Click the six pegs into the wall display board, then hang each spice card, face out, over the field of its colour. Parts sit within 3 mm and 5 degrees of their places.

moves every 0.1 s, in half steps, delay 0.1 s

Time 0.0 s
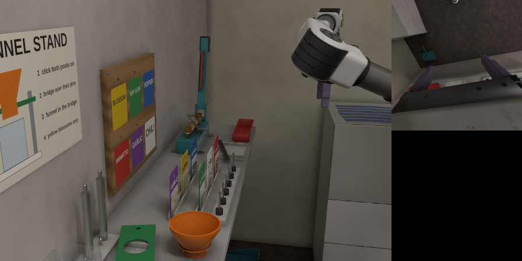C516 R595572559499600500483500401110e566526475

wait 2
R504502501501500497500
R511504503503500491500e501504496
R519506507506500486500e501504491
R524506509507498481500e500504487
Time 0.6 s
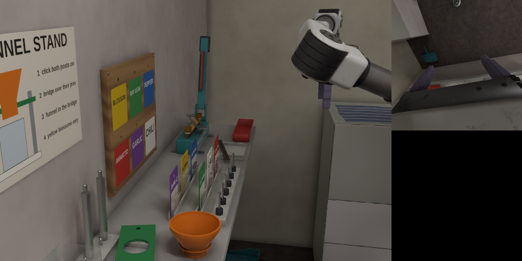C516 R597573559505600502483503401110e566527474

R531504511509498474500e500508485
R538502513511498469500e498514482
R543498518516496465500e500518479
R547492523519492460500e500518475
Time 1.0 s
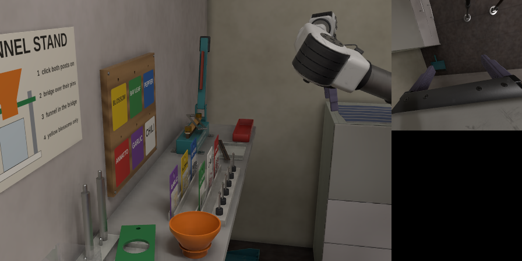C516 R606573562527596510487514402110e566530470

R547484529521488453500e502520472
R544474534524486450500e503520470
R537460538525480448500e504524467
R527448544528474445500e505528463
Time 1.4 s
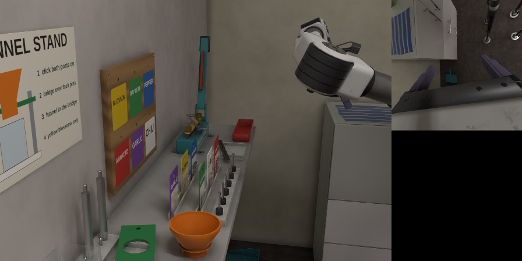C516 R615569568553580527502530405110e567532466

R511436549530468444500e507528458
R492428553532462443500e510526459
R465422555532456442500e510532459
R435420552531450440500e511536456
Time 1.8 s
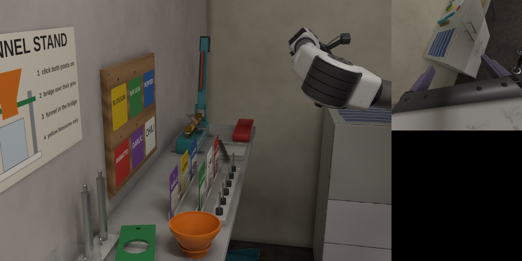C516 R616555579570544557541541418110e568538458

R405426545527442439500e515536455
R375438536523434440500e519534454
R347456522519430441500e520540452
R327482503513426441500e523540453
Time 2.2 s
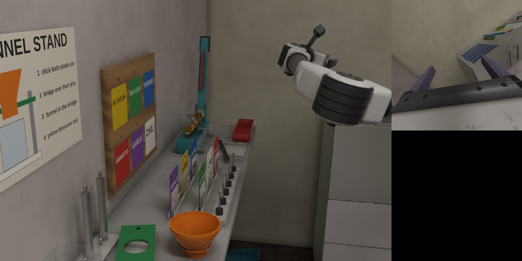C516 R589538589541499591590519460110e572547446

R314514482504422440500e525540454
R308548458495422439500
R315580435489424439500e530536457
R332600415484428438500e532542456
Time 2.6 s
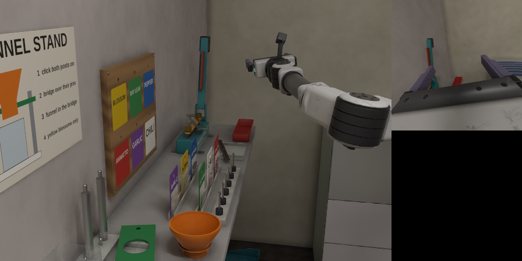C516 R554544584490494599598480508110e576552438

R365602407481438441500e528544464
R401574414484454449500e523536474
R433538429491468459500e517532482
R446514437493478466500e513528488
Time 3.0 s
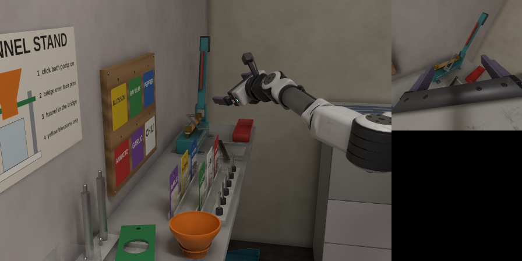C516 R527562566454518587571448548110e582561431

R438516425484480469500e513512488
R422536395466478471500e514486485
R419556366450476474500e512466486
R432560352443476474500
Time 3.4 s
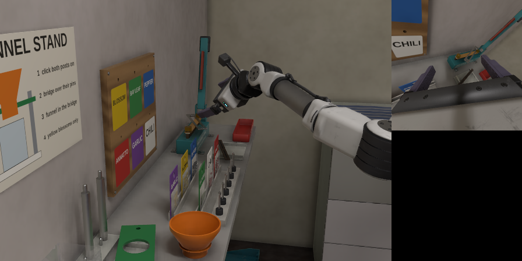C516 R512569547447543573549446568110e585563428

R451550346443478474500e513448489
R470536348447484473500
R489524354453488471500
R503512365459490469500
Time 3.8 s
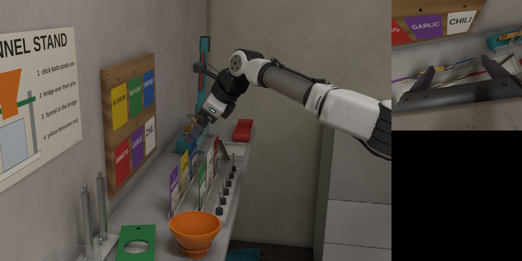C516 R502579514451577541530471591110e589553425

R515500377465492469500
R523492390469494470500
R528486403474496472500
R530482417479498475500
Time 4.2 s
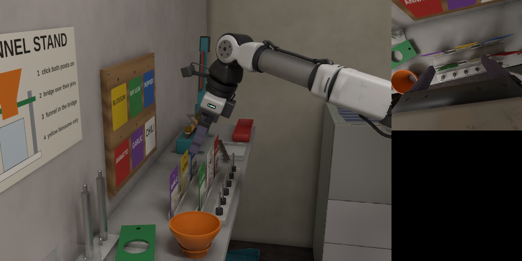C516 R505579488469593517521489597110e592544424

R530480430482500476500
R530480442485500480500
R527480454490500482500
R522482464493500485500
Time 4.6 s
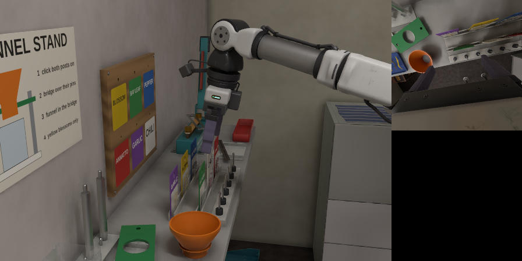C516 R511576474484599505520498598110e594538423

R516486472494500489500e507480502
R511492482496500493500
R506496492
hold
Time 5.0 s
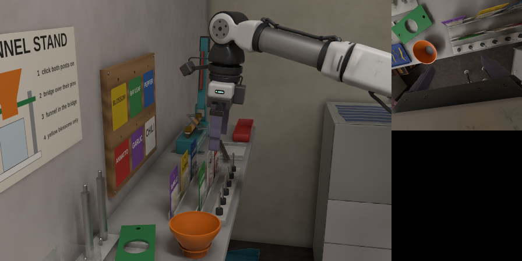C516 R515573468491600502520500598110e596534424

hold
R500512500500500500460
R503528501500500500460
R503554501500500500460
R503574501500500500460e504536486
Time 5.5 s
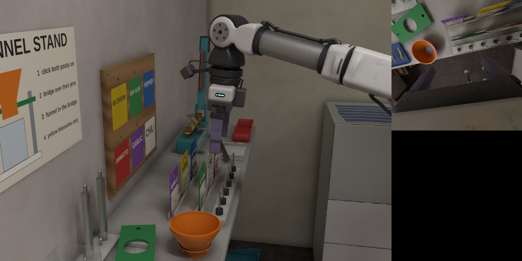C516 R515576468491600502520500598102e596536423

R504584501500500500460e506538486
R504584499500500500460e505536488
R503568501500500500472
R503548501
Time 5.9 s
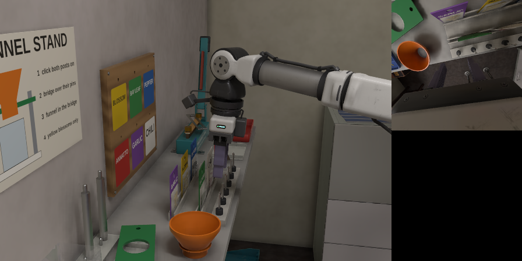C516 R516593469491600502520500598044e597544420

R502528499
R502516499
hold
R500502500
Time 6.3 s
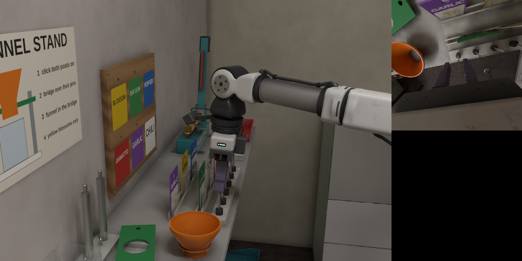C516 R516600469491600502520500598030e597548419

hold
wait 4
R499510503499500496500
R497522505498500494500
R497534505499500492500
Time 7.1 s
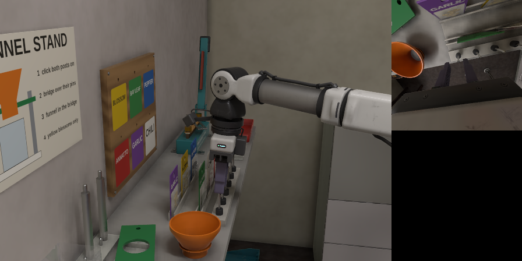C516 R516601469492600502520500598030e596548420

R497542505499500492500e486512509
R499546503498500492500
R501546502498500492500
R502536499
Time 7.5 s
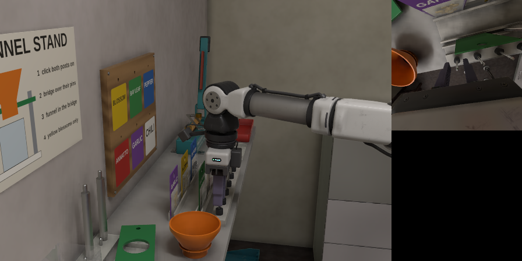C516 R516610470498600500520500598030e593551422

R500524500
hold
R500504500
hold
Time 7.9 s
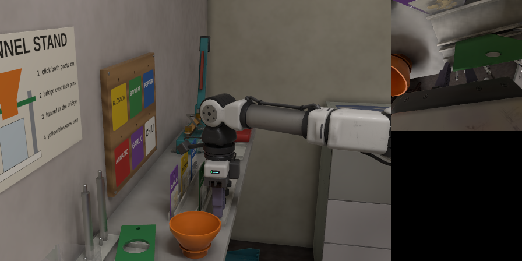C516 R516615470500600500520500598030e592554422

R500500500500500500469
hold
hold
hold
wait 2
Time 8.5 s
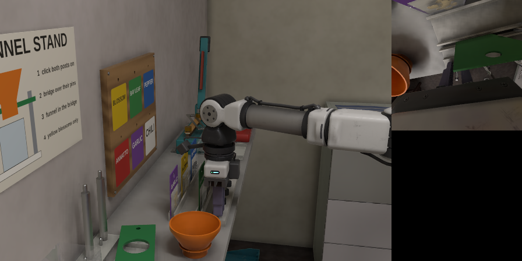C516 R516615470500600500520500598015e592554422

hold
hold
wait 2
R500486500
R500470500501500502500
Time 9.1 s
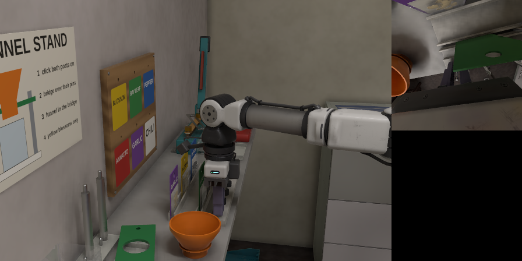C516 R516615470500600500520500598013e592554422

R498454501501500510500
R497442503504500520500e526472483
R493434504505500528500
R491432505507500534500
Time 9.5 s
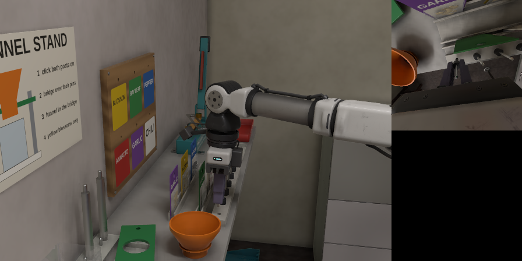C516 R515606471493600501520500598015e595550420

R490432503507500536500
R489432504507500536500e545490475
R485434507508500537500e541492478
R480436509508500537500
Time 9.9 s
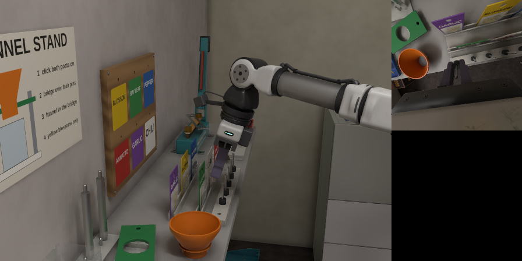C516 R513591471467594506520500598015e604547415

R475438508508500537500
R470440510508500537500
R466442511508500537500
R462444512505500536500e507510496
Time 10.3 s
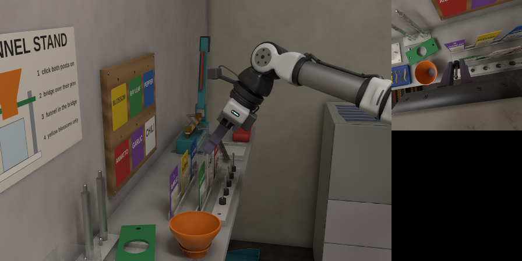C516 R508577473442581512520500598015e610549411

R456448512505500536500e501514497
R450448514508500537500e496522499
R446452515508500537500
R442454516506500538500
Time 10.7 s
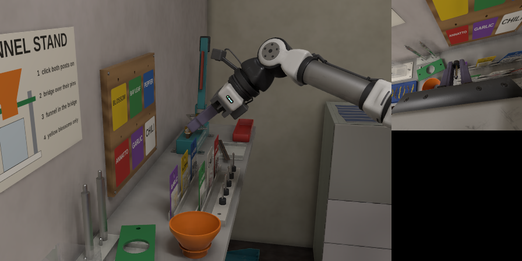C516 R499565476423562516520500598015e610552411

R440454517506500538500
R440454517508500537500
R442454516508500537500
R442454516506500540500
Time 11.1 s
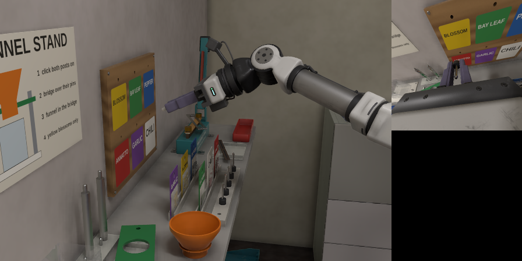C516 R486555480409537518520500598015e605559413

R440454515506500540500
R438458516507500536500
R445470513507500527500
R456484512504500518500
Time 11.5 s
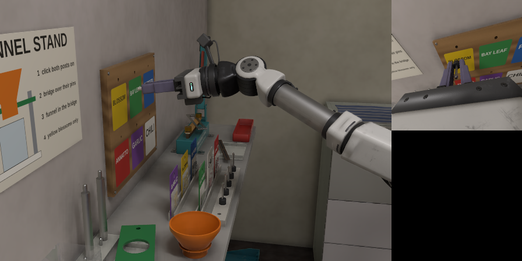C516 R473545483403510520520500598015e596570419

R471492507501500510500
R482496504500500506500
R492500501
hold
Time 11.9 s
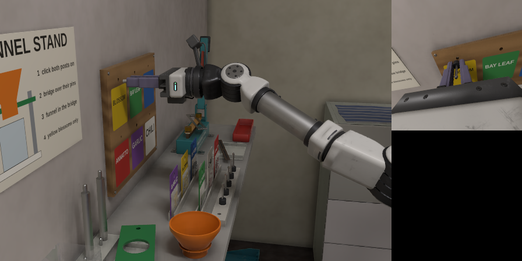C516 R466542485402501520520500598015e591574424

hold
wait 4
R499496503
R496492506
R494494506
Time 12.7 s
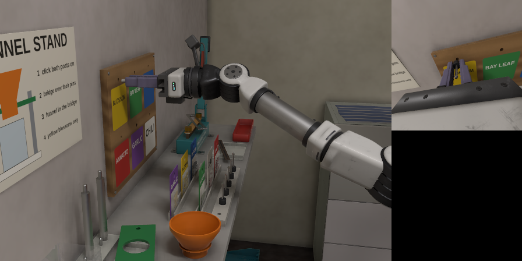C516 R466542486402500520520500598015e591574424

R490500503
R492502501
R494502502
R494500502
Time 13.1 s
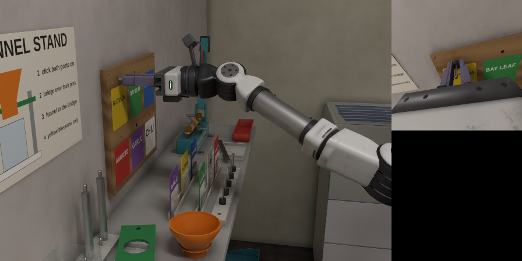C516 R464542486402500520520500598015e590573425

R492500502
hold
hold
hold
R494500500
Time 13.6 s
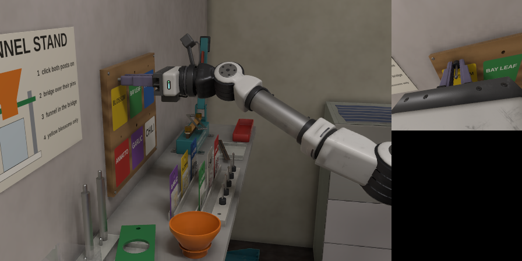C516 R463542487402501520520500598015e589573426

R490498501
R486498502
R486498502
R484498503
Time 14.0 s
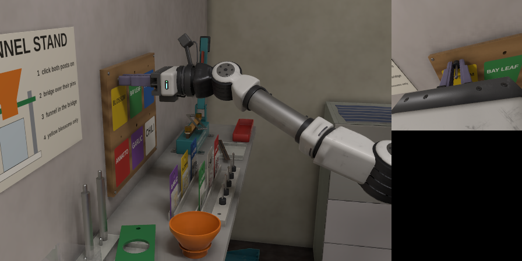C516 R462542487402501520520500598015e588573426

R482498504
hold
hold
R492498501
R496498501
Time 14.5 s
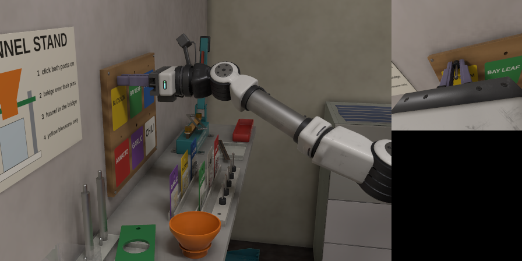C516 R461542487402501520520500598015e588572427

R500498500
R502498499
R504498499
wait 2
R504498501500500500516
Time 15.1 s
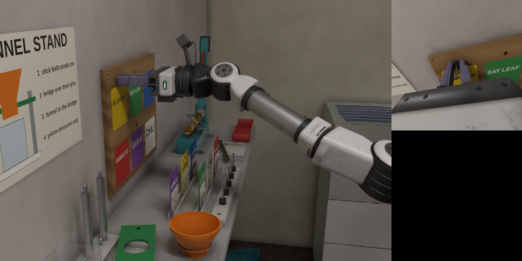C516 R461542487402501520520500598015e588573427

hold
hold
R504498499
hold
hold
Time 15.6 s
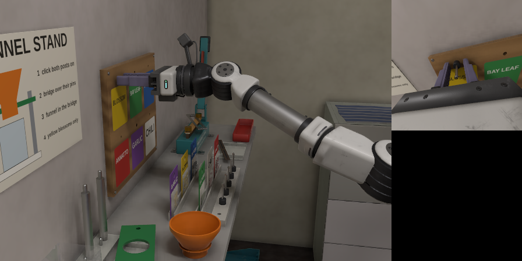C516 R462542487402500520520500598031e588572426

R506502500501500497500
R516502497500500494500
R532504494497500484500
R547510489494500475500
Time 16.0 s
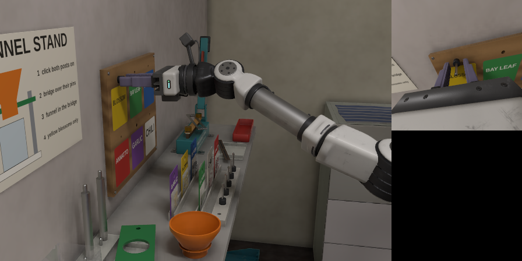C516 R465542486402506520520500598031e590569424

R556518491493500466500e534436468
R558524490493500464500
R556528491494500462500
R556532492494500462500
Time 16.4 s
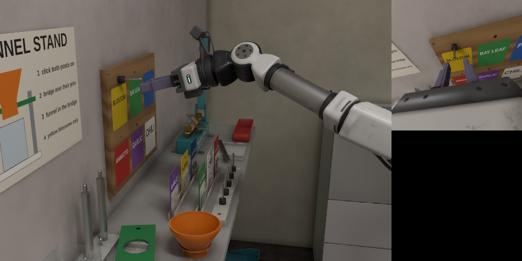C516 R476546484406528519520500598031e596559419

R556540497492500463500
R552546498493500464500
R551550501493500464500
R551552501494500462500
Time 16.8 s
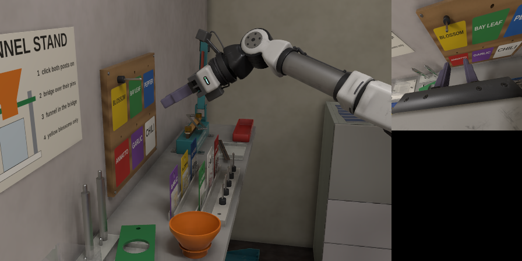C516 R487555483417553517520500598031e601550416

R553552502494500462500
R555552501493500464500e504474501
R555552501493500464500
R554550499492500463500
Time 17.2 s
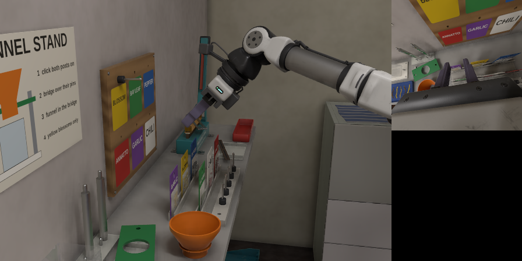C516 R501568483437576513520500598031e602544416

R552550500494500462500
R552550500494500462500
R551554501493500464500
R546558500493500464500e485494511
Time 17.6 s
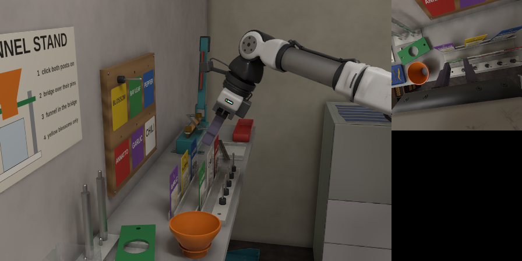C516 R511578483457590509520500598031e601543418

R536568501493498464500e478498516
R525574500493498464500e470512518
R515570500495500470500e468520519
R508554498497500478500e475520514
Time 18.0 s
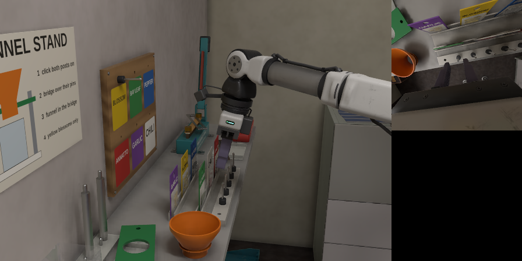C516 R518593483482598503519500598031e596543421

R504536499498500486500e484514509
R502522499498500492500e488508508
R502512499499500496500e495502504
R500504500
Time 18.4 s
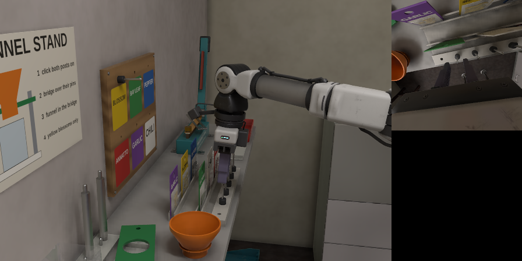C516 R519601483491600502519500598031e592547423

hold
hold
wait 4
R500510500499500498500
R500522500499500496500
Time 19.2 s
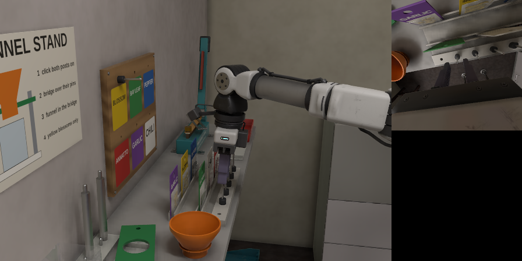C516 R519601483491600502519500598031e592547423

R500536500498500492500
R500546500499500490500
R498548501499500490500
R498542501498500494500e490512507
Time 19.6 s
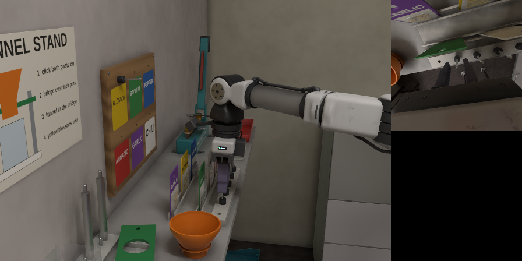C516 R519608483497600501519500598031e589550425

R501532502499500496500
R500518500
R500510500
hold
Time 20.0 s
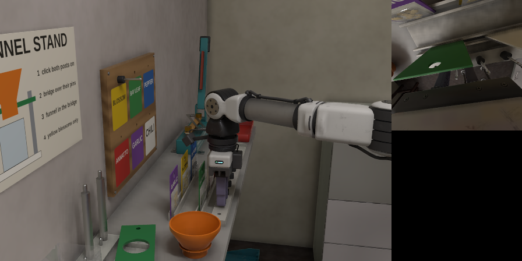C516 R518615483500600500519500598031e588553426

hold
R500498500500500500469
hold
hold
hold
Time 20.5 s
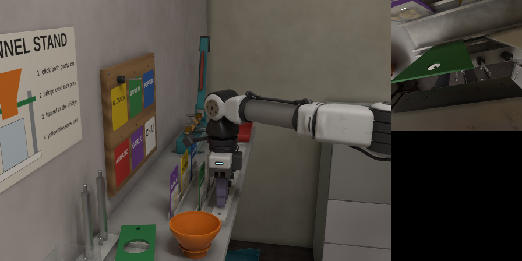C516 R519615483500600500519500598031e588553426

hold
hold
hold
hold
hold
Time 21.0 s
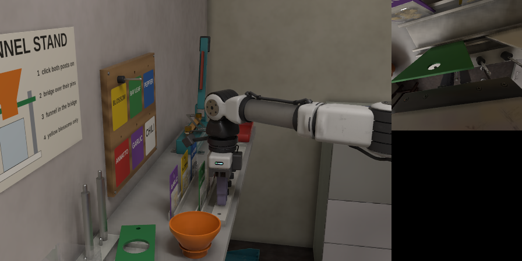C516 R518615483500600500519500598013e588553426

R500488500
R500472500501500502500
R497454499501500510500
R495442497504500520500
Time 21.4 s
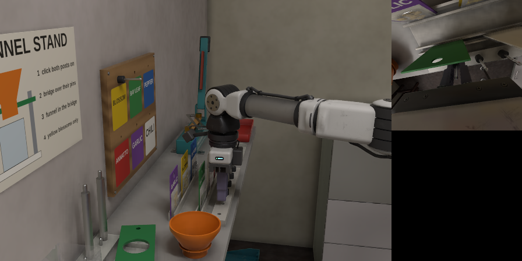C516 R518611483499600500519500598015e588552426

R493438498505500528500e538474473
R491438497507500534500e547474468
R489436497507500536500
R489438497508502537500
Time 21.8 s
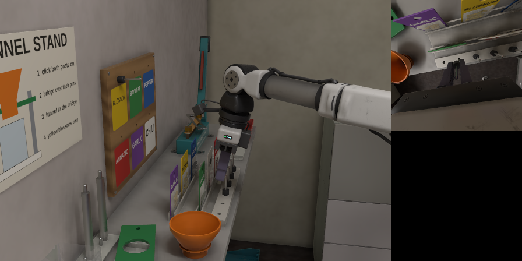C516 R517598483477597505519500598015e595547420

R484442497506500538500
R478450497505500536500
R470458499507500536500
R465468501508500537500
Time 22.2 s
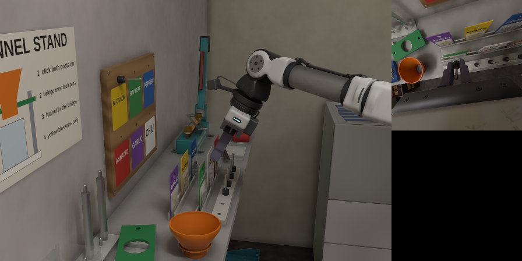C516 R512584482448585510519500598015e605548414

R458476501508500537500
R452482501508500537500e510530493
R446490501506500538500
R444494503506500538500
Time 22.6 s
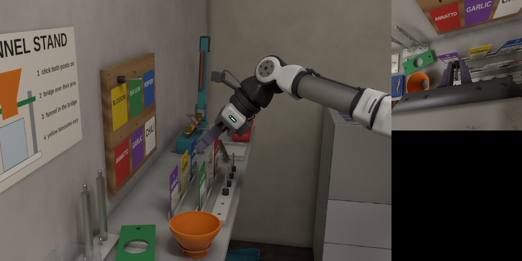C516 R503580482429569514519500598015e608552412

R444494503506500538500
R444496503505500536500
R444496503508502537500
R444494501508500537500
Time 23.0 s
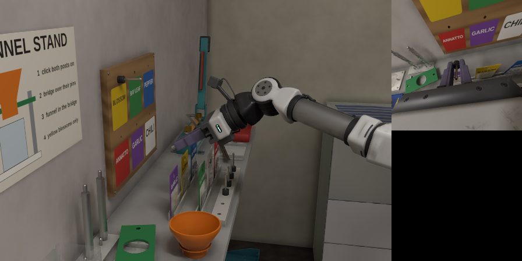C516 R491578484413547517519500598015e607564412

R444494501506500538500
R444492503506500538500
R442492504508500537500
R442492504507500536500
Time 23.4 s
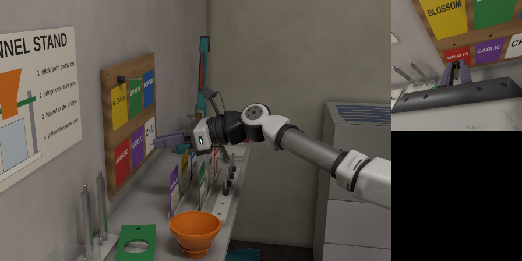C516 R477576484403517519520500598015e603586418

R447494506505500528500
R456496506502500520500e478556543
R470498503502500512500e481536533
R482498502e490516516
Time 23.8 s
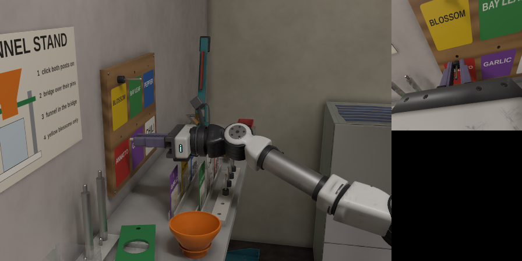C516 R468576485402502520520500598015e600596426

R494496500501500502500e496504506
R498500501e498498501
hold
hold
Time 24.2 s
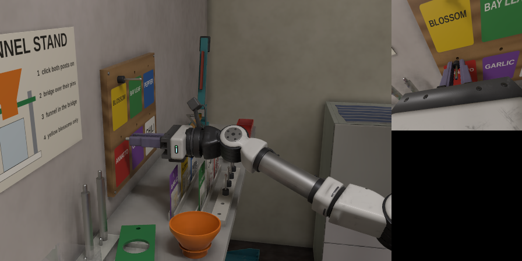C516 R467576485402500520520500598015e598598428

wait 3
R497494503
R492492507
R489494506
R490500503
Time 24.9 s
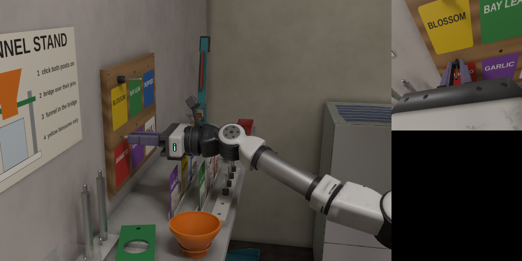C516 R466575486402500520520500598015e597597428

R492502501
R494502500
R494500502
R492498502
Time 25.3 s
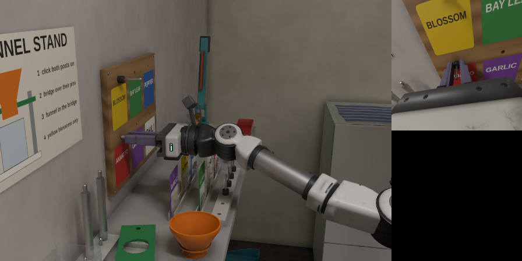C516 R464575487402500520520500598015e595596429

hold
R496498501
hold
hold
R494498502
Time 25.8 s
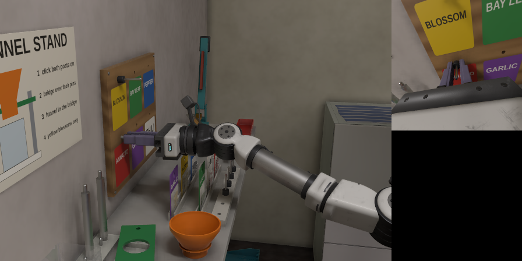C516 R463575487402501520520500598015e595596429

R490498503
R486498502
R484496503501500502500
R484496503
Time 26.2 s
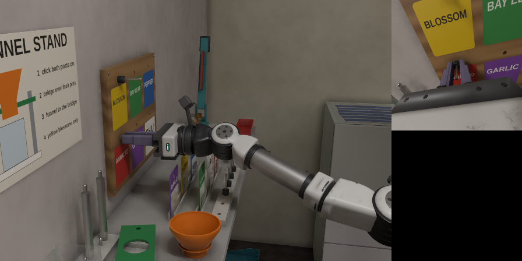C516 R462575487402501520520500598015e594596430

R482496504
hold
hold
R492496502
R496496501
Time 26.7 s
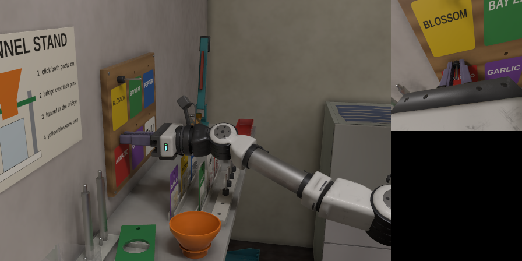C516 R461575487402501520520500598015e593596430

R500496500
R502496499
R504496501
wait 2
R504496501501500502516
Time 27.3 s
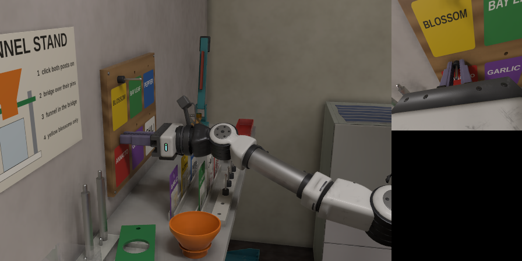C516 R461575487402501520520500598015e594596430

hold
hold
hold
hold
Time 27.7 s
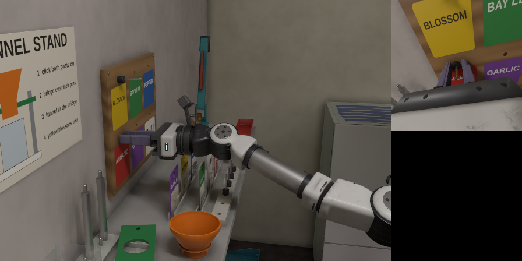C516 R462575487402500520520500598030e594596430

hold
R504502499499500496500
R515502495498500492500
R531502492497500484500
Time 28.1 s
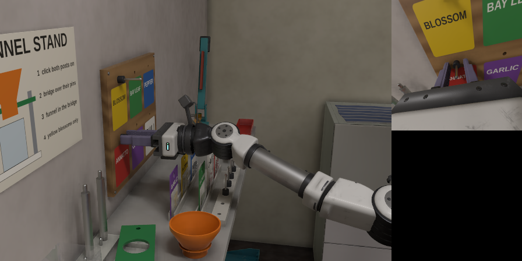C516 R463575487402502520520500598031e594596430

R547506489496500474500
R555506489494500468500
R557506488493500464500
R556508492492500463500
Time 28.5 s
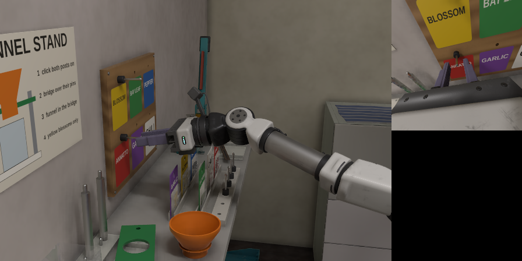C516 R473576485404521519520500598031e598583421

R556508499492500463500
R556508505494500462500
R555508514494500462500
R554508518493500464500
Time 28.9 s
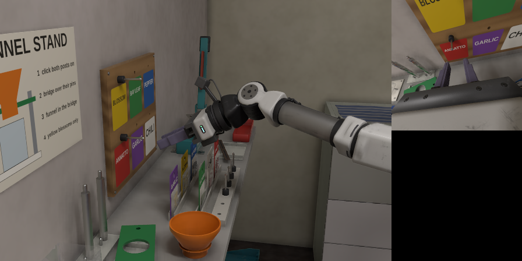C516 R485578485414547517520500598031e602564415

R555510522493500464500
R557510522494500462500
R557508522494500462500
R557508522493500464500
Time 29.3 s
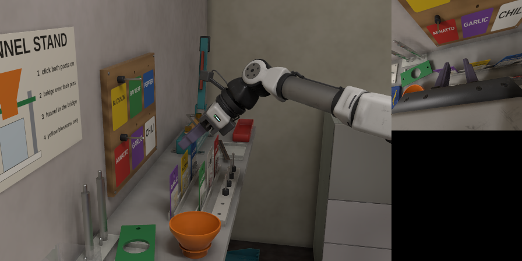C516 R497580489429569514519500598031e601551416

R557508522493500464500
R557508522494500462500
R557510522494500462500
R554516518493500464500
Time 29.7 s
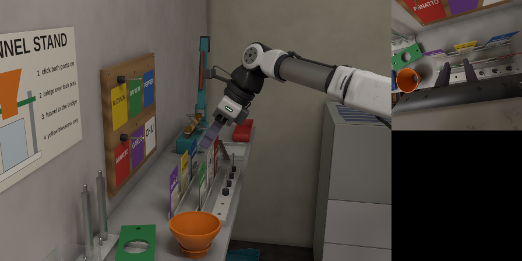C516 R511582494454588509520500598031e596542421

R547526516493500464500
R537540511495498464500e472494524
R527556506495498464500e471504522
R517560501495500470500
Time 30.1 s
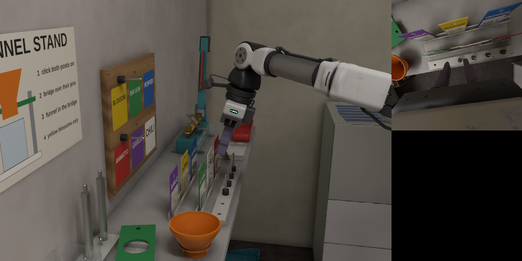C516 R519589496475597505519500598031e592540424

R508554499495500478500
R504538499498500486500
R502522499498500492500
R502510499499500496500
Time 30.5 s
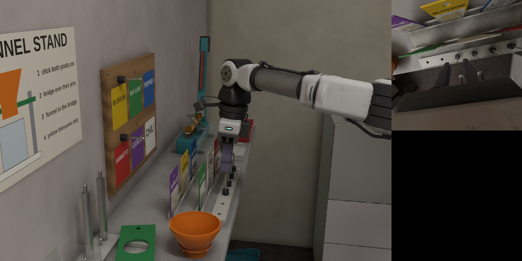C516 R521600496491600502519500598031e587544428

hold
hold
hold
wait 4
R500510500499500498500
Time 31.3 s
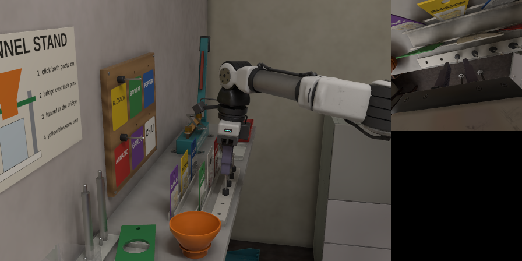C516 R521600496491600502519500598031e587544428

R500522500499500496500
R498538501499500492500e490512507
R498548501499500490500
R501548502499500490500
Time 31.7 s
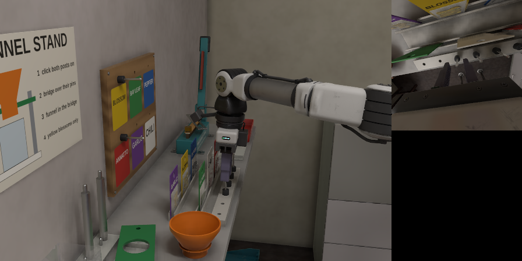C516 R521608496496600501519500598031e584547430

R502542499498500492500
R500532500
R500522500
hold
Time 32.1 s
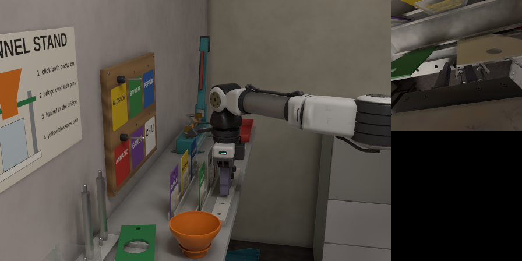C516 R521615497500600500519500598031e583551431

hold
R500500500
R500500500500500500469
hold
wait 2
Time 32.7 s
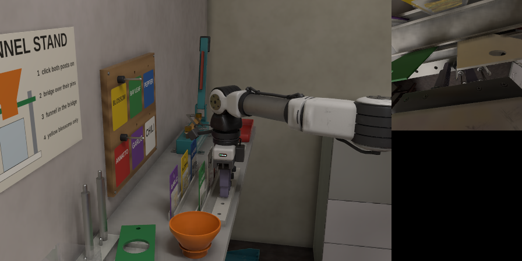C516 R521615496500600500519500598025e583552431

hold
hold
hold
hold
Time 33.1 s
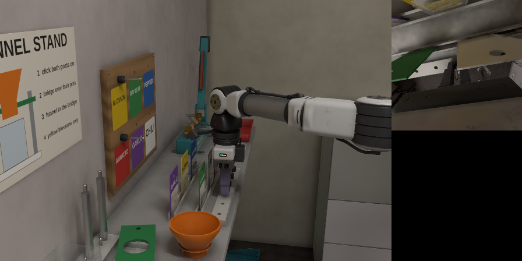C516 R521615496500600500519500598013e583552431

R500486500
R498472501e504482499
R497454503503500510500e512472492
R495440504504500520500e520470485
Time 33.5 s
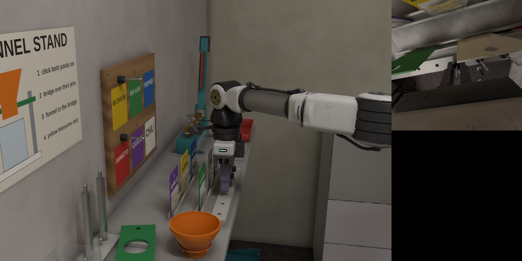C516 R521611497499600500519500598015e583550431

R495432504505502528500e532470475
R493430504507502534500e536472474
R491430505507500536500
R489432506506500538500
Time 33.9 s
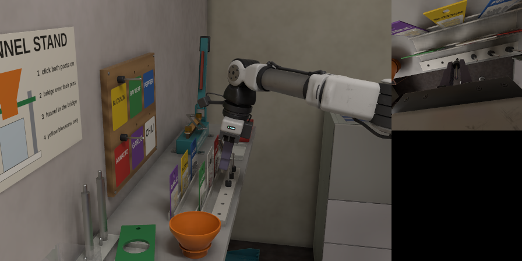C516 R520596497477597505520500598015e589543426

R483434507506500538500
R480434511507500536500
R476436510507500536500e523488486
R471438509508500537500e522488489
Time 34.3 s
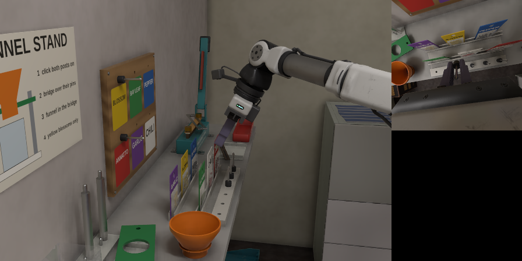C516 R516581499451587510520500598015e596541421

R466442513508500537500e514498491
R460444513506500538500
R456446514506500538500
R452448515508500537500
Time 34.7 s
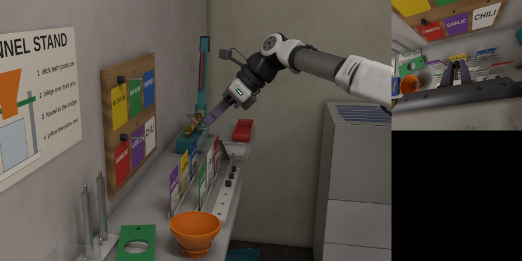C516 R507567502427567514519500598015e599540419

R449450518508500537500
R445452518506500538500
R442452516506500538500
R442454516506500538500
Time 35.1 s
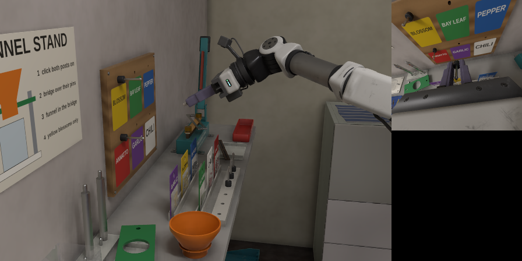C516 R497558506413547517519500598015e596543420

R443454518508500537500
R443454518508500537500
R440454517506500538500
R440456517505500536500
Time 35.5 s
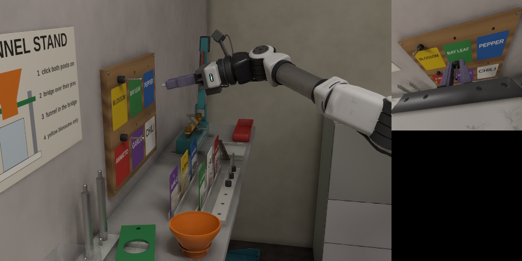C516 R485547510404520519519500598015e590551424

R446470515505500528500
R456484512504500520500
R471492507502500512500
R484496501500500506500
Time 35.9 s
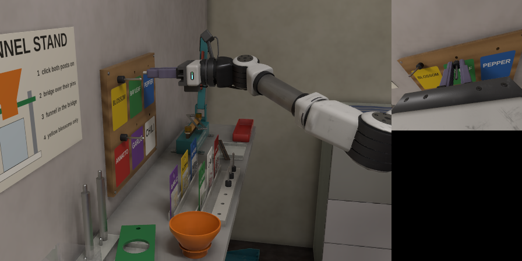C516 R474542513402502519519500598015e583560430

R494498500
hold
hold
R500500500
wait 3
R494500500
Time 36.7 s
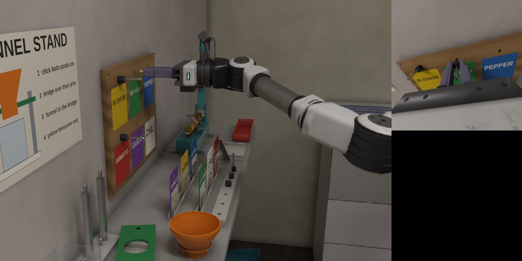C516 R473542513402500519519500598015e582561431

R486500502
R487502504
R489502504
R492502501
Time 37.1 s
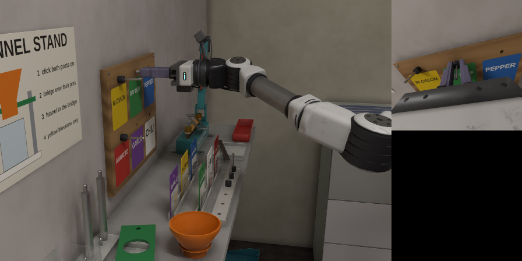C516 R470542514402500519519501598015e581561432

R494502502
R494500502
R492500502
hold
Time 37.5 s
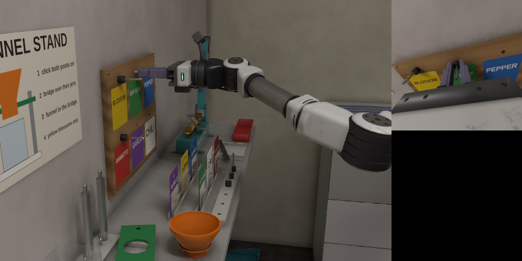C516 R469542514402500519519500598015e580561433

hold
R498498501
R504500499
R510500499
R516500497
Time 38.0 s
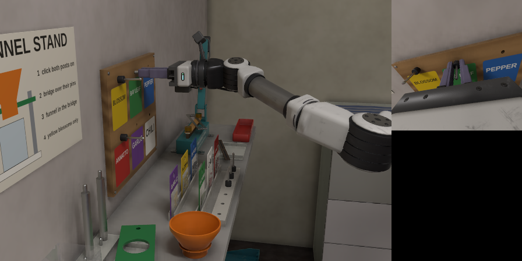C516 R470542514402500519519501598015e581561433

R513498496
R510500497
hold
hold
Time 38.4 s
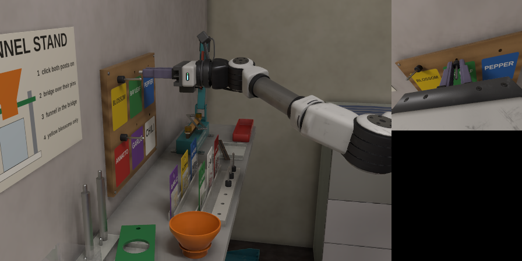C516 R472542513402500519519500598015e582561431

hold
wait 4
R494498502
R488498502
R488498502
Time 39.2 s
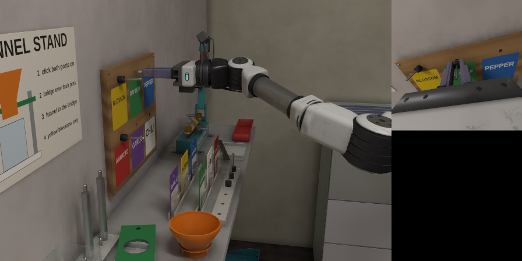C516 R471542513402500519519500598015e582561431

R490500501
R492502502
R492502502
R492500502
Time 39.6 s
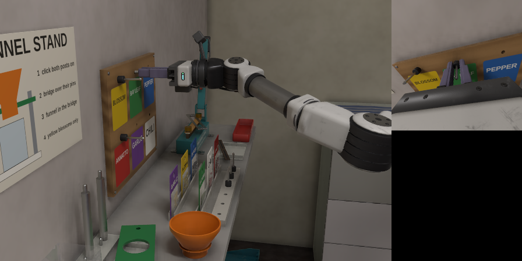C516 R469542514402500519519501598015e581561433

R492498502
hold
hold
R498500501
R504500499
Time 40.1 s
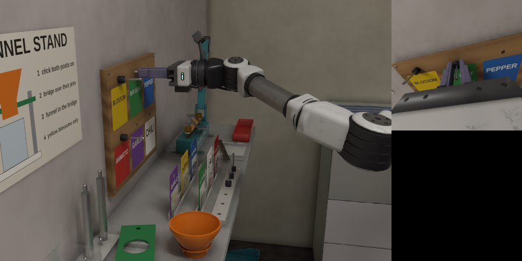C516 R469542514402500519519501598015e580561433

R510500497
R516498497
R514500498
R508500498
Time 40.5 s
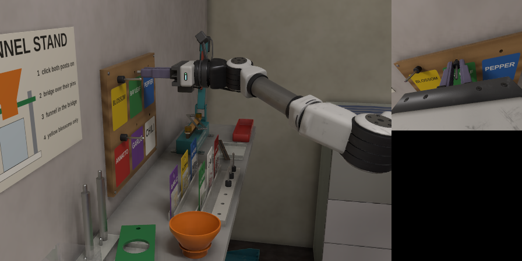C516 R471542513402500519519500598015e581561432

R504500499
hold
hold
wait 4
R494500500
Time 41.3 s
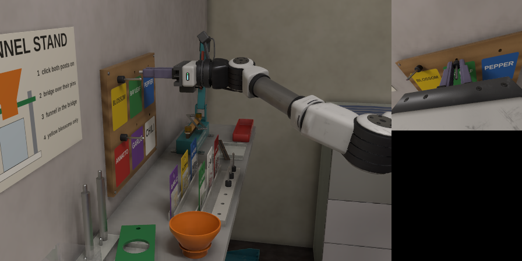C516 R472542513402500519519500598015e582561431

R490500501
R488502502
R488502502
R490502503
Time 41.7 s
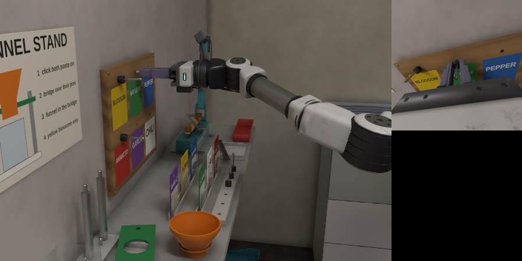C516 R470542513402500519519500598015e581561432

R495500504
R494500502
R494500500
R494500500
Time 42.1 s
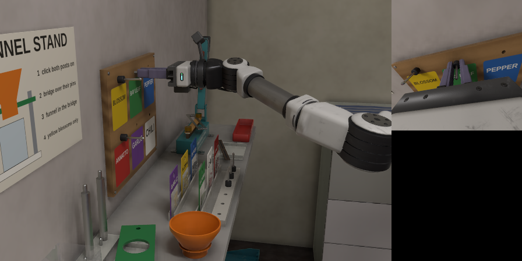C516 R469542514402500519519500598015e580561433

hold
hold
hold
R494500502
R490500501
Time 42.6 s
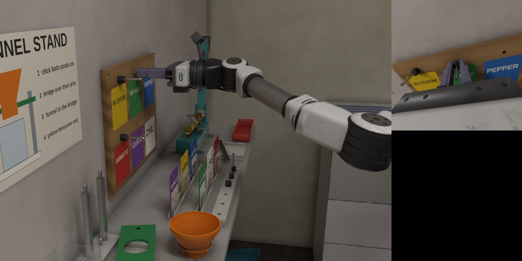C516 R468542514402500519519501598015e580561433

R488500502
R486500502
R482500504
R482500504
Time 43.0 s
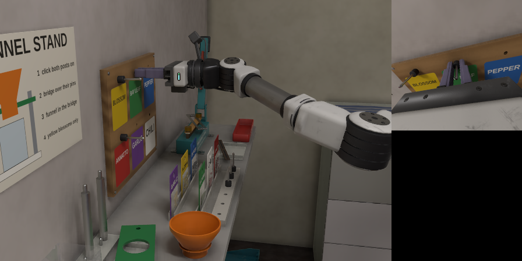C516 R467542514402500519519501598015e579561434

hold
hold
R490500501
R494500500
R498500501
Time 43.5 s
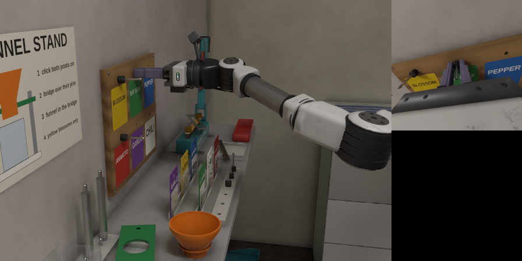C516 R467542514402500519519501598015e579561434

R502500499
hold
hold
R502500499500500500516
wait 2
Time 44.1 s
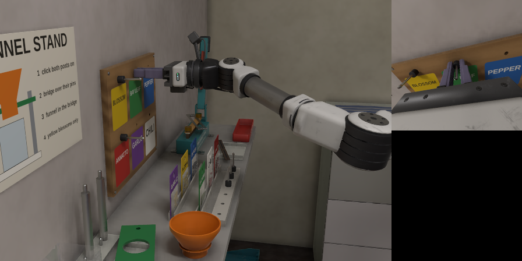C516 R467542514402500519519501598015e579561434

hold
hold
hold
R503500501
R512500498501500496500
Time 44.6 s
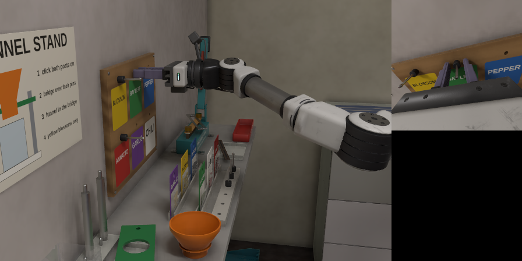C516 R467542514402500519519501598031e579561434

R523504495498500488500
R539508492497500478500
R551514490495500470500
R558520490493500466500
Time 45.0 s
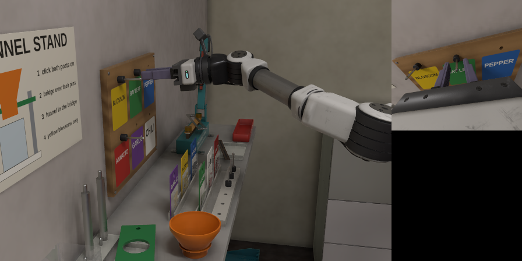C516 R475544512403515519519500598031e584552430

R558524490493500464500
R556530492494500462500
R555536495494500462500
R552544498494500462500
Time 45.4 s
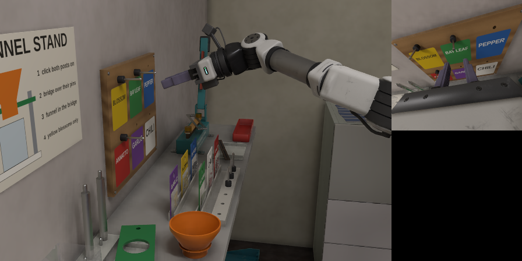C516 R486549511409538518519500598031e588543427

R552550498494500462500
R552550500495500464500
R552550500493500464500
R552552500492500463500
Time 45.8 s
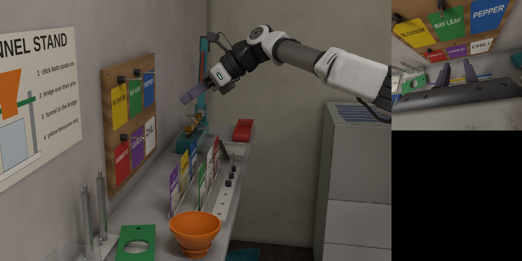C516 R497560510423561515519500598031e591538426

R553552502494500462500e498486507
R552550500495500464500e496488508
R554550499495500464500e494494508
R554550499494500462500
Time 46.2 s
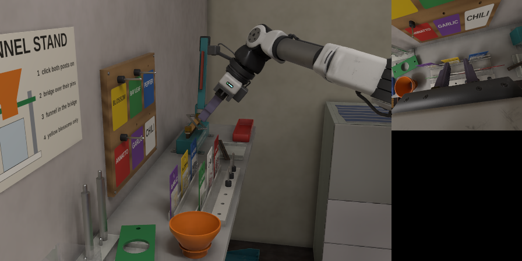C516 R510573510445583511519499598031e590535428

R552550500492500463500
R548554499493500464500
R542562499495500464500
R528572497495500464500e476518516
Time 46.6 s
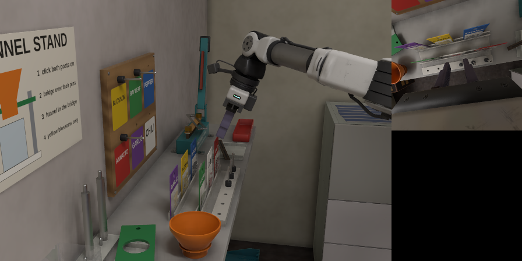C516 R520583510466594507519500598031e588536430

R518576498493500466500
R512564498494500475500
R506548500496500482500
R502528499499498490500
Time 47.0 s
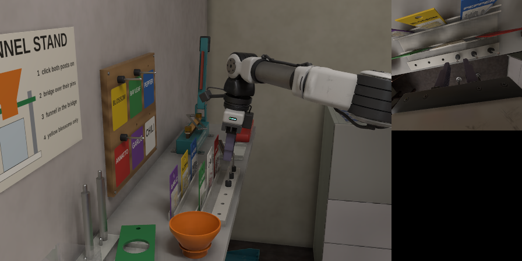C516 R523598509488599503519500598031e582541433

R502514499
R501506497499500498500
hold
hold
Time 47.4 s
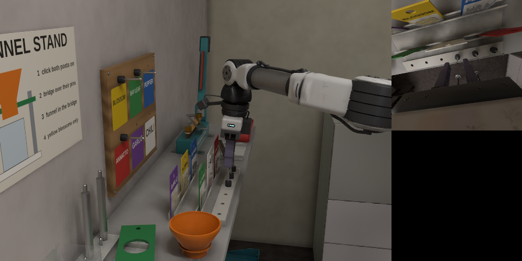C516 R524601509491600502519499598031e581544434

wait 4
R500510500499500498500
R500520500499500496500
R499536503498500492500e490510509
R501546502497502490500e488516510
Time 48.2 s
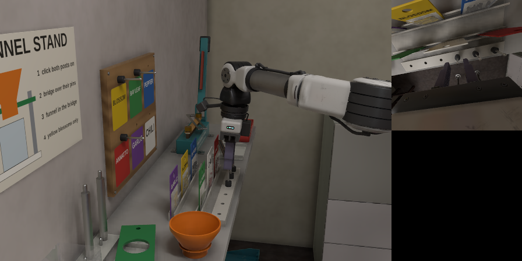C516 R524603509493600502519500598031e580545435

R501548502497502490500e485520513
R500542500499500492500e488520510
R500530500
R500520500
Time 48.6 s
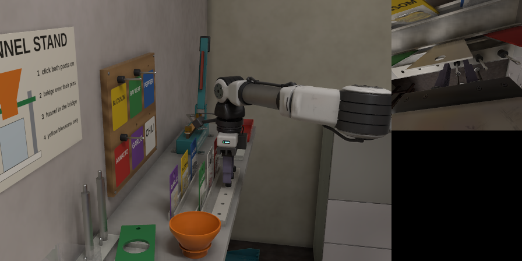C516 R524614509500600500520500598031e578549437

R500510500
hold
hold
R500500500500500500469
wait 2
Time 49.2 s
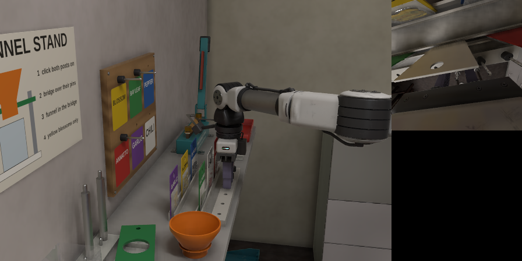C516 R524615510500600500520500598031e578550437

hold
hold
hold
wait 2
R500486500
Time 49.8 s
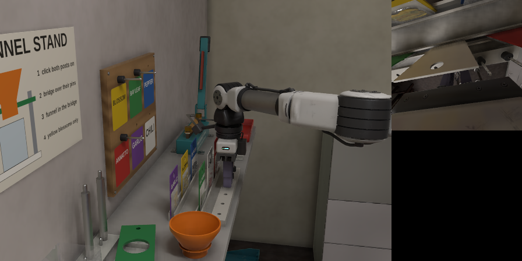C516 R524615510500600500520500598015e578550437

R500470500501500502500
R498454501501500510500
R496444499502500518500
R493438498505500528500e528464476
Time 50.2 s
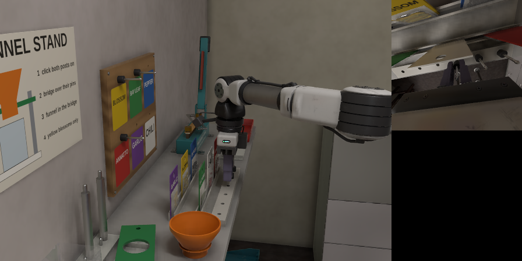C516 R524610510497600501520500598015e579548436

R491436497507500534500e538464467
R491434497507500536500e540472466
R489436497507500536500e538480469
R484442497506500538500e535486472
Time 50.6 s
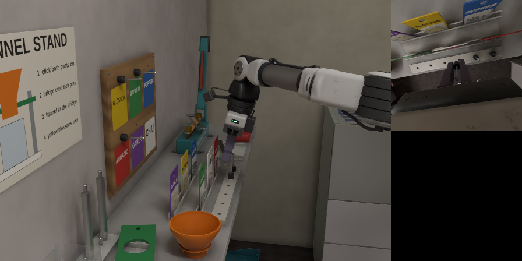C516 R522595509474596505519500598015e586541430

R479448498506500538500e530490476
R471458501507500536500e525496479
R465468501507500536500
R456476501506500538500
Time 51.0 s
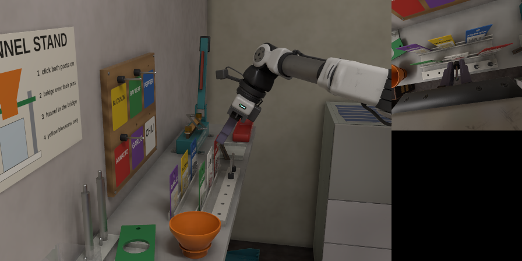C516 R517584509448585510519500598015e592538425

R452482501506500538500
R446490503506500538500
R444494503508502537500
R442496504508502537500
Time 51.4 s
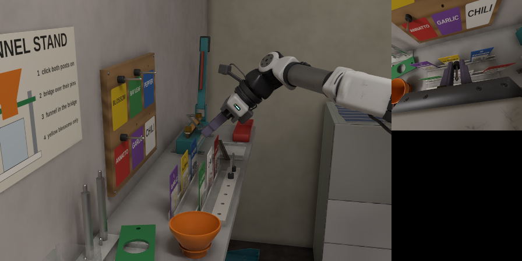C516 R507580509427567514519500598015e594543422

R442496502506500538500
R442494504506500538500
R444494503506500538500
R444492503506500538500
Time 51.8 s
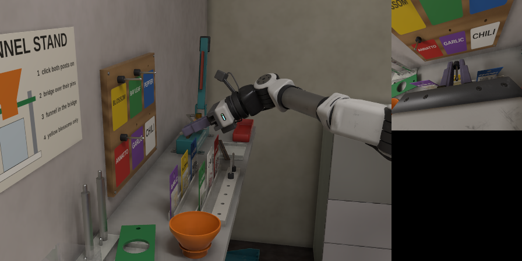C516 R495578510412543518520500598015e592555422

R444492503508500537500
R442492504508500537500
R442494504505500536500
R447494506503500528500
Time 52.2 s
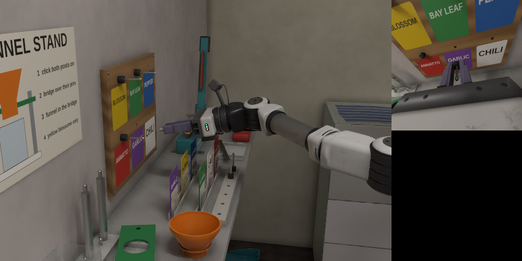C516 R481576511403514519519500598015e588576427

R456494506502500520500
R470496505504500511500
R484498503502500506500
R494498502
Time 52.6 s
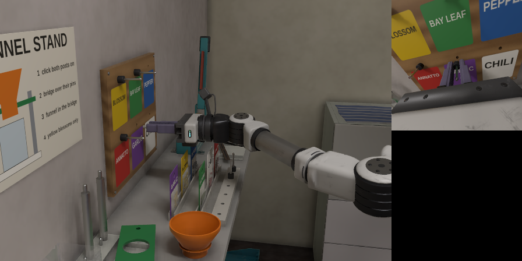C516 R473576513402501519519500598015e586582431

hold
hold
hold
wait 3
R492498502
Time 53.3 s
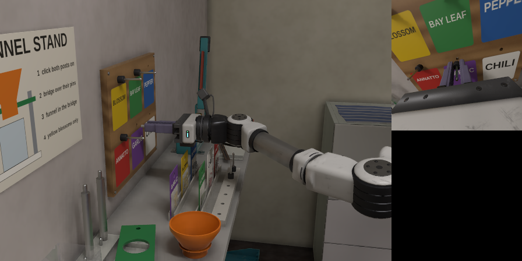C516 R472576513402500519519500598015e586582431

R487496506
R487496506
R490498503
R492500502
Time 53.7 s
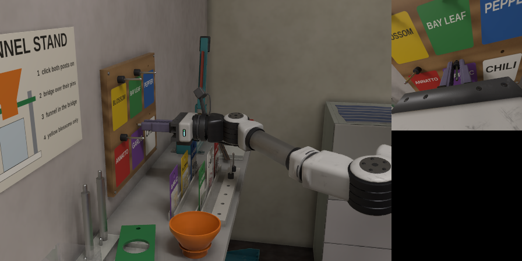C516 R470575514402500519519500598015e584582432

R494502502
R494500502
R492500501
hold
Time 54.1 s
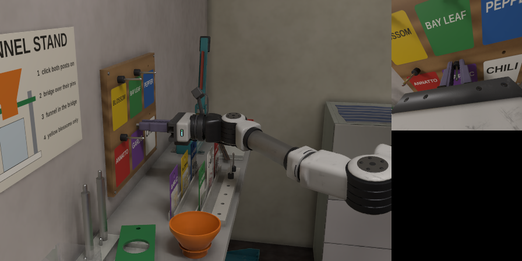C516 R469575514402500519519500598015e584582433

hold
hold
R494500500
R490500501
R486500502
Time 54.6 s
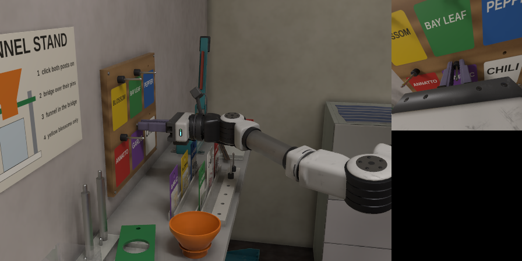C516 R468575514402500520520500598015e583581434

R484500503
R482500504
R484500503
R486500502
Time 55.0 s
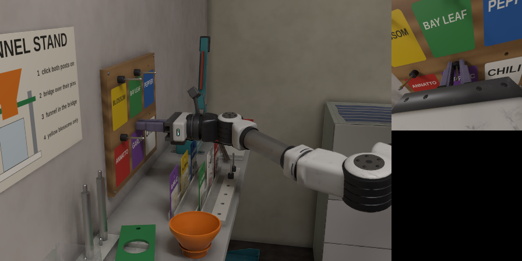C516 R467575515402500520520500598015e582581435

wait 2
R490500501
R494500500
R498500501
R502500499
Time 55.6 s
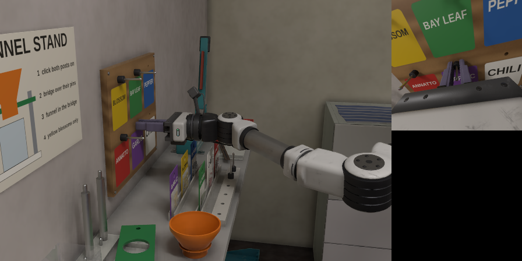C516 R467575515402500520520500598015e582581434

hold
hold
R502500499500500500516
hold
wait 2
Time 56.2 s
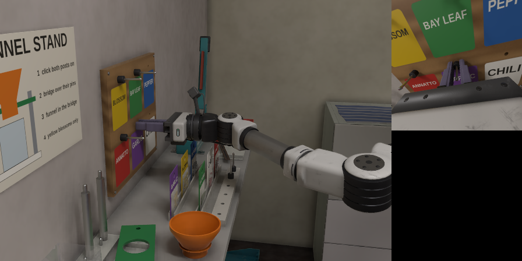C516 R467575514402500520520500598016e582581434

hold
hold
R503500501
R512500498499500496500
R523502495498500488500
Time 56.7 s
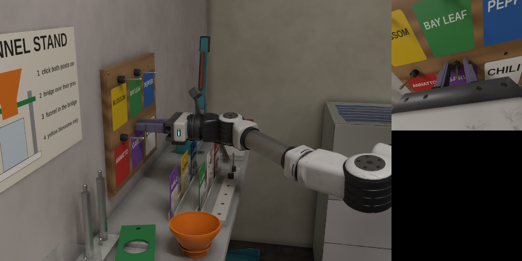C516 R467575514402501520520500598031e583581434

R539504492497500478500
R551506490495500470500
R556508491493500466500
R556508491493498464500
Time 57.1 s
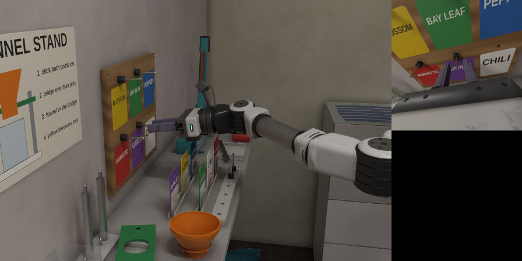C516 R476576512404518519520500598031e585571429

R555508495492498463500
R555506501494500462500
R555508508494500462500
R557510515494500462500
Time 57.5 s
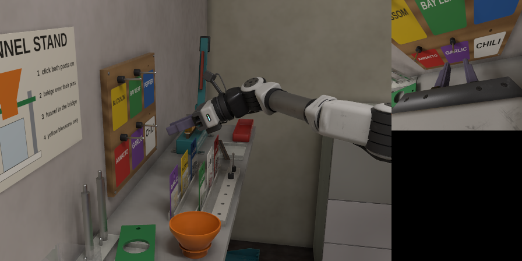C516 R488578512412544517519500598031e588554425

R557510520495500464500
R557510520495500464500
R557508520494500462500
R557508522492500463500
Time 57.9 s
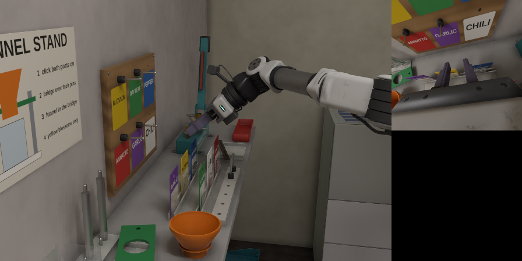C516 R502580516429569514519500598031e587540429

R559508521492500463500
R559508519495500464500
R557510520495500464500
R556512518494500462500e483480526
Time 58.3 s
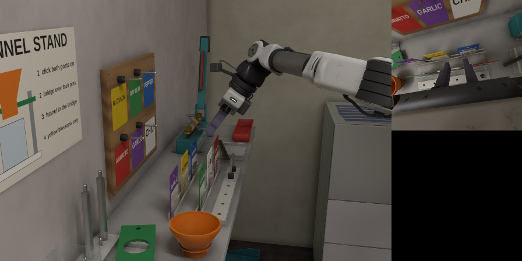C516 R513582519448585510519500598031e585536432

R552522517494500462500
R544532513493500464500
R532552509493500464500
R522562503494500468500
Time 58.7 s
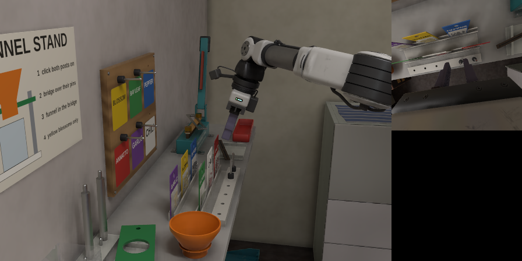C516 R524588522472596505520500598031e581534438

R513558500496500474500e478526517
R506544500496498482500e485516513
R502528499499500490500e490512509
R499518498500500494500
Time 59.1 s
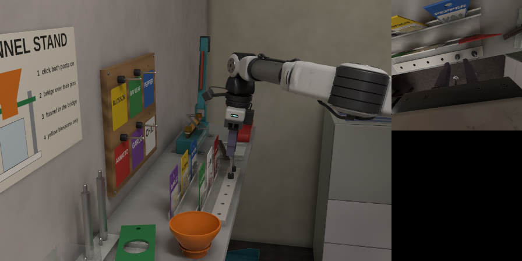C516 R526599523490599502519500598031e576539442

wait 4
R500500500
hold
hold
R500510500499500498500
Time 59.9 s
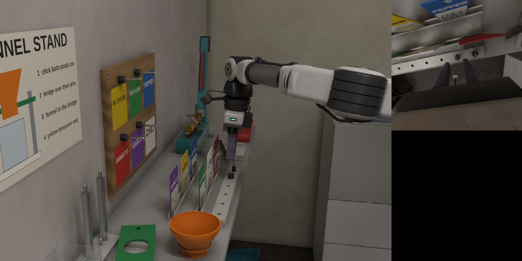C516 R526601522491600502519499598031e576541443

R500522500499500496500
R501536502498500492500
R503546501497500490500
R502548499497500490500e488522510
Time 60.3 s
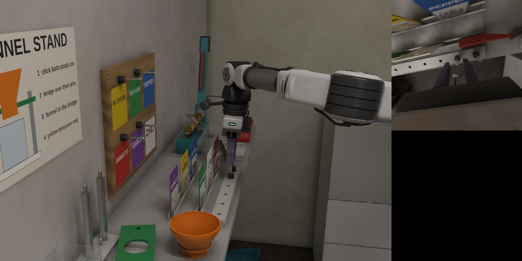C516 R526605523495600501519500598031e574543444

R499544498498500492500e490518509
R498532501e495514504
R500522500e498510501
hold
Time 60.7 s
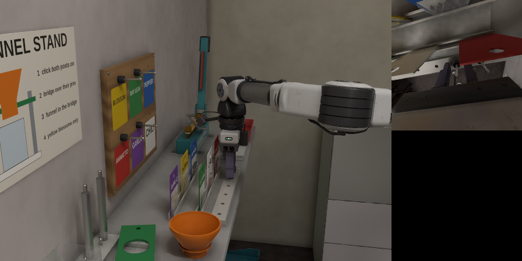C516 R527614523500600500520500598031e572548445

hold
R500500500500500500469
hold
hold
hold
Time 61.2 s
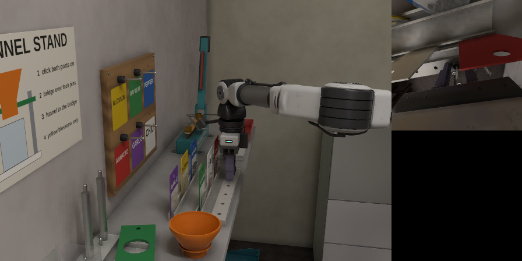C516 R527616523500600499519501598030e572548445

hold
hold
hold
hold
R500486500
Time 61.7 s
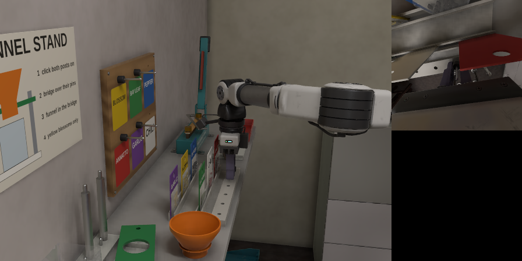C516 R527616523500600499519501598015e572548445

R500470500501500502500
R498452501503500510500
R495440504504500520500e518464484
R494434506505500528500e523458480
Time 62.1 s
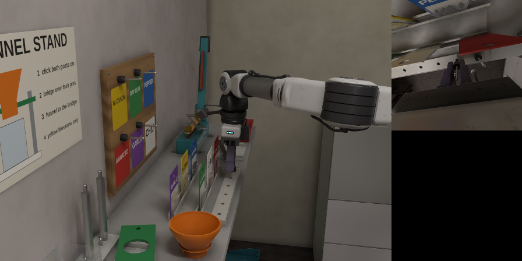C516 R526608523495600501519500598015e573546444

R494430506505500534500e528458476
R492430507505502536500e530462476
R488432508507502536500e529466478
R484432509508500537500
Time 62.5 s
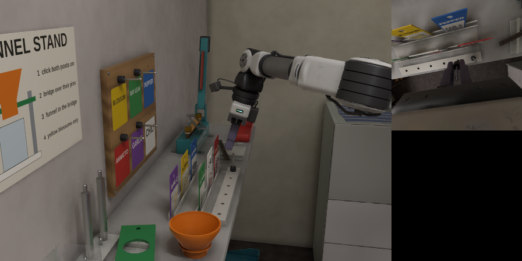C516 R525593524470595505520501598015e579537440

R482434508508500537500
R476438510506500538500
R470438512506500538500
R466440513507500536500
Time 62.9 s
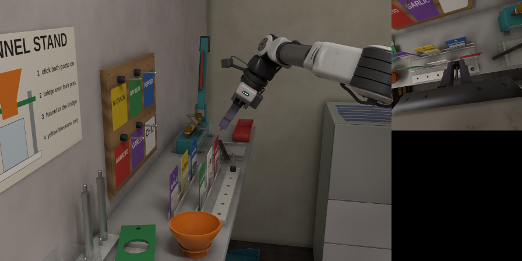C516 R520578526445583510519501598015e584531436

R463442514507500536500
R457446516506500538500e503490501
R453448517506500538500e499492504
R449450516508500537500
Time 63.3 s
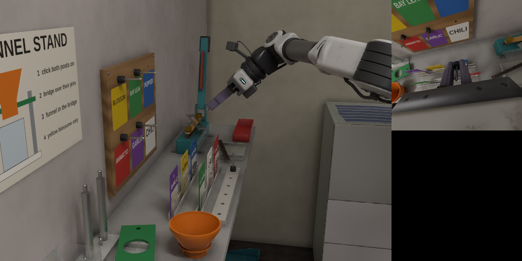C516 R511566530425564514519501598015e585529436

R444452516508500537500
R441454519506500538500
R442452521506500538500
R443452518506500538500
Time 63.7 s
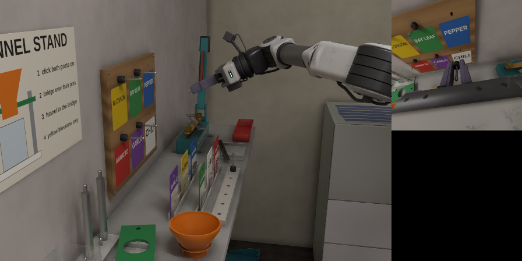C516 R499555534410540517519500598015e582531438

R442452516506502540500
R441454519506502538500
R443458518507500536500
R448468515507500527500
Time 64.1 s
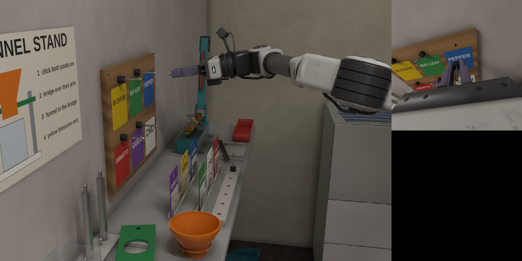C516 R487545538403513519519501598015e577536442

R455482510504500520500
R468492506502500512500
R482498504
hold
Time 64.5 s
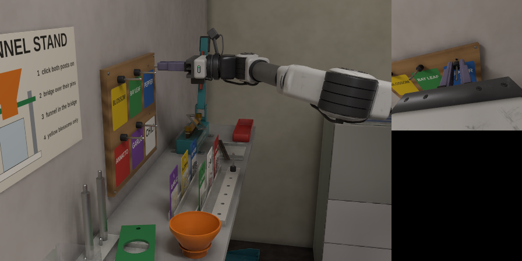C516 R478542540402500519519500598015e573542446

hold
R500500500
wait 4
R496500501
R492500501
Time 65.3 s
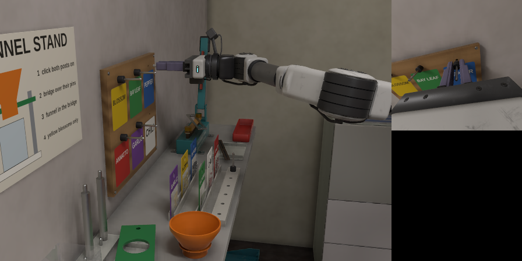C516 R478542540402500519519500598015e573542447

R490502501
R492502502501500502500
R490502503
R490502501
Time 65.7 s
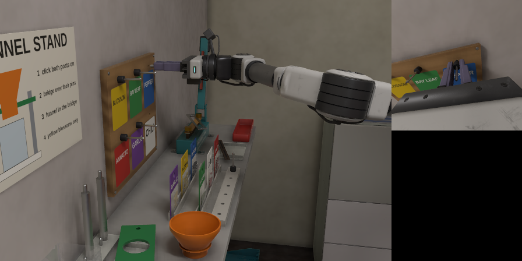C516 R476542541402500519519500598015e572543448

R492500501
R494500502
R494500502
R492500501
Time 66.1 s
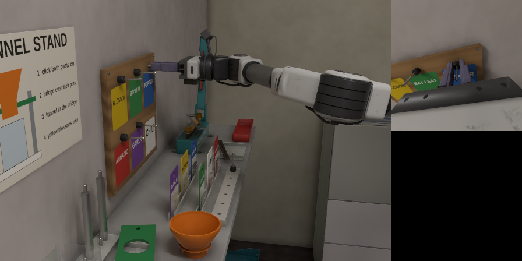C516 R474543541402500519519500598015e571543449

hold
hold
R500500500
R504500499
R506500498
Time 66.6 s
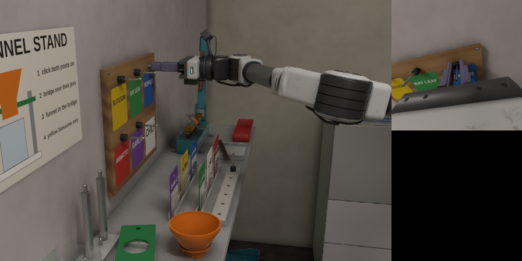C516 R474543541402500519519500598015e571543449

hold
hold
hold
R498500501
R496500501
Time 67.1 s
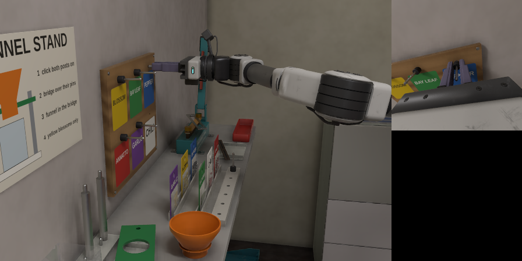C516 R475542541402500519519500598015e571543448

R496500501
R496502501
R494500502
R494500500
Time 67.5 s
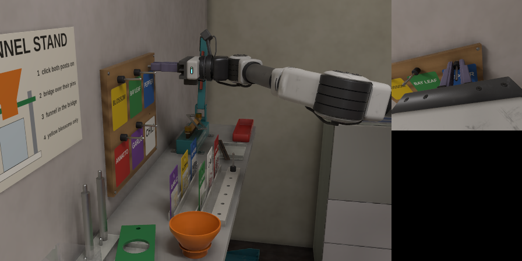C516 R474543541402500519519500598015e571544449

hold
R496500501
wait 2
R494500500
R490500501
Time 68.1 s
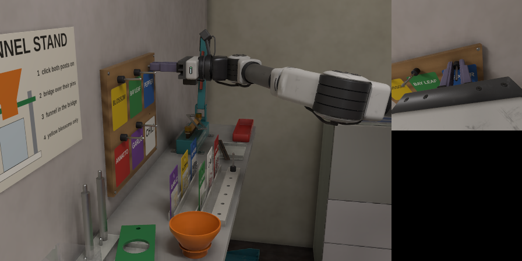C516 R473543541402500519519500598015e571544449

R486500502
R484500503
R482500504
R482500504
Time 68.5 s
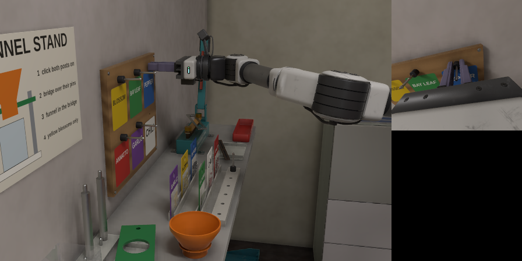C516 R472543541402500519519500598015e571544450

hold
hold
R490500503
R494500502
R498500501
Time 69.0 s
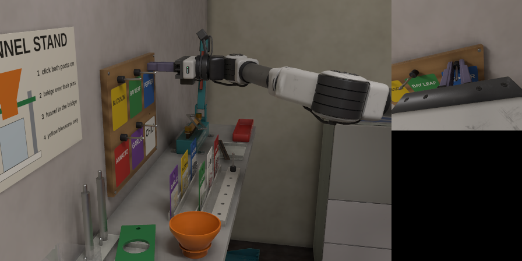C516 R472543541402500519519500598015e570544450

R502500499
hold
R503500501
hold
hold
R503500501500500500516
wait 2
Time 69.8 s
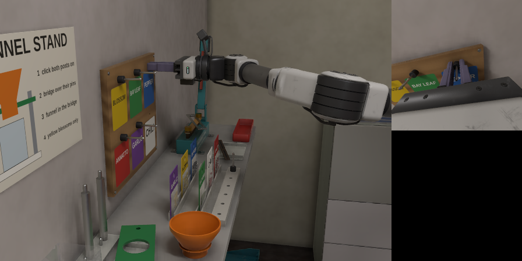C516 R472543541402500519519500598015e570544450

hold
hold
hold
R506500498499500496500
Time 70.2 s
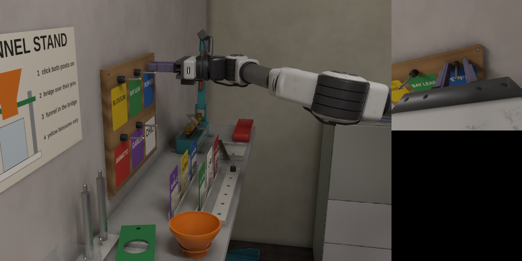C516 R472543541402500519519500598031e570544450

R517502495498500492500
R532504494497500484500
R548512491496500474500e522452484
R556518491493500466500
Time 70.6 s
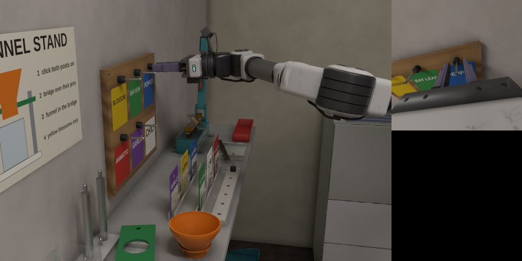C516 R477544540402509519519500598031e572541448

R558522490495500464500
R556528491494500462500
R554536493492500463500e512488490
R553540496492500463500e500510494
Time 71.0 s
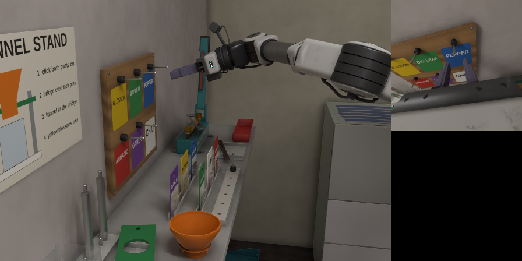C516 R489549538408535518519500598031e578530444

R552548498494500462500e499506498
R552552498495500464500
R554552497493500464500
R554550499492500463500
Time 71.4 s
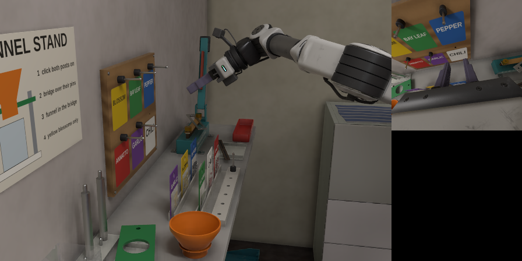C516 R501559537421559516520500598031e578531444

R554550499494500462500
R554550499494500462500
R554550499494500462500
R554550499493500464500e492502509
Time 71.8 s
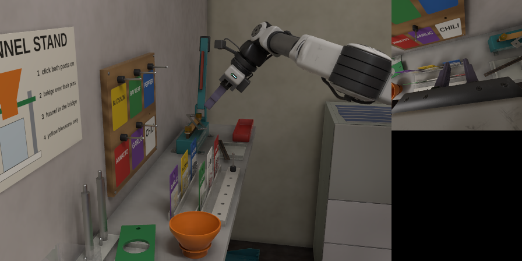C516 R514571537443581512520500598031e577532445

R554550497493500464500e491504511
R551552496494498462500e488512510
R546560498494498462500e483522514
R535568499493500464500e481528514
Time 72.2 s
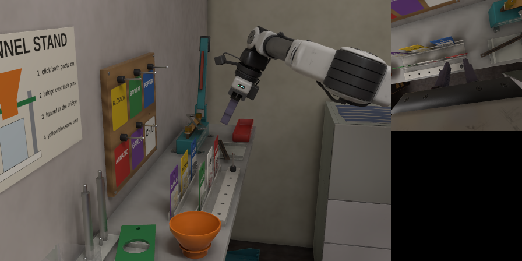C516 R524581536464593507519500598031e575533447

R525576498493500466500e478538517
R516570499495500470500e480538517
R508556498497500478500e485530513
R504538499498500486500
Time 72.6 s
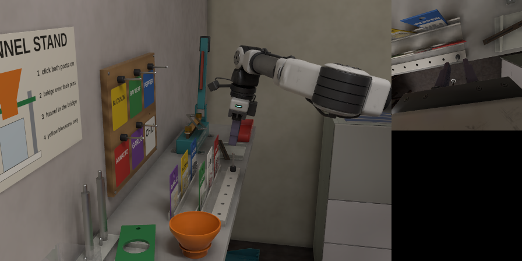C516 R529597536486599503520500598031e571540450

R502522499498500492500
R500510500
hold
R500500500
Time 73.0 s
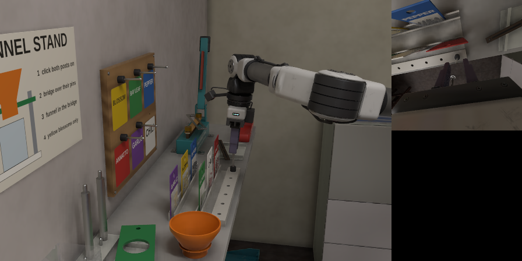C516 R529601536491600502520500598031e569544452

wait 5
R500510500501500497500
R500522500500500494500
R500536500498500492500
R501546502497500490500
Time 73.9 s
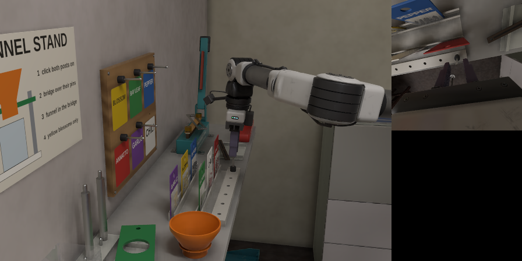C516 R529604536494600502520500598031e569545452

R500548500499500490500e492522509
R499542498500500494500
R500530500
R500520500499500498500
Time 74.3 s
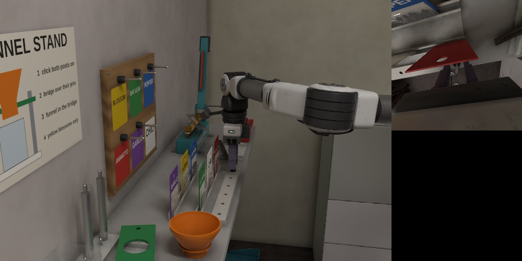C516 R529614536500600501520499598031e567551454

R500510500
R500504500500500500500
hold
R500500500500500500469
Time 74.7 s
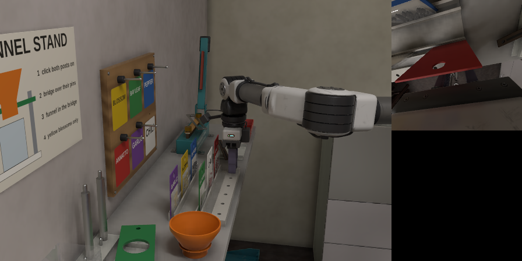C516 R529616536500600500520500598031e567552454

hold
hold
hold
hold
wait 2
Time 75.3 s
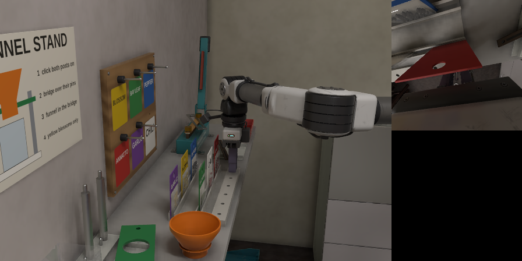C516 R529616536501600500520500598015e567552454

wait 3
R500486500
R500470500501500502500
R497454499501500510500
R496442499504500520500e513464483
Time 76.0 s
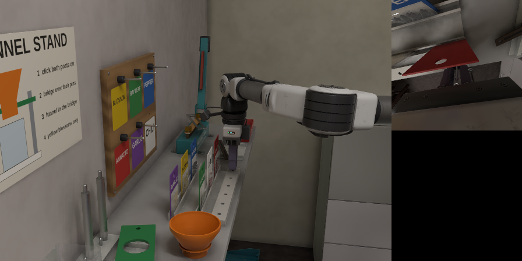C516 R529613536500600500520500598015e567551454

R491436499505500528500e521454474
R491436499507500534500
R489436497507500536500
R489436497505500536500
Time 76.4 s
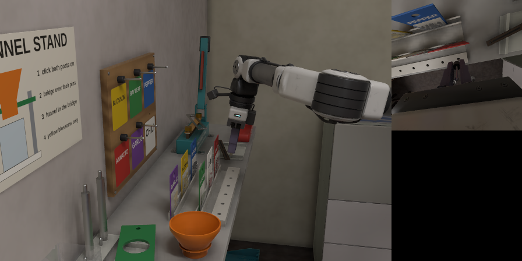C516 R528599535481598504520500598015e571542449

R485440499506500538500
R479448500508500537500
R471458501507500536500e519480481
R465466501505500536500
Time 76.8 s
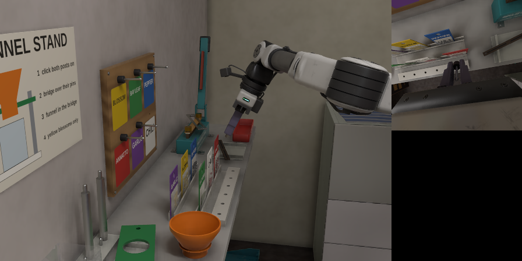C516 R524586535454589509520500598015e576537443

R456476501506500538500
R451482503508500537500
R447490504508500537500
R444494503506500538500
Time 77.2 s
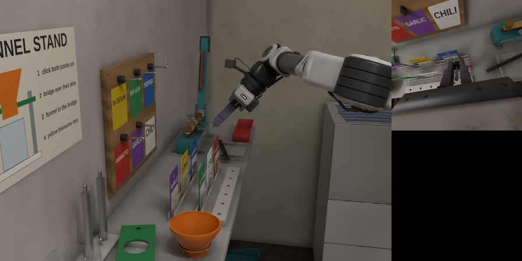C516 R516580536432572514520499598015e578536441

R442494504506500538500
R442494504506502538500
R442494504506502538500
R444494503506500538500
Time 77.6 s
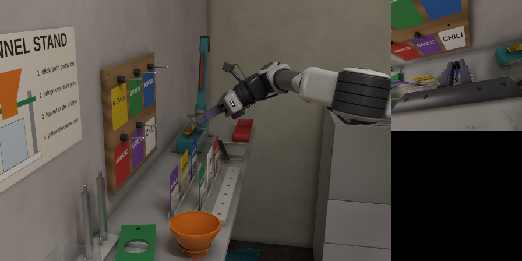C516 R503579537415550517520500598015e577542440

R445494505508500537500
R445492505508500537500
R442492504506500538500
R442492504505500536500
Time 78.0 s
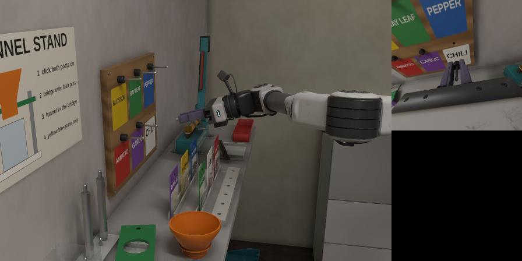C516 R490577538404521519520500598015e573556442

R447494506505500530500
R456494506502500520500
R470496505502500512500
R484498501
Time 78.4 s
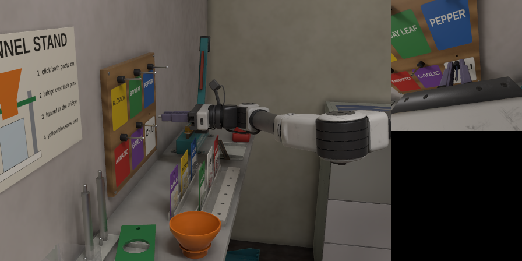C516 R479576540402502520520500598015e571563446

R492498502
R498498501
hold
hold
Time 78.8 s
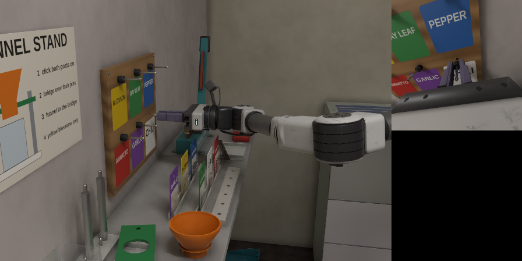C516 R478576540402501519519500598015e571563446

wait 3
R495498504
R487496506
R485498507
R489500504
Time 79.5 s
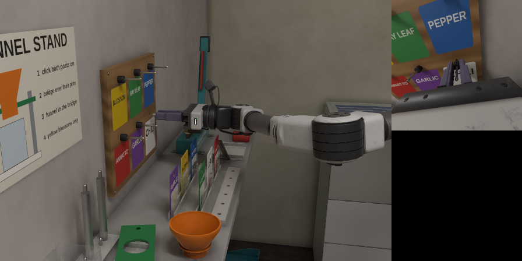C516 R476576541402501519519500598015e570563448

R492502501
R494502500
R494500502
R494500502
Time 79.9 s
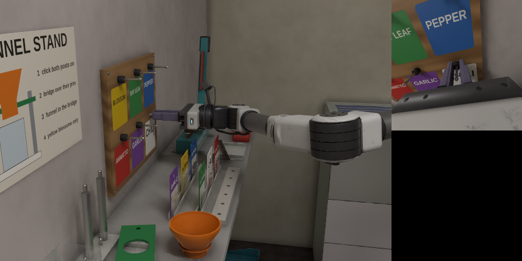C516 R474576541402501519519500598015e570563448

hold
R496500501
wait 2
R494500502
R488500502
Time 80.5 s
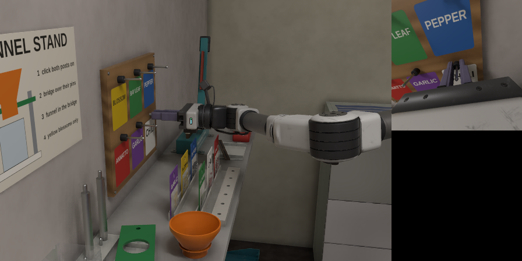C516 R474576541402501519519500598015e569563449

R486500502
R486500502
R482500504
R480500504
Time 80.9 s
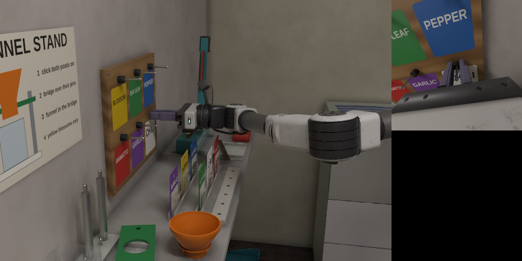C516 R473576541402501519519500598015e569563449

R484500503501502502500
hold
hold
R490500503
R494500502
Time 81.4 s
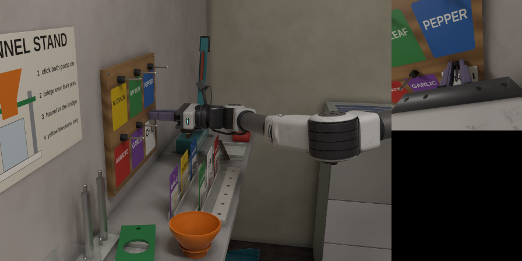C516 R472576542402501520520500598015e569564450

R498500501
R502500499
R503500501
hold
hold
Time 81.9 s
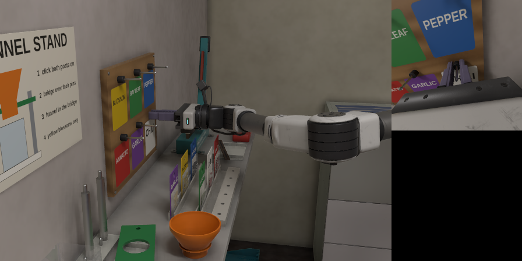C516 R472576542402500520520500598015e569564449

R503500501500500500516
hold
hold
hold
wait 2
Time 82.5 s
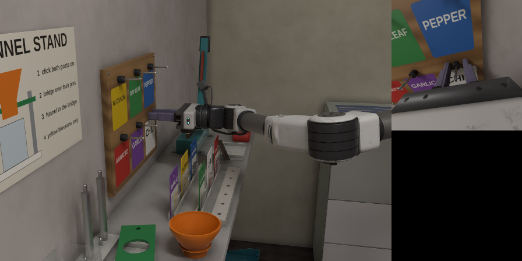C516 R472576542402500520520500598031e569564450

R506500498499500498540
R518500496498500492540
R534502493496500482540
R551504490495500472529
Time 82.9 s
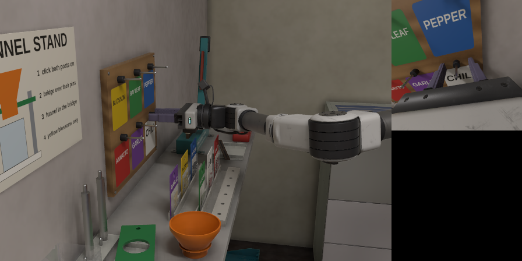C516 R474576541402503520520500598060e570562448

R569506486495500466500
R580506487495500464500e522434476
R591508490494498468500
R601508493494500475500
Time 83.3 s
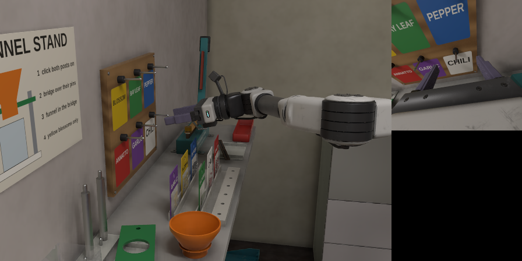C516 R488577539405526520520499598089e574551443

R605510494495500477500
R605510494495500478500
R597524496496500482500
R578548496497498484500
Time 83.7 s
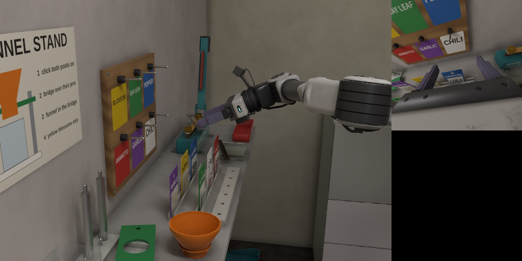C516 R510579537411542518520500598089e578543438

R549560497499498490500
R523556499
R506540500499500498500
R500524500
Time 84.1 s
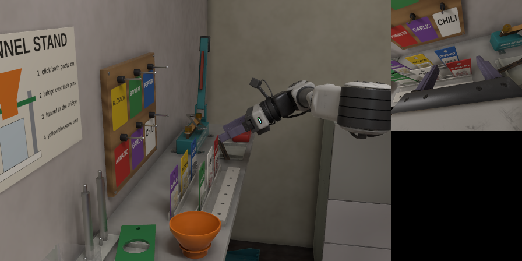C516 R522590536415549517520500598089e578548437

R498512501
hold
hold
R500500500
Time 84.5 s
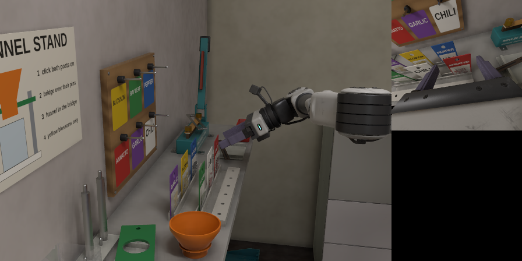C516 R522593536415550517520500598089e578549437

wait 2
R492504502
R485508505
R479512507
R475514506
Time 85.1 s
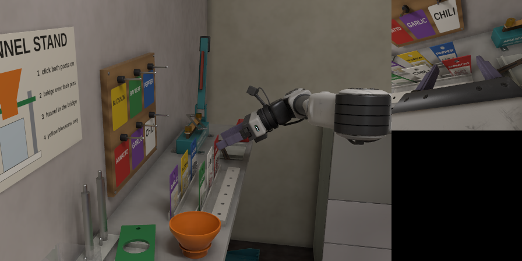C516 R519594537415550517520500598089e577550438

R477514505
R480510504
hold
hold
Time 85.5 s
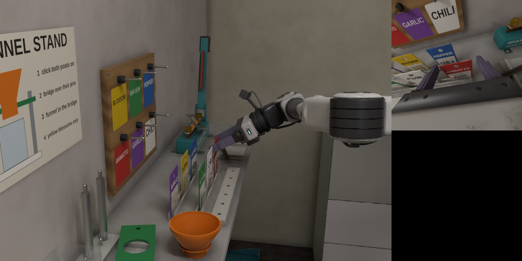C516 R515597538415550517520500598089e576551439

R500500500
R500500500500500500478
hold
hold
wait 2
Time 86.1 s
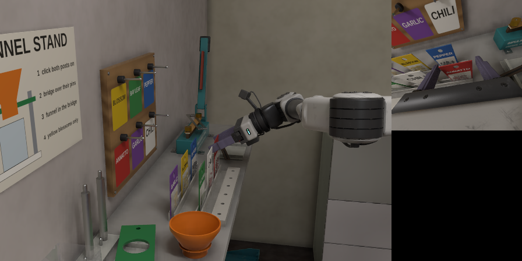C516 R515597538415550517520500598077e576551440

hold
hold
hold
hold
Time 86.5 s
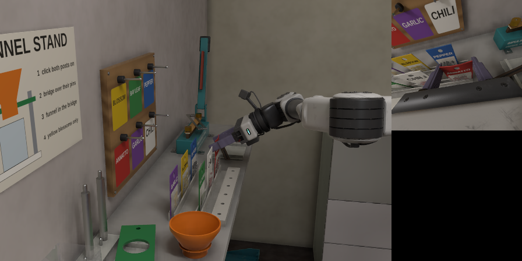C516 R515597538415550517520500598067e576551440

hold
R500488500
R500472500
R500454500
R501438502
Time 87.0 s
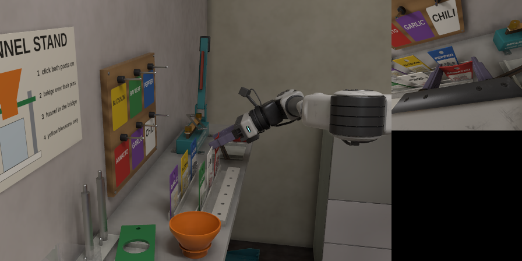C516 R515594538415550517520500598067e576550439

R497422503e510450499
R490410503502500499500e513444500
R488402502
R484404495
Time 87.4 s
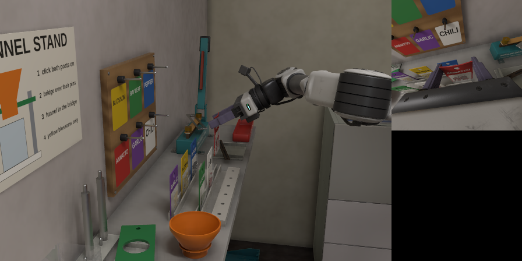C516 R514578538415550517520500598067e578540439

R470434465
R456466434
R450490415
R450500411
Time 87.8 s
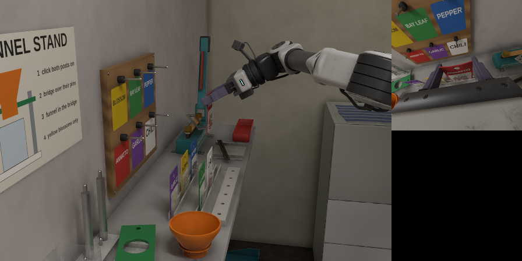C516 R508563531415550517520500598067e584534435

R449504411
R449506411e540516460
R450504411e538510467
R450504411e535512470
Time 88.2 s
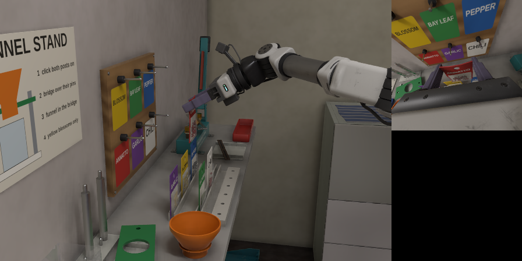C516 R496563512415549517520500598067e592538425

R449510411e526516477
R448518416
R450536434501500504500
R451552453502500506500
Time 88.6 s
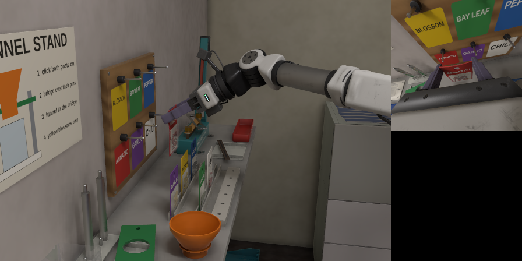C516 R485566493415549517520500598067e598541419

R461552469
R472538479499500504500
R486522488
R491512492
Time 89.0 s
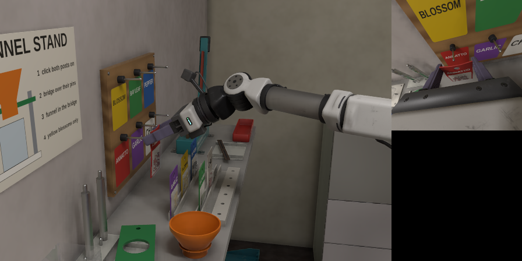C516 R476576486413546518520500598067e597550418

R497504497
hold
hold
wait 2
R492498501
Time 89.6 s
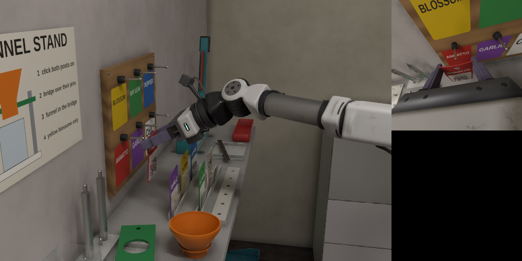C516 R475577485413546518520500598067e597552418

R484498503
R480498504
R480498504
R476498504
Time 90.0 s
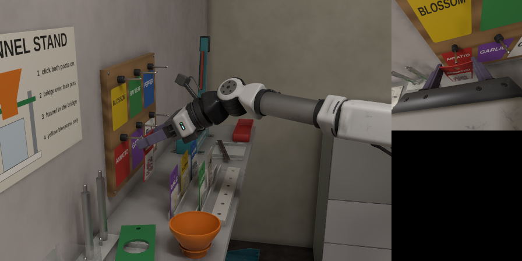C516 R473577485413546518520500598067e595551420

R470500505
R471502507
R477502505
R488506502
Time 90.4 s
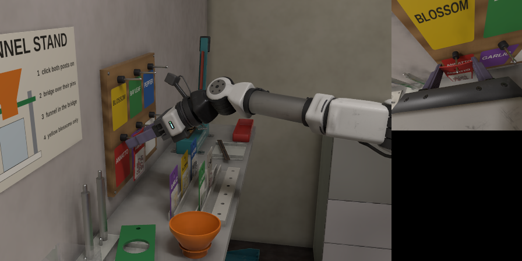C516 R467577486413546518520500598067e591551423

R496508499501500502522
hold
hold
R500500500
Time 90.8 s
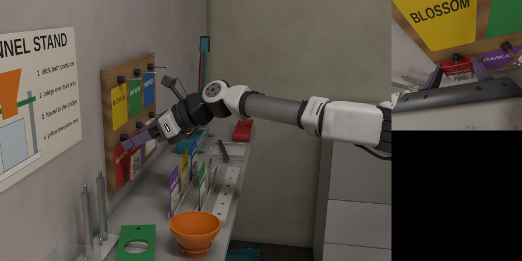C516 R465578487413545518520500598073e590552424

hold
hold
hold
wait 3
R512498498501500497500
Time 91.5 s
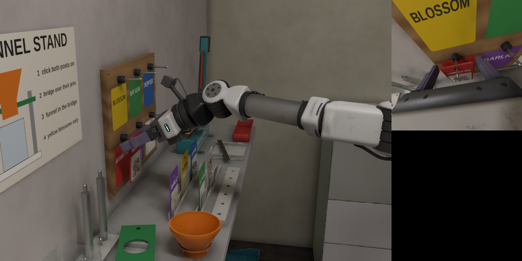C516 R465578487413545518520500598089e590552424

R526498496501500496500
R548496491498500492500
R568496489498500492500
R585498490500500494500
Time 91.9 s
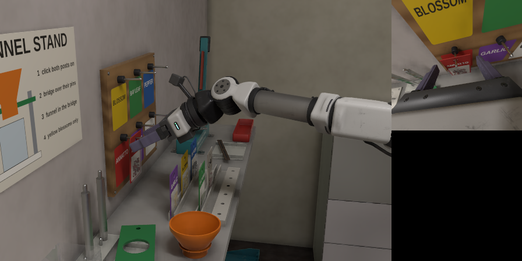C516 R475577485415549517520500598089e596549419

R592502492
R594506493499500498500
R597508494
R597510494
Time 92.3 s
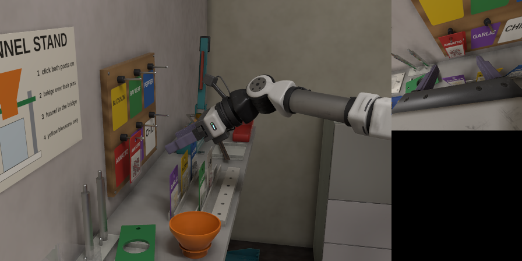C516 R493578483415550517520500598089e607549413

R591518494
R570540496
R546560498
R520558498
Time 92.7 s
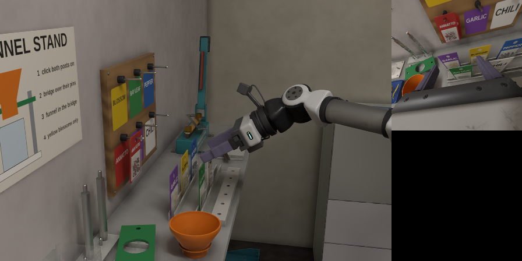C516 R510584482415550517520500598089e620553407

R506544498
R500528500
R500516500
R500508500
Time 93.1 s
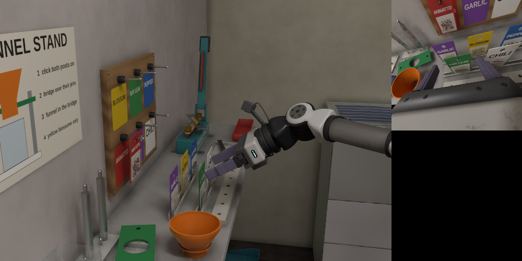C516 R511592482415550518520499598089e622561406

hold
hold
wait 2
R490504503
R483508505
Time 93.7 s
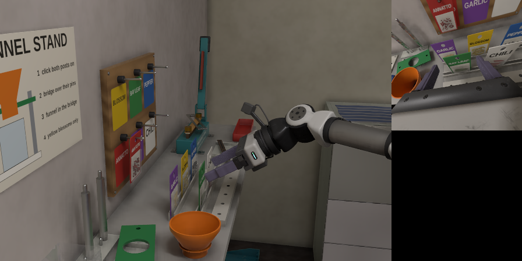C516 R511593482415550517520499598089e623561406

R475512508
R471514509
R473514507
R479510507
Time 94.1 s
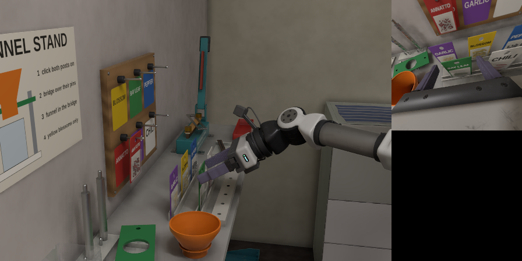C516 R506595484415550517520499598089e618563407

R489504504
hold
hold
R502500499500500500478
hold
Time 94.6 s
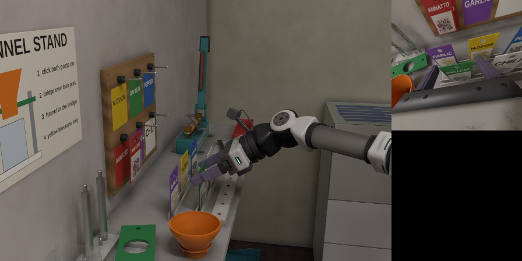C516 R504596485415550517520499598089e615564408

R500500500
hold
hold
hold
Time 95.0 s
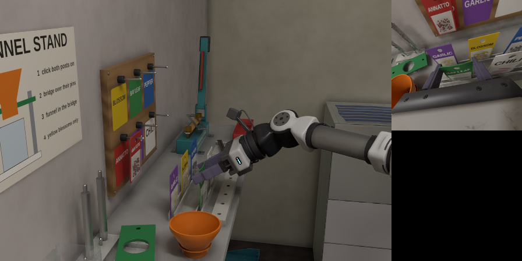C516 R504596484415550517520499598067e615564408

hold
hold
R500486500
R500472500
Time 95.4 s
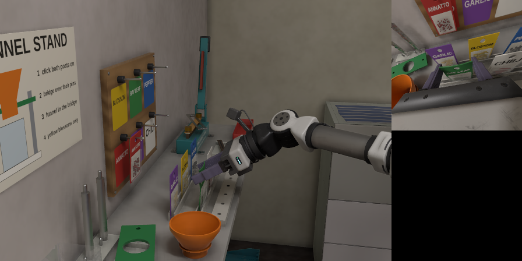C516 R504596484415550518520499598067e615564408

R501454502
R499438503
R494420502
R490406503
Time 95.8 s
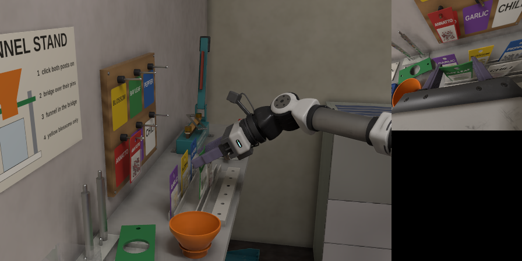C516 R503585485415550518520499598067e615556408

R487400504
R483400512
R470412531501500504500
R456428552500500506500
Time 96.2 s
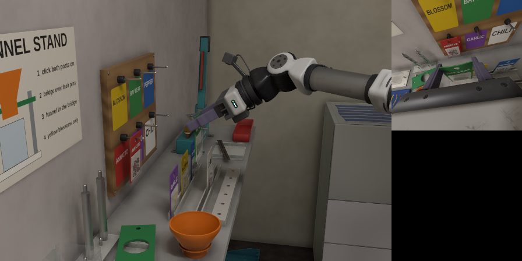C516 R500564486415550517520500598067e613541411

R447442565500500506500
R445446570502500506500
R447450570502498508500
R450454566501498508500
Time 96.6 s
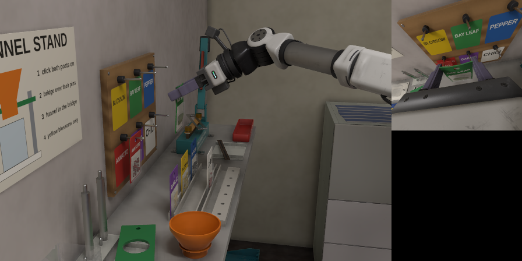C516 R489551500413547518520499598067e600535421

R460462553500500506500e456478546
R472472536
R484482522501500502500
R490492514501500502500
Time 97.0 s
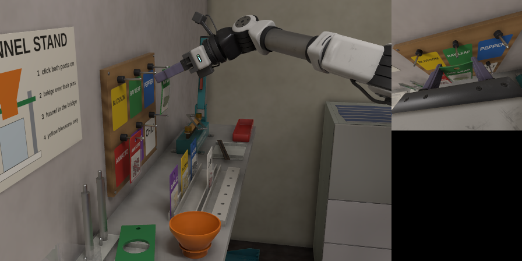C516 R481544511412544517519500598067e589530431

hold
hold
hold
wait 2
R492500501499500498500
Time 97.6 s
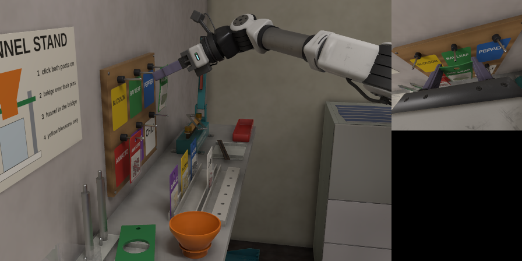C516 R480544512412543517519500598067e588530432

R484500501
R481502500499500496500
R481502500499500496500
R476500504
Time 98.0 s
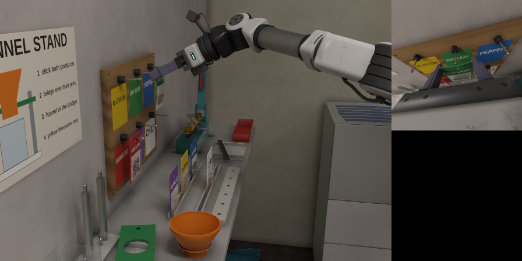C516 R477544512412545517519500598067e586530434

R470500505
R472502505
R478502505
R486504502
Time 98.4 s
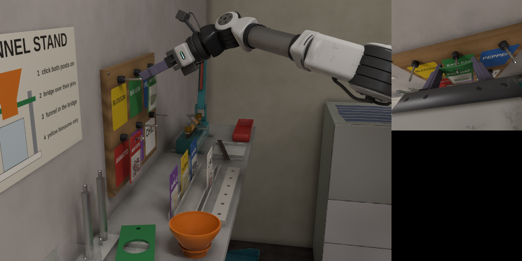C516 R472544513413546517519500598067e583531437

R494506502500500500521
R498506501
hold
hold
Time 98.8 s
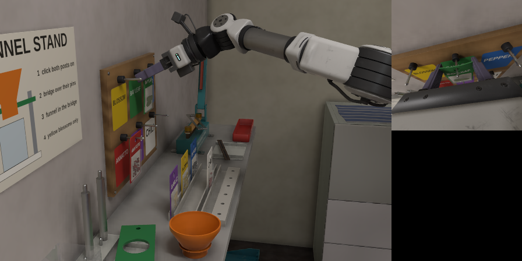C516 R470545513413546517519500598067e582531438

hold
hold
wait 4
R514498498501500497500
R530498495501500496500e519486486
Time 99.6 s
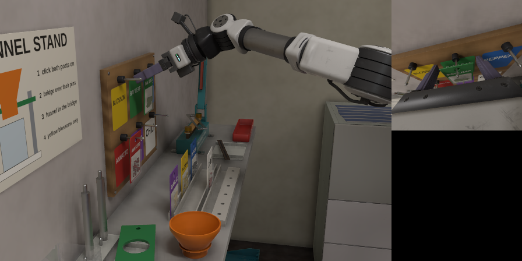C516 R470545513413546517519500598088e582531438

R552502492498500494500e530482476
R570512490500502494500e539488464
R575536491501500496500
R575560493499500498500
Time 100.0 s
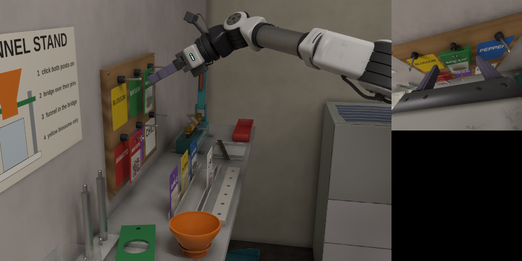C516 R480546512415549517520500598088e588529433

R575572497
R575572497499500498500
R575572497
R574572495
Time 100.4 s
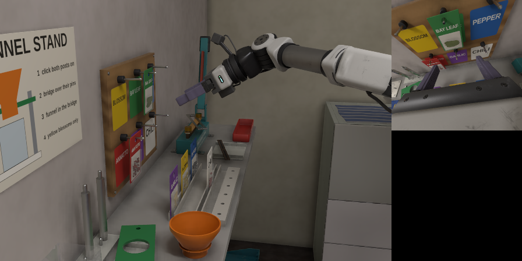C516 R497559511415550517520500598088e595534424

R572572496
R566576498
R548582499
R528586497
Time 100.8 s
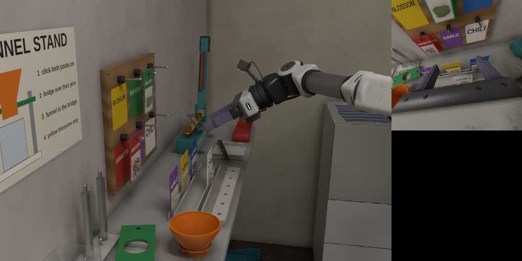C516 R513575510415550518520499598088e600542418

R514572498
R504550499
R500530500
R500518500
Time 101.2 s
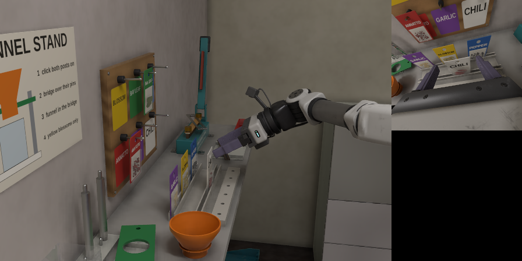C516 R517590510415550518520499598088e601552416

R500508500
hold
hold
hold
R500500500498500501500
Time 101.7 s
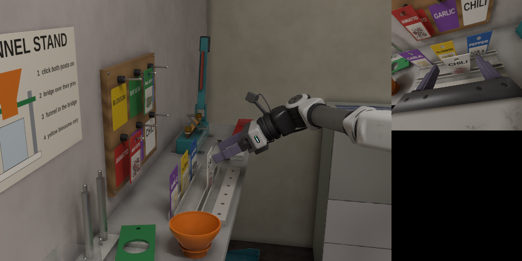C516 R517592510415550518520499598088e600554416

hold
R500500500
hold
R498500501
R492504501
R484508503
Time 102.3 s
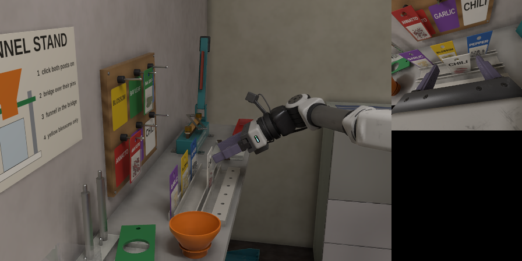C516 R517592510415550517520500598088e600553416

R478512505
R474514504
R474514504
R480512504
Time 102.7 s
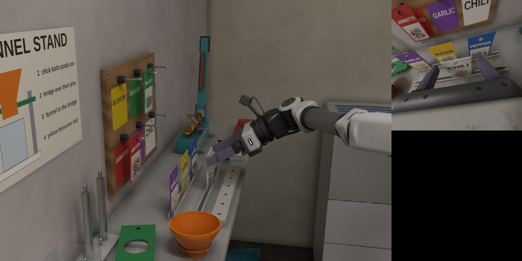C516 R512595510415550517520500598088e597555418

hold
R498502501
R500500500500500500479
hold
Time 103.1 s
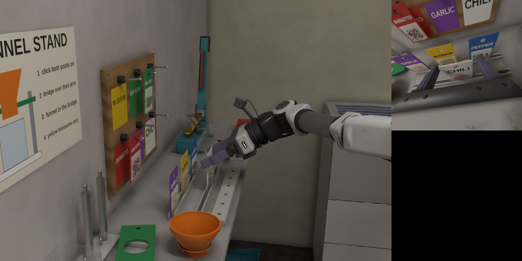C516 R510596511415550517520500598088e596556419

hold
hold
hold
hold
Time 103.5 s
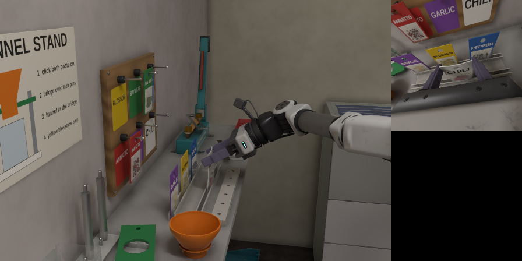C516 R510596511415550517520500598067e596556419

hold
hold
R500486500
R500470500
R501450502
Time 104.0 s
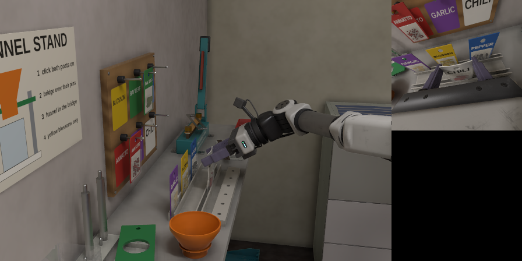C516 R510595511415550517520500598067e596555419

R499434503
R494418502
R489404504
R486398509502500499500
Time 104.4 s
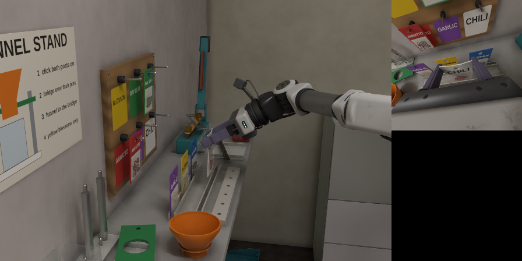C516 R509579511415550517520500598067e597542420

R481406519
R464440545
R450476573
R443500585
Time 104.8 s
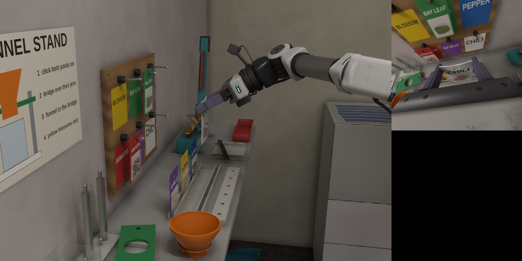C516 R503563518416551517520499598067e589534429

R443512583
R445536566e440518563
R449558546e453528551
R460558527501498502500
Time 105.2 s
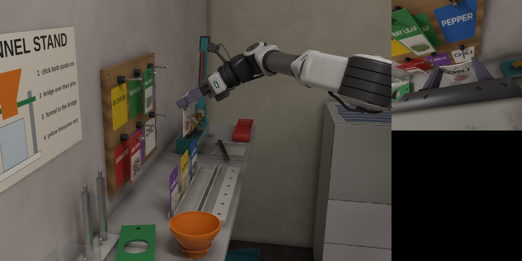C516 R492567533416551517520499598067e578536441

R474546517
R486530509
R493516504
R496508501
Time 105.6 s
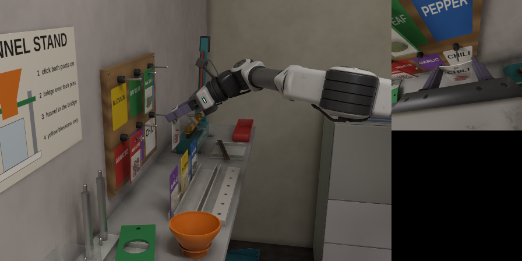C516 R486577538415550517519499598067e573541446

hold
hold
hold
hold
R487500504
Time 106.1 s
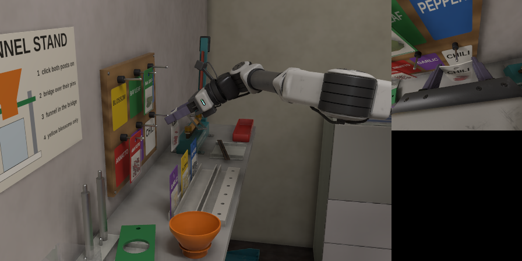C516 R485578538415550517519499598067e573542446

R475502508
R470502510
R469500508
R473500507
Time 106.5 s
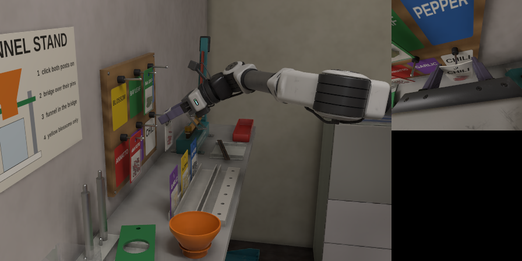C516 R480578540415550517519499598067e571543449

R478502505
R486506502
R494508500500500500522
hold
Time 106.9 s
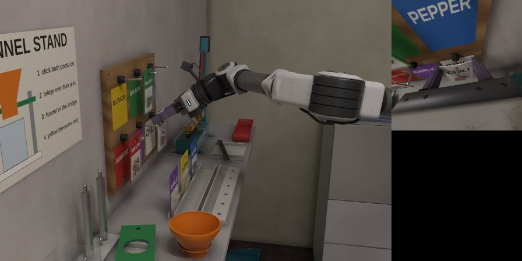C516 R476579541415550517519499598067e569544452

hold
hold
hold
hold
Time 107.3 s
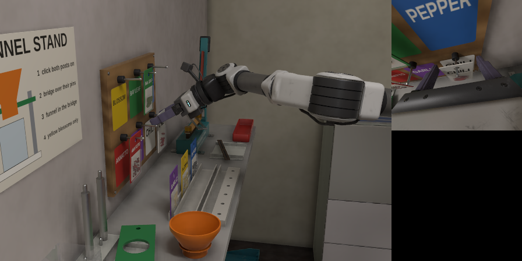C516 R476579540415550517519499598089e569544452

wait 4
R512498498
R530496495
R555494487499502503500
R577496479
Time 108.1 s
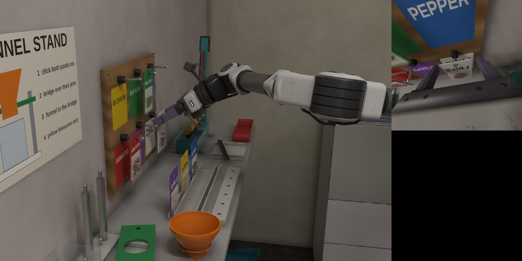C516 R479579540415550517519499598089e570544450

R591502471e538484448
R593512464
R581536464
R562556472
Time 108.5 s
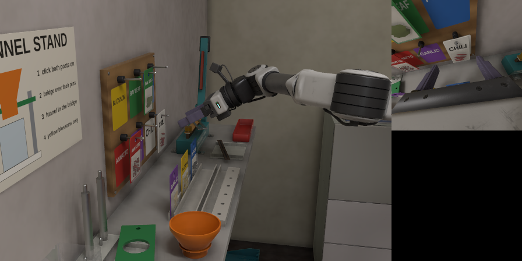C516 R497579534415549517520500598089e578542439

R535560485
R513550494
R501536497
R500522500
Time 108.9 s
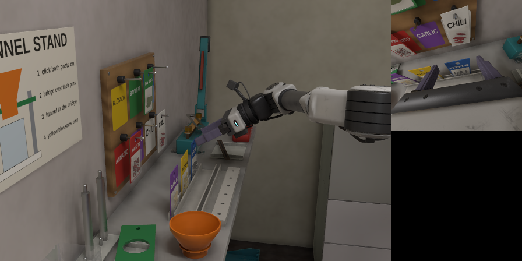C516 R506590530415549518520500598089e581548434

hold
hold
hold
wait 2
R492504501
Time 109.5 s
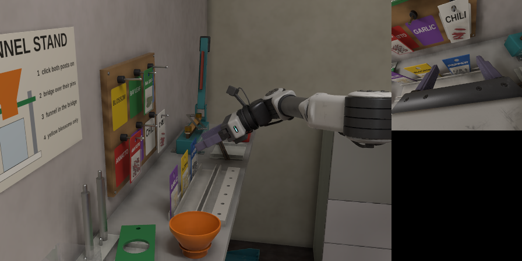C516 R506592530415549518520500598089e580549434

R484510503
R478514503
R474516504
R477512505
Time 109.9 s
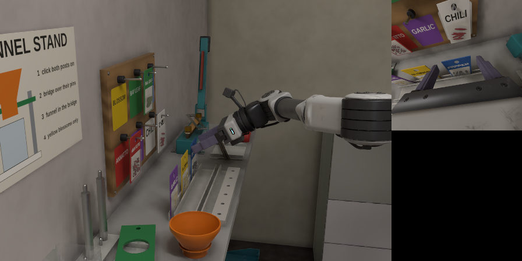C516 R503595531415550517520500598089e579551436

R482510504
R490506501
hold
hold
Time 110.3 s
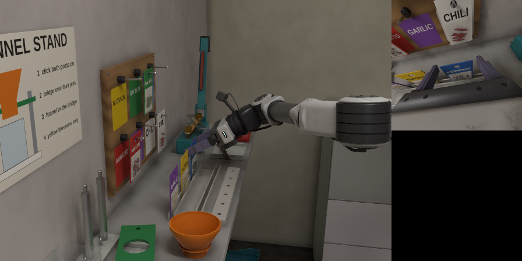C516 R499597531415550517520500598089e578552437

R500500500500500500478
hold
hold
hold
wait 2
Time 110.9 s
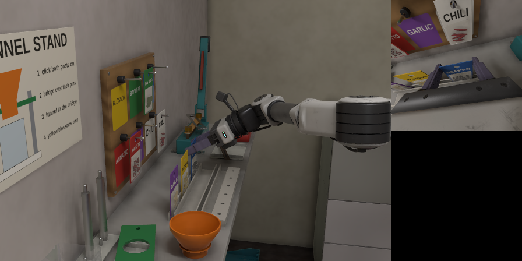C516 R499597531415549517520500598067e578552437

hold
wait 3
R500488500
R500474500
R500458500
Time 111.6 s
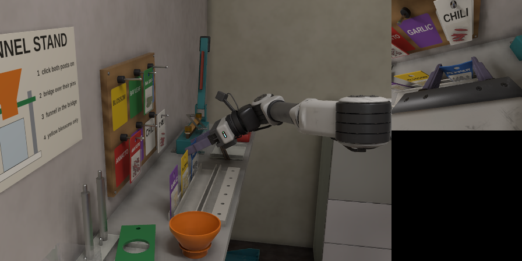C516 R499596531415550517520500598067e578552437

R498442501
R489430504
R475420506
R468414510
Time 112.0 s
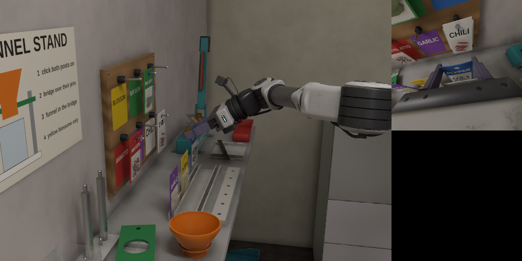C516 R498584531415549517520500598067e579545437

R466410513
R471408515e498448526
R474408519e498448528
R478410522500500500500e493466530
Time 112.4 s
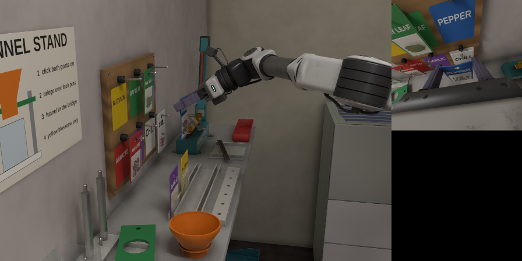C516 R491565534415550517520500598067e578534442

R481420519e485494526
R485438513e486500521
R488456508
R494474506500500500500
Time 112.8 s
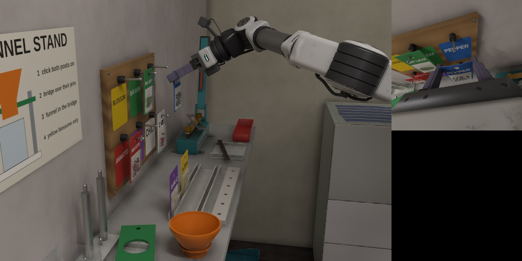C516 R487548538415550517520500598067e576530447

R497486503
R498494501
hold
hold
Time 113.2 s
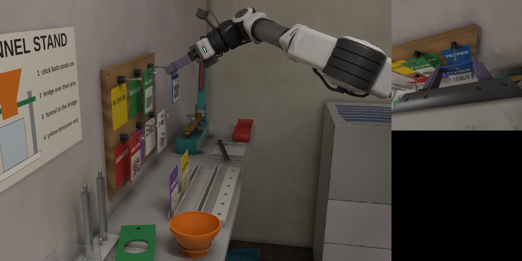C516 R486544538415550517520500598067e575529449

hold
R500500500
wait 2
R492500501
R484502501
R480504502
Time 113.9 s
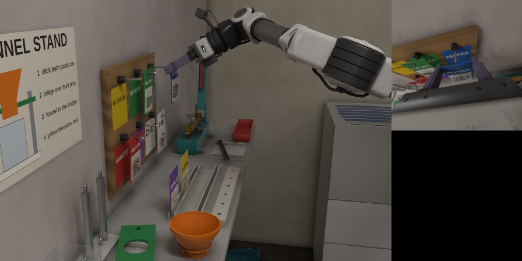C516 R484544539415550517520501598067e575529450

R480502502
R476500504
R472498505
R472500505
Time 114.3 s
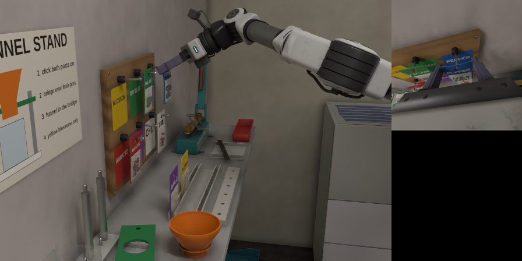C516 R479545539415550517520501598067e573530452

R476502504
R486506502
R494508502500500500521
hold
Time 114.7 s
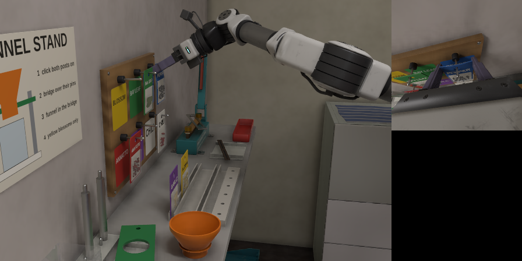C516 R475546540415550517520501598067e571531455

hold
hold
hold
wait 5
R514498498
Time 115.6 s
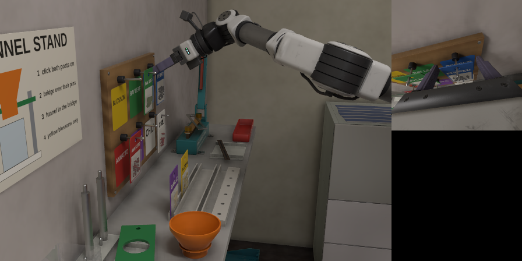C516 R475546540415550517520501598088e571531455

R527498493
R547502483502500499500e523492465
R559512473e530496450
R552536452e535512438
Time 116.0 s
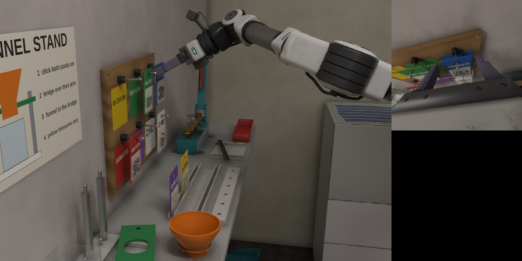C516 R481546538415550517520500598088e574530451

R538560435
R531572427
R532570429
R532568429
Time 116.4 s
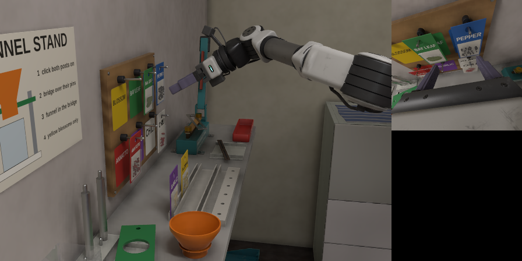C516 R491556526415550517520499598088e582536436

R532570429
R531572431
R527576435
R520582452
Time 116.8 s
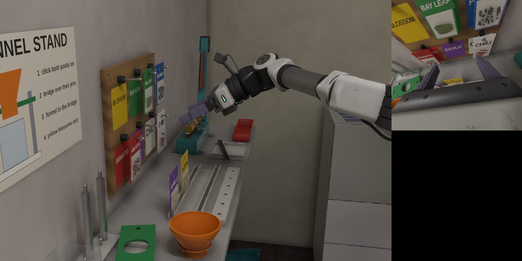C516 R498571510415550517520499598088e593546423

R513584469
R506570486
R503550495
R500532500
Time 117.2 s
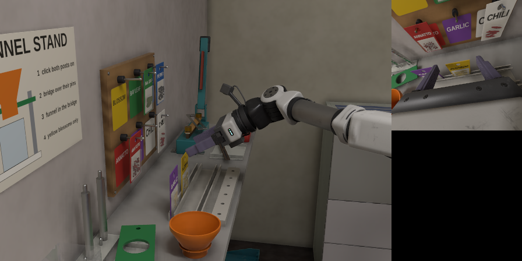C516 R501589503415550518520499598088e599559417

R500518500
R500508500
hold
hold
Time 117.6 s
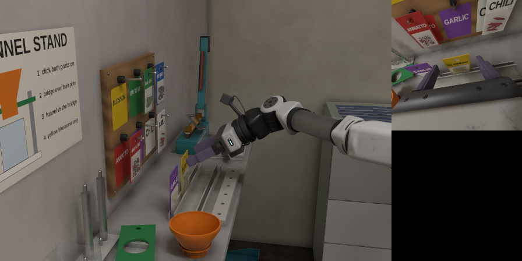C516 R501592503415550518520499598088e599560417

hold
hold
R492504501
R484508503
R477512505
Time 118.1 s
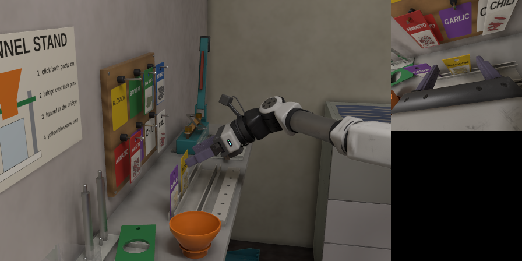C516 R500593503415550518520499598088e599560417

R472514505498500501500
R474514504
R480510502
hold
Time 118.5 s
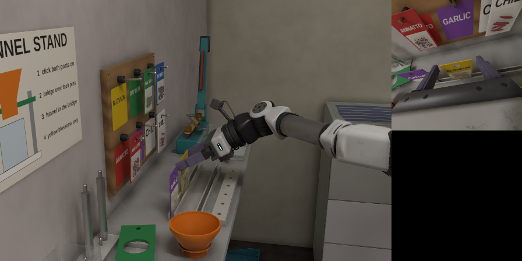C516 R494596504415550517520500598088e595562419

R498502501
R500500500500500500479
R500500500
hold
hold
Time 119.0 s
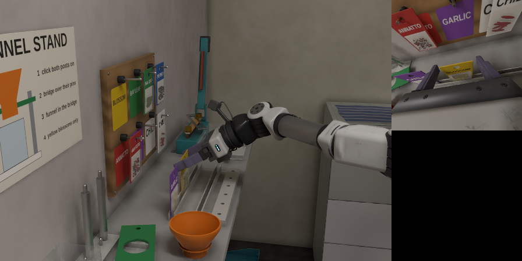C516 R493596504415550517520500598088e594562420

hold
hold
hold
hold
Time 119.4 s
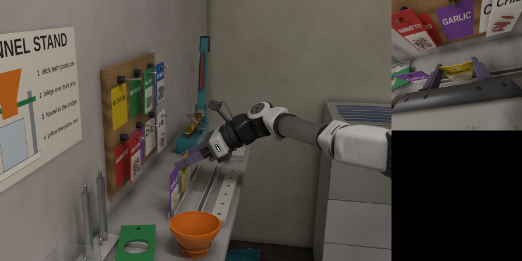C516 R494596504415550517520500598067e594562420

R500486500
R500470500
R500450500
R496436501
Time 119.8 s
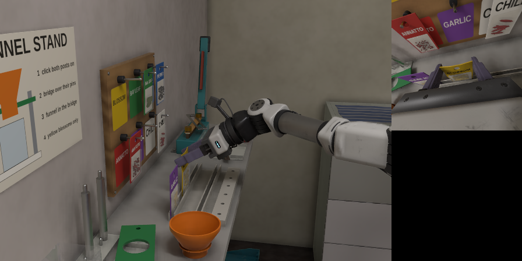C516 R493593504415550517520500598067e594560420

R481420506
R466410507
R460408494
R462410474
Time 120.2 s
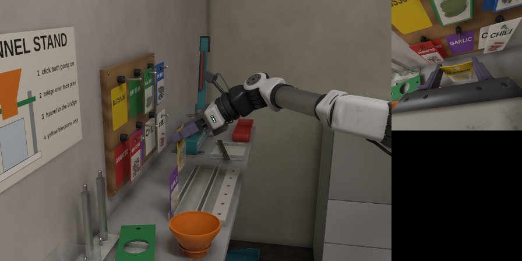C516 R490577505415550517520500598067e592549422

R464416455e515452500
R465422442e518454498
R465424438
R468428441
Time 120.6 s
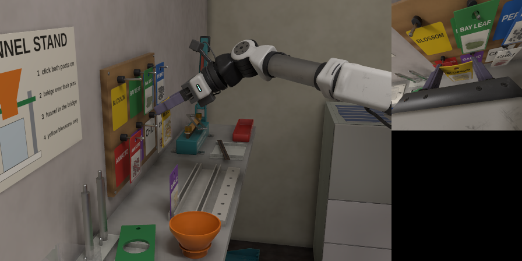C516 R481559496415550517519500598067e594538423

R477442453
R483458466
R489474478
R492486488
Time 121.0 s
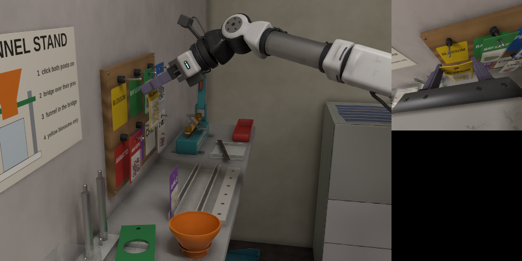C516 R475545485415550517519501598067e596534423

R496494495
hold
hold
hold
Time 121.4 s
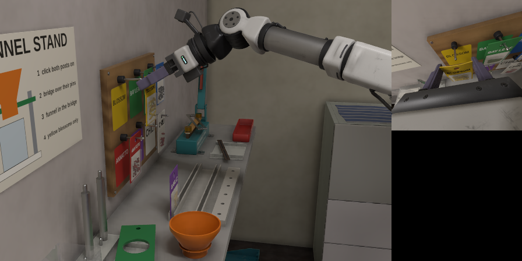C516 R475544484415550516519501598067e596534423

hold
R492498502
R484496503
R480496504
R480496504e487494512
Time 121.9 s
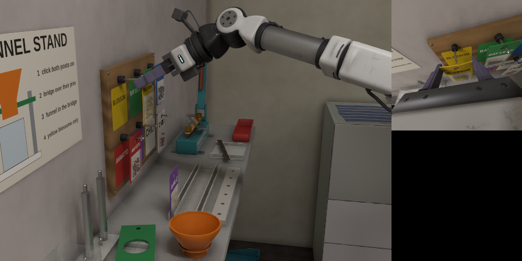C516 R472544485415550516519501598067e595534424

R477498505e484494516
R473500507
R472504505
R476504504
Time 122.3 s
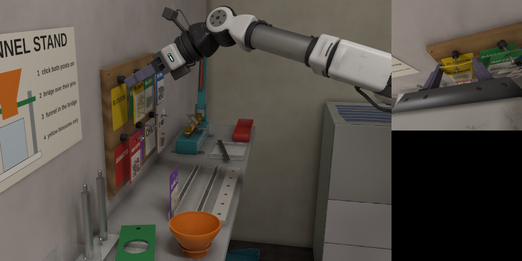C516 R467544486415550516519501598067e591533428

R486506502
R494506502500500500521
R500504500
R500502500
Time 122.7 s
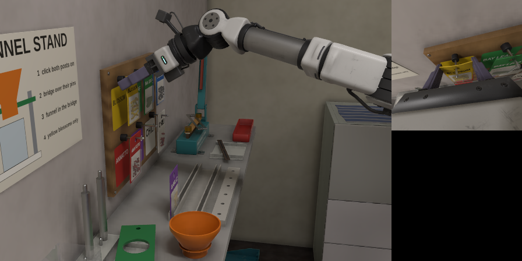C516 R464545486415550516519501598067e589534430

hold
hold
hold
hold
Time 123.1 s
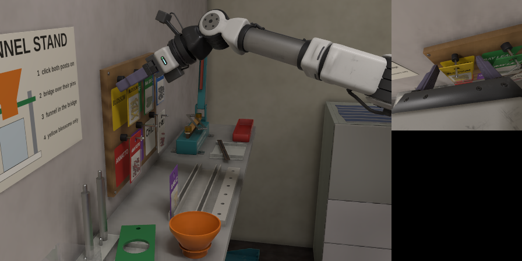C516 R464545486415550516519501598088e589534430

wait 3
R514498498
R530498495
R551504488
R564520484502500499500e555504455
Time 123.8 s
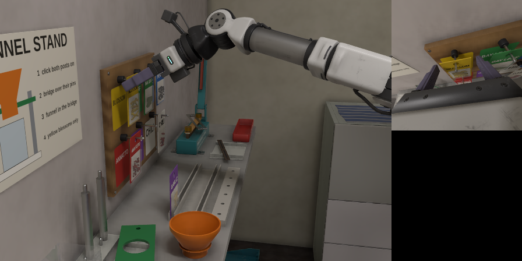C516 R469545486415550516519501598088e591534428

R565550479e556516453
R558576477e552534454
R554590479e549546457
R552590479
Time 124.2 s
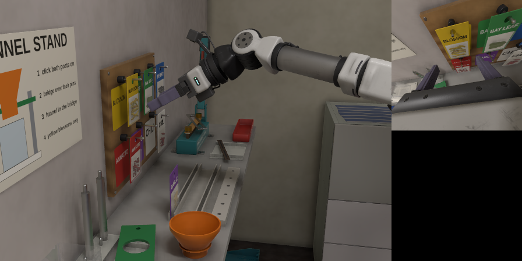C516 R483557481415550517519500598088e602538418

R552590479
R548592480
R537594484
R524592488
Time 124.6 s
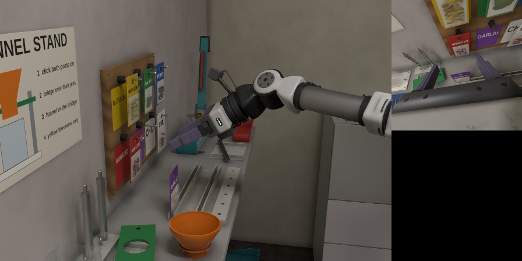C516 R493576477415549517520500598088e612550410

R511576494
R504554499
R500532500
R500518500
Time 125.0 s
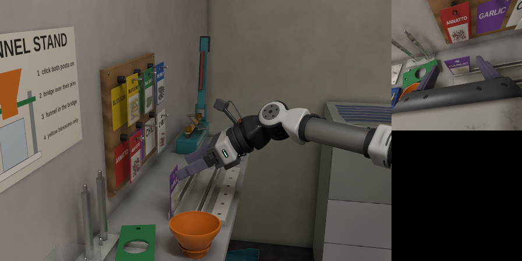C516 R496590476415550517520499598088e615561408

R500508500
hold
hold
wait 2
R492504501
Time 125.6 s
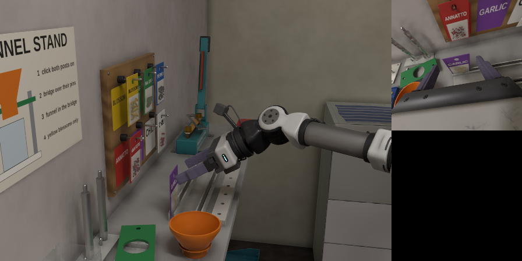C516 R496592476415550517520499598088e615563408

R482508504
R476514504
R472516505
R474514504
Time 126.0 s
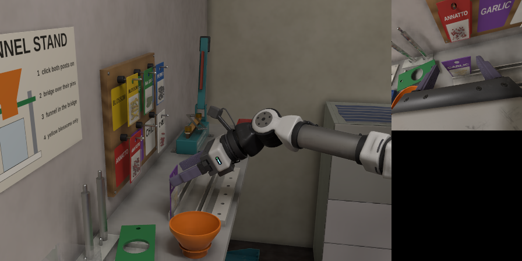C516 R492594477415550517520499598088e612564410

R480510504
R490504503
hold
R499500498
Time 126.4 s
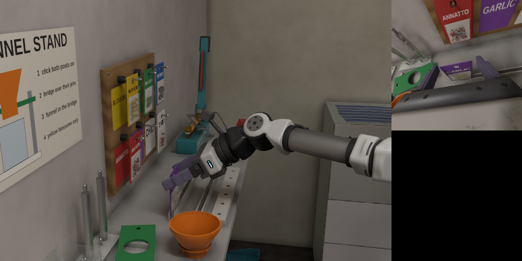C516 R488596478415550517520499598088e609565411

R499500498500500500479
R500500500
hold
hold
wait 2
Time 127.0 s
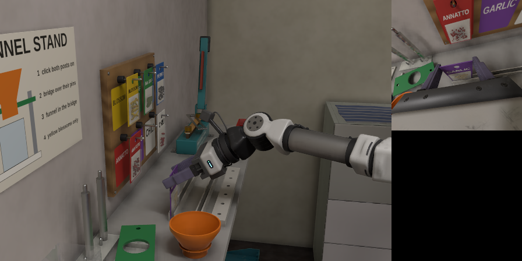C516 R488596478415550517520499598067e609565411

hold
hold
R500486500
R500468500
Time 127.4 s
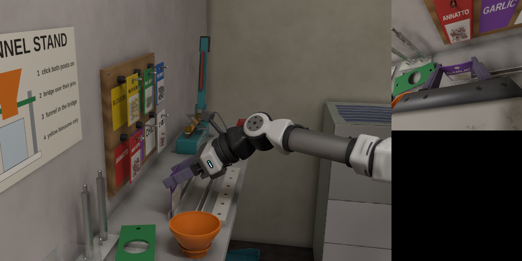C516 R488596478415550517520499598067e609565411

R496450501
R491438505
R473436521
R460444544
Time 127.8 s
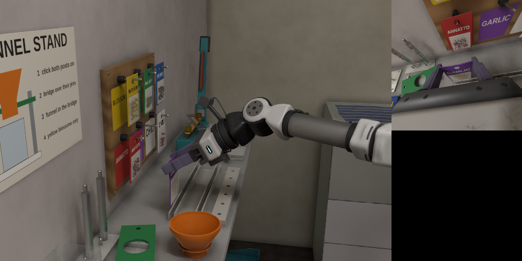C516 R487586478415550517520499598067e608558412

R469464575
R491484597
R504494606
R504496597
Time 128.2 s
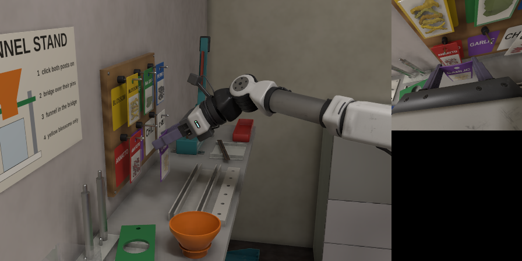C516 R482578493415550517520499598067e596553419

R495496577
R488496554498500501500
R486498530
R490500514
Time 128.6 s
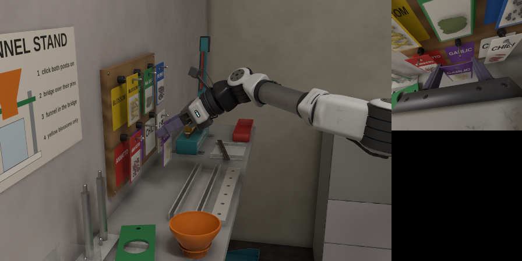C516 R481577511415550517520500598067e584552429

R495500504
hold
hold
hold
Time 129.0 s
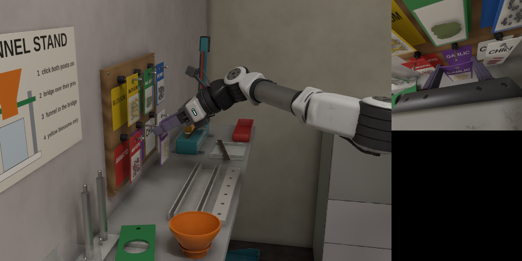C516 R480577511415550517520500598067e584552430

hold
R492500502
R487500504
R485500505
R483500507
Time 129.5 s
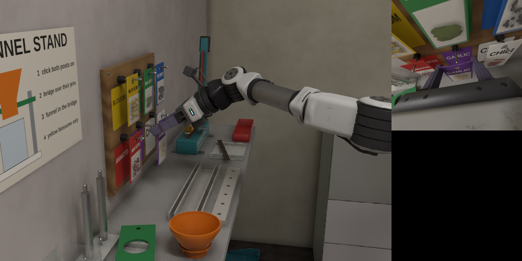C516 R478577512415550517520500598067e583552431

R477500507
R473500507
R472500505
R476502504
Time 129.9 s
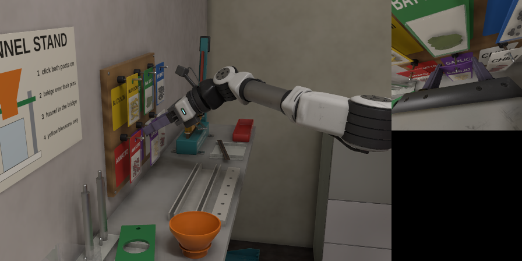C516 R473578513415550517520500598067e580552434

R486506502
R494508502500500500521
hold
hold
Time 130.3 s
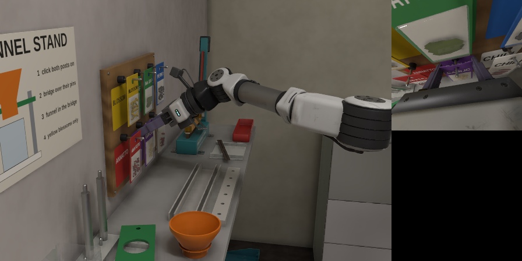C516 R470579514415550517520500598067e578553436

hold
hold
hold
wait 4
R514498498
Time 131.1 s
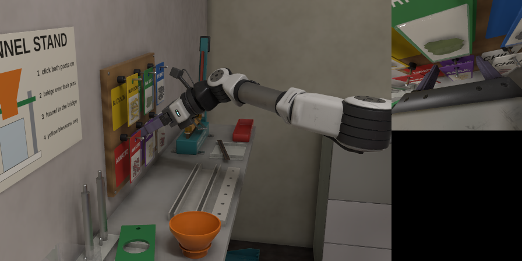C516 R470579514415550517520500598088e578553436

R534496493
R559488487
R579482485
R589476484
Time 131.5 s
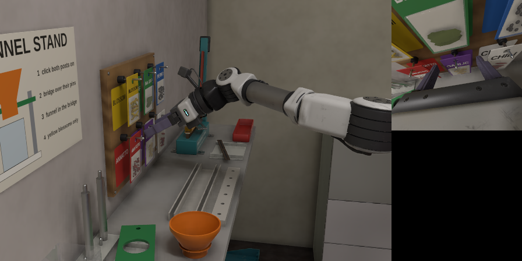C516 R477578512415550517520500598088e582553431

R587474485
R565478488
R542488493
R520494498
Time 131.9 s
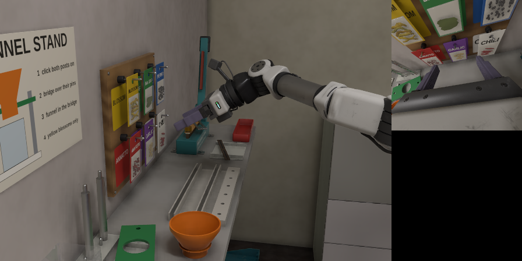C516 R495572509415550517520500598088e592550423

hold
hold
hold
hold
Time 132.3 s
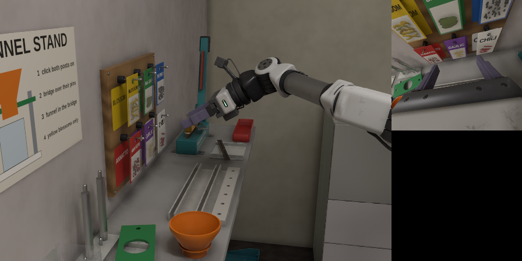C516 R497571508415550517520500598088e593549422

hold
hold
hold
hold
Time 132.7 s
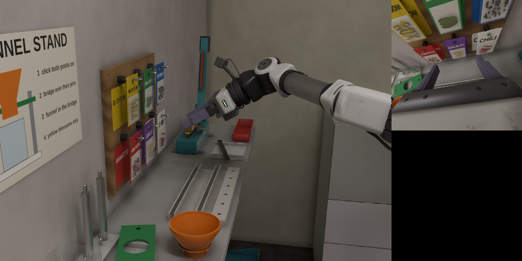C516 R497571509415550517520500598088e593549422

hold
hold
hold
hold
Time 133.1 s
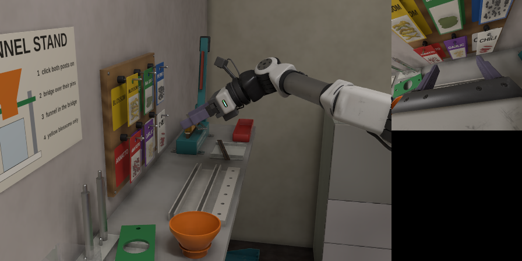C516 R497571509415550517520500598088e593549422

done
